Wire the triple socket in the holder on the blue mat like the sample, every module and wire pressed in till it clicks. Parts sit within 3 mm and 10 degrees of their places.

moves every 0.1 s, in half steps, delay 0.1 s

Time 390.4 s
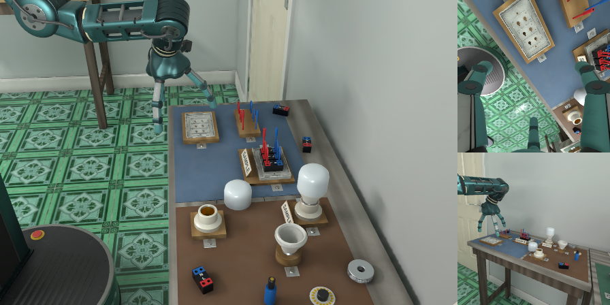C536 R472634480514599498556490418148t500416653i573542653m427542653e409575476

hold
R496500497500504496500t500506500i495497500m505497500
R493500495502512490500t500512500i490494500m510494500
R483502489505528479500t500511500i490494500m510494500
R475502482510544468500t500509500i491495500m509495500
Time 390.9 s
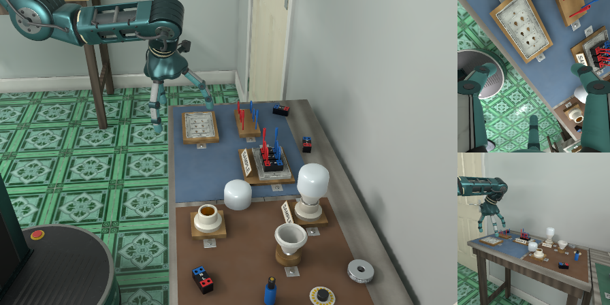C536 R471634479518598497551488415134t500425653i565538653m435538653e406577476

R468502478515552460500t500506500i491495500m509495500
R467500477518554457500t500505500i491495500m509495500
R472504481517544464500t500505500i497498500m503498500
R483512489512528476500t500507500i497498500m503498500
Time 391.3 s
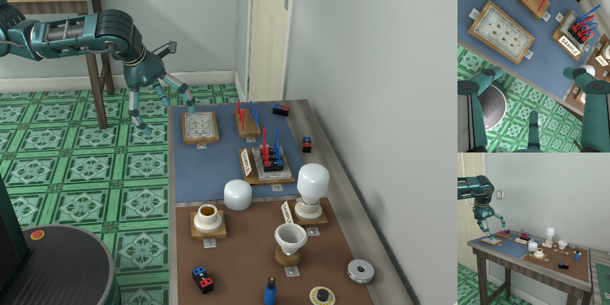C536 R466634475543590496514489402112t500433653i555531653m446531653e383586477

R495514496505512488500t500501500i493496500m507496500
Rt500518500i471483496m529483496
R502502499t500501500i499500500m501500500
Rt500506499i497498500m503499500
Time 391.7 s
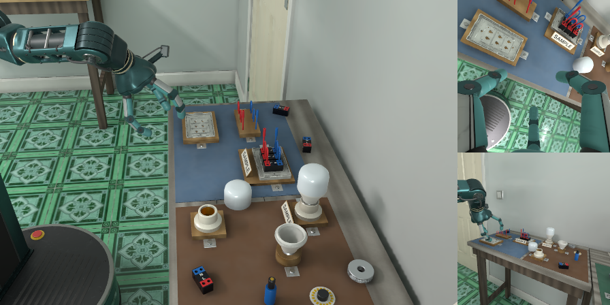C536 R465636474550587496505492400079t500445653i538522652m462522652e374588478

Rt500494499i514508500m486508500
hold
Ri507504500m493504500
B504500494
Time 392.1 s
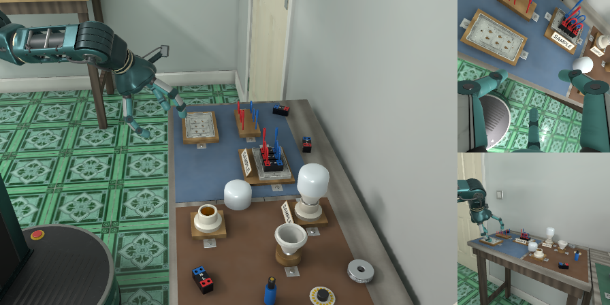C536 R465636474550587496505492400099t500441652i550529652m450529652e374588478

B512500482
R501502497 B522499467
B531499453
B539498442
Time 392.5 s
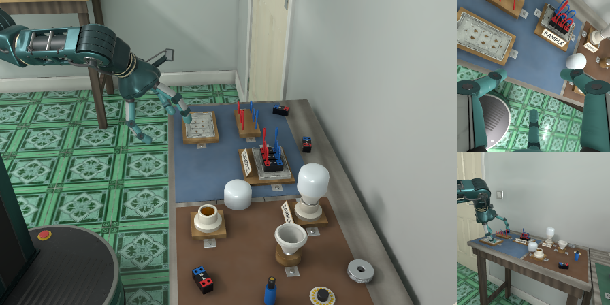C536 R469635465550586492499492400103t500440652i551530653m448530653e378588476

B545497432
R503500496 B549497425
B552496423
B552496422
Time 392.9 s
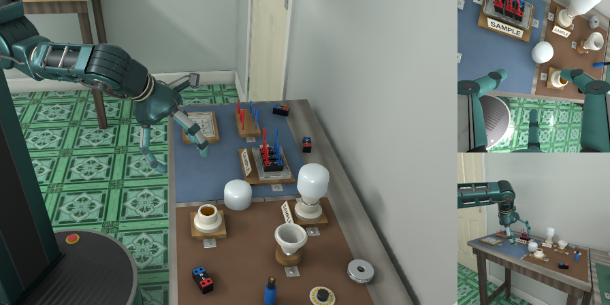C536 R481636436547587483479492402103t500440652i551530653m448530653e393588465

B551496423
B548497428
R498500501 B544497435
B537498444
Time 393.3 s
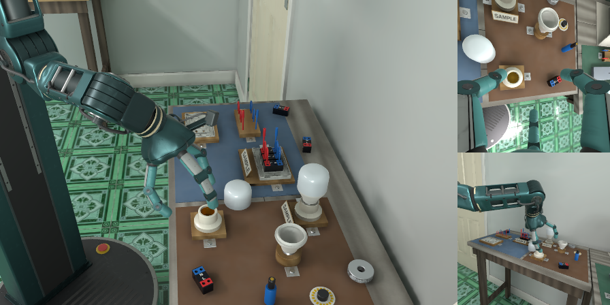C536 R487636401542587474459492409103t500440652i551530653m448530653e408588449

B530498456
B520499471
B511499485
R499498507
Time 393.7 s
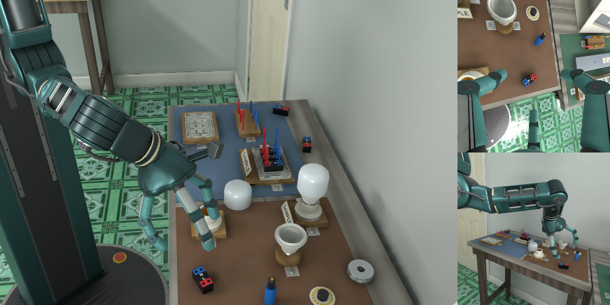C536 R488636383539587469449493414103t500440652i551530653m448530653e415588438

hold
hold
hold
hold
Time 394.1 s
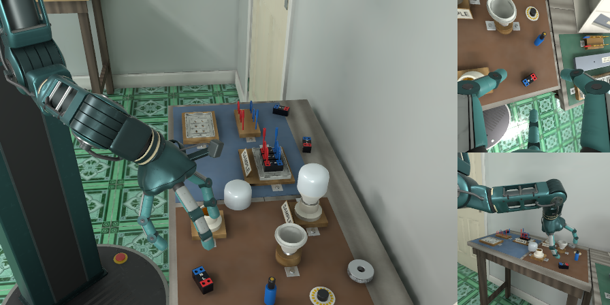C536 R488636384539587469449492415103t500440652i551530653m448530653e415588437

hold
hold
hold
R498500501501500502500
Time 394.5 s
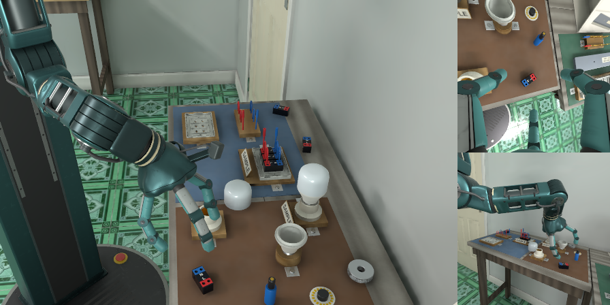C536 R488636383539587469448492415103t500440652i551530653m448530653e415588437

R500504500506500508500
R504508498513500516500
R506516499526500532500
R506526499535498545500
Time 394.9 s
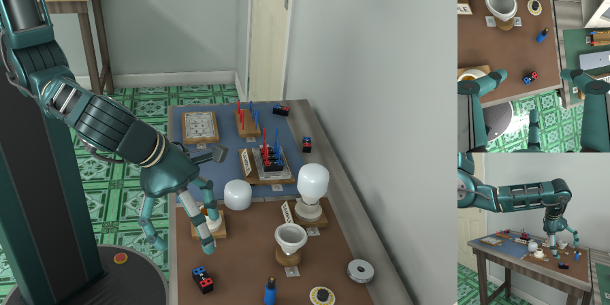C536 R488637383532591474449494414103t500440652i551530653m448530653e417587435

R508534498539498548500
R506542499534500543500
R503538501521500527500
R498530501
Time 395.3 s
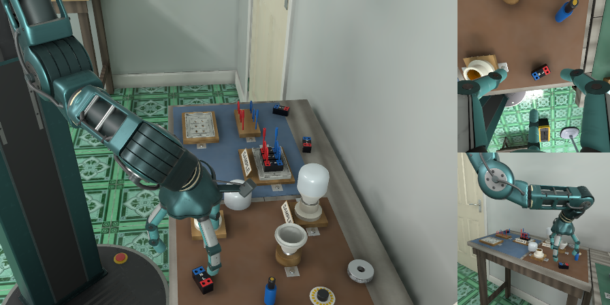C536 R488645384502600498451499413103t500440652i551530653m448530653e433580419

R496518502
hold
hold
R500502500
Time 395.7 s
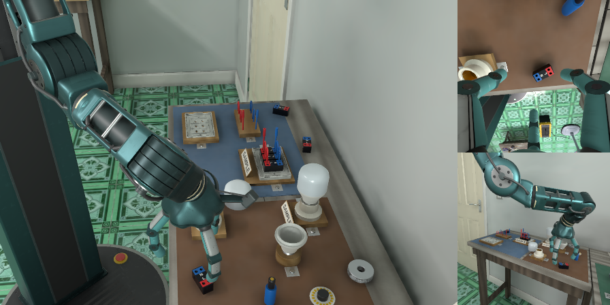C536 R488648384500600500451500413103t500440652i551530653m448530653e436578416

hold
hold
hold
Rt500513500m508495500
Rt500532501m522487501
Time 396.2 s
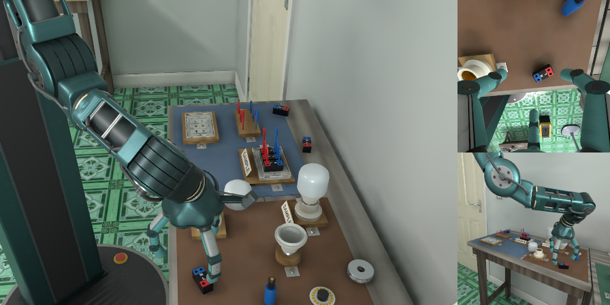C536 R488648384500600500451500413103t500440652i551530653m448530653e435578416

Rt500522505m514492505
Rt500521503m513493504
Rt500525499m515491502
Rt500524496m519489499
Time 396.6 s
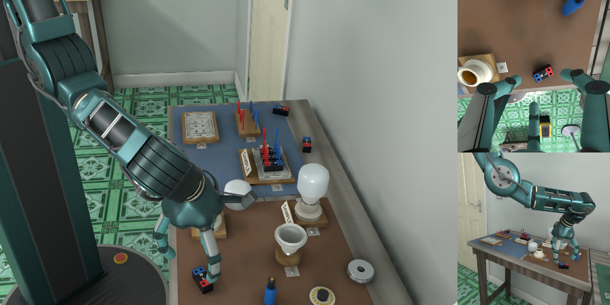C536 R488648384500600500451500413072t500468656i551530653m464521657e435578416

Rm520488497
Rm517490496
hold
hold
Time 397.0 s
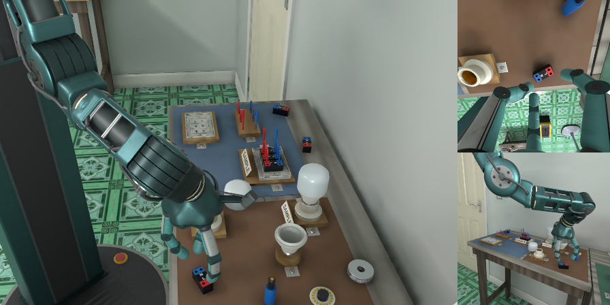C536 R488648384500600499451500413039t500491653i551530653m487508655e435578416

hold
R501510502500502500500m501499499
R501520502503502501500
R499534503503502501500
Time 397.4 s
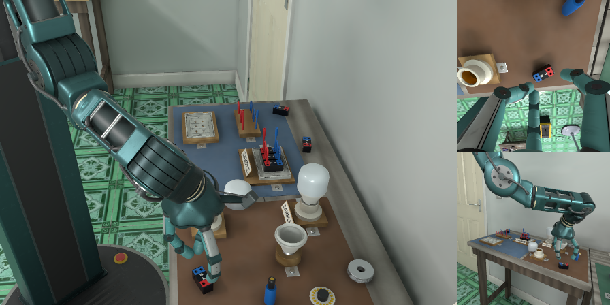C536 R488649384500600499450500413035t500491653i551530653m492505653e435578416

R500540500500504500500
R500538500
R500526500
R501514502
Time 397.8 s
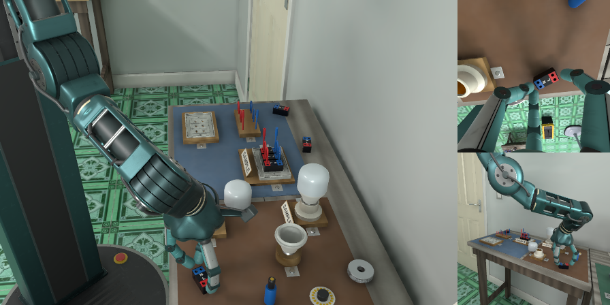C536 R488656384500600500449500414035t500491653i551530653m492505653e437577415

hold
hold
R500500500
hold
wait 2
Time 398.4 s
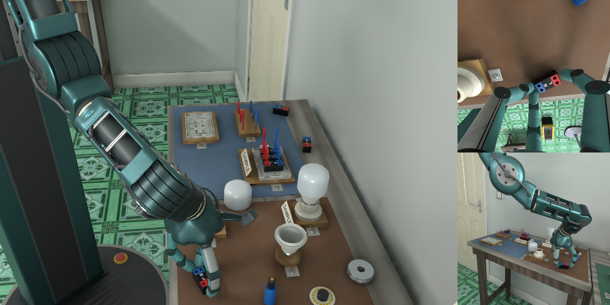C536 R488658384500600500449500414035t500491653i551530653m492505653e438576414

Ri480489500
hold
Ri481489499
Ri474485495m502499499
Rt500503499i473485495m503498499
Rt500504498i474485494m505497498
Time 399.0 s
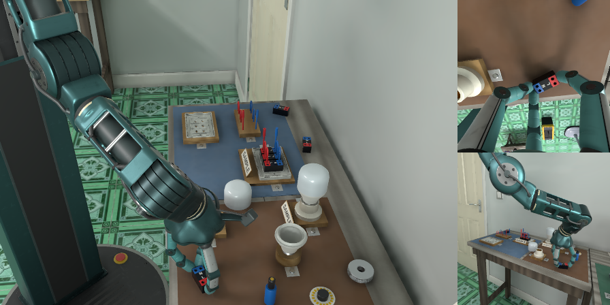C536 R488658384500600500449500414031t500490653i544526654m491505653e438576414

Rt500505497m506497497
Rt500506497m507496497
Rt500507497m508496496
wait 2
R500484500
R499464503501496497500
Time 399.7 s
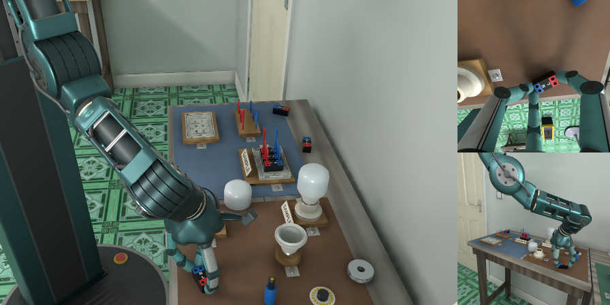C536 R488658384500600500449500414030t500491653i545526654m492505653e438576414

R499436516498484492500
R497420533493468483500
R497436558484448474500
R494466575478432466500
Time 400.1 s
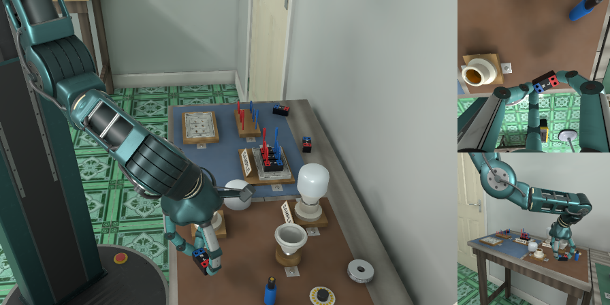C536 R488647387506600498458501409030t500491653i545526654m492505653e433580420

R495490586472424465500
R495498586467422468500
R497502585462424470500
R497502585459424474500
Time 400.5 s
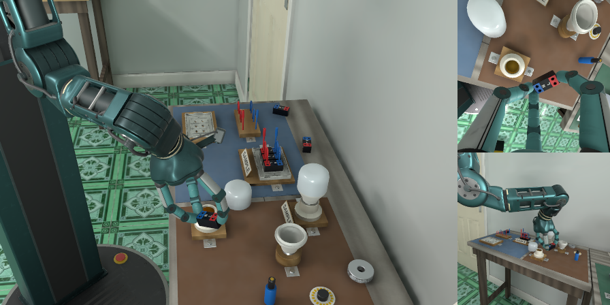C536 R488642403532594489506486401030t500491653i545526654m492505653e421587435

R498502587459424478500
R498500587459424486500
R498502587459424490500
R499502589458424493500
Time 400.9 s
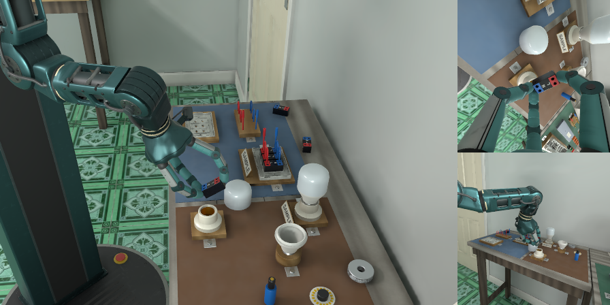C536 R488642421553584486550456426030t500491653i545526654m492505653e408589447

R500500586460426496500
R502498585461426498500
R499500584463424499500
R499500584464424501500
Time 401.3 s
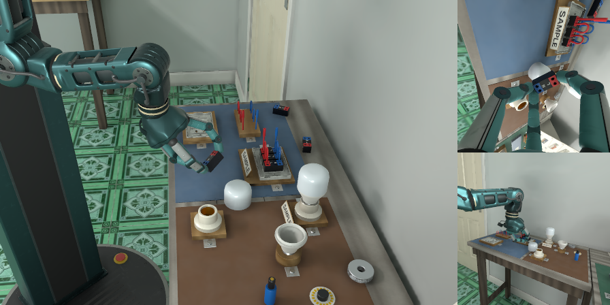C536 R488642439561579493576439477030t500491653i545526654m492505653e401589448

R499500584464426501500
R502500585462426502500
R503500587462424504500
R503498587458424506500
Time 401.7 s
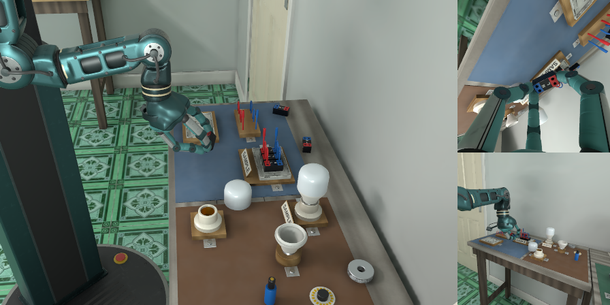C536 R488642456561579506573441535030t500491653i545526654m492505653e401589446

R501498588457424509500
R502498589459426512500
R504498588459426517500
R503498587459424521500
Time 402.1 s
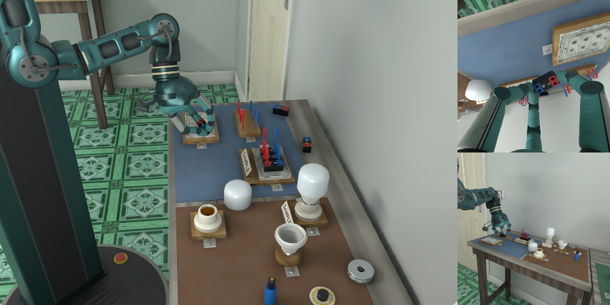C536 R488642475551585512543463582030t500491653i545526654m492505653e410589449

R502498585461422525500
R504498586465422528500
R504500584469422532500
R504500584473422535500
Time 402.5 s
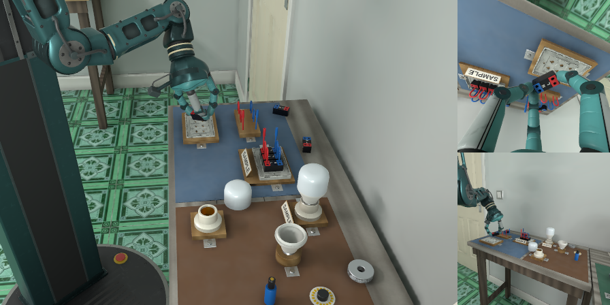C536 R488642492529595509496492600030t500491653i545526654m492505653e422587460

R503504580479424534500
R504510572486432530500
R501524545492456520500
R498530517
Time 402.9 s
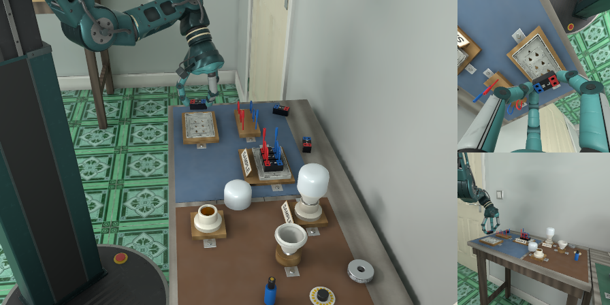C536 R488643508503600501446501584030t500491653i545526654m492505653e432581474

R497524499
R499510498
hold
hold
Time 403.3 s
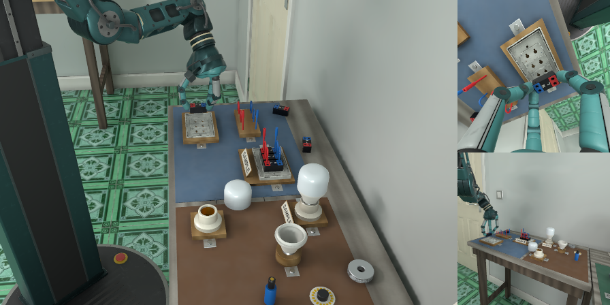C536 R488648511500600500440500580030t500491653i545526654m492505653e434579476

hold
R502514499
R504526498501500502500
R501528497
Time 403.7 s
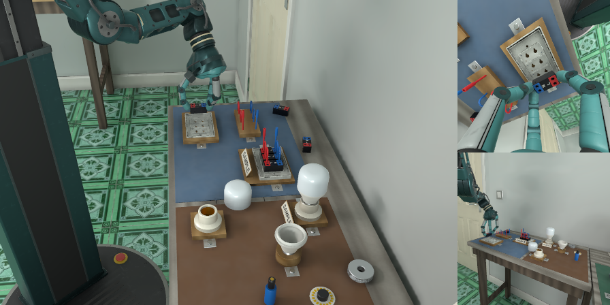C536 R488649511500600501440500580030t500491653i545526654m492505653e434579476

R502522499
R500518500
R501516502
R500514500
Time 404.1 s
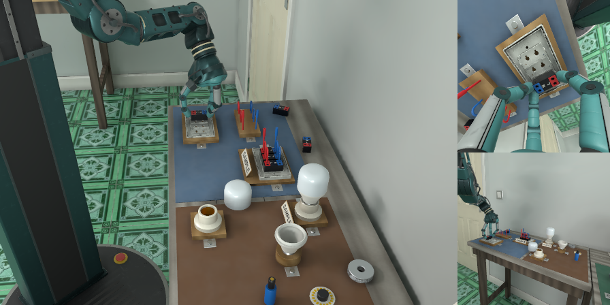C536 R488654510499600501440499580030t500491653i545526654m492505653e435578477

R500512500
hold
hold
Rt500500499i501500500m501500499
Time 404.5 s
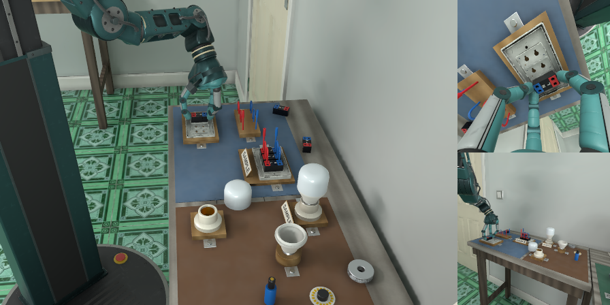C536 R489655511499600501440499580030t500491653i545526654m492504653e436578478

Rt500501500i520511499
Ri525514496m502499498
Ri524514495m501499499
R497502499i504502499m501500500
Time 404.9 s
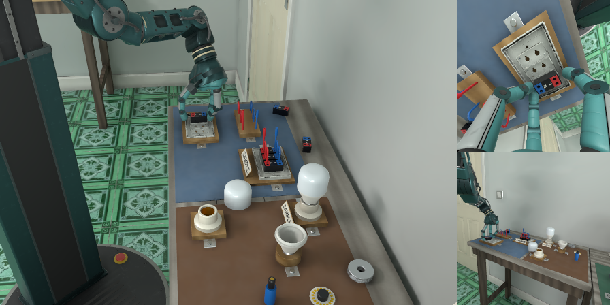C536 R489656511499600501440499580041t500492652i560534653m492504652e436578478

Ri491495502
Rt500500499i486492503
Ri490494502
Rt500499499
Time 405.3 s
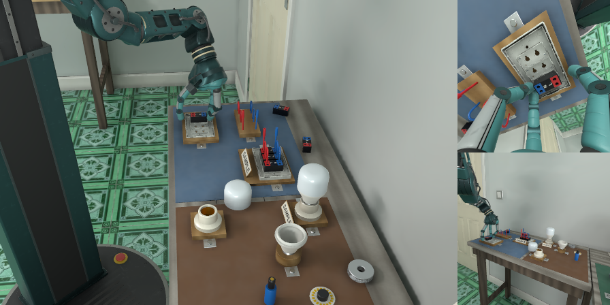C536 R489656511499600501440499580041t500492653i560535653m492505653e436578478

hold
Rt500501500
Rt500501501m501499500
hold
R504500500
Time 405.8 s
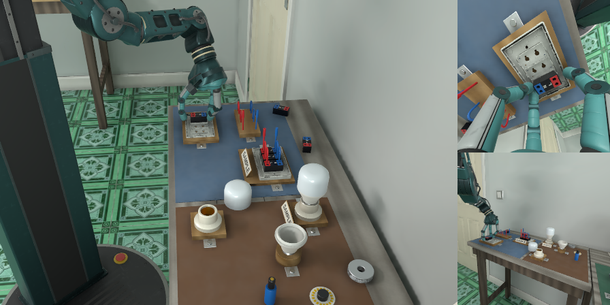C536 R489656511499600501440499580038t500491652i555532654m493504653e436578478

R509498500t500501500
R510490502
R505482502i500500499m500500499
R501478502
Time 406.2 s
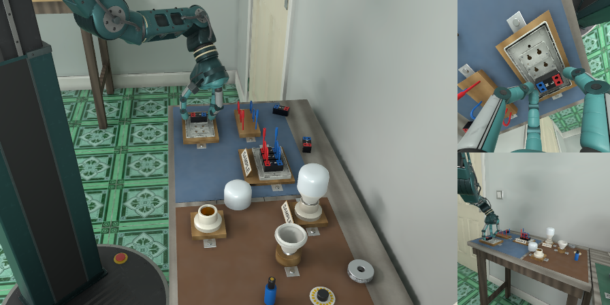C536 R490655511499600501440499580037t500492653i555532654m493504653e437577478

R495478498i500500499
R486484499m501500500
R474492498
R467498497
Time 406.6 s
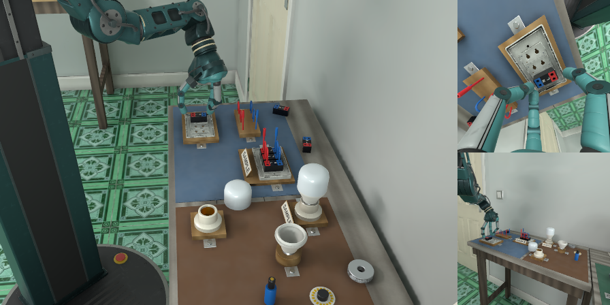C536 R488651510499600501440499580037t500492653i555532653m492505653e435579477

R466502495497502499500
R472506499
R481510499
R490516498
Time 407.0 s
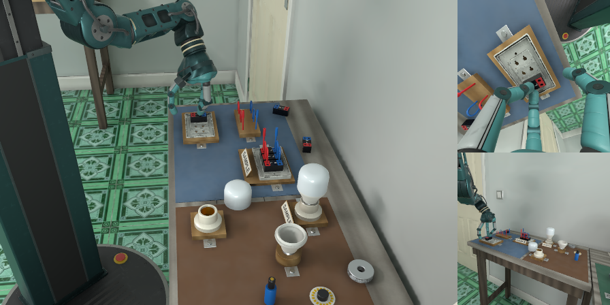C536 R482652510500600500441500581037t500492653i555532653m492505653e430581475

R497520499
R497526499
R497530499t500500499m502499500
R497530499t500499500
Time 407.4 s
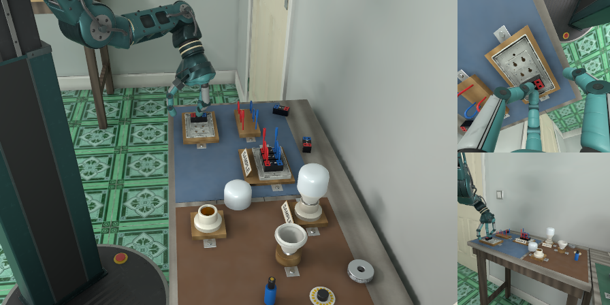C536 R482653510501600500441501581037t500492652i555532653m492504652e430581475

hold
Rt500499502m501499502
Rt500498503m500500503
hold
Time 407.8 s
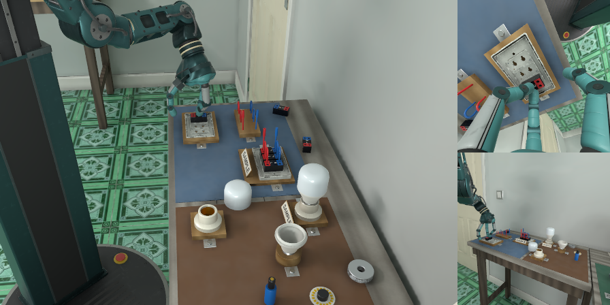C536 R482653510501600500441501581036t500492652i555532653m494504652e430581475

R495520496
R495512496
R496502497
R495492496t500499499m498501499
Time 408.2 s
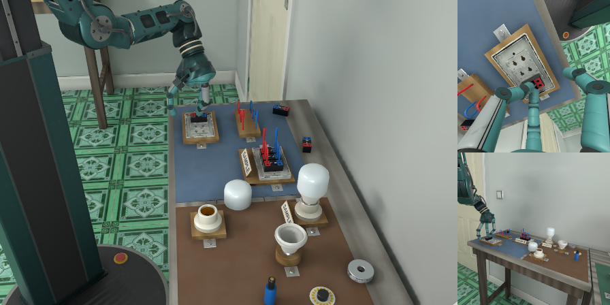C536 R482652510501600500441500581036t500492653i555532653m494503653e430581475

R497480490501504497500m497502498
R500472482503514492500t500501499m499501498
R504478455507538483500t500501500
R508488430513562473500m501499501
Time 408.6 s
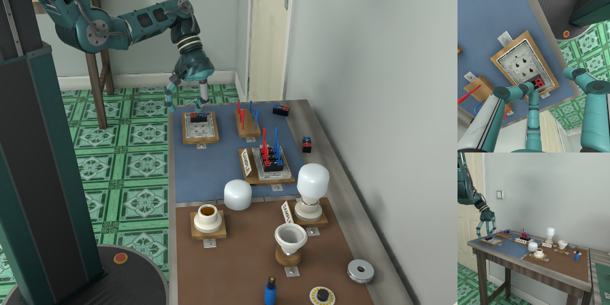C536 R481648508504600501446501584038t500491653i555532653m492505652e428582472

R510496411519576467500
R509496409523580467500
R508494408528580467500
R511494409533578469500
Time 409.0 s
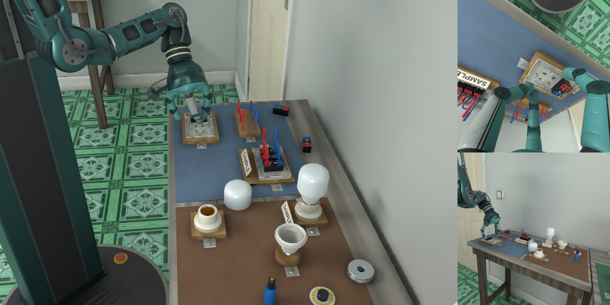C536 R484647490528596507497494600038t500491653i555532653m492504653e421587460

R510494407537578472500
R511494406540578477500
R511494406540576481500
R512494403542576485500
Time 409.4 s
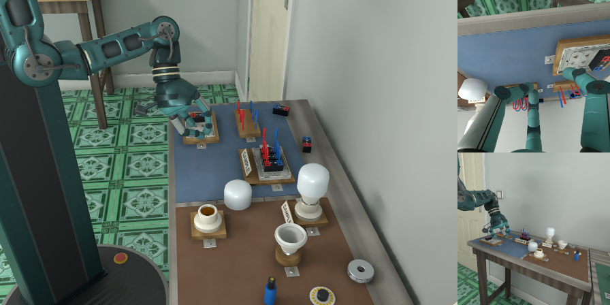C536 R487645471550586509545465582038t500491653i555532653m492504653e410589448

R512492403541576488500
R515492404540576490500
R515492404539576493500
R515494404538576496500
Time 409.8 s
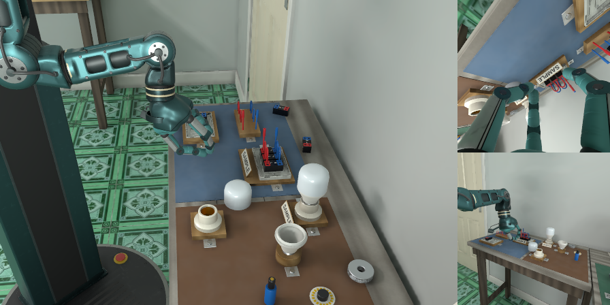C536 R490643451561579503574442534038t500491653i555532653m492504653e403589446

R515492404537576497500
R515492404535576497500
R514492402534576496500
R514494402536576495500
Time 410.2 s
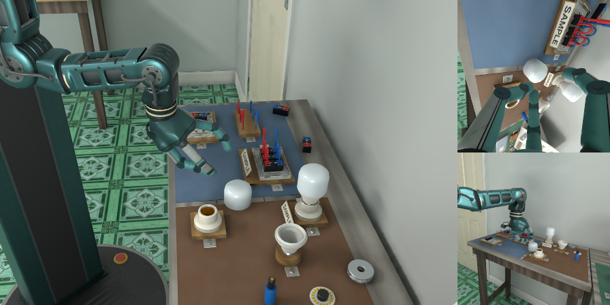C536 R493642431561578491575438476038t500491653i555532653m492504653e406589447

R513492400537576492500
R514492398537576492500
R516492397538576491500
R518490396537576489500
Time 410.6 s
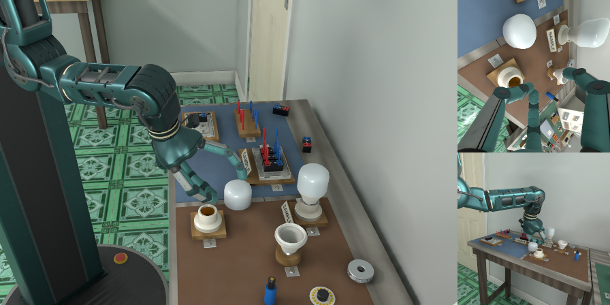C536 R495640410557579479545449427038t500491653i555532653m492504653e413589444

R517490394537576489500
R516490392537576489500
R517490390537578489500
R517490390536578490500
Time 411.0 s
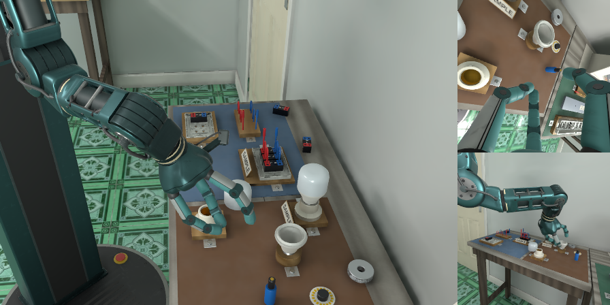C536 R499638388550582472494471404038t500491653i555532653m492504653e421587434

R517490391533576489500
R516490397530574489500
R511494422522558491500
R508496451512538493500
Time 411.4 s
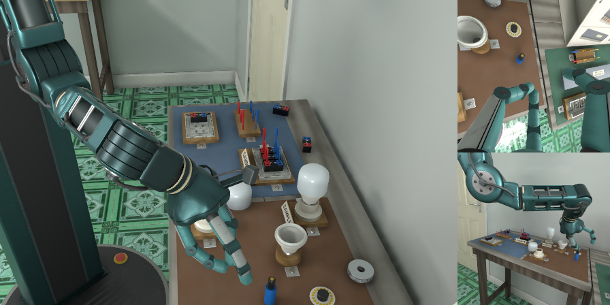C536 R502636366540586468444495417038t500491653i555532653m492504653e427583422

R504498478505518497500
R501498493
hold
hold
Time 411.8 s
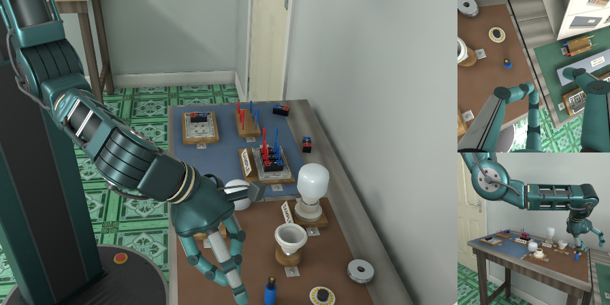C536 R502636361537587467434500425038t500491653i555532653m492504653e429581419

B498500500
B491500499
B481500497
B471500491
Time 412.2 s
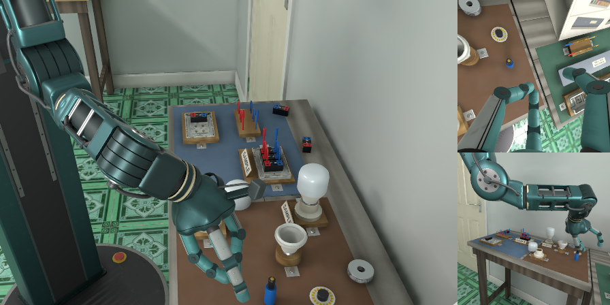C536 R503637364537587468436499424038t500491653i555532653m492504653e429581420

B461501484
B453502481
B445502481
B439503483
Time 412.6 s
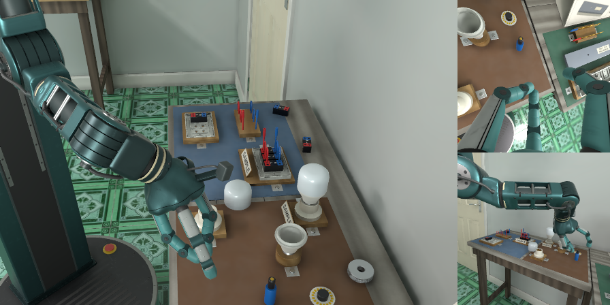C536 R489636374537587467434499424038t500491653i555532653m492504653e418581430

B434503484
B430503485
B428503487
B426503488
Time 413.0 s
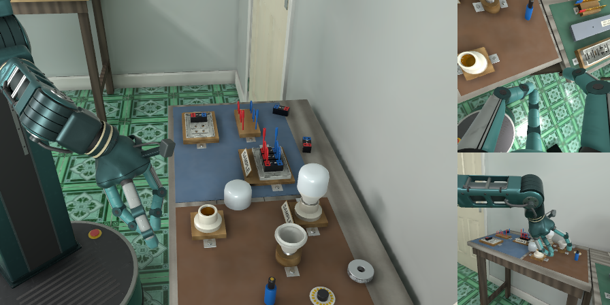C536 R465636389536587466432499427038t500491653i555532653m492504653e397581447

B427503490
B429503492
B433503493
B438502495
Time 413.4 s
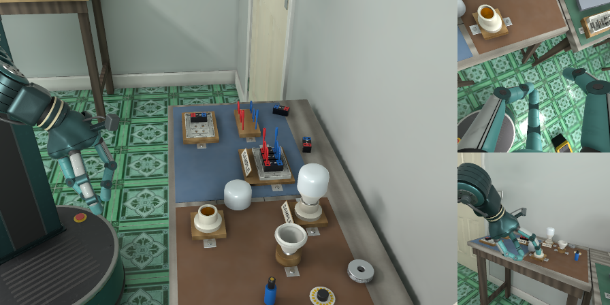C536 R440636407535587464429499429038t500491653i555532653m492504653e374581467

B444502497
B452502498
B460502498
B469502500
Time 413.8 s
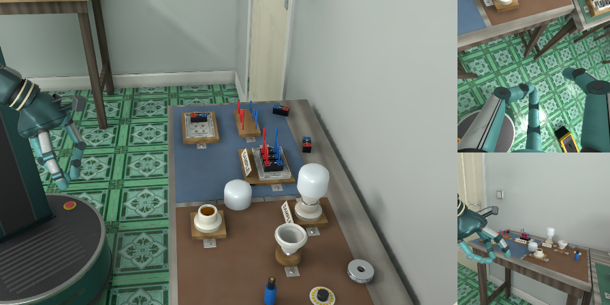C536 R423636421534587463428499431038t500491653i555532653m492504653e358581484

B478502501
B489501503
B498501506
B506502510
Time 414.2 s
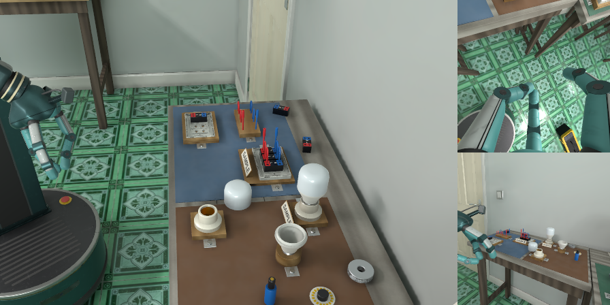C536 R418636427534587464428499431038t500491653i555532653m492504653e351581491

B512502518
B518502526
R503502501 B523502534
B528502542
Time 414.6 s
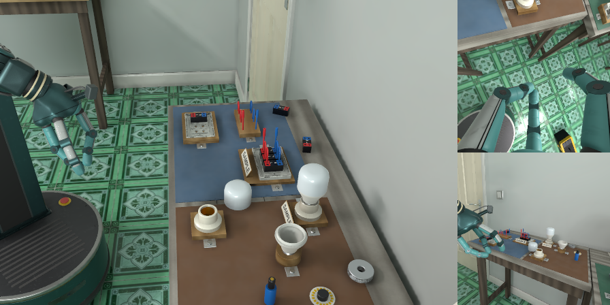C536 R431636431537587466434499425038t500491653i555532653m492504653e357581490

B533502550
R504500500 B537503558
B540503566
B542503571
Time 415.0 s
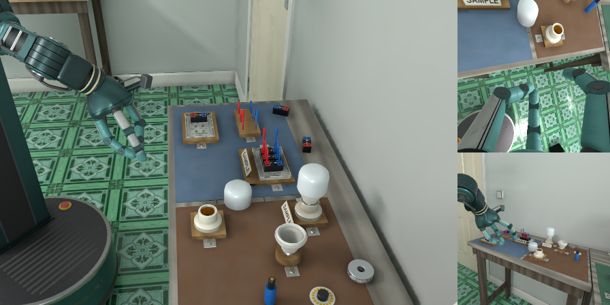C536 R458636443542587473448499415038t500491653i555532653m492504653e373581488

B545503574
B546503577
B547504579
R501502502 B546504580
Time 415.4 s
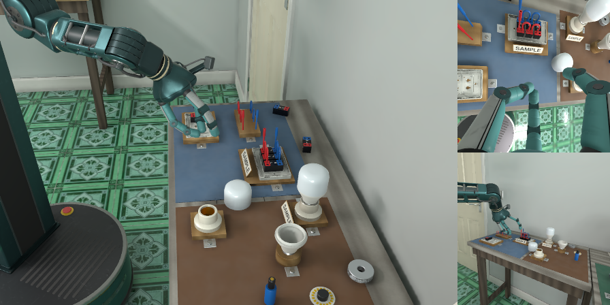C536 R489636465547587484468499405038t500491653i555532653m492504653e397581489

B545503578
R499500503 B543503573
B542503570
B539502566
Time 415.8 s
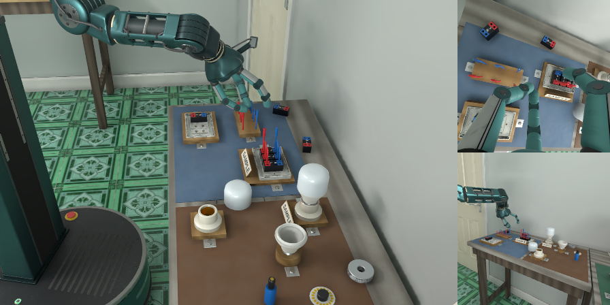C536 R516636494549587495491499400038t500491653i555532653m492504653e420581496

B535502559
B530502551
R497498499 B525501543
B520501532
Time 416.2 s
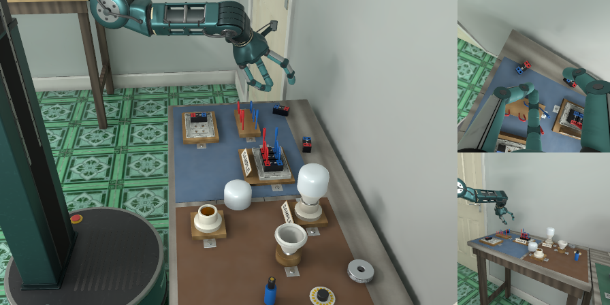C536 R531636520549587504509499400038t500491653i555532653m492504653e436581506

R496498497 B514500524
B509500516
R500498496
hold
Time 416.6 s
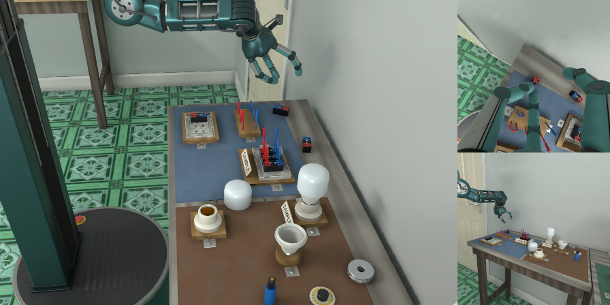C536 R535636529549587507515499401038t500491653i555532653m492504653e443581510

hold
hold
hold
hold
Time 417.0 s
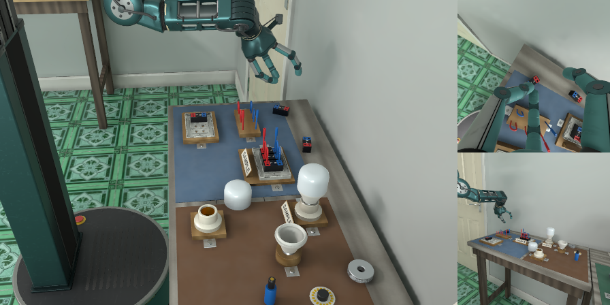C536 R535636529549587507515499401038t500491653i555532653m492504653e443581510

hold
hold
hold
hold
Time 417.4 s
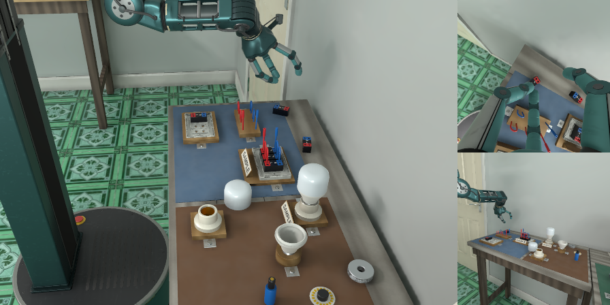C536 R535636529549587507515499401038t500491653i555532653m492504653e443581510

hold
Re500508500
R500498500e500516500
Re498524501
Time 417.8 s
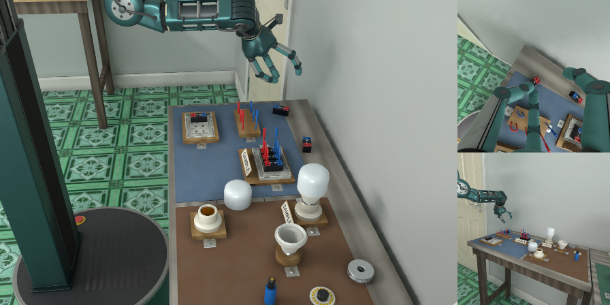C536 R535636529549587507515499401038t500491653i555532653m492504653e443581511

Re500526500
Re500530500
Re502534499
Re503538501
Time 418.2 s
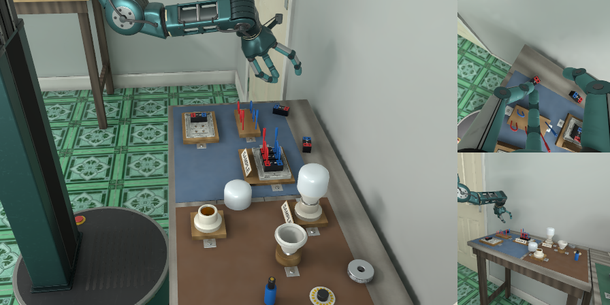C536 R535636529549587507515499401038t500491653i555532653m492504653e443587511

Re504540500
Re506540499
Re507540501
Re509540500
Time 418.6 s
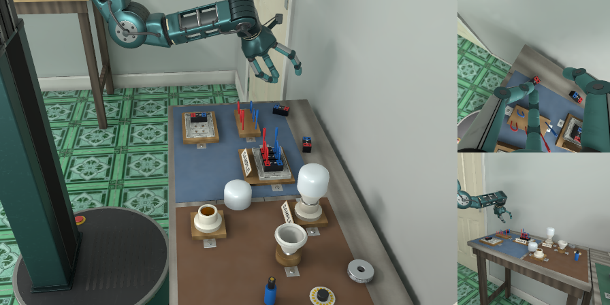C536 R535636529549587507515499401038t500491653i555532653m492504653e444595510

Re509540500
Re511540499
Re512538501
Re513538500
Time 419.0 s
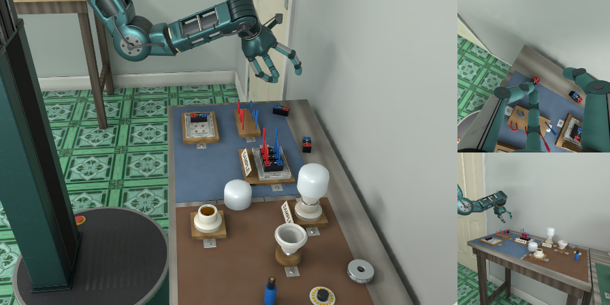C536 R535636529549587507515499401038t500491653i555532653m492504653e445603510

Re513536500
Re513532500
Re511526499
R500502500e509520500
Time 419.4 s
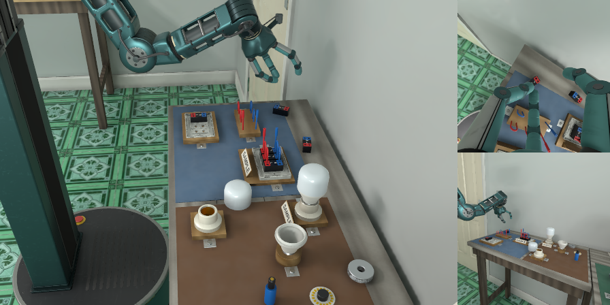C536 R535636529549587507515499401038t500491653i555532653m492504653e448611510

Re506516499
hold
Re503506501
hold
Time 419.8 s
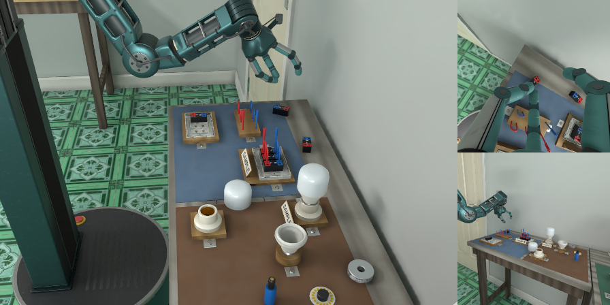C536 R535636529549587507515499401038t500491653i555532653m492504653e449614510

hold
hold
hold
R500506500498500510500
R502510499498500522500
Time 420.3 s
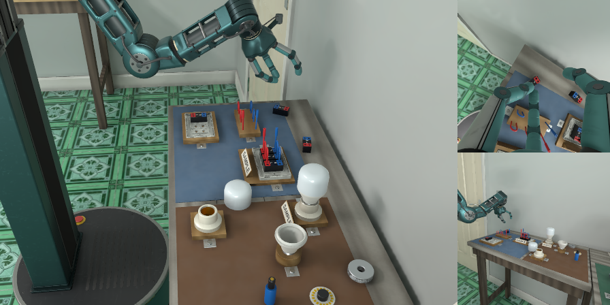C536 R535636529549587507515499401038t500491653i555532653m492504653e450614510

R504518500495500541500
R504528500491500557500
R506538499490500559500
R504544498492500554500
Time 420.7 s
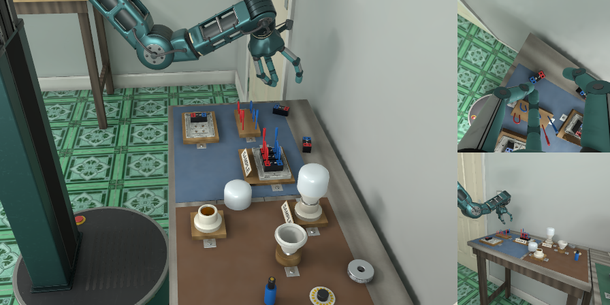C536 R535640529525597504516500401038t500491653i555532653m492504653e461607511

R500540500495500534500
R498530501
R496520500
hold
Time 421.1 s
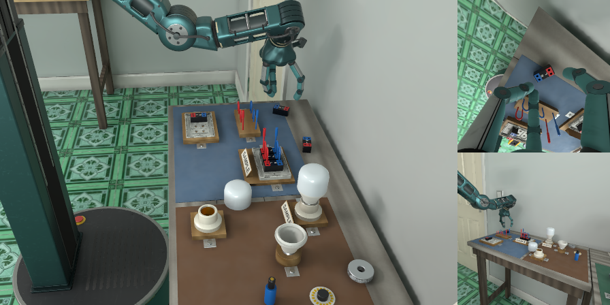C536 R534648529499600500516500401038t500491653i555532653m492504653e472597512

R500502500
hold
hold
hold
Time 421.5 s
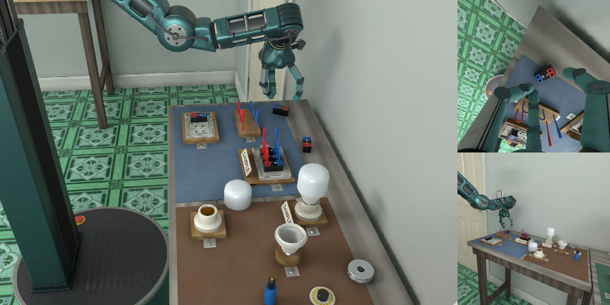C536 R534649529500600500515500401038t500491653i555532653m492504653e471597512

hold
R499510498
R499520498
R498534496
R501540497
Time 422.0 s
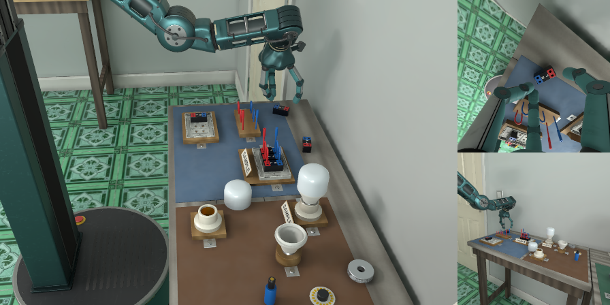C536 R534651528500600500515500401038t500491653i555532653m492504653e471597512

R499538498
R500526500
R500514500
R500506500
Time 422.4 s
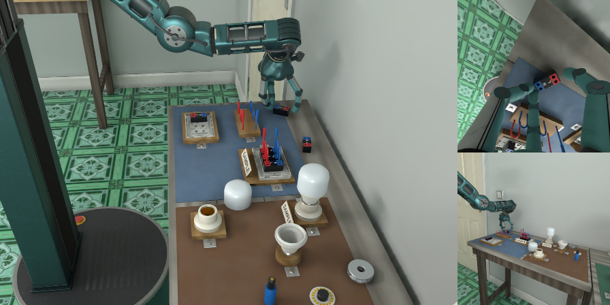C536 R534658528500600500515500401038t500491653i555532653m492504653e471597511

R500502500
hold
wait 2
Ri482490500
Ri477487500
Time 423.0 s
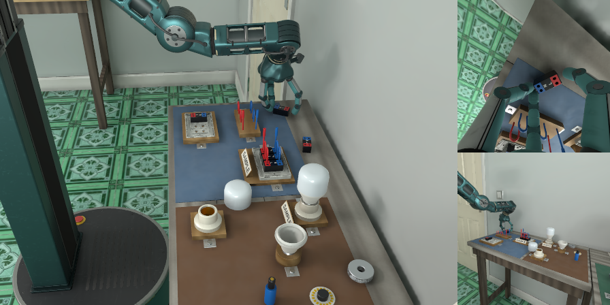C536 R534659528500600500516500401038t500491653i555532653m492504653e471597511

hold
Rt500501499i476486497m501499499
Rt500502499i473485495m502499498
Rt500503498m503498497
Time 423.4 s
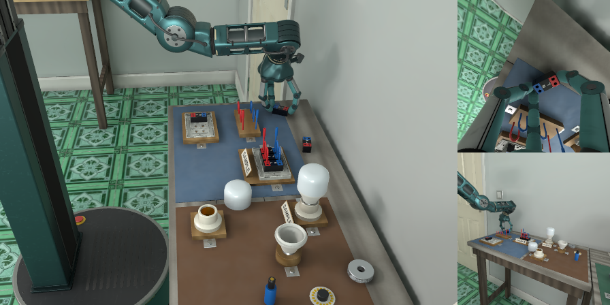C536 R534659528500600500515500401031t500490653i545526654m492505653e471597511

Rt500505497m505497496
Rt500506497m506497496
Rt500507497m507496496
hold
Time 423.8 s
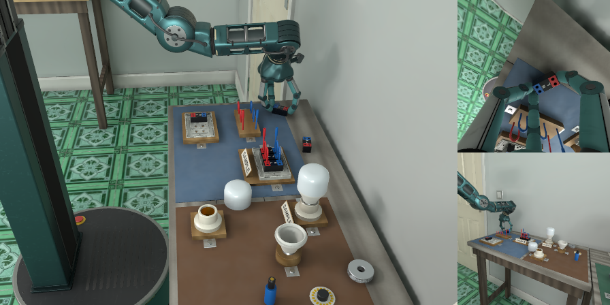C536 R534659528500600500516500401030t500491652i545526654m492505652e471598511

hold
R500484500
R500462500501498497500
R504430498501488488500
R507410496500478475500
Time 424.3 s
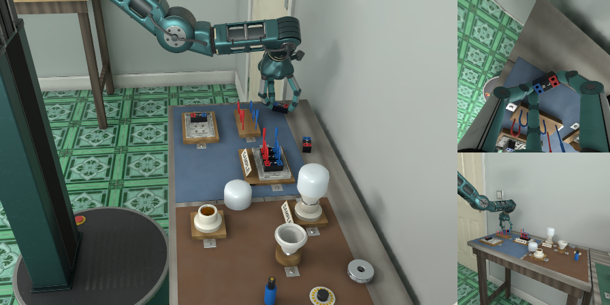C536 R534655528501600500516500401030t500491652i545526654m492505652e471598511

R515422494497462456500
R519454492493448443500
R522480491486442435500
R525496491480442432500
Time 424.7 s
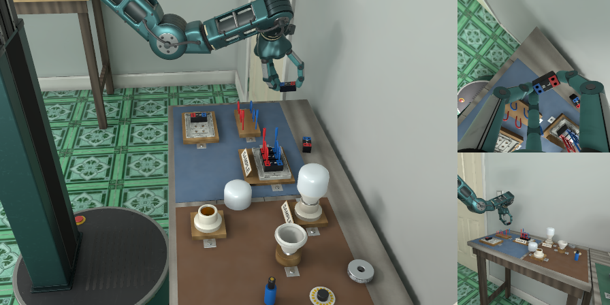C536 R538641527528596502539490408030t500491652i545526654m492505652e465603511

R522504491472444433500
R517504489464446435500
R510502488453448441500
R501504486443448448500
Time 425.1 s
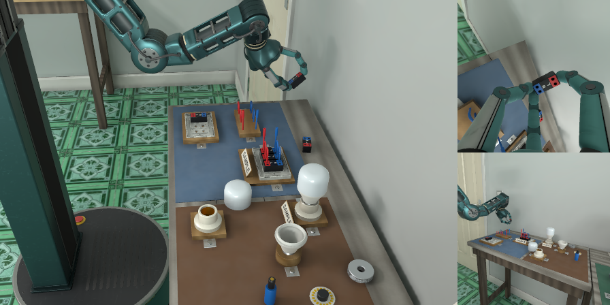C536 R543640525568574505558452434030t500491652i545526654m492505652e453612511

R492502484434450460500
R484502482428452470500
R472500481423452482500
R461500478420454494500
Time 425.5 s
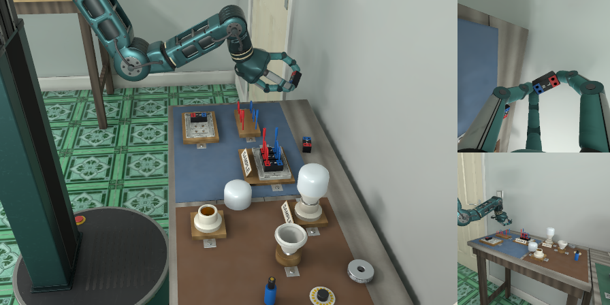C536 R542640522585553506553416485030t500491652i545526654m492505652e441618513

R454500477420454506500
R448500478422454514500
R443498478426450523500
R440498480430448530500
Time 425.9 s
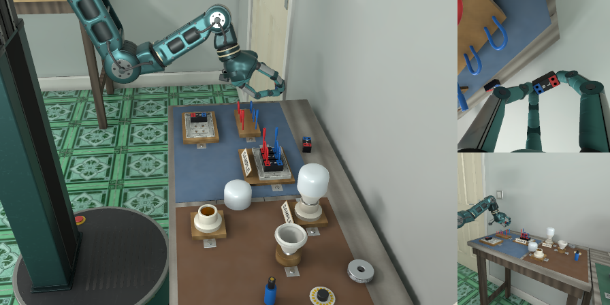C536 R533640517582557505548427548030t500491652i545526654m492505652e435621515

R435496480435446536500
R433498481441444542500
R432498482447440546500
R430498483454436549500
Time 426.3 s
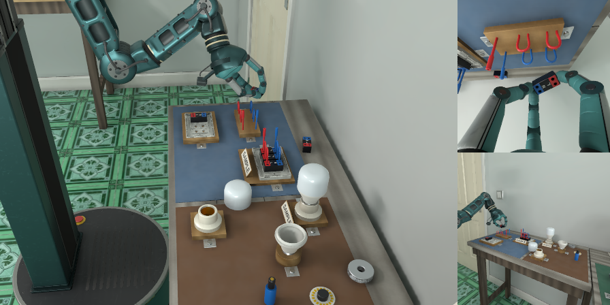C536 R520640513564576503533469589030t500491652i545526654m492505652e432622516

R429498481463432549500
R431498480467430549500
R431500480474426550500
R432504482479426550500
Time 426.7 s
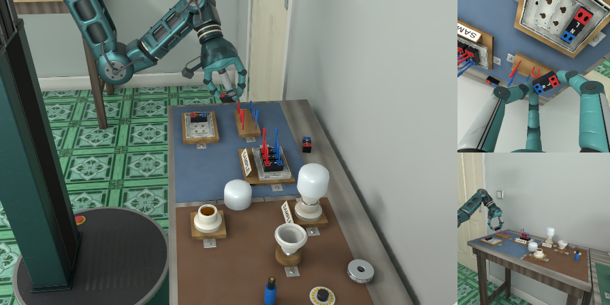C536 R504639509534594502491502600030t500491652i545526654m492505652e430622516

R437520483486432546500
R448536487493442538500
R469544492497466524500
R487540498498486510500
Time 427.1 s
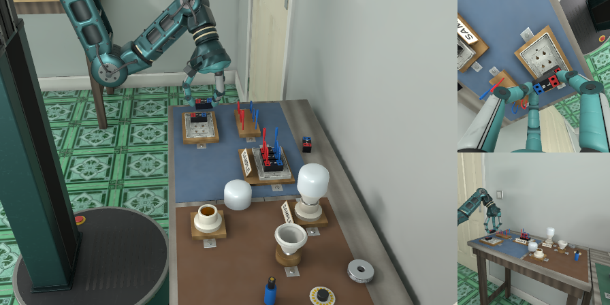C536 R491643505502600500445501584030t500491652i545526654m492505652e426623514

R498526501
hold
hold
hold
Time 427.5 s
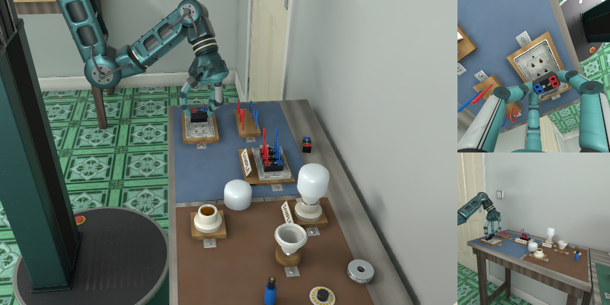C536 R489649505498600499440499580030t500491652i545526654m492505652e423624514

hold
R501508497496502497500
R500516496495502496500
R499524498
R500524500
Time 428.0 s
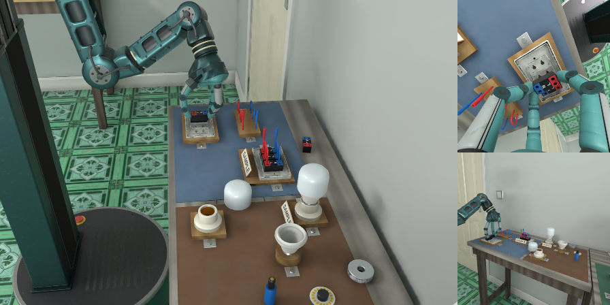C536 R489651505500600497441502581030t500491652i545526654m492505652e421624514

R500522500
R500518500
R500514500
R500512500
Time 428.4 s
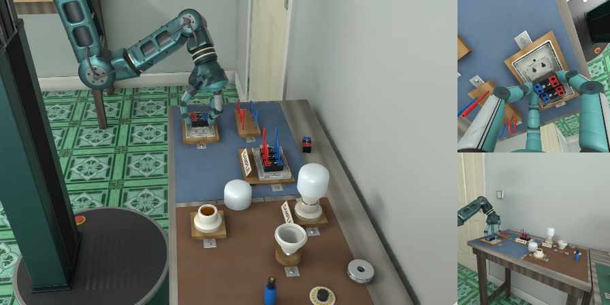C536 R489655505499600497441502581030t500491652i545526654m492505652e419624513

Rt500501500m501499501
R500506500
Rt500501500m503498501
Rt500503500
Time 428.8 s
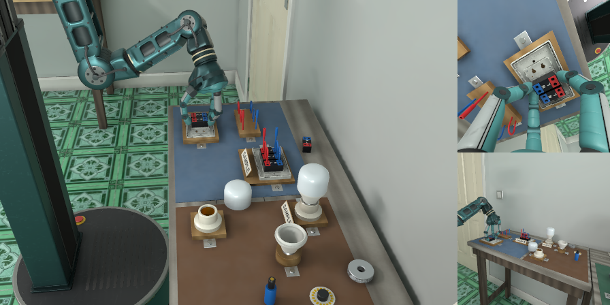C536 R489656505500600497441502581030t500490653i545526654m492505653e419624513

Rt500504499i500500501m505497500
Rt500505498i520511499m505497498
Rt500506496i525515496m505497496
Rt500503497i528516493m503498495
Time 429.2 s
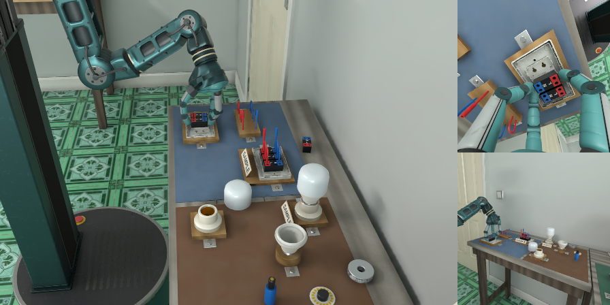C536 R490656505500600497441503581031t500492653i549529654m494503654e419624513

Rt500500499i528516492m500500498
Ri528516492m499500500
Rt500500501
Ri525515492
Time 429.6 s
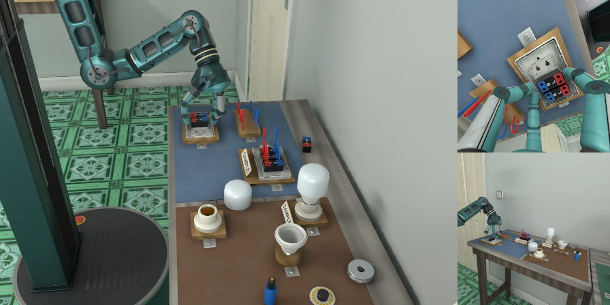C536 R491656505500600497441503581036t500492652i554531653m492504652e420624514

R486506499499500503500i525514493
Ri524514494
Ri522513495
Ri501501500
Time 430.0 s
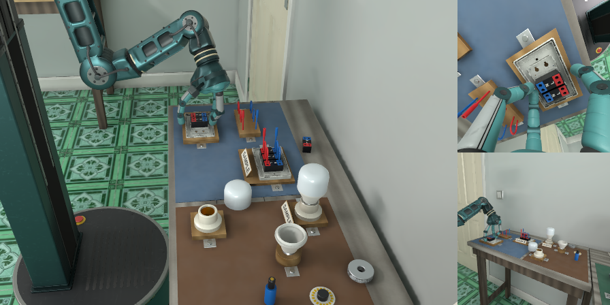C536 R490656505500600497441503581050t500492653i572541650m493504652e420624514

Rt500500499i484491504m501499500
Ri482490504
R504504500t500499499i487493502
R511500499i493496501
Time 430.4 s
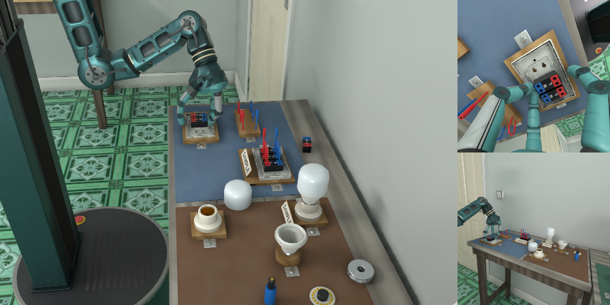C536 R489656505500600497441503581040t500491652i559534653m493504652e419624513

R511492499t500501500m500500501
R504484500m499500501
R500476500
R496476500t500501500i500500499
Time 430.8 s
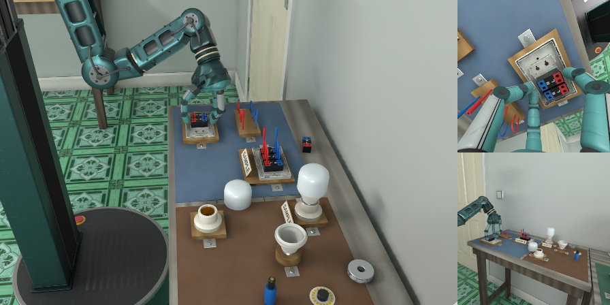C536 R491654505499600497441502581037t500491652i555532653m493504653e421624514

R484482499m500500499
R474492498502500499500
R468498494504500500500
R466502495504500500500
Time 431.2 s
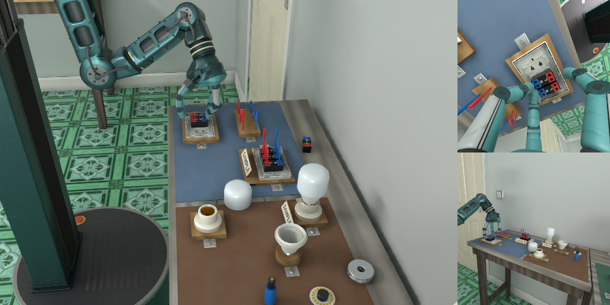C536 R487651504500600498441502581037t500491653i555532653m492504653e420624514

R471506497
R481510499502500499500
R492516497
R497520499
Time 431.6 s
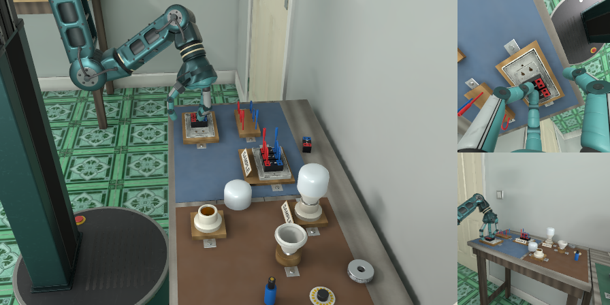C536 R482652504501600500441501581037t500491652i555532652m492504652e414625513

R497526499
R498530501m501500501
R497530499t500499501m501500502
Rt500498502m500500503
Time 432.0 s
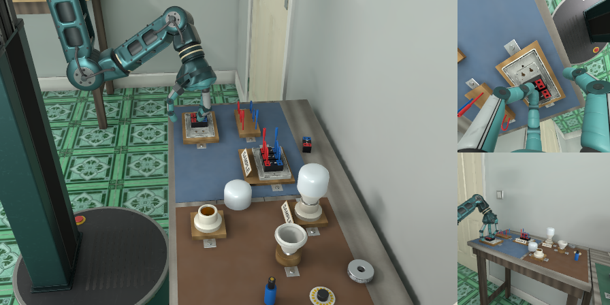C536 R483653504502600499441502581036t500492651i555532652m493504651e413625513

Rt500498503m500500504
R497530499t500497504
R497530499
R497522499
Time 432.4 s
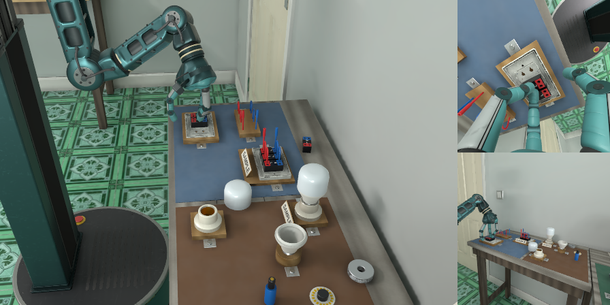C536 R483652504503600500441502581035t500493653i555532652m494504653e413625513

R497514499
R497504499
R497494499
R502482499500500500500t500500497m497502497
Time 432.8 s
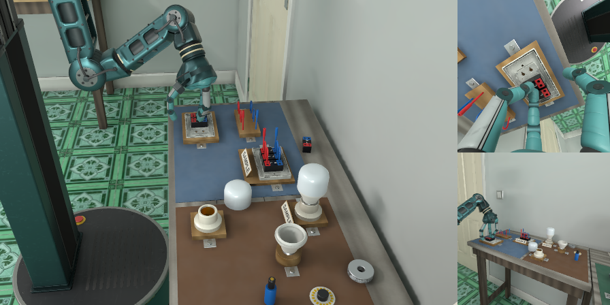C536 R482652504501600500441501581037t500491655i555532652m494504655e414625513

R512472496498498492500m495503498
R539468484493496470500t500502498m500500497
R567470474489492449500m501499500
R584470467488490443500
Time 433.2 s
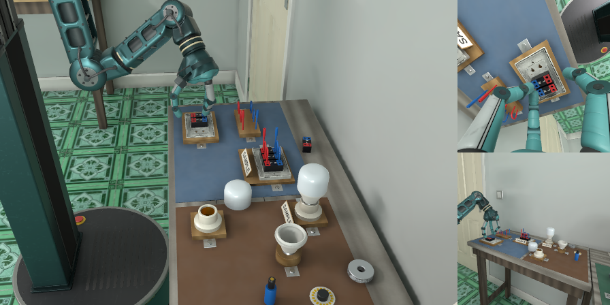C536 R488646502514599497440511580038t500492652i555532652m491505652e414625513

R592470465488490447500
R596470463488490461500
R599468464489490474500
R599468466491490487500
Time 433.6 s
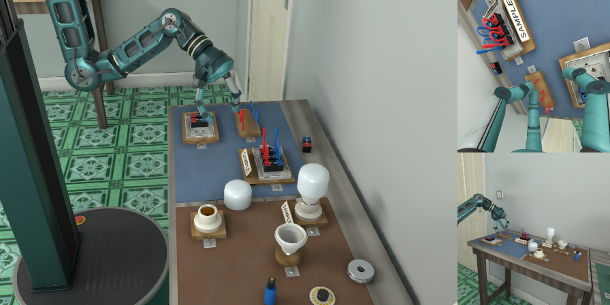C536 R507640494545589492442536573037t500492653i555532652m492505653e412625512

R599468464492490497500
R600466463494488510500
R600466463498488522500
R602468462502488538500
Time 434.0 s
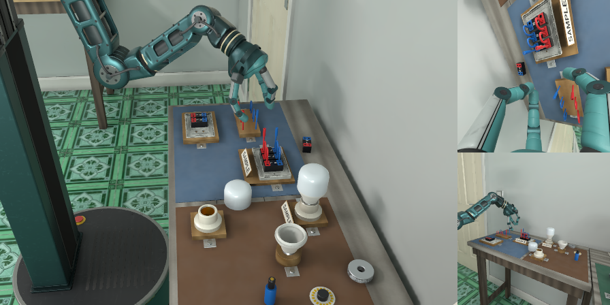C536 R528633487544589491436538566037t500492653i555532652m492505653e431622510

R600468463505488549500
R587474468507488548500
R568484475506490542500
R553494481505492536500
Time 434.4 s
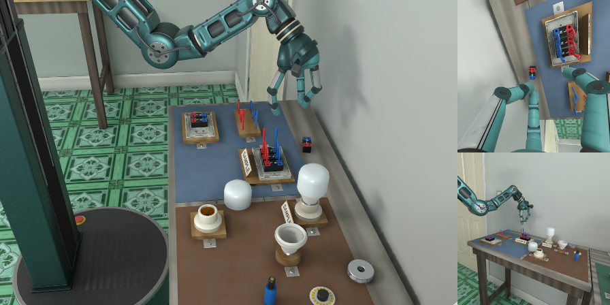C536 R546628480513599497422512561037t500492653i555532652m492505653e463604503

R533508489505496522500
R512524496
R498524501
R498510501
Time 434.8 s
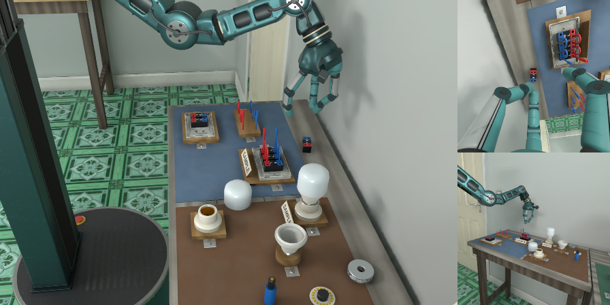C536 R552631478499600500420499560037t500492653i555532652m492505653e475591500

hold
hold
hold
Ri480489500m488507499
Ri479488503m487507500
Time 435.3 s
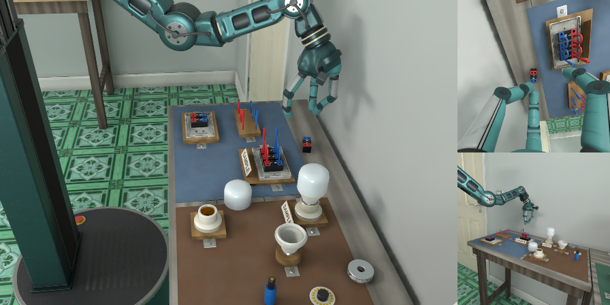C536 R552631478500600500420500560037t500492653i555532652m492505653e475591500

Ri486492505m484509502
Ri487492503m481511502
Ri484491501m480511502
Ri481489499m481511500
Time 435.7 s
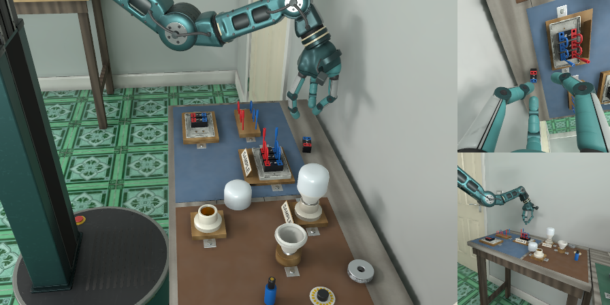C536 R551631478500600500420500560036t500492653i536521657m475514654e475592500

Ri481489497m481511498
Ri483490496m486508498
Rm491505498
hold
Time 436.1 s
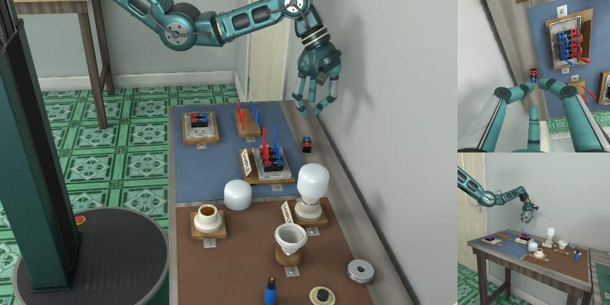C536 R551631478500600500420500560036t500492653i513508655m452527653e475592500

hold
R500514500
R500528500
R500550500
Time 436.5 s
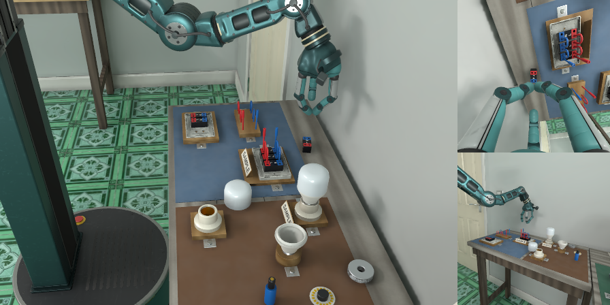C536 R552632478500600500420500560035t500492653i508505653m449530652e475592500

R502564499
R502572499
R500572500
R500570500
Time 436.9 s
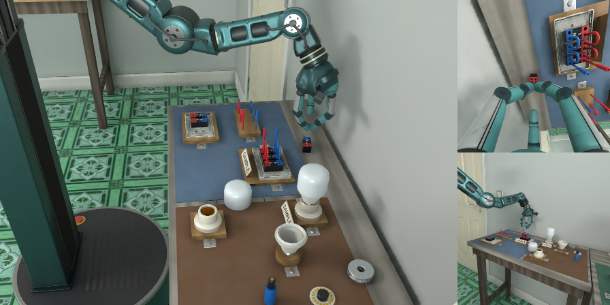C536 R552644478500600500420500560035t500492653i508505653m449530652e473594500

R500564500500500500500
R502548499
R500532500
R500518500
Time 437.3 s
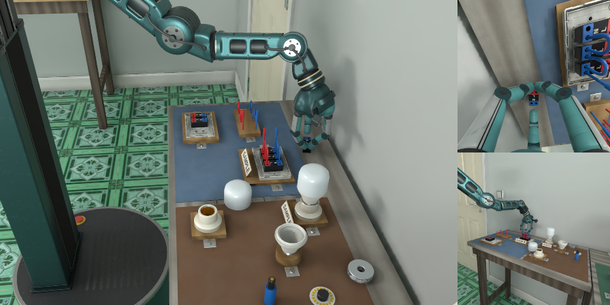C536 R552657478499600500420499560035t500492653i508505653m449530652e473594500

hold
hold
hold
hold
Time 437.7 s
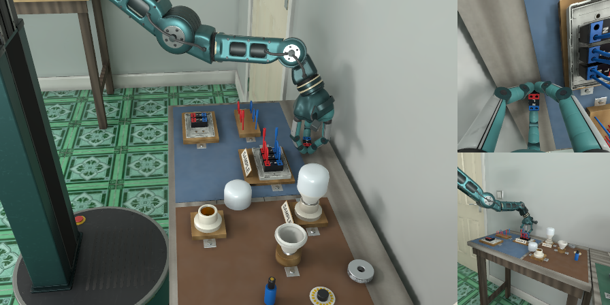C536 R552659478500600500420500560035t500492653i508505653m449530652e473594500

Rm510494500
Rm520489500
hold
Rt500500499i498499499m523487498
Ri497498498m525485496
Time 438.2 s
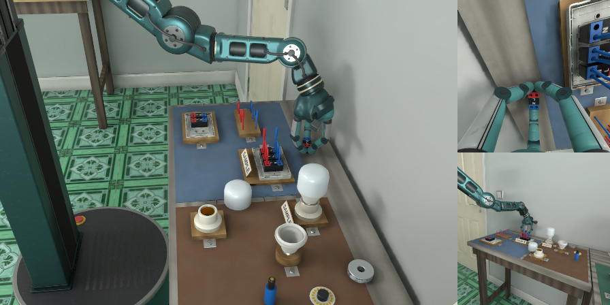C536 R552659478500600500420500560031t500491653i508505653m455526653e473594500

Rt500502498i496498497
Rt500503498i495497496
Rt500505498i494496495
Rt500505498i493496495
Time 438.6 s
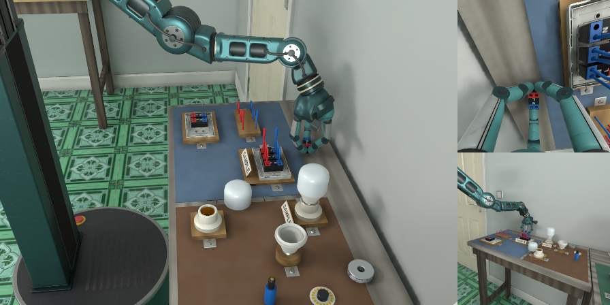C536 R552659478500600500420500560030t500491652i508505652m455526654e473594500

hold
hold
R500486500
R498468501
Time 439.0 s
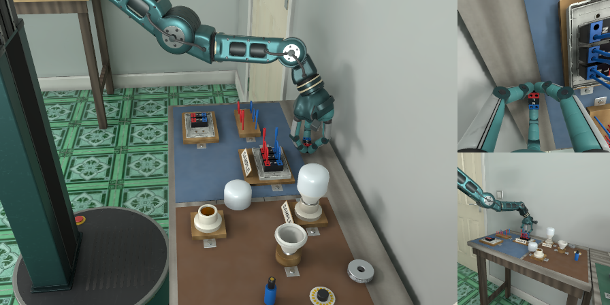C536 R552659478500600500420500560030t500491652i508505652m455526654e473594500

R495438503499504498500
R486418503499512494500
R464422510498530483500
R440444516498548474500
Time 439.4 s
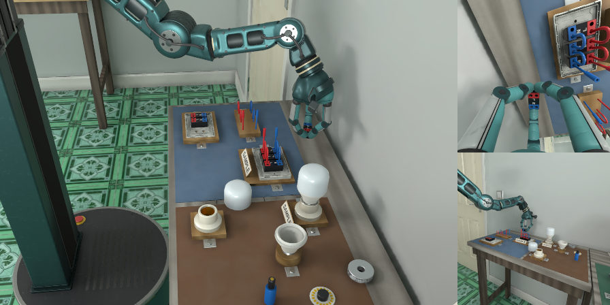C536 R550646478504600499423503564030t500491652i508505652m455526654e471596501

R421470521501566472500
R411488524507576474500
R405500525512582480500
R404502523515584485500
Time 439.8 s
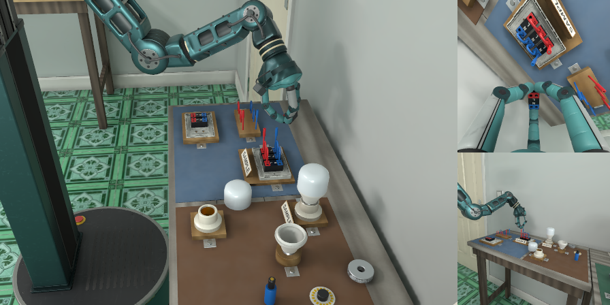C536 R534640483522597495462513592030t500491652i508505652m455526654e456610507

R406502523518582482500
R408504523519578472500
R415516522520570465500
R424530519518558461500
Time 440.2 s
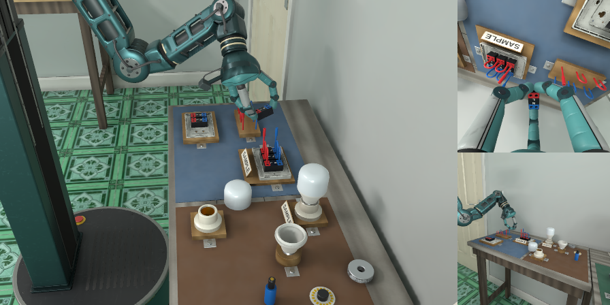C536 R516640487536593492518501598030t500491652i508505652m455526654e443618511

R450540513512538471500
R478540505504518486500
R496526502
R500512500
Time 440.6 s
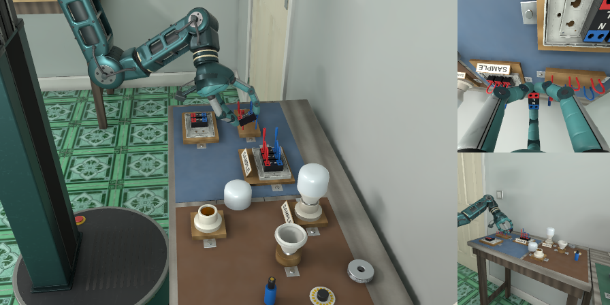C536 R507647489549586488540490591030t500491652i508505652m455526654e427623512

hold
R500500500
hold
hold
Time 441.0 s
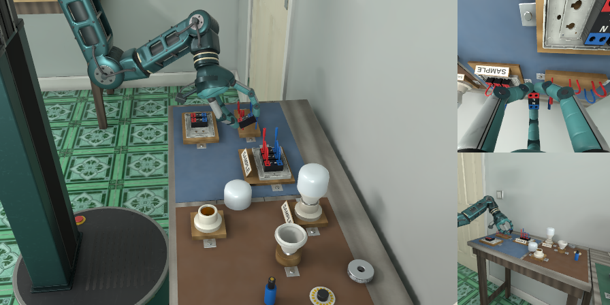C536 R507648489549587488540490591030t500491652i508505652m455526654e426623512

hold
R502502499e496490500
Re491482500
Re488476499
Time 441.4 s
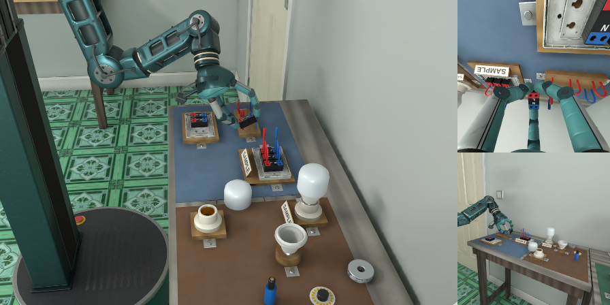C536 R508648489549587489540490591030t500491652i508505652m455526654e426623512

Re488474499
Re487470500
Re487468500
Re487464500
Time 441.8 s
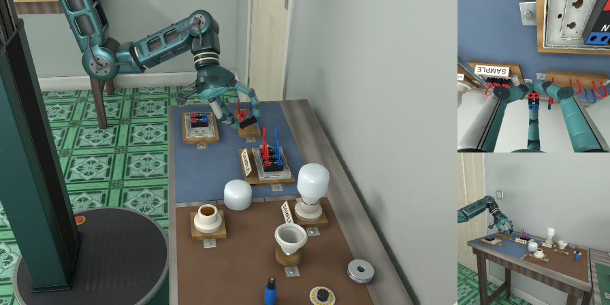C536 R507648489549587488540490591030t500491652i508505652m455526654e424617512

Re488460499
Re488458499
Re489458501
Re491458500
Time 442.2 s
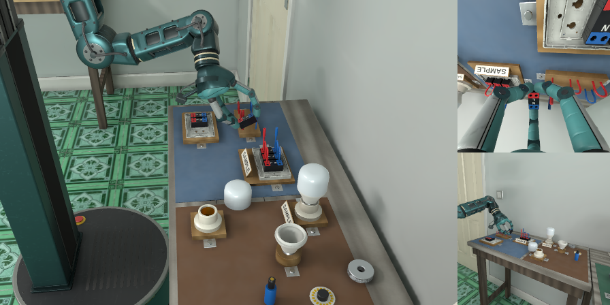C536 R507648489549587489540490591030t500491652i508505652m455526654e422609512

Re493458499
Re496458500
Re496458500
Re497458499
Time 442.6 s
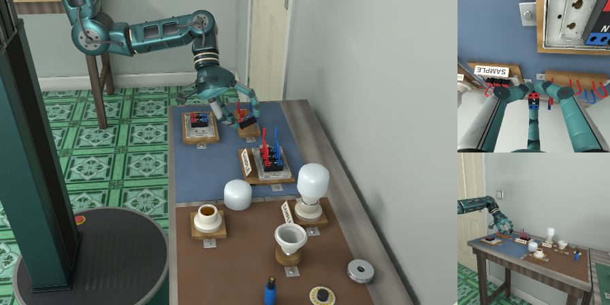C536 R507648489549587489540490591030t500491652i508505652m455526654e421600512

Re498458501
Re500458500
Re502458499
R500498500e502464499
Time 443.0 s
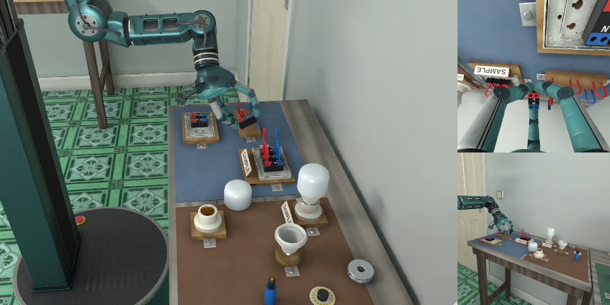C536 R507648489549587489540490591030t500491652i508505652m455526654e421592512

Re502472499
Re502478499
R500498500502500499500
Re500488500
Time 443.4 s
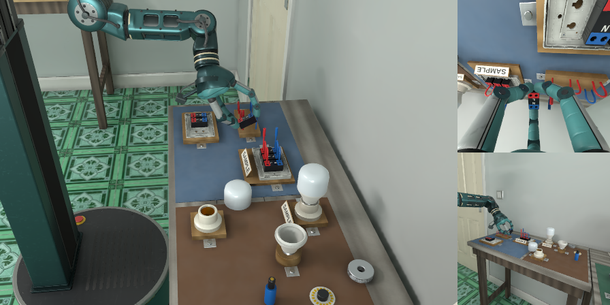C536 R507648489549587489540490591030t500491652i508505652m455526654e421585512

hold
hold
hold
hold
R498482501
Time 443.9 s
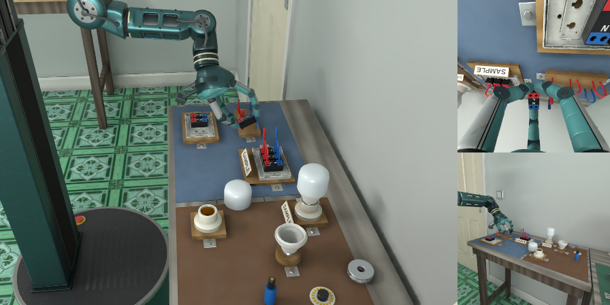C536 R507648489549587489540489591030t500491652i508505652m455526654e421584512

R490466503500500504500
R463458511503500519500
R433462519507500535500
R411476524509500547500
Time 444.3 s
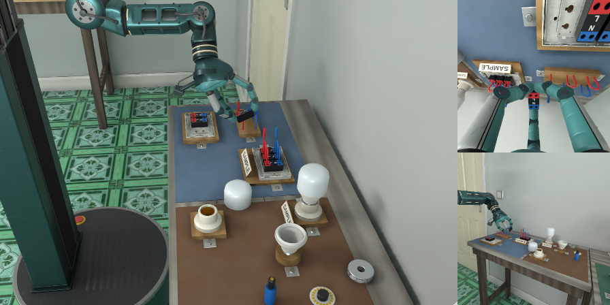C536 R504643490544589490540491591030t500491652i508505652m455526654e420584512

R401492527511498551500
R405512525511498551500
R416526521510500545500
R448536514506500529500
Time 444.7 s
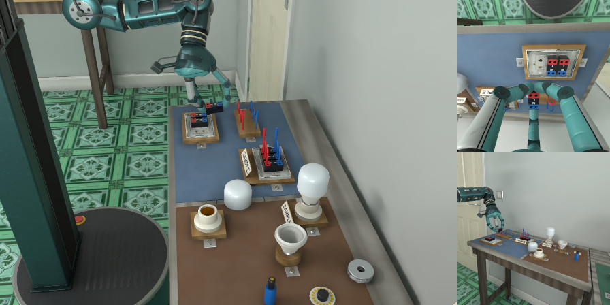C536 R484641495513599496541498591030t500491652i508505652m455526654e418584512

R480536506
R498524501
R502510499
hold
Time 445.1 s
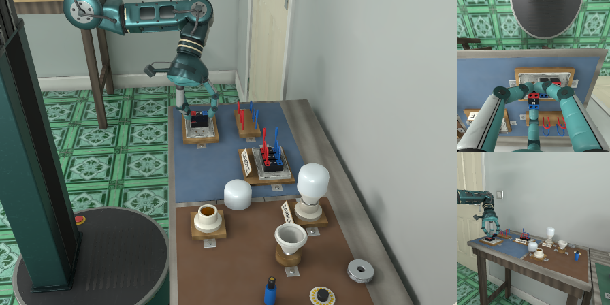C536 R478647497500600499542501591030t500491652i508505652m455526654e419584512

hold
hold
R497510499499500498500
R495520498500500496500
R493526499
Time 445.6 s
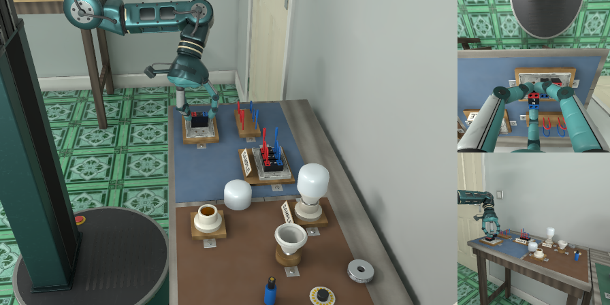C536 R478648497501600499541501591030t500491652i508505652m455526654e419584512

R497526499
R500522500
R502516499
R502514499
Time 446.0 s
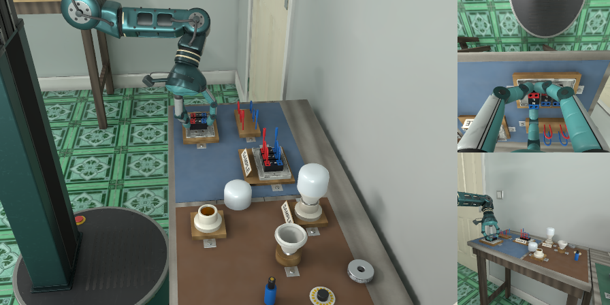C536 R477653497502600499542500591030t500491652i508505652m455526654e418584512

R502512499
hold
R498502501
hold
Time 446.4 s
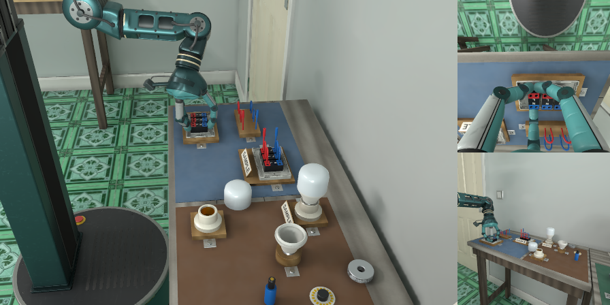C536 R477655497503600499542500591030t500491652i508505651m455526654e418584512

hold
Rt500500501i499499502m485509499
Rm477513497
Rt500501502i498499503m472516495
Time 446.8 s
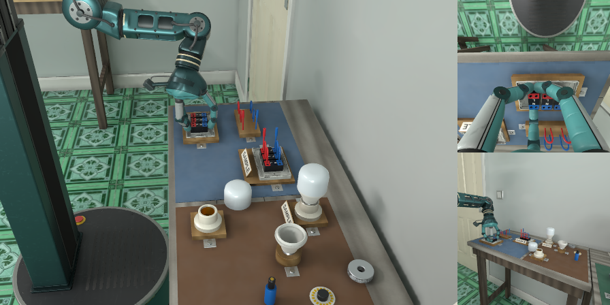C536 R477656497503600499542500591034t500491653i508504653m450529654e418584512

Rt500501500i499499500m489506497
Rm506497501
Ri500500498m513492503
Ri500500496m511494502
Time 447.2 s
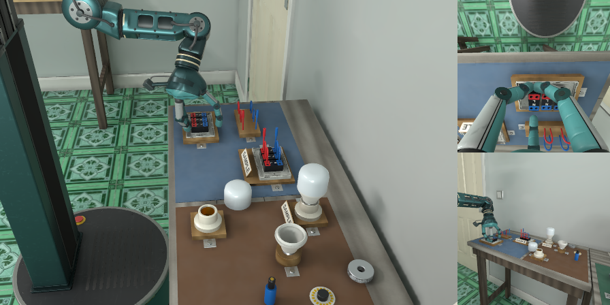C536 R477656497503600499542500591043t500491653i507504653m437537652e418584512

Ri500500497
Rt500500499i500500499
Rt500500498i500500501
Rt500500499
hold
Rt500500501
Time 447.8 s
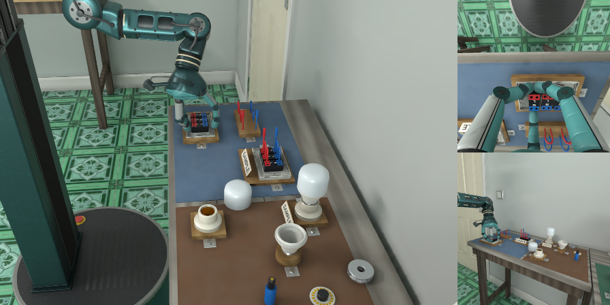C536 R477656497503600499542500591038t500491652i508505652m445532653e418584512

R495498498
R490496498
R490488498
R496482500m500500499
R500478500
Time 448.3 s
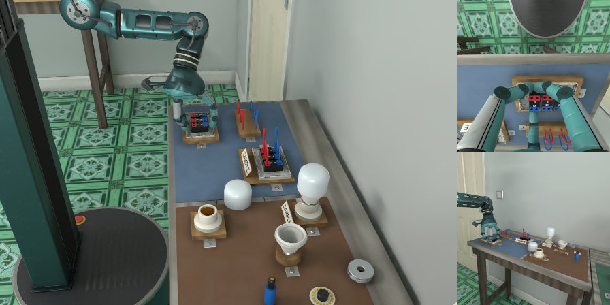C536 R476655497503600499541500591038t500491653i508505652m445532653e417585512

R505480502
R515486503501500502500
R527494504
R536498504500500504500
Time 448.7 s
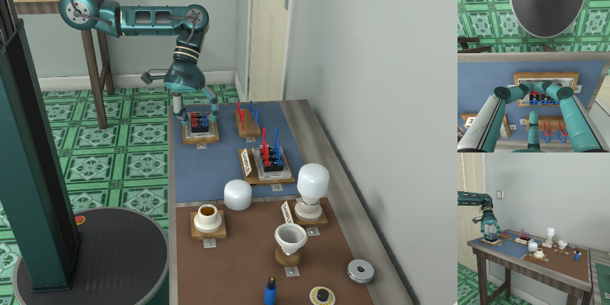C536 R477651497502600499542500591038t500491653i508505652m445532652e417585512

R538502503
R531506504501500502500
R520510503
R510514502
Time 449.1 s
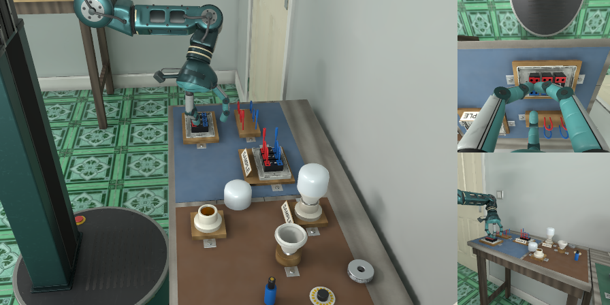C536 R483651498500600499541501591038t500491653i508505652m445532652e426583513

R502518499500500500500
R500522500i499499500
R500528500t500501500i498499501
R501528502i498499502
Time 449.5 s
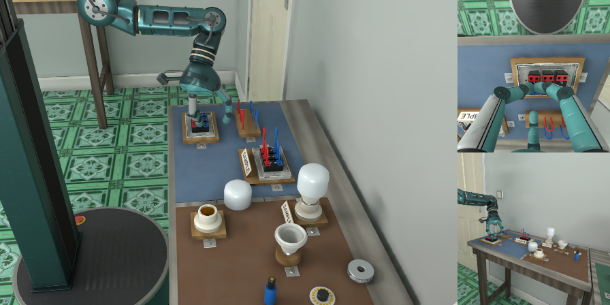C536 R485653498500600499542501591037t500492652i508504652m445532652e428583513

Rt500499501
Rt500499502i498499503
hold
R502526499t500492500i507504500m503498500
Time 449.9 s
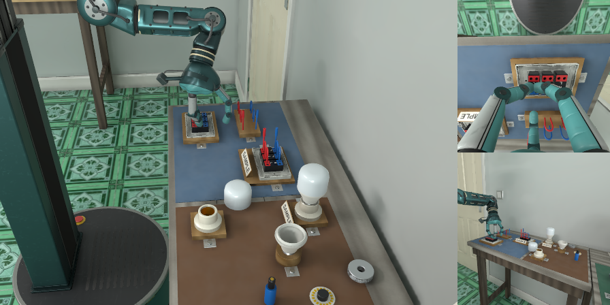C536 R484652498500600499541501591036t500492653i506504653m445532652e428582513

R502520499m508495501
R502508499m511494500
R502494499m511494500
R500482500m510494500
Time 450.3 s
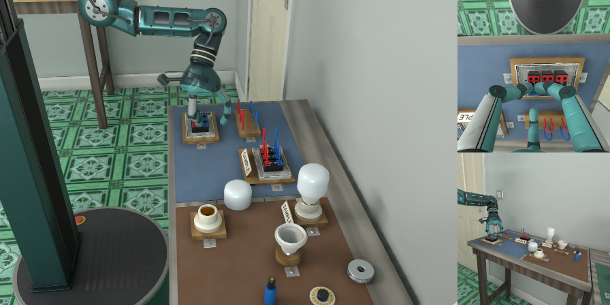C536 R485653498500600500542500591035t500488650i510506651m453527653e428583513

R499474503500496500500m510494500
R505470509500486500500m510494500
R518478522499460498500m510494500
R535486536500436496500m511494500
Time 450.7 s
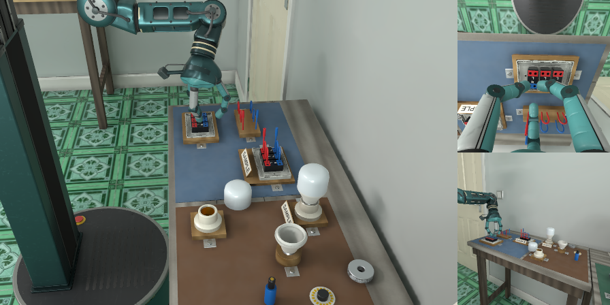C536 R486648499500600499535500594031t500484652i513508652m465520653e427583513

R543490543500420496500m511494500
R547490546500414496500m511494500
R545490546497414495500m511494500
R543490547497414495500
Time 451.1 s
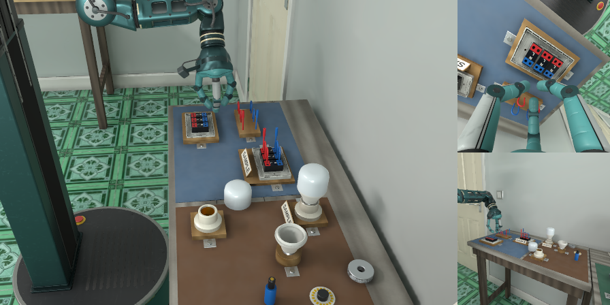C536 R495646508503600500479501598021t500484652i513508652m478513653e425583515

R545488546497414495500t500516492i480489488m519489489
R546488548497414495500t500500501i500500501m502499499
R545490546496416493500t500502500i497498499m504498499
R540494542496424493500t500494503i508504504m496502505
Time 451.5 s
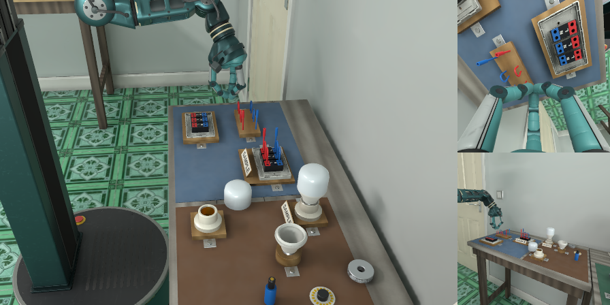C536 R504643518506600500427504568005t500489651i507504650m489506649e423584515

R527506526497448495500t500496501
R514516513499472498500
R505516504500490500500
hold
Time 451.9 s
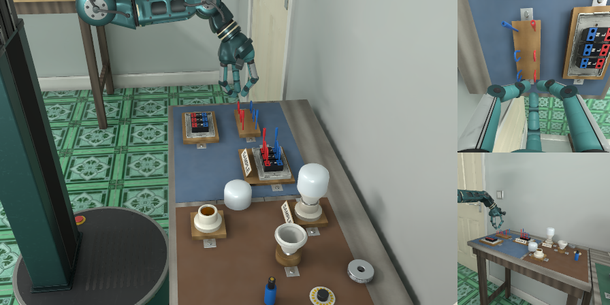C536 R509645523508600500409507540014t500485652i513507652m487508653e424583516

R500504500
hold
hold
hold
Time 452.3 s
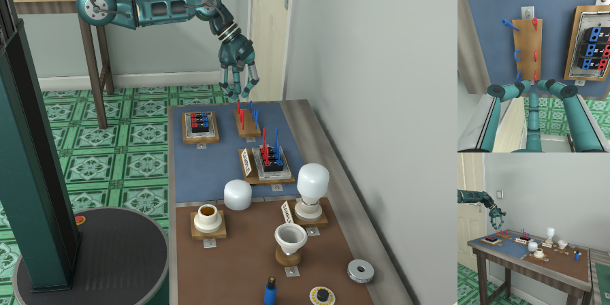C536 R509645523508600500409507540014t500484652i513508653m487508653e424583516

R497516499
R496532497502500499500
R497542499
R500538500
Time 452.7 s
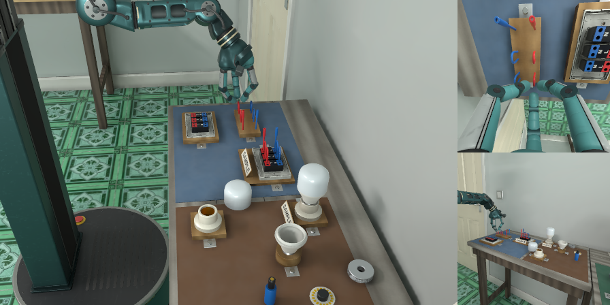C536 R509650522509600501409507540014t500484652i513508653m487508653e424583516

R501524502
R500510500
hold
hold
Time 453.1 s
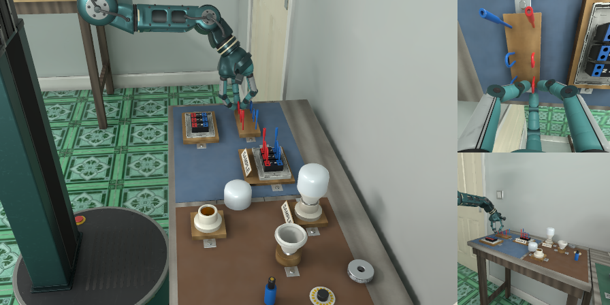C536 R509654523509600501409507541014t500484652i513508653m487508653e425583516

hold
Rt500507500i494496500m506496500
hold
Rt500506500
hold
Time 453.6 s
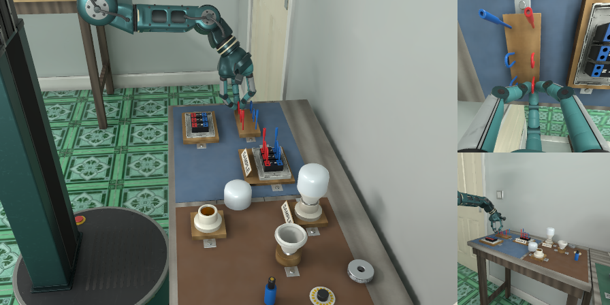C536 R509654523509600501409507541004t500490652i509505653m491505653e425583516

Rt500502500m503499499
Rt500503500m504498498
Rt500503499i498499499m505497497
Rt500504498m505497496
Rt500504497i497498498m506497496
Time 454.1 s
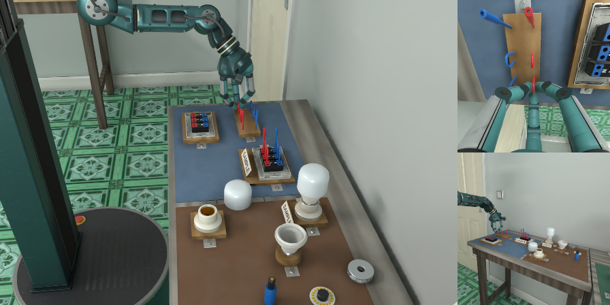C536 R509654523509600501409508541001t500492653i508504653m492504653e425583516

hold
R500500500
hold
R500498500
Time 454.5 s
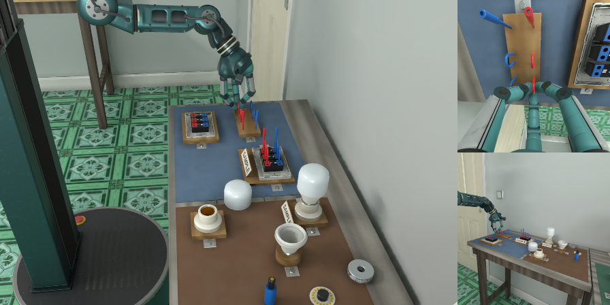C536 R509654523509600501409507541000t500492652i507504652m493504652e425583516

R500486500
R496472497
R473466483
R445468464
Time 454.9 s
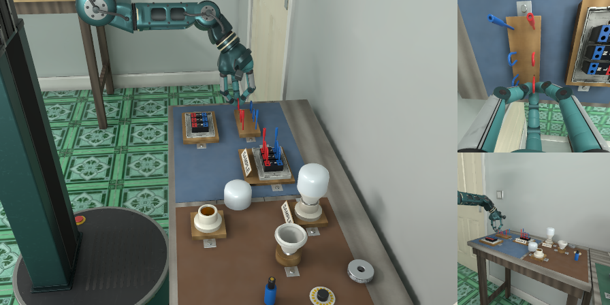C536 R508650522509600501409508541000t500492652i507504652m493504652e424583515

R423472448
R415474441
R412478440498500501500
R419482445
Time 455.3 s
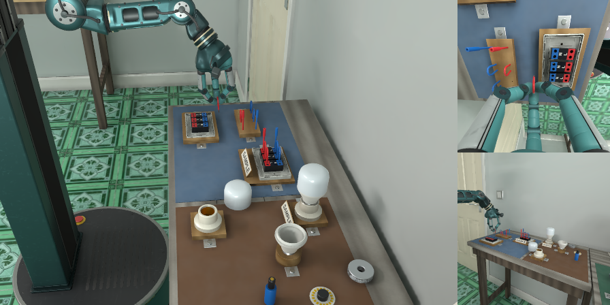C536 R493645512509600501409508541000t500492652i507504652m493504652e408585512

R445500464
R472516481
R492516493
R499508498
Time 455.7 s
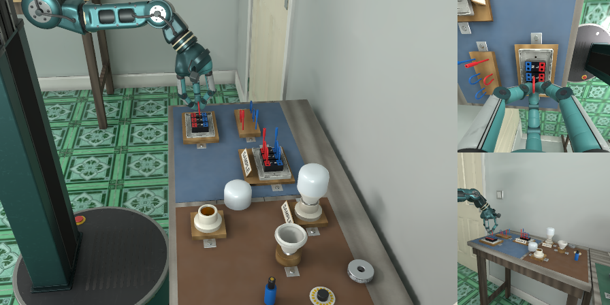C536 R482645505509600501409508540000t500492652i507504652m493504652e396584512

hold
hold
hold
R496502497497500504500
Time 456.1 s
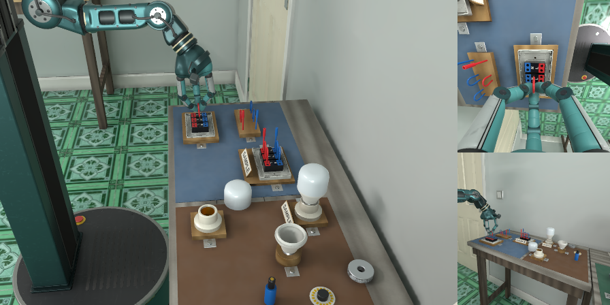C536 R483645505509600501409508540000t500492652i507504652m493504652e396584512

R492504493497500506500
R488504490496500509500
R488504490496502509500
R492506493
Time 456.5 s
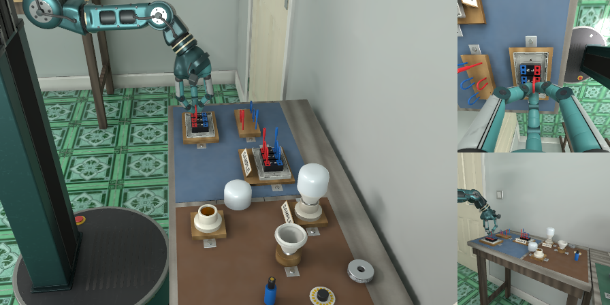C536 R481646503504600498409504540000t500492652i507504652m493504652e396584512

R496508497
R500510500
R500510500
R500510500
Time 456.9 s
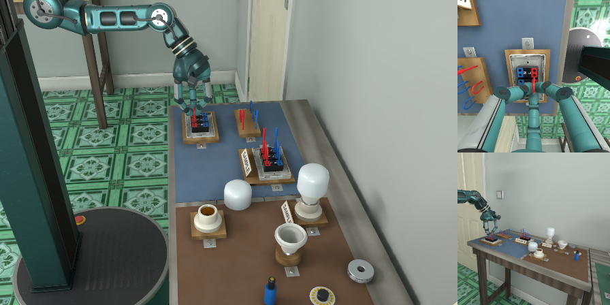C536 R480648503502600497409503541000t500492652i507504652m493504652e397584512

R500508500
hold
hold
hold
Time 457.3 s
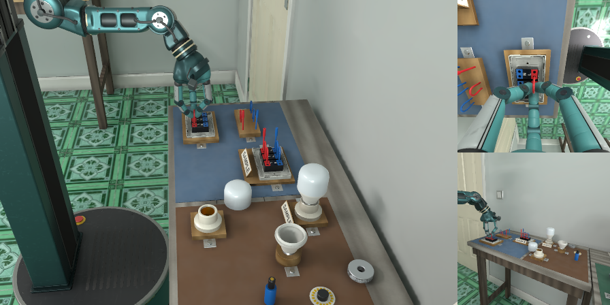C536 R480649503502600497409503541000t500492652i507504652m493504652e397584512

Rt500500501i499500500m500500501
Rt500501500m501500500
Rt500499500i501500500m499500500
Rt500498499i502501500m499501499
Rt500498499m498501499
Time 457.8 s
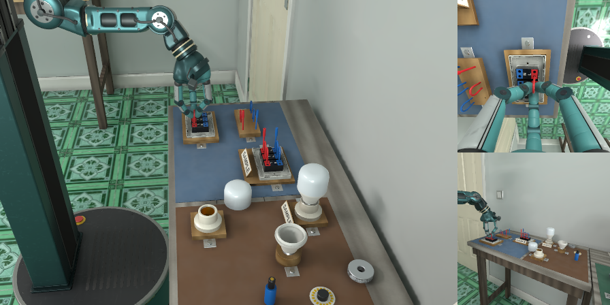C536 R480649503503600497409503541002t500491653i508505653m492505653e397584512

Rt500497500i503502500m498501500
Rt500496500i504502500m497502500
Rm497502500
Rt500498500
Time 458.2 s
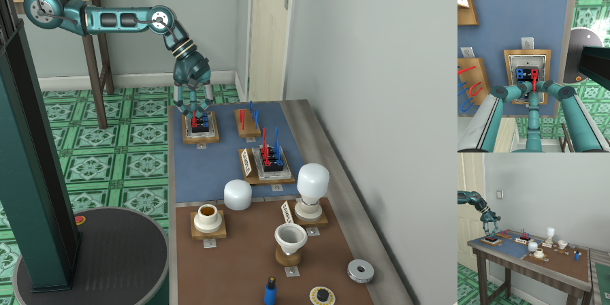C536 R480649503503600497409503541008t500487652i511506653m489506652e397584512

Rt500499500
R500496500
R500488500
R499478498501500502500
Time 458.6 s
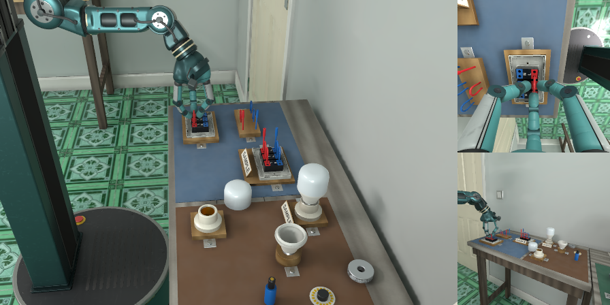C536 R480649503503600497409503541013t500485652i513507653m487507652e397584512

R501470497
R502472495502500504500
R503480492504500503500
R501488493504500503500
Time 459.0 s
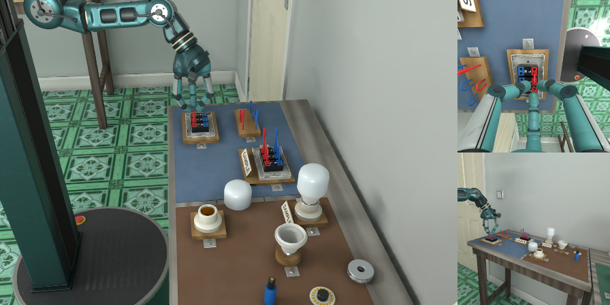C536 R480644502501600498409502541013t500485652i513507653m487507652e397584512

hold
hold
hold
Rt500505500i495497499m504498500
hold
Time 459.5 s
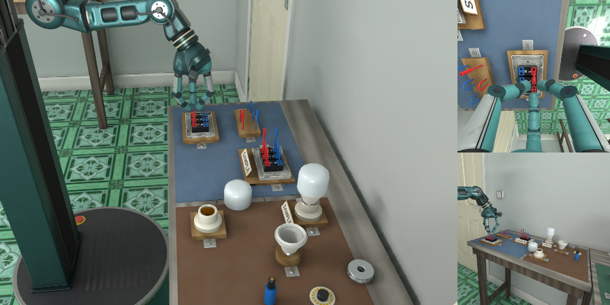C536 R480642501500600500409500541013t500485652i513507653m487507652e398584513

Rt500505500i495497500m504498500
Rt500505500i496498500m504498500
Rt500505500i496498500m504498500
Ri496498500m504498500
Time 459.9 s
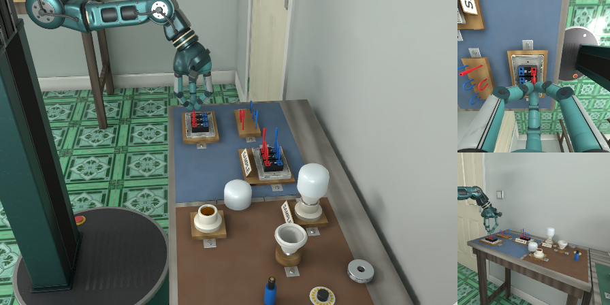C536 R480642501500600500409500541002t500491652i508504653m491505652e398584513

R500504500t500502499i497498499m502499499
R500510500t500505498i494496497m506497497
R502514499t500506497
R502514499
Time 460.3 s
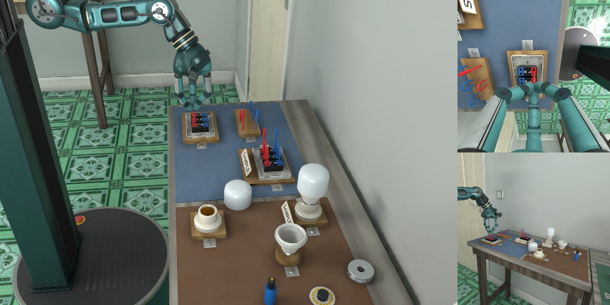C536 R480643501500600500409500541000t500492653i507504653m492504653e398584513

R500514500
R500516500t500507497i492495495m508495495
R498522501
R497528499
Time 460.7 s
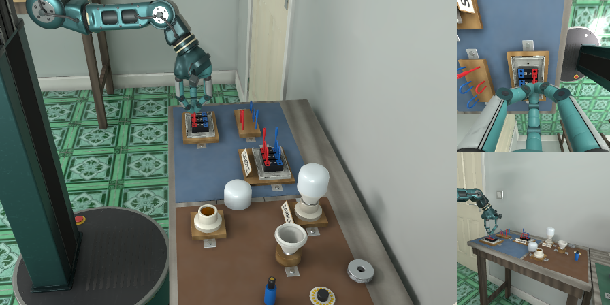C536 R480645501501600500409501541000t500495652i505503652m494503652e398584513

R497530499
hold
hold
R497514499
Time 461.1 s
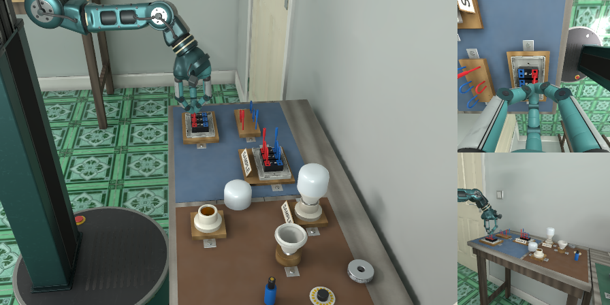C536 R480646501502600499409502541000t500496652i505503652m494504651e398584513

R497502499
R500500500
hold
hold
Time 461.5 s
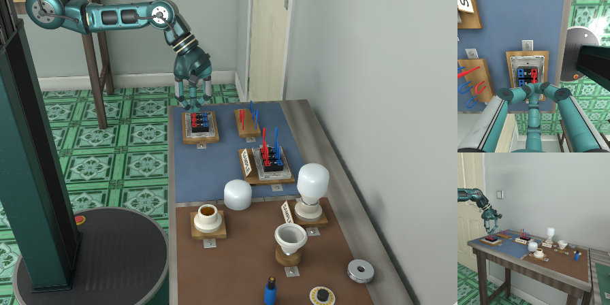C536 R480645501500600500409500541000t500496652i505503652m494503651e398585513

R500500500
R500498500t500501498i497498497m503498498
R500492500t500494499i503502499m497502500
R503486501t500490500i508504500m493504501
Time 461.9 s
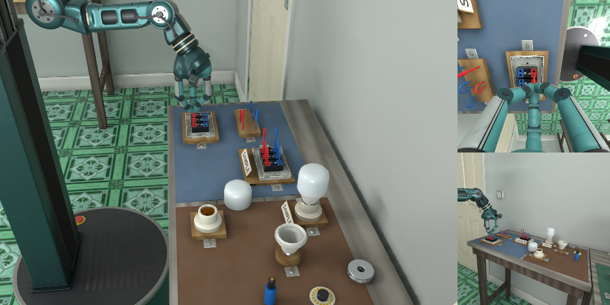C536 R480645501500600500409500541000t500495652i505503652m494503652e398585513

R512486505t500491501m493504501
R525492509499500498500i505503501
R552498518500500496500
R577500527501498493500
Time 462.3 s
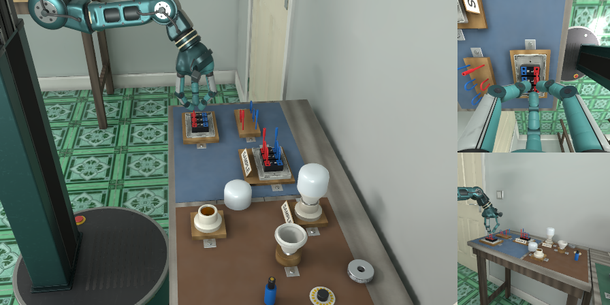C536 R482643502501600499409501541013t500485652i512507652m488507652e400585512

R595500531501498493500
R596502533501500493500
R588510530501500493500
R572522525501500493500
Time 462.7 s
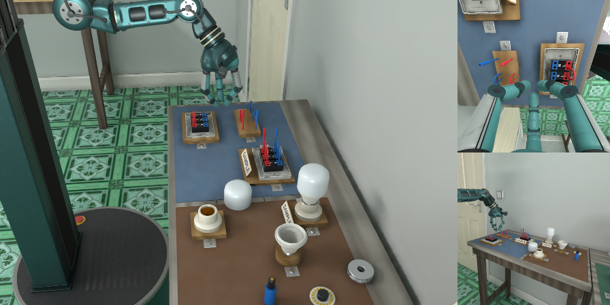C536 R500643508505600500409505540014t500484653i513508652m487508653e415585512

R544536515502500495500
R517546507
R500544500
R497534499
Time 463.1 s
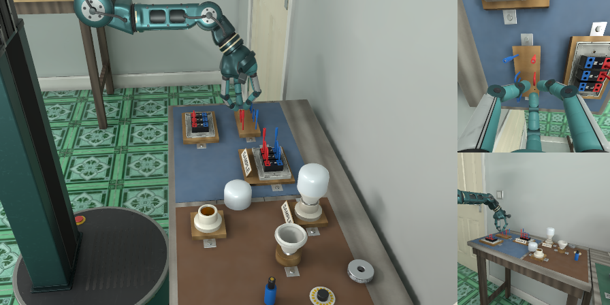C536 R510650512508600500409507541014t500484653i513508652m487508653e424583513

R499518498
R500508500
hold
hold
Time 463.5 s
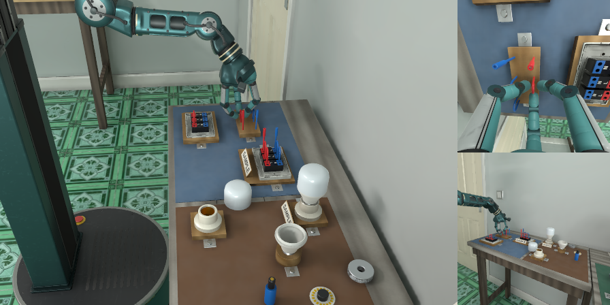C536 R510654512509600501409508541014t500484653i513508652m487508653e425583513

hold
Rt500507500i494497500m506496500
hold
hold
hold
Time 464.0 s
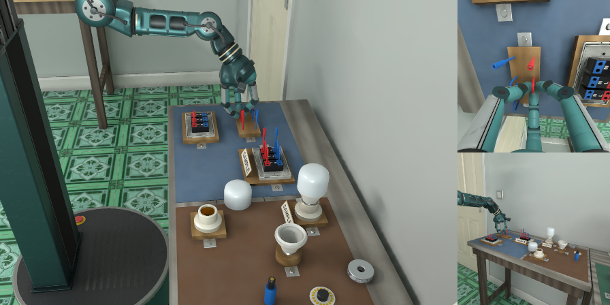C536 R510654512509600501409508541004t500490653i509505653m491505653e425583513

Rt500502500
Rt500503499i498499500m503498499
Ri498499499m504498498
Rt500503498i497498499m505497498
Rt500504497i496498498m505497497
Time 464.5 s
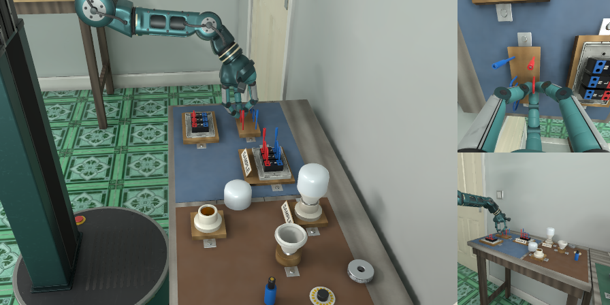C536 R510654512509600501409508541001t500491653i508504653m492505653e425583513

hold
hold
hold
R500488500
R496474500
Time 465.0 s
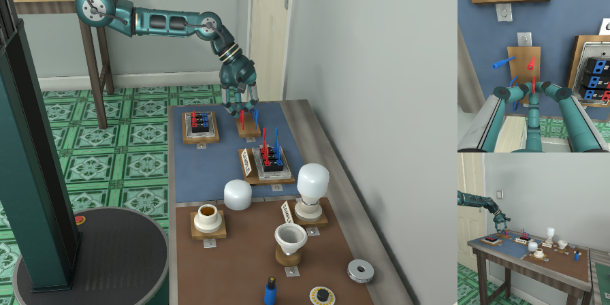C536 R510654512508600501409508541000t500492652i507504653m493504653e425583513

R474466498
R448466496
R422470494
R408474492
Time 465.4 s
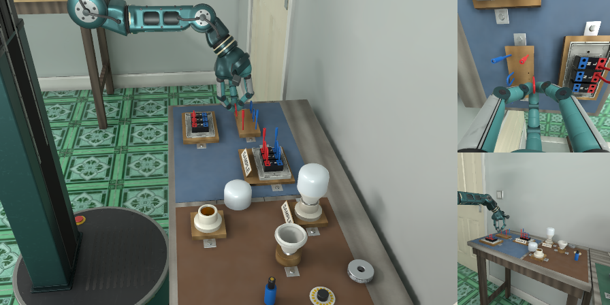C536 R505648511509600501409508540000t500492652i507504653m493504653e419584513

R402478490
R414482491
R443500494
R474516498
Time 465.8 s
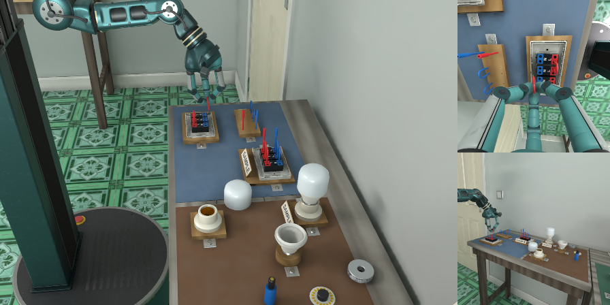C536 R486643510509600501409508541000t500492652i507504653m493504653e400585511

R494516501
R500508500498500501500
hold
R500500500
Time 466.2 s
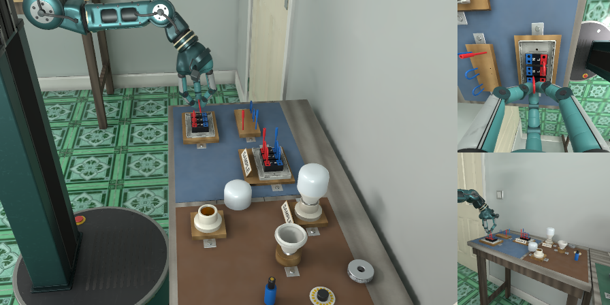C536 R483646509508600500409508541000t500492652i507504653m493504653e396584511

hold
hold
hold
R498502501499500503500
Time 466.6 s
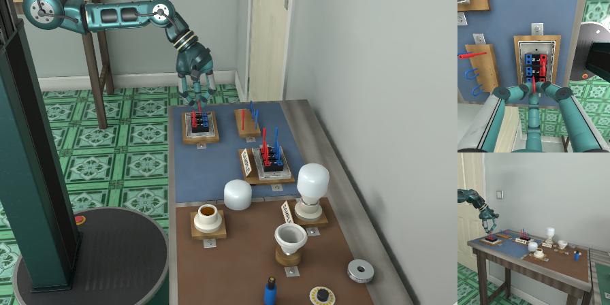C536 R483646509508600500409508540000t500492652i507504653m493504653e396584511

R494502501499502507500
R488502499497502511500
R486502499497502515500
R486504499496502514500
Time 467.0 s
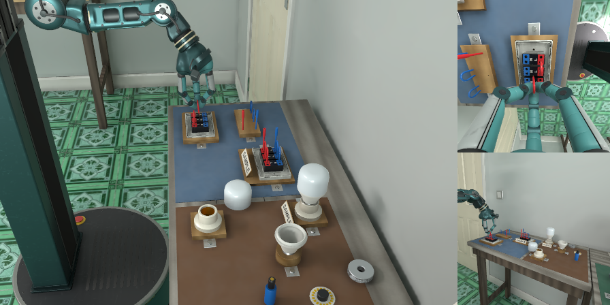C536 R482646509504600499409504541000t500492652i507504653m493504653e398584511

R491504500497502511500
R494504501498502505500
R498506501
R497510499
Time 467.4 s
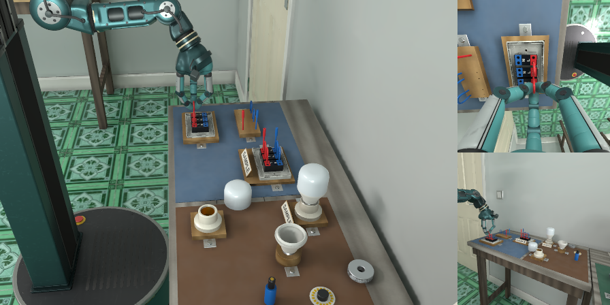C536 R479647509497600497409499542000t500492652i507504653m493504653e400585511

R500510500
R502508499
R502508499
hold
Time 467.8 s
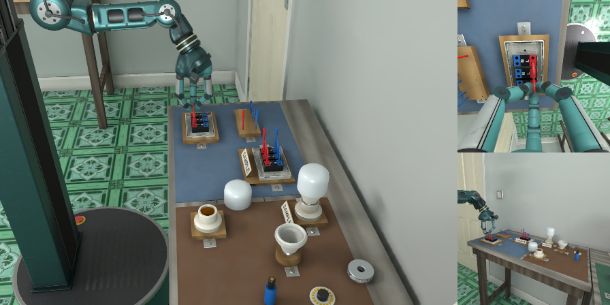C536 R479649509497600497410498543000t500492652i507504653m493504653e400585511

hold
hold
Rt500500501i500500499m501500500
Rt500500499i499500500
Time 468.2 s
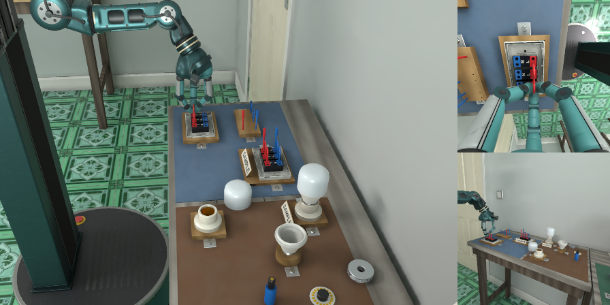C536 R479649509497600497410498543000t500492652i507504653m493504653e400585511

Rt500499500i501500500m499500500
Rt500499499i501501500m499501499
Rt500498500i502501500m498501500
Rt500497500i503502500m497502500
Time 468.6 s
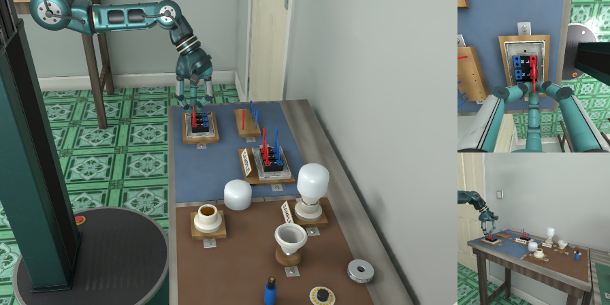C536 R479649509497600497410498543003t500490652i509505653m492505653e400585511

Rt500496500i505503500m496503500
Ri503502500
hold
Rt500499501
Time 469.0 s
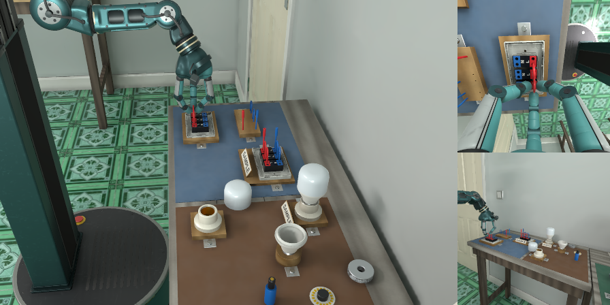C536 R479649509497600497410498543012t500486652i513507653m488507652e400585511

R500496500
R500488500t500499500
R500478500
R499470498502500499500
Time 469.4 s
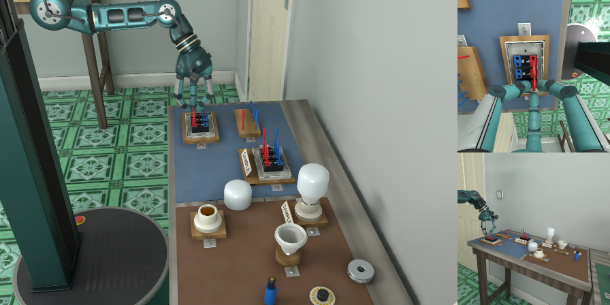C536 R479648509497600497410498543013t500485652i513507653m487508653e400585511

R498470496503500496500
R498478492504500495500
R498488492504500495500
hold
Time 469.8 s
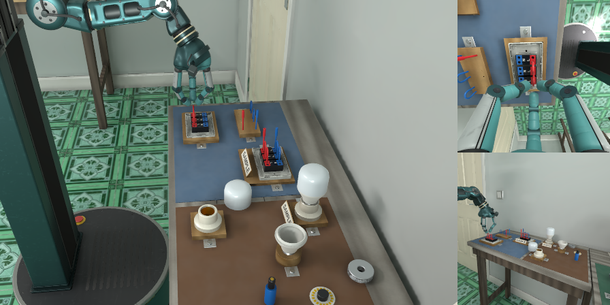C536 R479643508499600499410500543014t500485652i513507653m487508653e398584511

hold
hold
Rt500504500i495497500m505497500
hold
Rt500504500i495497499
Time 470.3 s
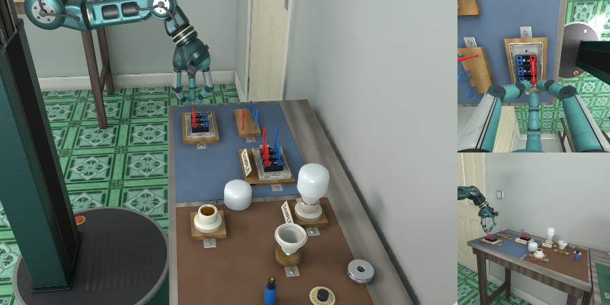C536 R479642508500600500409500542009t500487652i511506653m489506653e397584511

Rt500504500i494497499m505497499
Rt500504501m505497500
Rt500504500
R500502500i498499499m502499499
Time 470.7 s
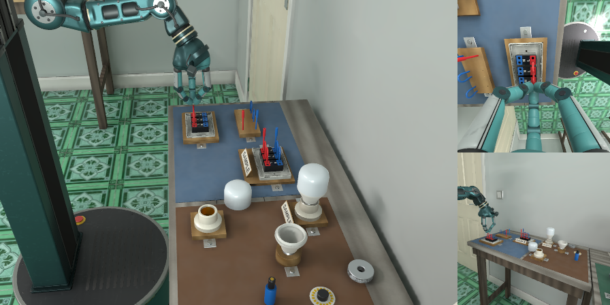C536 R479642508500600500409500543001t500491653i507504653m493504654e397584511

R500508500t500505497i493496496m507496496
R500514500
R500514500
R500514500
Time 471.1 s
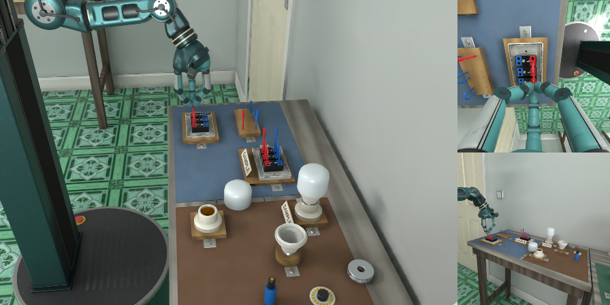C536 R479644508500600500409500543000t500492653i507504653m493504653e397584511

R500516500i493496497
R500520500t500505498i492495496m508496496
R497526499
R499528498m507496496
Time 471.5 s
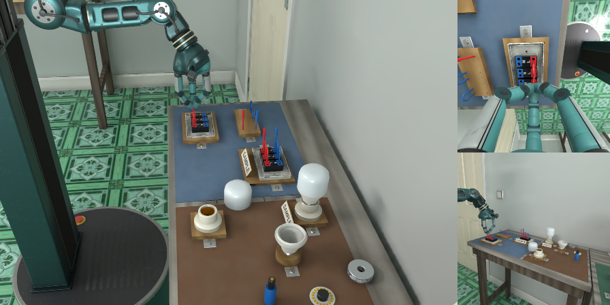C536 R479646508501600499409501542000t500494651i505503652m495503652e397584511

R499528498
hold
hold
R499514498
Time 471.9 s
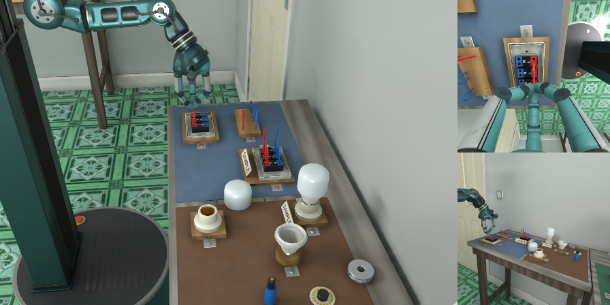C536 R479646508501600499409502542000t500494651i505503652m495503652e398584511

R499502498
R499500498
hold
hold
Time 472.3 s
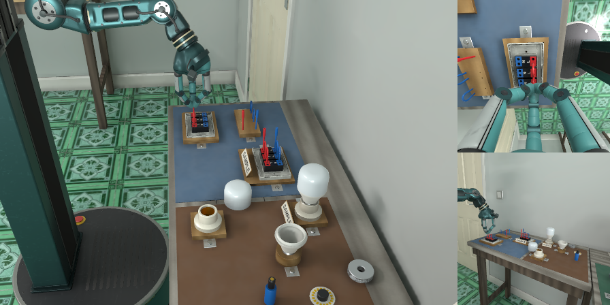C536 R479645508500600500409500542000t500495651i504502652m495503652e397585511

hold
R500502500t500502499i494496496m506497497
R502500499t500497500i500500498m500500498
R502492499t500492501i507504500m494504500
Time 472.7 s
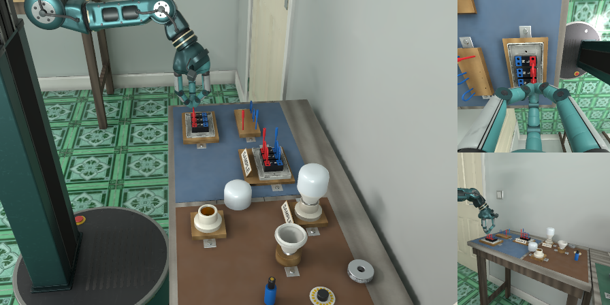C536 R479645508500600500409500542000t500495651i505503653m495503652e397584511

R502486499t500490501i509505500m492505500
R509482504500500496500
R524484512499498489500
R556494525500496479500
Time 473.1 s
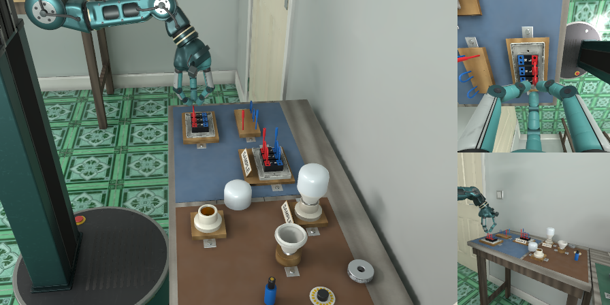C536 R480642508502600499409502542013t500485652i513507652m488507652e397584511

R585506537500496475500
R604512543501496481500
R610512546502498495500
R612512545501500511500
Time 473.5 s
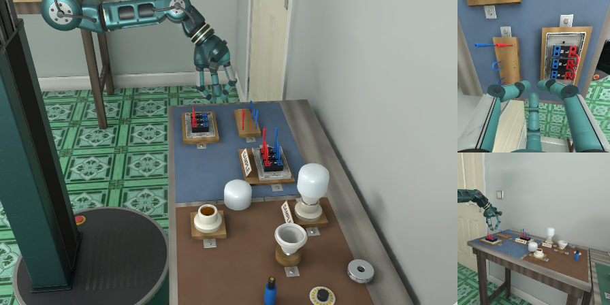C536 R498643516515599500409514540014t500485652i514508652m487508652e406585512

R606514543499500523500
R580524532499500523500
R546538519499500516500
R514544506
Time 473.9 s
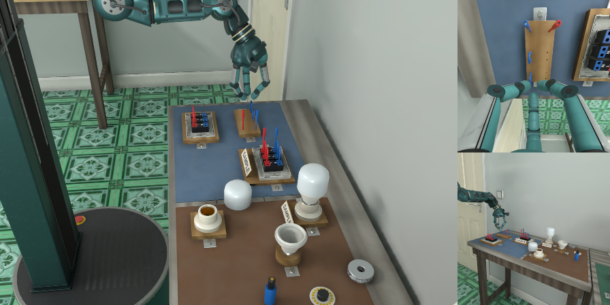C536 R517648523501600499408501540014t500485652i514508652m487508652e434581517

R503536501
R497522499
hold
R500504500
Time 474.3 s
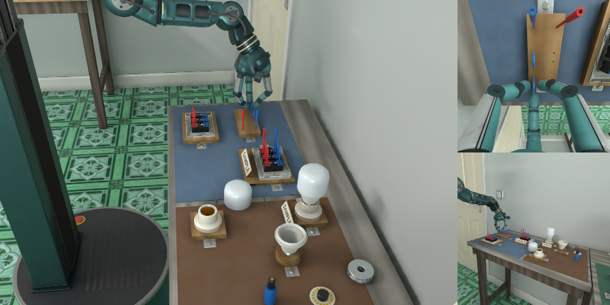C536 R518654524500600500408500540014t500485652i514508652m487508652e440579519

hold
hold
hold
Rt500507500i494496500m506496500
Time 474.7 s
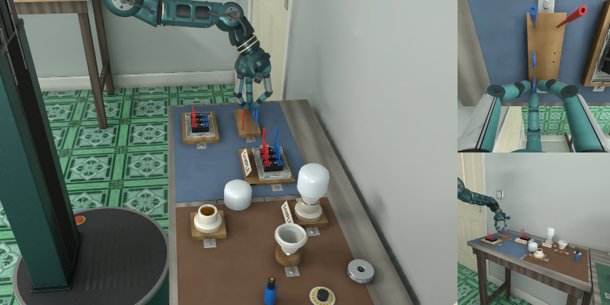C536 R518654524500600499408500540014t500485652i514508652m487508652e440579519

hold
hold
hold
Rt500501500i498499500
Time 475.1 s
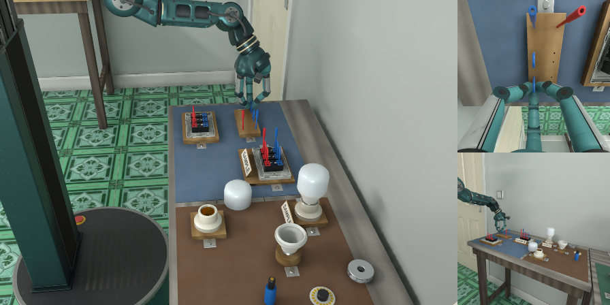C536 R518654524500600499408500540002t500491652i508505653m492505653e439579519

Rt500502500i497498499m503499499
Rm504498499
Rt500503499i496498498
Rt500503499m505497498
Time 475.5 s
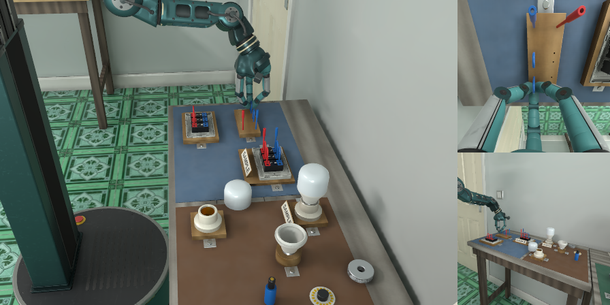C536 R518654524500600500408500540001t500491653i508504653m492505653e439579519

Ri495497497m505497497
Rt500503498m505497496
hold
R500498500
R500486500
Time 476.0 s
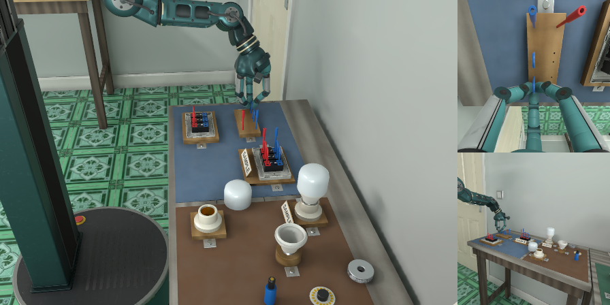C536 R518654524500600499408500540000t500492653i507504653m493504652e439579519

R494472497
R470466482
R442466463
R418472448
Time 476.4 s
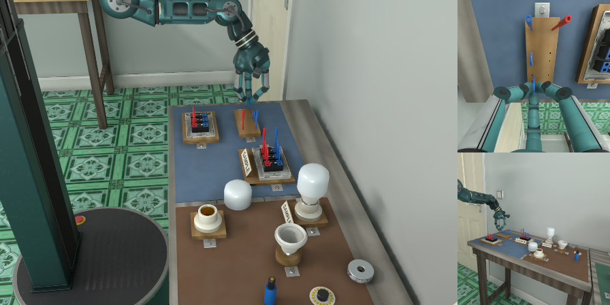C536 R516650522500600499408500540000t500492652i507504652m493504652e436580517

R409476439
R407478438
R415482445498500501500
R442500463
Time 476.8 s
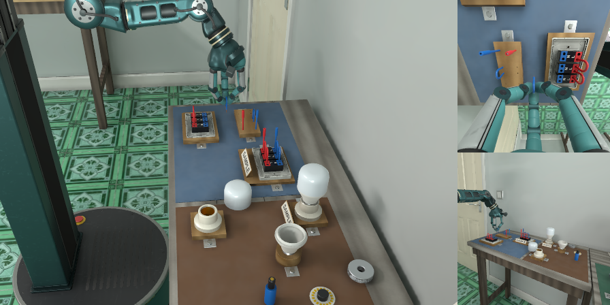C536 R498644511500600500408501540000t500492652i507504652m493504652e416585513

R469516480
R492516493
hold
R502502499
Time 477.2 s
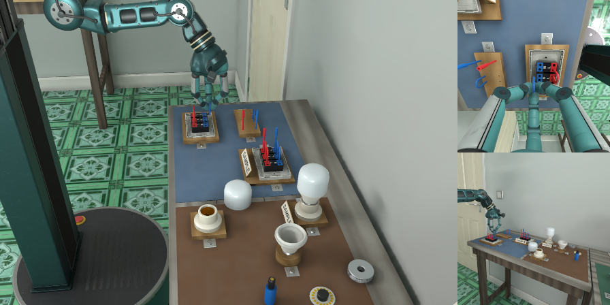C536 R490645506500600499408500540000t500492652i507504652m493504652e408585512

hold
hold
hold
hold
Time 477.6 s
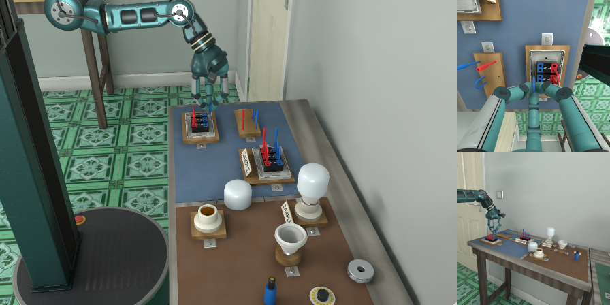C536 R490646506500600499408500540000t500492652i507504652m493504652e408585512

R497500499498500501500
R496502497495500503500
R490504494491500505500
R489504492488500504500
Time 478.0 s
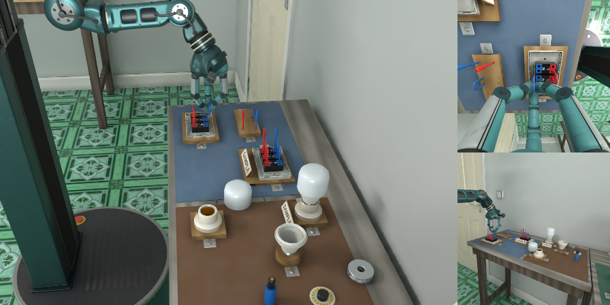C536 R489646505499600497408500540000t500492652i507504652m493504652e408585512

R489504492490502503500
R493502495493502504500
R496504497496500502500
R499506498
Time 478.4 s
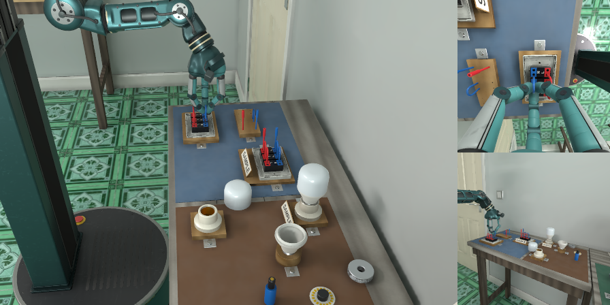C536 R487646504496599490409500541000t500492652i507504652m493504652e408585512

R500510500
R500510500
R500510500
R500508500
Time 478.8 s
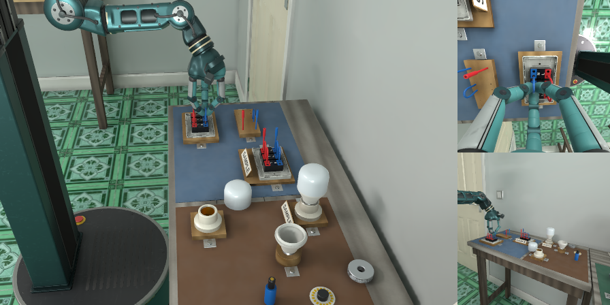C536 R487648504496599490408501540000t500492652i507504652m493504652e408585512

hold
hold
R500500500
hold
Rt500500501i499500500m500500501
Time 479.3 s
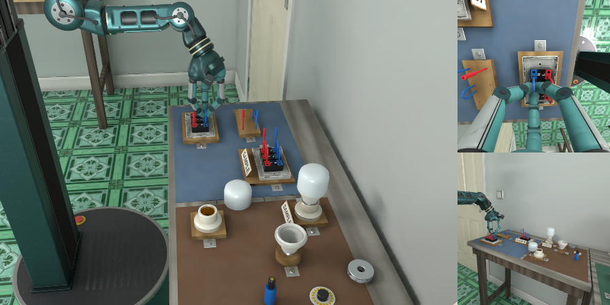C536 R487649504496599490408501540000t500492652i507504652m493504652e408585512

Rt500500501m500500501
Rt500500499i501500500m500500499
Rt500499499m500500499
Rt500498499i502501499m499501499
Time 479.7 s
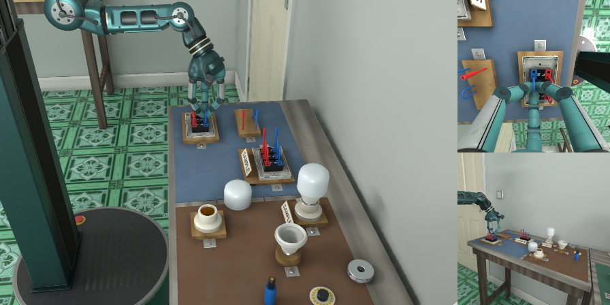C536 R487649504496599490408501540002t500491653i508505653m492505653e408585512

Rt500497500i502501500m498501500
Rt500495500i505503500m496502500
Ri506503500
Ri506503500
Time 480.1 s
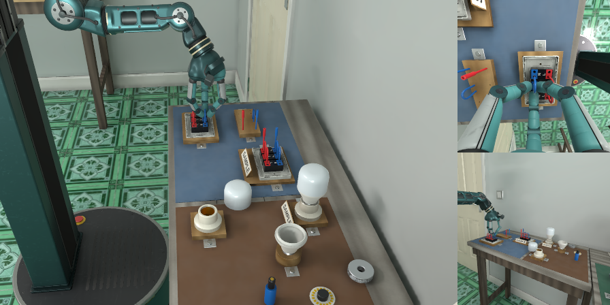C536 R487649504496599490408501540009t500486652i510506652m489506652e408585512

Ri505503501
hold
R499492498i504502501
R499482498
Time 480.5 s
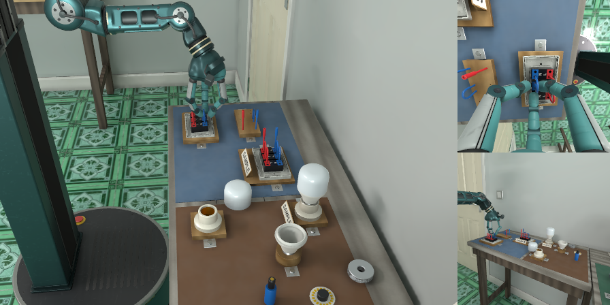C536 R487649504496599490408501540013t500485652i513507652m487507652e408585512

R499474498505500497500i502501501
R497470495510500497500i499499500
R497474490512500496500i498499500
R497482490513500495500i498499500
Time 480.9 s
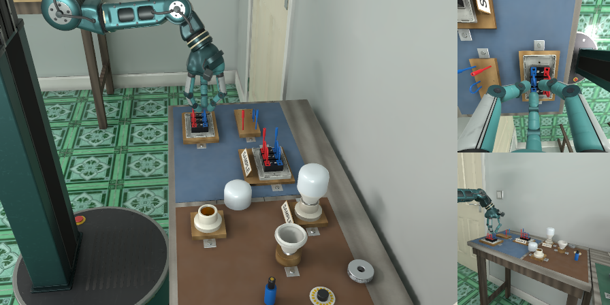C536 R487644503498600495409500540015t500485652i515509653m487507652e406585512

hold
R499498498504500498500i499499500
hold
hold
Rt500505500i496497500m504498500
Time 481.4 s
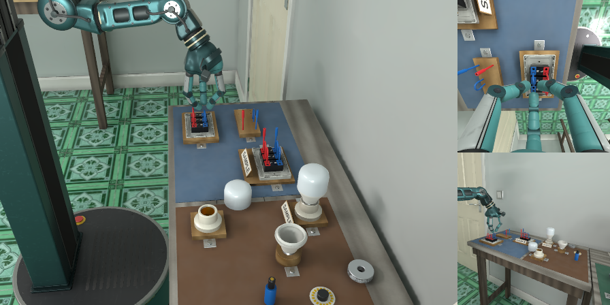C536 R487642502500600500409500540013t500485652i513508652m487507652e405585512

hold
Rt500505500i495497500m504497500
Rt500505500i495497500m505497500
Rt500505500i495497500
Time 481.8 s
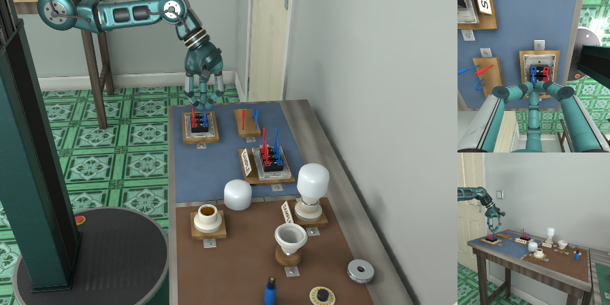C536 R487642502500600500409500540003t500490652i509505653m491505653e405585512

Rt500501499i498499499m501499499
R500502500t500505498i494496497m506497497
R500508500m506496497
R500514500t500505498
R500516500
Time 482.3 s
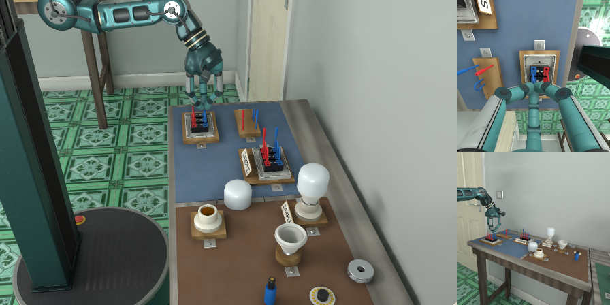C536 R487643502500600500409500540000t500492653i507504653m493504653e405585512

R502516499
R500516500
R498520501t500505498i493496496m507496496
R497526499t500505498
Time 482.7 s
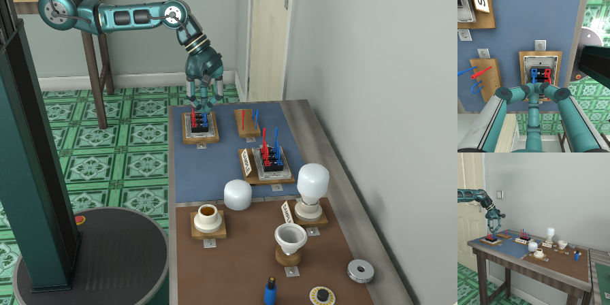C536 R487645502500600500409500540000t500494652i505503652m495503652e405585512

R497528499
hold
hold
R499514498
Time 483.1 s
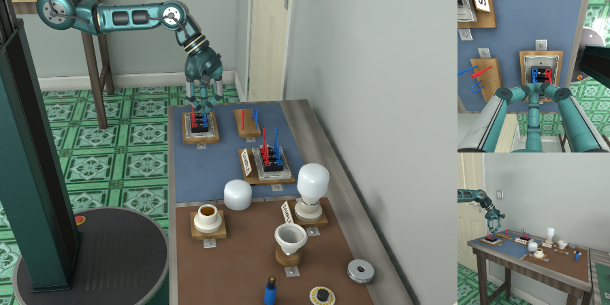C536 R487646502502600499409502540000t500495652i505503652m495503652e405585512

R496502497
R499500498
hold
hold
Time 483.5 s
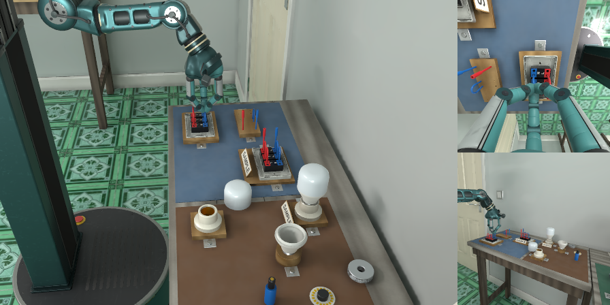C536 R487645502500600500409500541000t500495652i504503652m495503652e405585512

hold
R499502498t500503498i495497497m506497497
R499498498t500498499i501500498m500500498
R499492498t500492500i507504500m494503500
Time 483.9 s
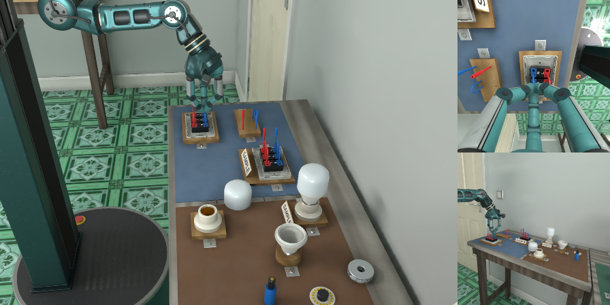C536 R487645502500600500409500540000t500495652i504503652m495503652e405585512

R500484500t500490501i509505501m492505501
R506482503m493504501
R520484508
R550494517
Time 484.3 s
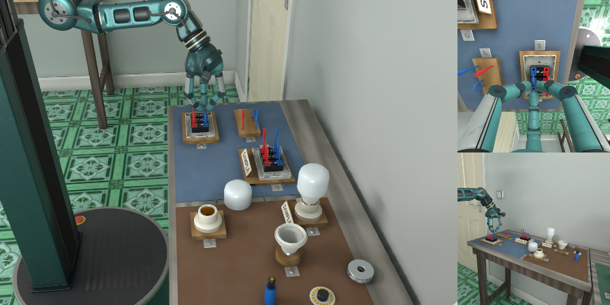C536 R487643502500600500409500540012t500485652i512507652m488507653e405585512

R577506525
R595512531
R601514533
R599514534
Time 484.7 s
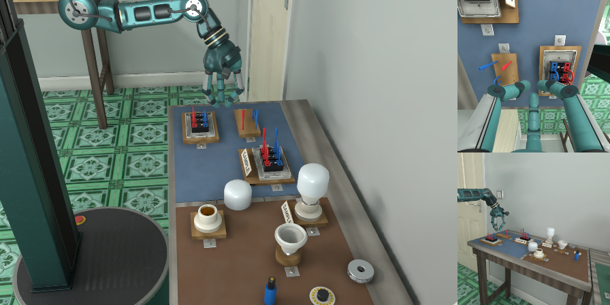C536 R501643507500600500409500540015t500484653i514508653m486508653e419584512

R588516530
R558528519
R527540508
R505542502
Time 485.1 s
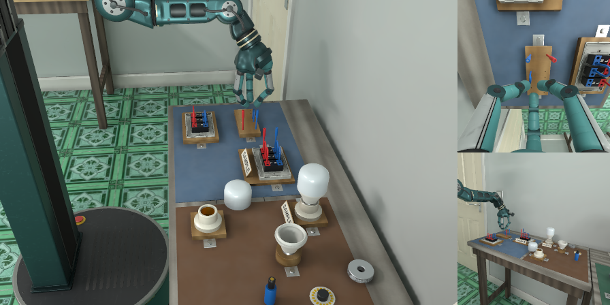C536 R518647512499600499409500540015t500484653i514508653m486508653e437580515

R500532500
R498520501
hold
R500502500
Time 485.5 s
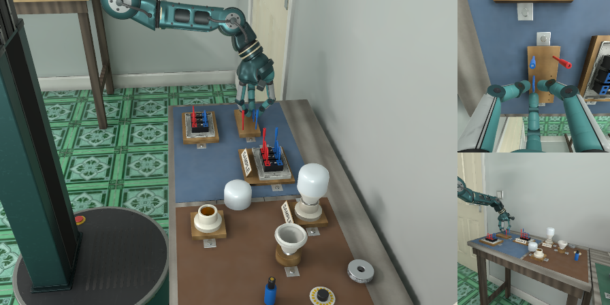C536 R519654513500600500409500540015t500484653i514508653m486508653e440579515

hold
hold
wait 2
Rt500507500i494496500m507496500
hold
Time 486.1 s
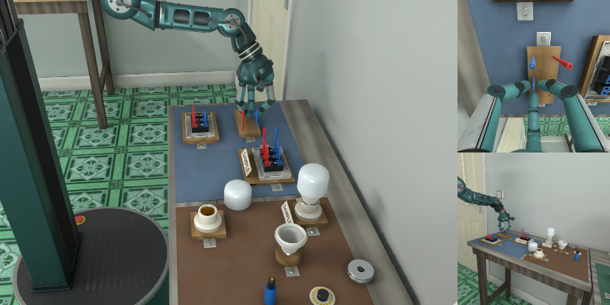C536 R519654513500600500409500540015t500484653i514508653m486508653e440579515

Rt500506500
hold
Ri498499499
Rt500502499i497498499m502499499
Rt500503498i496498497m503498498
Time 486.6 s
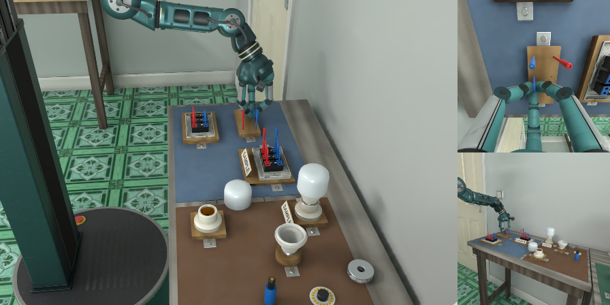C536 R519654513500600500409500540002t500491653i508505653m492505653e440579515

Ri495497497
Rt500503498m504498497
Ri495497497
hold
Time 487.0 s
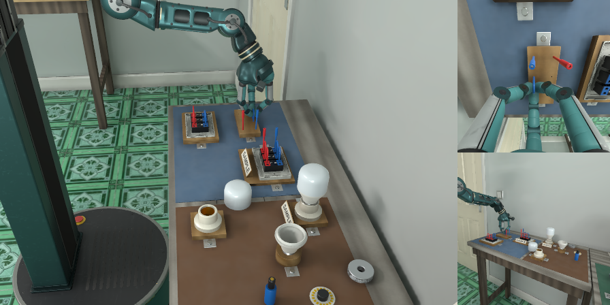C536 R519654513500600500409500540001t500492652i507504652m492504652e440579515

hold
R500486500
R496474500
R471466497
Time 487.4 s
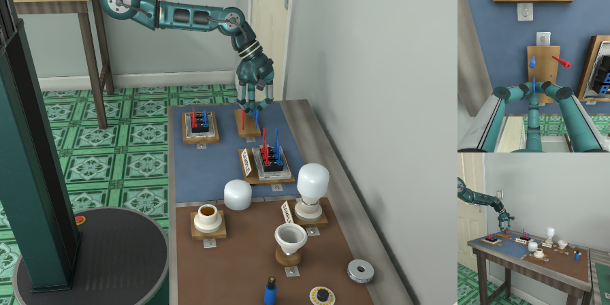C536 R519652513500600500409500540000t500492652i507504652m492504652e439579515

R443466494
R415470493
R402474490
R398480490
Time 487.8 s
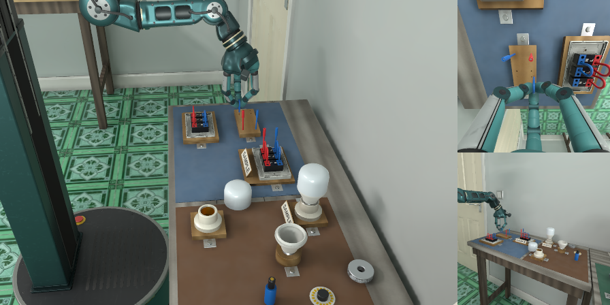C536 R506646512500600500409500540000t500492652i507504652m492504652e427583514

R407484490498502501500
R436500495
R470514498
R493516499501500502500
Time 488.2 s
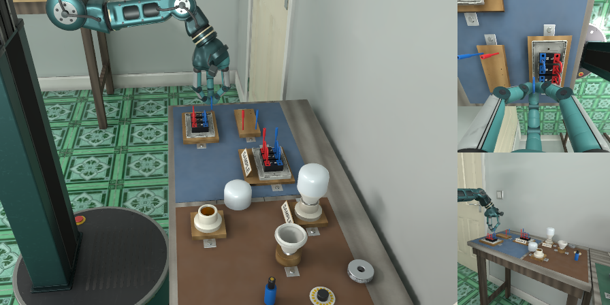C536 R490644510501600499409501541000t500492652i507504652m492504652e409585512

R499510498
hold
hold
hold
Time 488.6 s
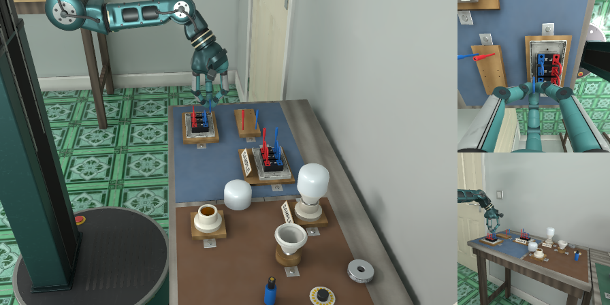C536 R490646510500600499409500541000t500492652i507504652m492504652e408585512

R496502500496500502500
R490504498491500505500
R487504498490500507500
R487504498492500506500
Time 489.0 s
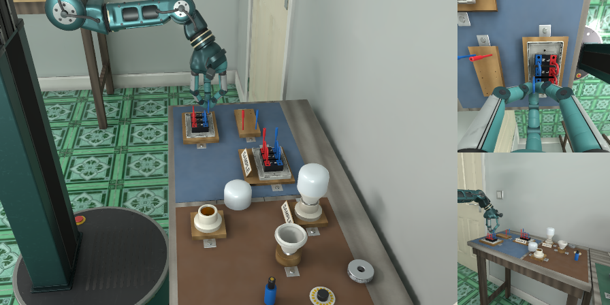C536 R488646510498600495409500541000t500492652i507504652m492504652e408585512

R491506500
R496510500496498502500
R500510500
R500508500500500500500
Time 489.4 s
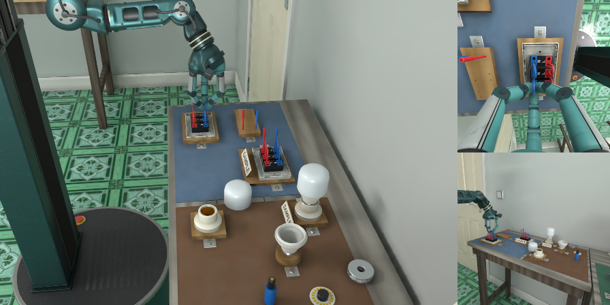C536 R487648509495600492409499540000t500492652i507504652m492504652e408585512

R500508500
R500510500
hold
hold
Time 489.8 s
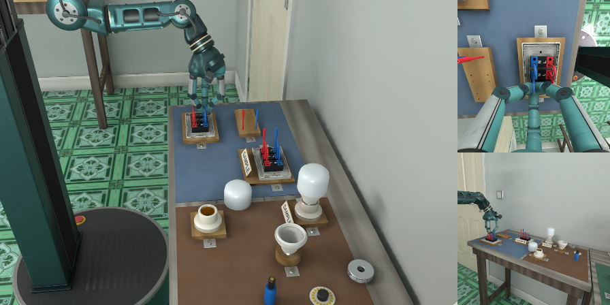C536 R487649509495600492409499541000t500492652i507504652m492504652e409585512

hold
Rt500500501i500500501m500500501
Rt500501500i499500500m501500500
R500500500t500499500i501500500m499500500
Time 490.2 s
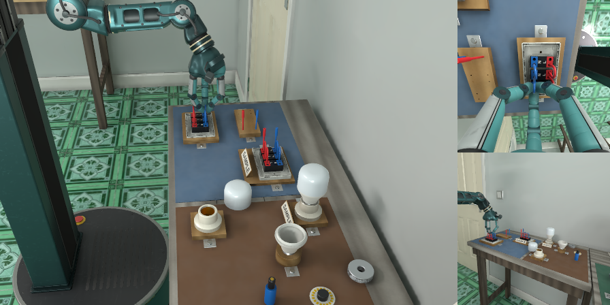C536 R487649509495600492409499541002t500491653i508505653m492505653e409585512

Rt500498499i501500499m499501499
Rt500497499i502501499m498501499
Rt500497500i502501500m497502500
Rt500496500i504502500
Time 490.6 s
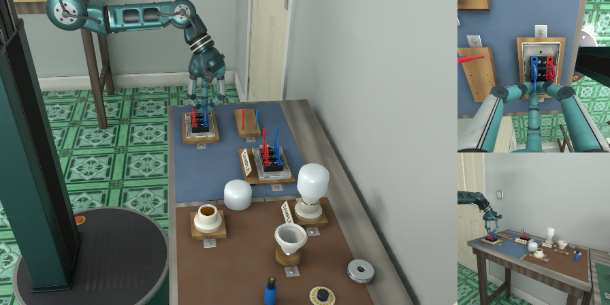C536 R487649509495600492409499541005t500489652i509505652m490506652e408585512

Ri504502500
Ri504502500
hold
R500496500
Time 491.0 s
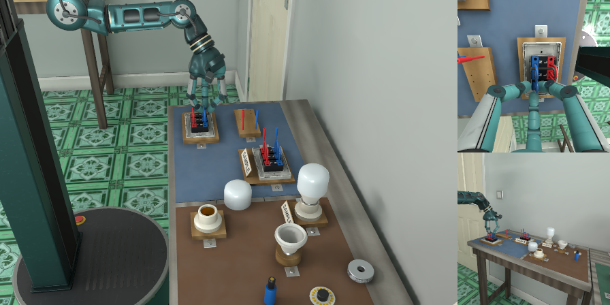C536 R487649509495600492409499541011t500486652i512507652m488507652e409585512

R499488498
R499478498502500499500
R498470496505500497500m499500500
R497470495509500495500i499500500
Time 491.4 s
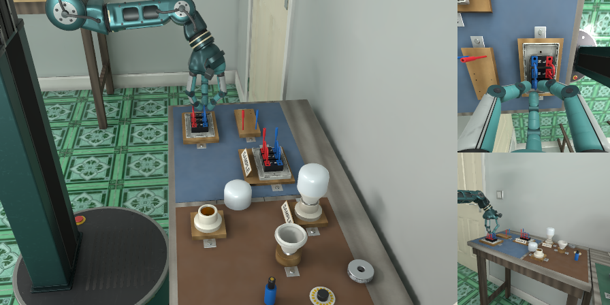C536 R487646509496600493409499541013t500486652i514508652m488507652e408585512

R497478490510500493500
R498488492508500494500
R498496496505500497500
Rt500499501m499500500
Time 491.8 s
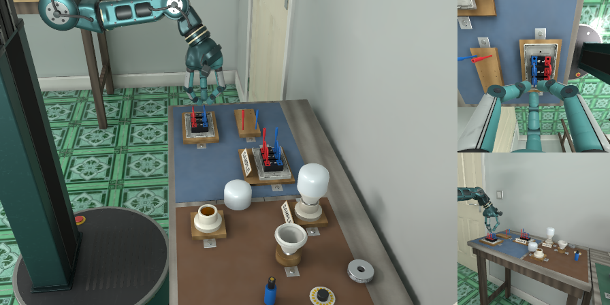C536 R486642508500600499409500541013t500486652i513508652m488507652e405585512

hold
hold
Rt500505500i497498501m504498500
hold
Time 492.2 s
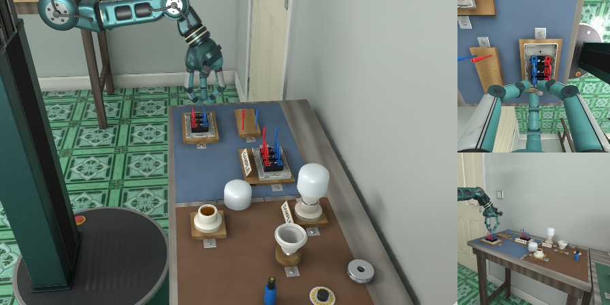C536 R486642508500600500409500541013t500485653i513507652m487507652e405585512

Rt500506500i496498500m504497500
Rt500505500i495497500m505497500
Rt500505500i495497500
Rt500504500i495497500m505497500
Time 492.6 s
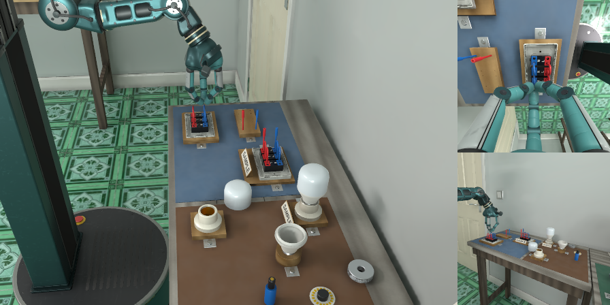C536 R486642508500600500409500541001t500492653i508505653m492505653e405585512

R500502500t500504498i495497497m505497497
R500508500t500506497i493496496m507496496
R500514500
R500516500t500506498
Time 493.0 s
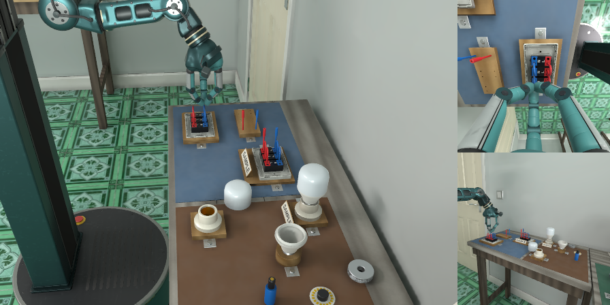C536 R486643508500600500409500541000t500493653i507504653m493504653e405585512

R502516499
R500516500
R497522499t500508496i492495495m510494495
R499528498t500506497
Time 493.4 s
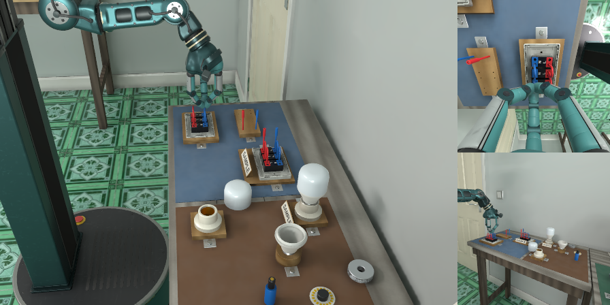C536 R487645508500600500409501541000t500495653i506503652m494504653e405585512

R499530498t500506497
hold
R498530496
hold
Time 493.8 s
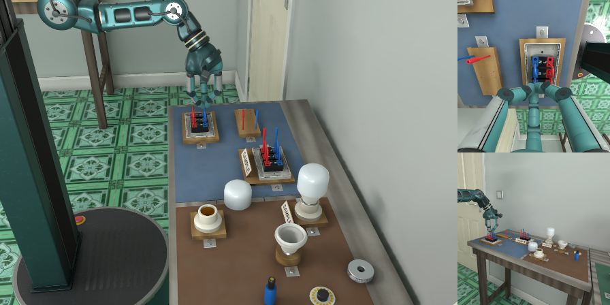C536 R487646508501600500409501541000t500496652i506504652m494503652e405585512

hold
R498516496
R498502496
R499500498
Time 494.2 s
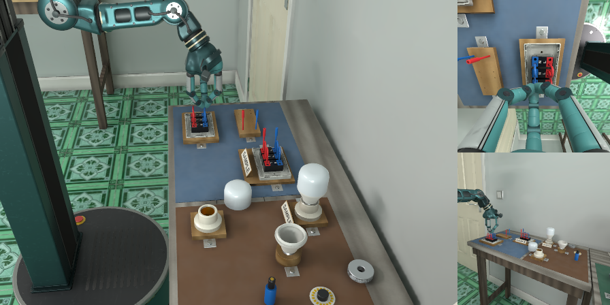C536 R487645508501600500409501541000t500496652i506503652m494503653e405585512

R499502498
hold
hold
R499500498t500504497i494497496m507496495
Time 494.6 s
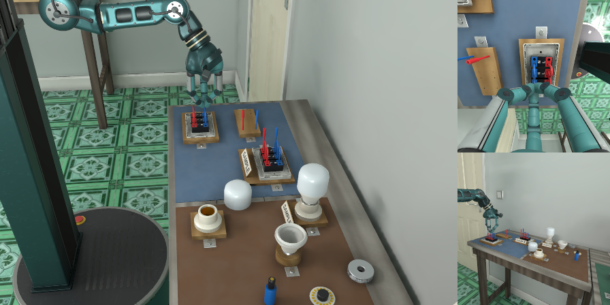C536 R487645508500600500409500541000t500495653i505503652m494504653e405585512

R501498497t500498498i500500498m501499497
R502492499t500490500i507504500m494503499
R500484500t500489501i509505501m492505500
R500474500t500491501
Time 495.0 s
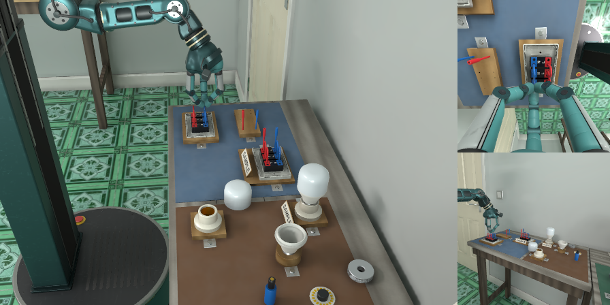C536 R487644508500600500409500541004t500490652i509505652m491505652e405585512

R505468497
R530462489
R559462478
R583474468
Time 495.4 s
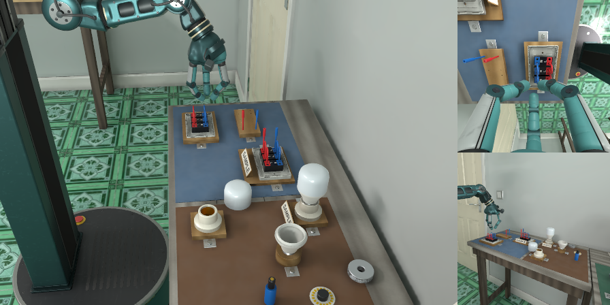C536 R490637506500600500409500541017t500483652i514508653m486508652e407585512

R591492463
R588512465
R573526471
R543540482499498498500
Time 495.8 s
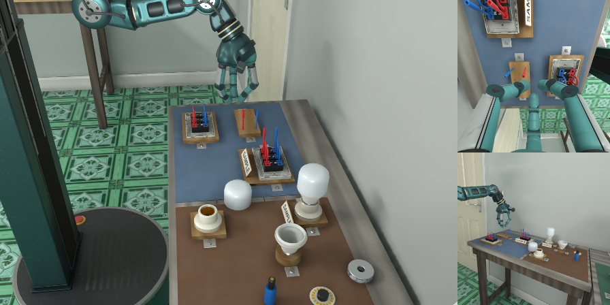C536 R508637499499600500409499541017t500483652i515508653m485508653e425583511

R517546493
R500544500
R498534501
R498520501
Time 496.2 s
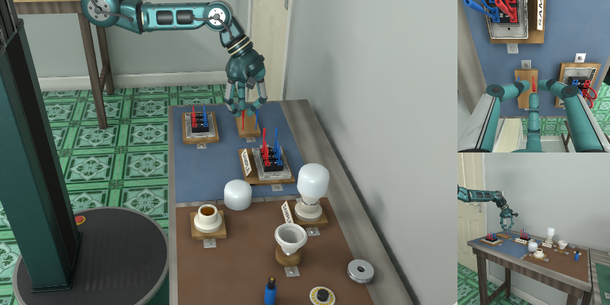C536 R512645498500600500408500540017t500483652i515508653m485508653e430582510

R500508500
R500502500
hold
hold
Rt500508500i493496500m507496500
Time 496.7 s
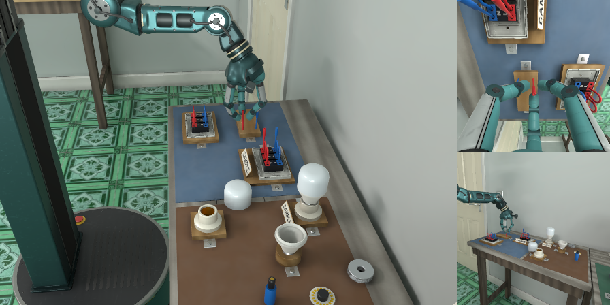C536 R512647498500600499408500540017t500483652i515508653m485508653e430582510

hold
Rt500507500
Ri497498499
Rt500503499i496498498m504498499
Rt500504499i495497497m505497498
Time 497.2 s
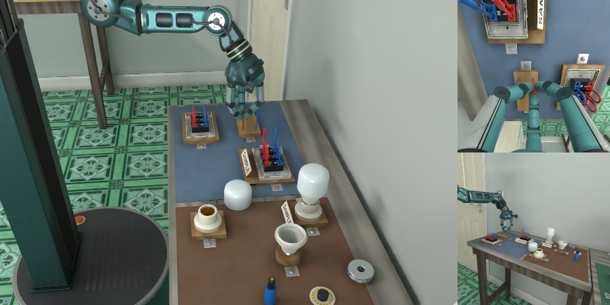C536 R512647498500600499408500540004t500491653i509505653m491505653e430582510

Rt500504498i493496496m507496497
Rt500505497i492495495m508495496
Ri490494495m509495496
Rt500506497i489494494m509495495
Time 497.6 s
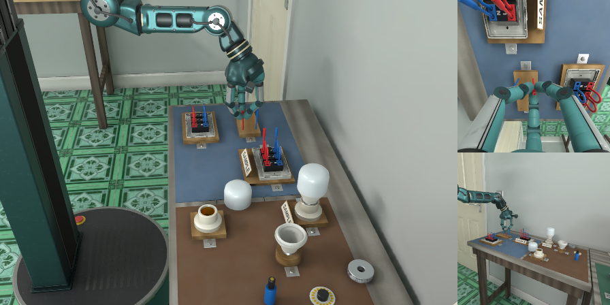C536 R512647498500600499408500540002t500491653i509505653m492505653e430582510

hold
hold
R500486500
R500466500
R498436501
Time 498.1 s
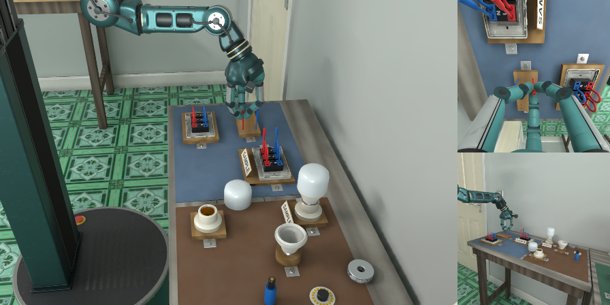C536 R512646498500600499408500540002t500491653i508505653m492504653e430582510

R491414505
R474404511
R456410519
R431436527
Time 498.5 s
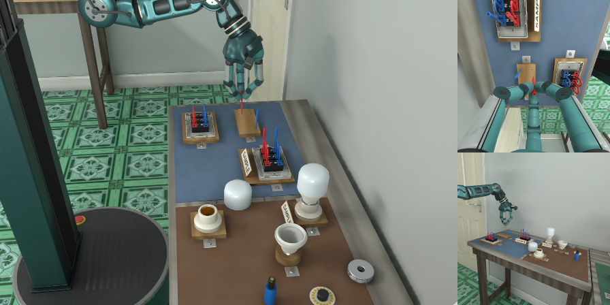C536 R510630499501600499408501540002t500491653i508505653m492504653e428583511

R412466535
R402502538
R408530535
R430560526
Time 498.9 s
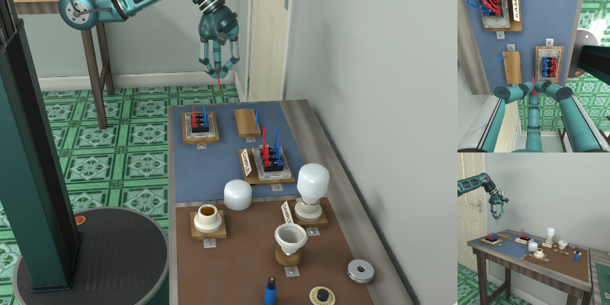C536 R493622505501600499408501540002t500491653i508505653m492504653e414585512

R456578516
R480572508
R493550504
R500524500
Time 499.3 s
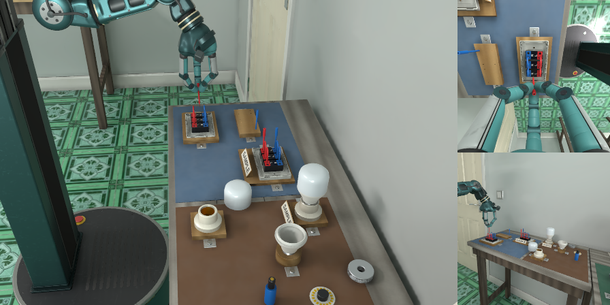C536 R482635509500600499408500540002t500491653i508505653m492504653e401585512

hold
R500500500
hold
hold
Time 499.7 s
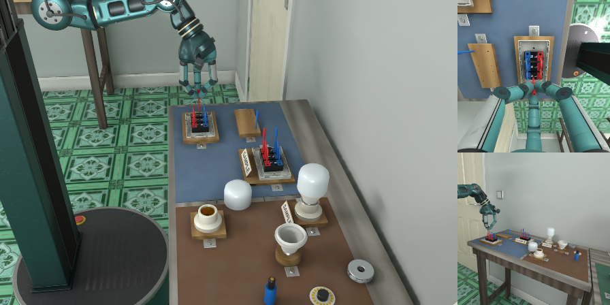C536 R483638509500600499408500540002t500491653i508505653m492504653e401585512

R495502503499500503500
R487504505
R481504508500500504500
R481504508500500504500
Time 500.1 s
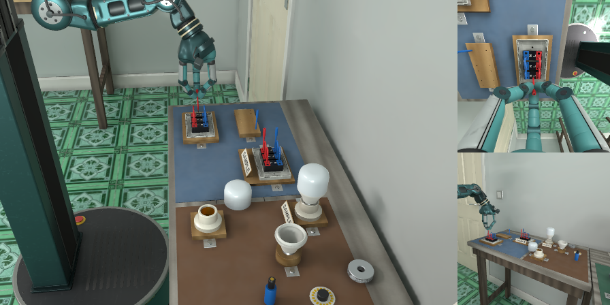C536 R481639510499600499408499540002t500491653i508505653m492504653e400585511

R489506506
R496508502
R502510499
R502510499
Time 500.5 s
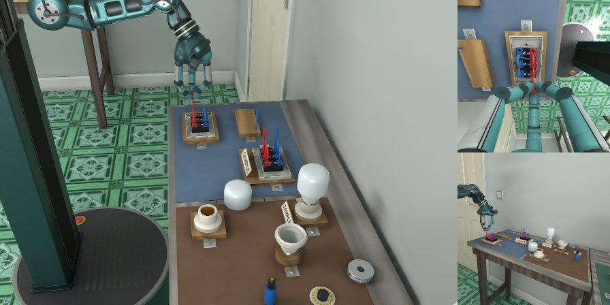C536 R479640511497600499408498540002t500491653i508505653m492504653e399585511

R500508500
R500508500
hold
hold
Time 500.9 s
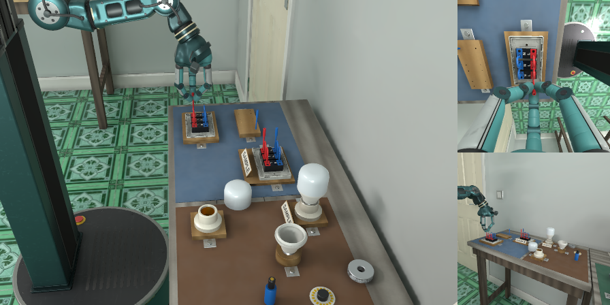C536 R479642511497600499408497540002t500491653i508505653m492504653e399585511

R500500500
hold
Rt500501500i499500500m500500499
Rt500501500m501500500
Rt500499500i501500500m501500500
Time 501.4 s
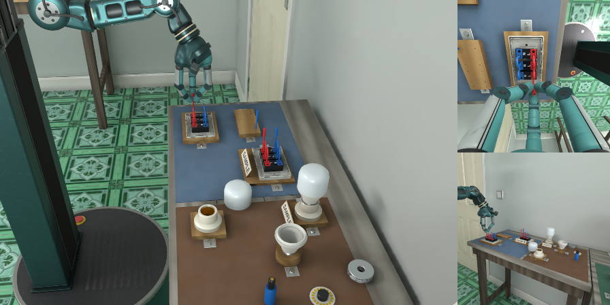C536 R479642511497600499408498540002t500491653i508505653m492505653e399585511

Rm500500499
Rt500498499i501501499m499501499
Rt500498499i502501499m498501499
Rt500495500i505503500m494503500
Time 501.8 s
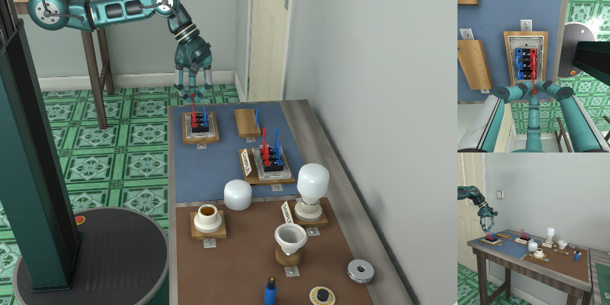C536 R479642511497600499408498540005t500489653i510506653m491505653e399585511

Ri504502500m495503500
Rt500497500m497502500
hold
R500498500
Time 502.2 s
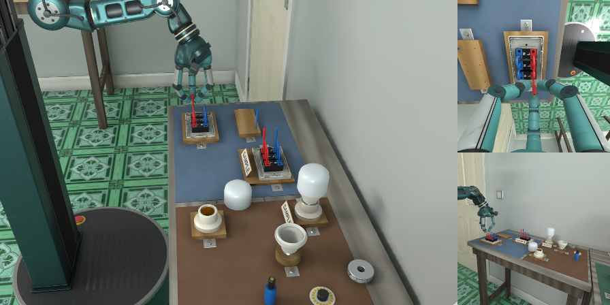C536 R479642511497600499408498540015t500484653i514508653m486508653e399585511

R500490500
R500482500
R500476500
R500472500501500497500
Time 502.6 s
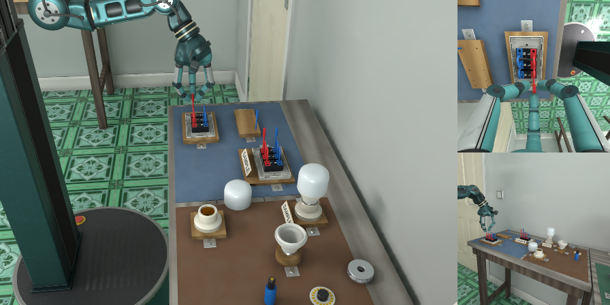C536 R479640511497600499408498540016t500484652i514508653m486508653e399585511

R500478500500500496500
R497488499500500496500
R497496499
hold
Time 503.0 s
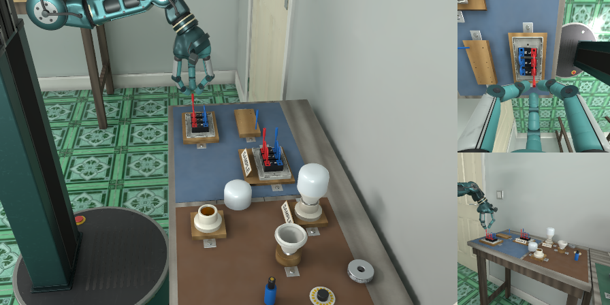C536 R479636511499600499408500540016t500484652i514508653m486508653e398584511

hold
R500500500t500503500i497498500m503498500
Rt500505500i495497500m505497500
Rt500505500
Rt500505500i495497500m505497500
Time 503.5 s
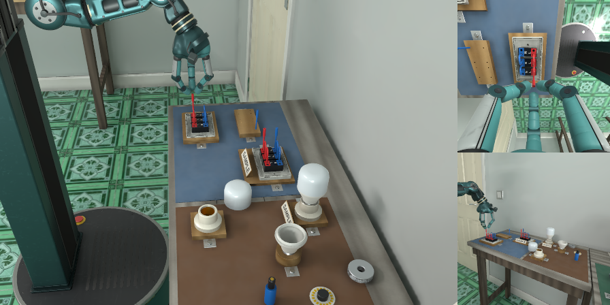C536 R479636511500600499408500540011t500487653i512507653m488507653e397584511

Rt500505500i495497500m505497500
Rt500505500i495497500m505497500
Rt500504498i493496496m506496496
R500506500t500510494i486492491m514492491
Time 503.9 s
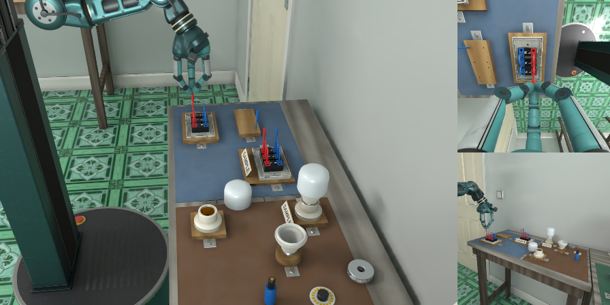C536 R479636511500600499408500540000t500492653i507504654m492504654e397584511

R500512500t500505497i493496496m507496496
R500516500t500505498
R500514500
R500516500t500505498m505497497
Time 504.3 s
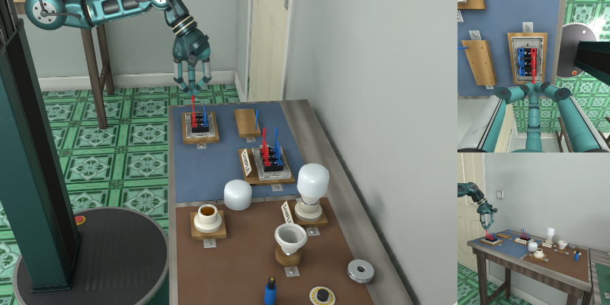C536 R479638511500600499408500540000t500492653i506504653m494504653e397584511

R498522501t500507497i492495495m509495495
R496526500
R496530500
hold
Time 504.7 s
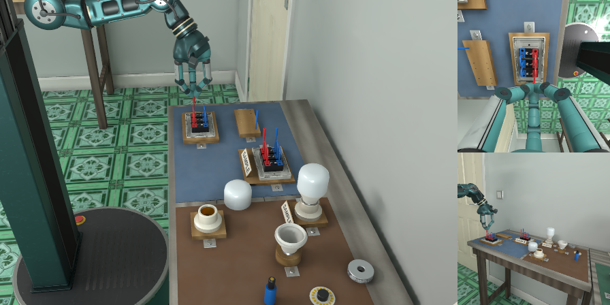C536 R479639511501600499408502540000t500493652i505503652m494503652e397584511

hold
R494514501
R494502501
R496502500
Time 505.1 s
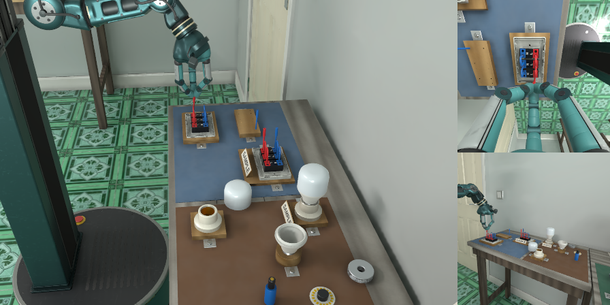C536 R479639511501600499408502540000t500493652i505503652m494503652e397584511

R497502499
hold
hold
R500502500t500505497i494497497m507496496
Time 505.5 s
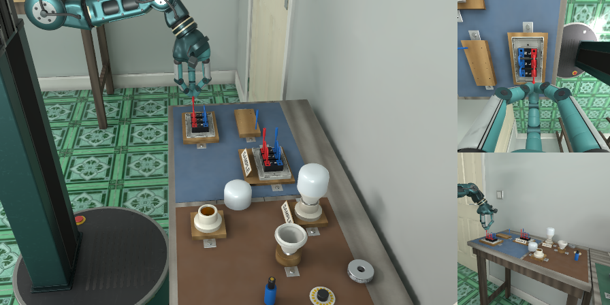C536 R479638511500600499408500540000t500493653i505503652m494504653e397584511

R500500500t500502499i498499499m502499499
R500492500t500498500i503502500m498501500
R502486499t500493500i507504500m494504500
R516490496501500493500t500492499i508505499m493504499
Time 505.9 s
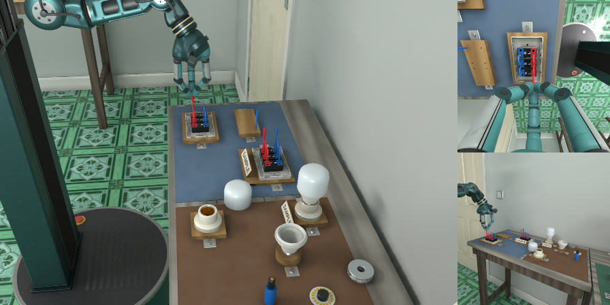C536 R479638511500600499408500540000t500491653i506504653m493504653e397584511

R536498490499500485500i506504500
R565504482499498476500t500497500
R591506475497496472500
R609508470499494480500
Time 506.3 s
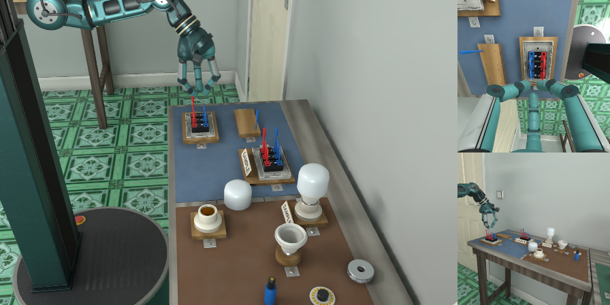C536 R486637509509600499408509539016t500484652i514508652m486508652e399585511

R614508467499492494500
R617508468499492512500
R610508469500492525500
R584518476500494525500
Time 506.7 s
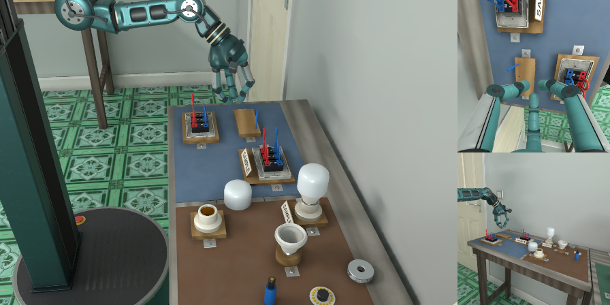C536 R509639503514599499407513535016t500483653i514508652m486508652e418584512

R553532485500496518500
R520540494500498509500
R504534498501500502500
R496522500
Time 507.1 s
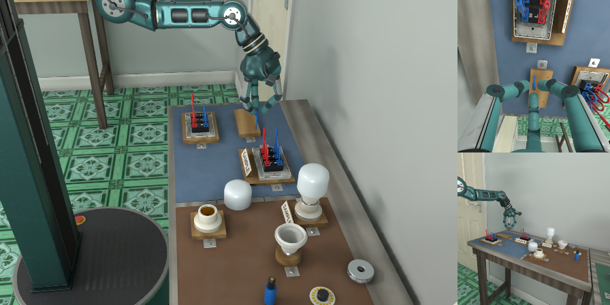C536 R521644499500600499405500532017t500483653i514508652m486508652e439579510

R498510501
hold
hold
hold
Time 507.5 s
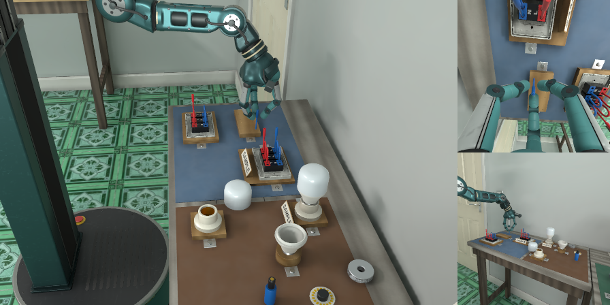C536 R521647499500600500405500532017t500483653i514508652m486508652e439579510

hold
Rt500508500i493496500m507496500
R500500500
hold
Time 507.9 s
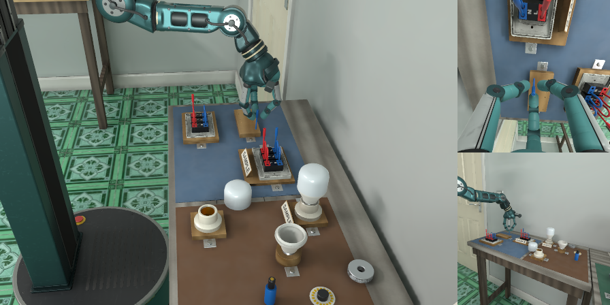C536 R521647499500600500405500532014t500485653i513508653m487508652e439579510

hold
Rt500503499i497498499m504498499
Rt500505499i495497499m505497499
Rt500506498i494496498m507496498
Rt500506497i492496496m508495496
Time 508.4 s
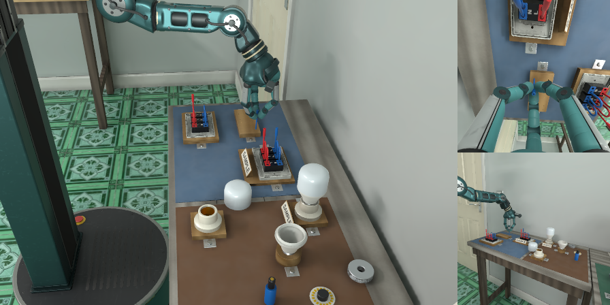C536 R521647499500600500405500532003t500491653i509505654m491505654e439579510

Rt500507496i492495495m509495495
Rt500507495i491495493m509495493
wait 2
R500486500
R495472503
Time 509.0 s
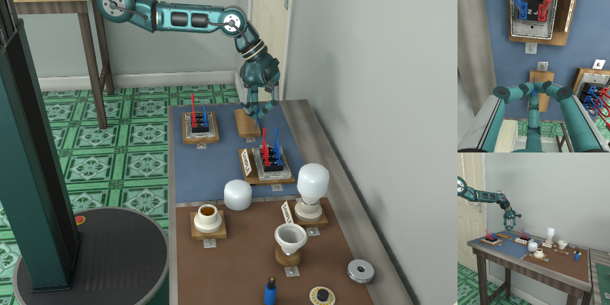C536 R521647499500600500405500532002t500491652i508505652m492505652e439579510

R470464511
R439466521
R412472530
R401476536
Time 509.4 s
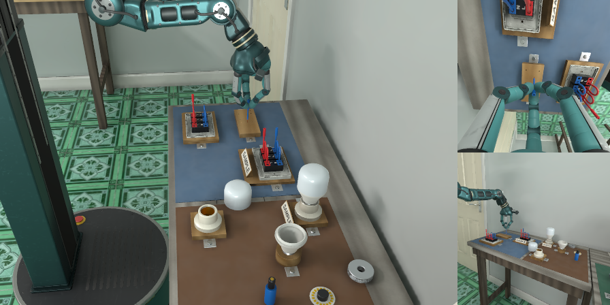C536 R513640502500600500405501532002t500491652i508505652m492505652e432582511

R400480537
R409482532
R437498522
R468516512
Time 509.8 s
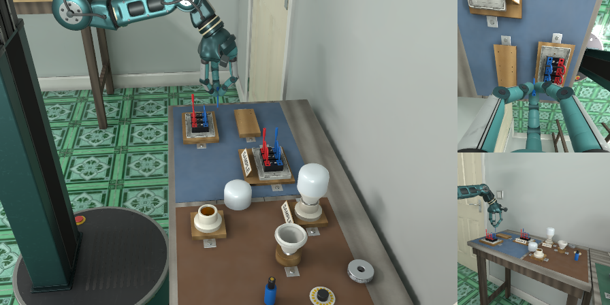C536 R493636509501600499405501532002t500491652i508505652m492505652e413585512

R491518505
hold
R500502500
hold
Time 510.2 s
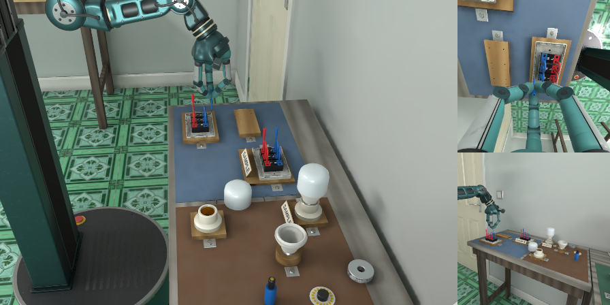C536 R491639510500600500405500532002t500491652i508505652m492505652e408585512

hold
R500500500
R500500500
R490502503
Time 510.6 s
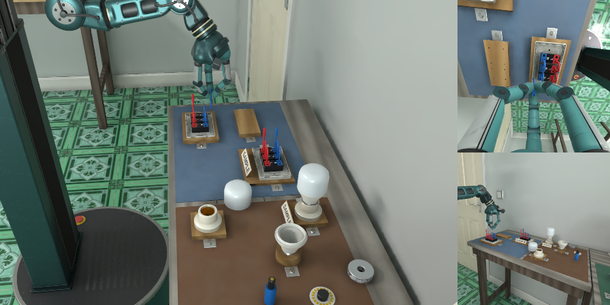C536 R491639510500600500405500532002t500491652i508505652m492505652e408585512

R480504506
R475504509
R477504508
R485506506
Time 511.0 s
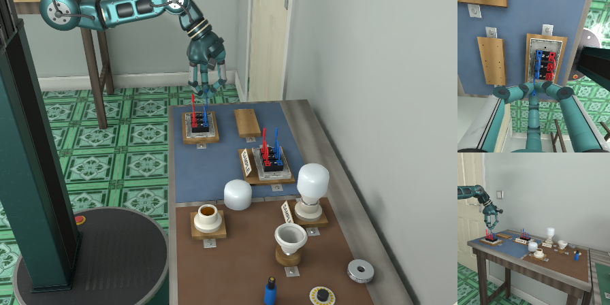C536 R487639511500600500405500532002t500491652i508505652m492505652e405585512

R495508503
R500510500
R500510500
R500510500
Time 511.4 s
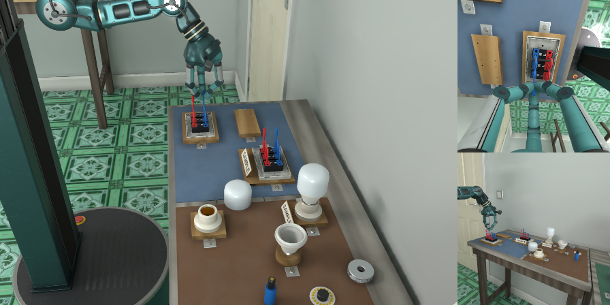C536 R486641511500600500405500532002t500491652i508505652m492505652e403585512

R500508500
hold
hold
R500500500
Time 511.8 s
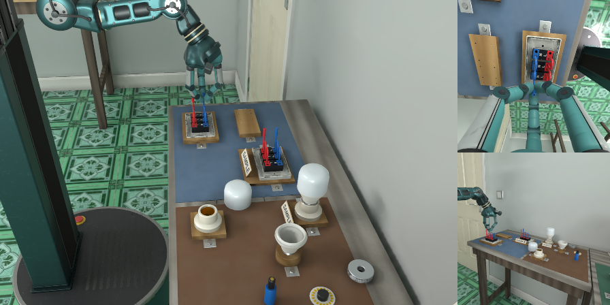C536 R486642511500600500405500532002t500491652i508505652m492505652e403585512

hold
Rt500500501i499500500m501500500
R500500500t500500501
Rt500500499i500500499m500500499
Rt500500499i501500499m499500499
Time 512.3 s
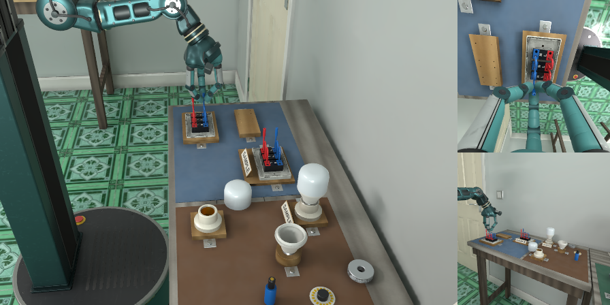C536 R486642511500600500405500532004t500490653i509505653m491505653e403585512

Rt500498499i501501499m499501499
Rt500497500i502501500m498501500
Rt500496500i503502500m497502500
hold
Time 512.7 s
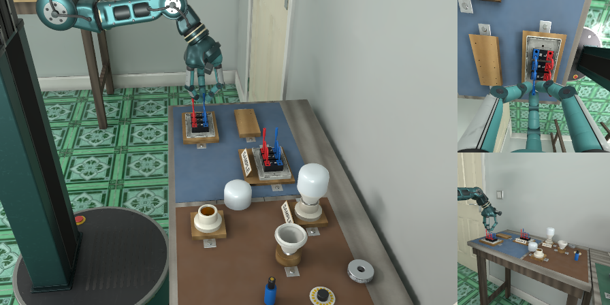C536 R486642511500600500405500532008t500488652i511506652m489506652e403585512

Rt500497500
Ri502501500m498501500
hold
R500492500
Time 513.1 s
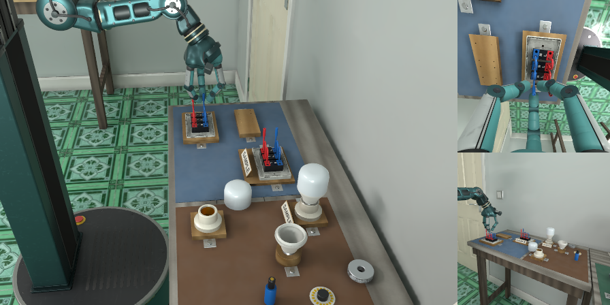C536 R486642511500600500405500532014t500484652i513508652m487508652e403585512

R500482500
R500474500
R498470501
R498476501
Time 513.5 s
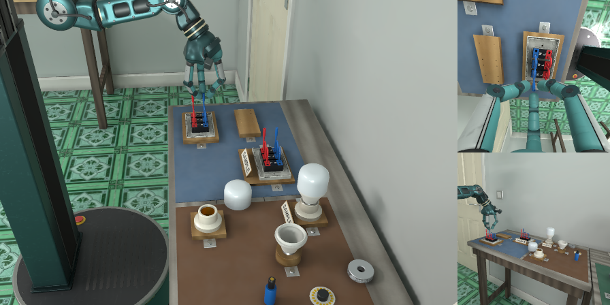C536 R486639511500600500405500532015t500484652i514508652m486508652e403585512

R499486503
hold
R500498500
hold
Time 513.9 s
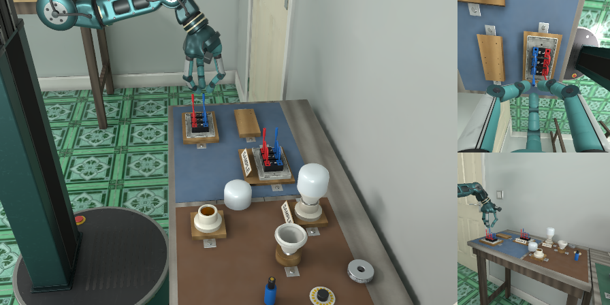C536 R486636512500600500405500532015t500484652i514508652m486508652e403585512

hold
Rt500502500i499499500m502499500
Rt500504500i497498500m503498500
Rt500504500m504498500
Rt500504500i496498500m504498500
Rt500504500i496498500m504498500
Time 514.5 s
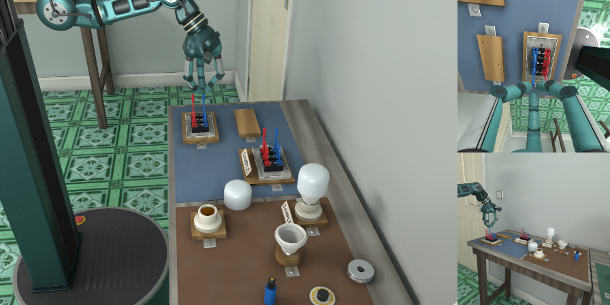C536 R486636512500600500405500532009t500488652i511507652m489506652e403585512

Rt500504500i496498500m504498500
Rt500504500i496498500m504498500
Rt500504500i496498500m504498500
Rt500502500i497498500m502499500
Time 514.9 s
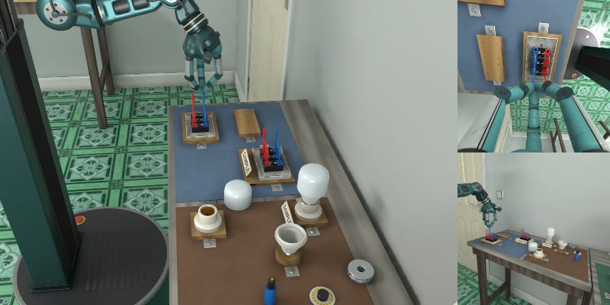C536 R486636512500600500405500532000t500492653i508505653m492504653e403585512

R500506500t500505498i495497497m506497497
R500512500i494497496m507496496
R500514500i494497497
R500514500
R500516500
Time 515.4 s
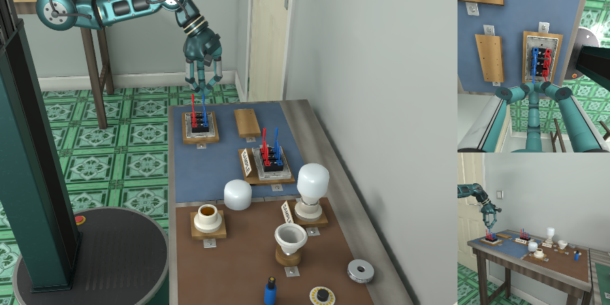C536 R486638512500600500405500532000t500493653i507504653m493504653e403585512

R500520500t500506497i492495496m508496496
R497524499
R497530499i493496496
Rt500506497
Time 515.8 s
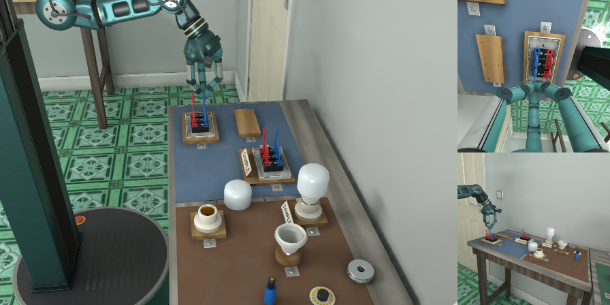C536 R486639512502600500405502532000t500494652i506504652m494503652e404585512

hold
hold
R493514499
R493502499
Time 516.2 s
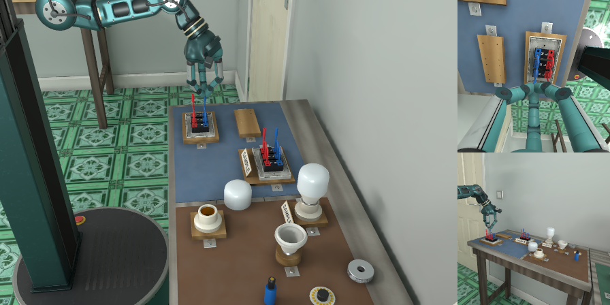C536 R487639512502600500405502532000t500494652i506503652m495503652e404585512

R497502499
hold
R497502499
hold
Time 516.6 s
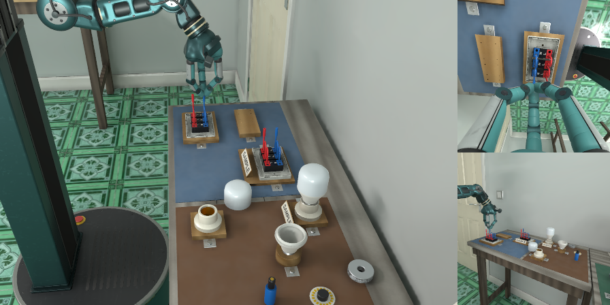C536 R486638512501600500405501532000t500493653i507504653m494503652e403585512

hold
R500502500t500505498i494496497m506497497
R500500500t500502499i498499499m502499499
R500492500t500497500i502501500m497501500
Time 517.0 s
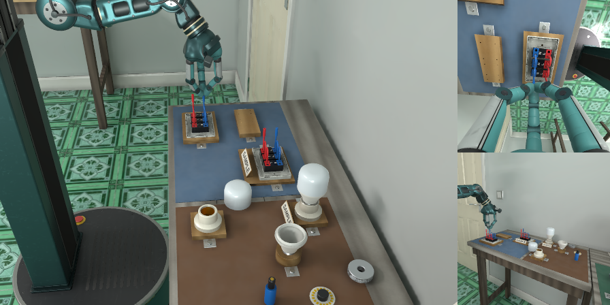C536 R486638512500600500405500532000t500493653i507504653m494503653e403585512

R499486503t500492500i506504500m493504500
R504480512499504498500t500487499i510506499m489507499
R504478525497508495500t500484500i514508500m485508500
R501474549494514485500t500483500i516509500m484509500
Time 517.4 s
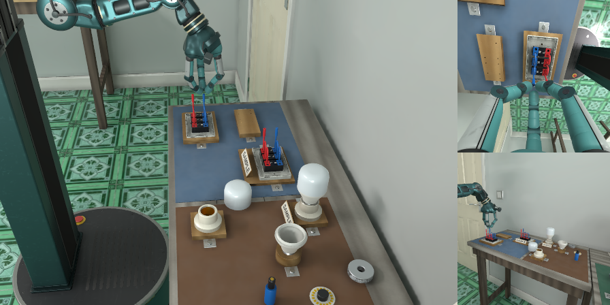C536 R486636513500600499406501533012t500485653i512507653m488507652e404585512

R489474569491518473500t500483500i517510500m484509500
R467478570492518459500t500483500i516509500m484509500
R443484555494516449500
R432488543494512446500
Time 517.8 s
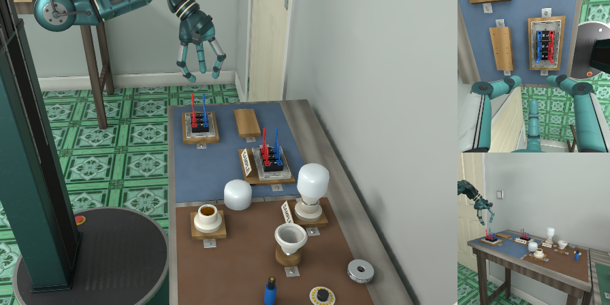C536 R484631524518598493412519543055t500463653i531518653m470518652e399584508

R435490536497510447500i502501500
R438492533499508451500
R432492517496496462500
R427490498491482478500
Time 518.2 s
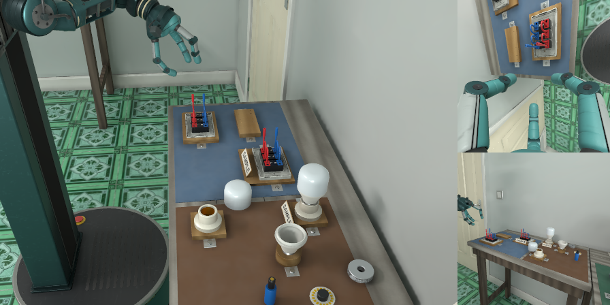C536 R471628532552584487428551547068t500458653i537521653m463521652e395582491

R429490465488462502500
R438492442485450524500
R453494441487454527500
R468496460492468520500
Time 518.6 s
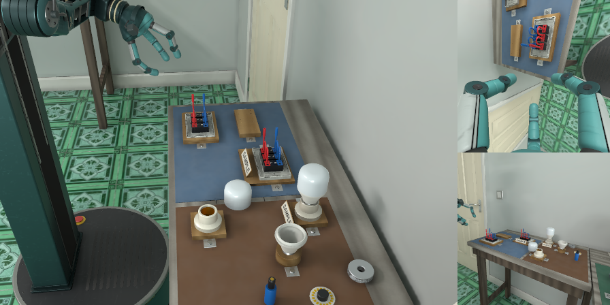C536 R458625527557582494422557526068t500457653i537521653m463521652e402574471

R484500482497484511500
R494502497497494504500
hold
hold
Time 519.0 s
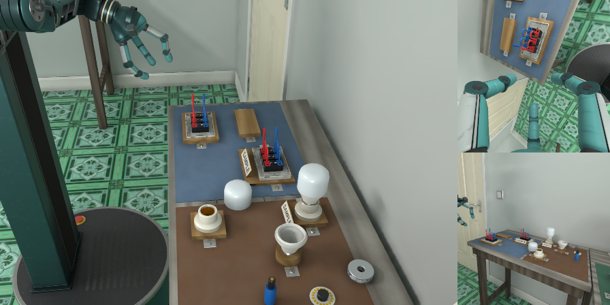C536 R453625522550586499414550511068t500457653i537521653m463521652e402568461

hold
hold
hold
hold
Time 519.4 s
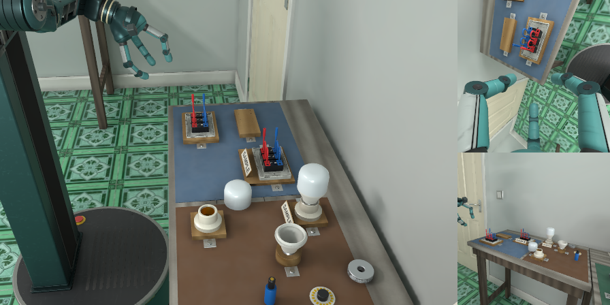C536 R453625522550586499414550511068t500457653i537521653m463521652e402568461

hold
hold
hold
hold
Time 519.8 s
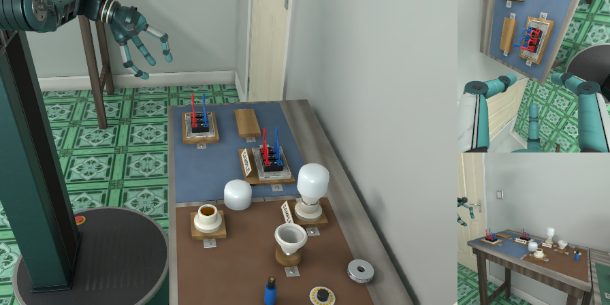C536 R453625522550586499414550511068t500457653i537521653m463521652e402568461

hold
hold
hold
hold
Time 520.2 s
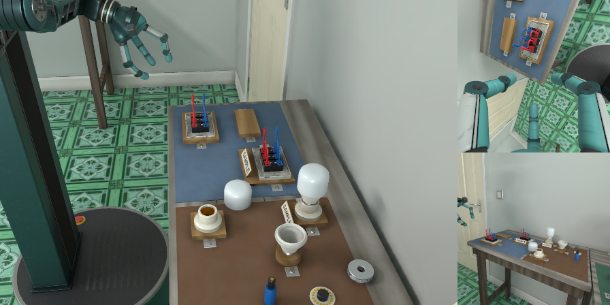C536 R453625522550586499414550511068t500457653i537521653m463521652e402568461

hold
hold
hold
hold
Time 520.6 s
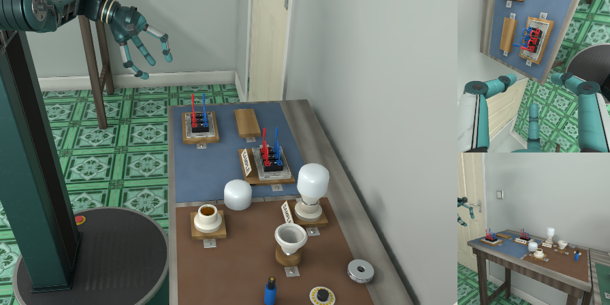C536 R453625522550586499414550511068t500457653i537521653m463521652e402568461

done
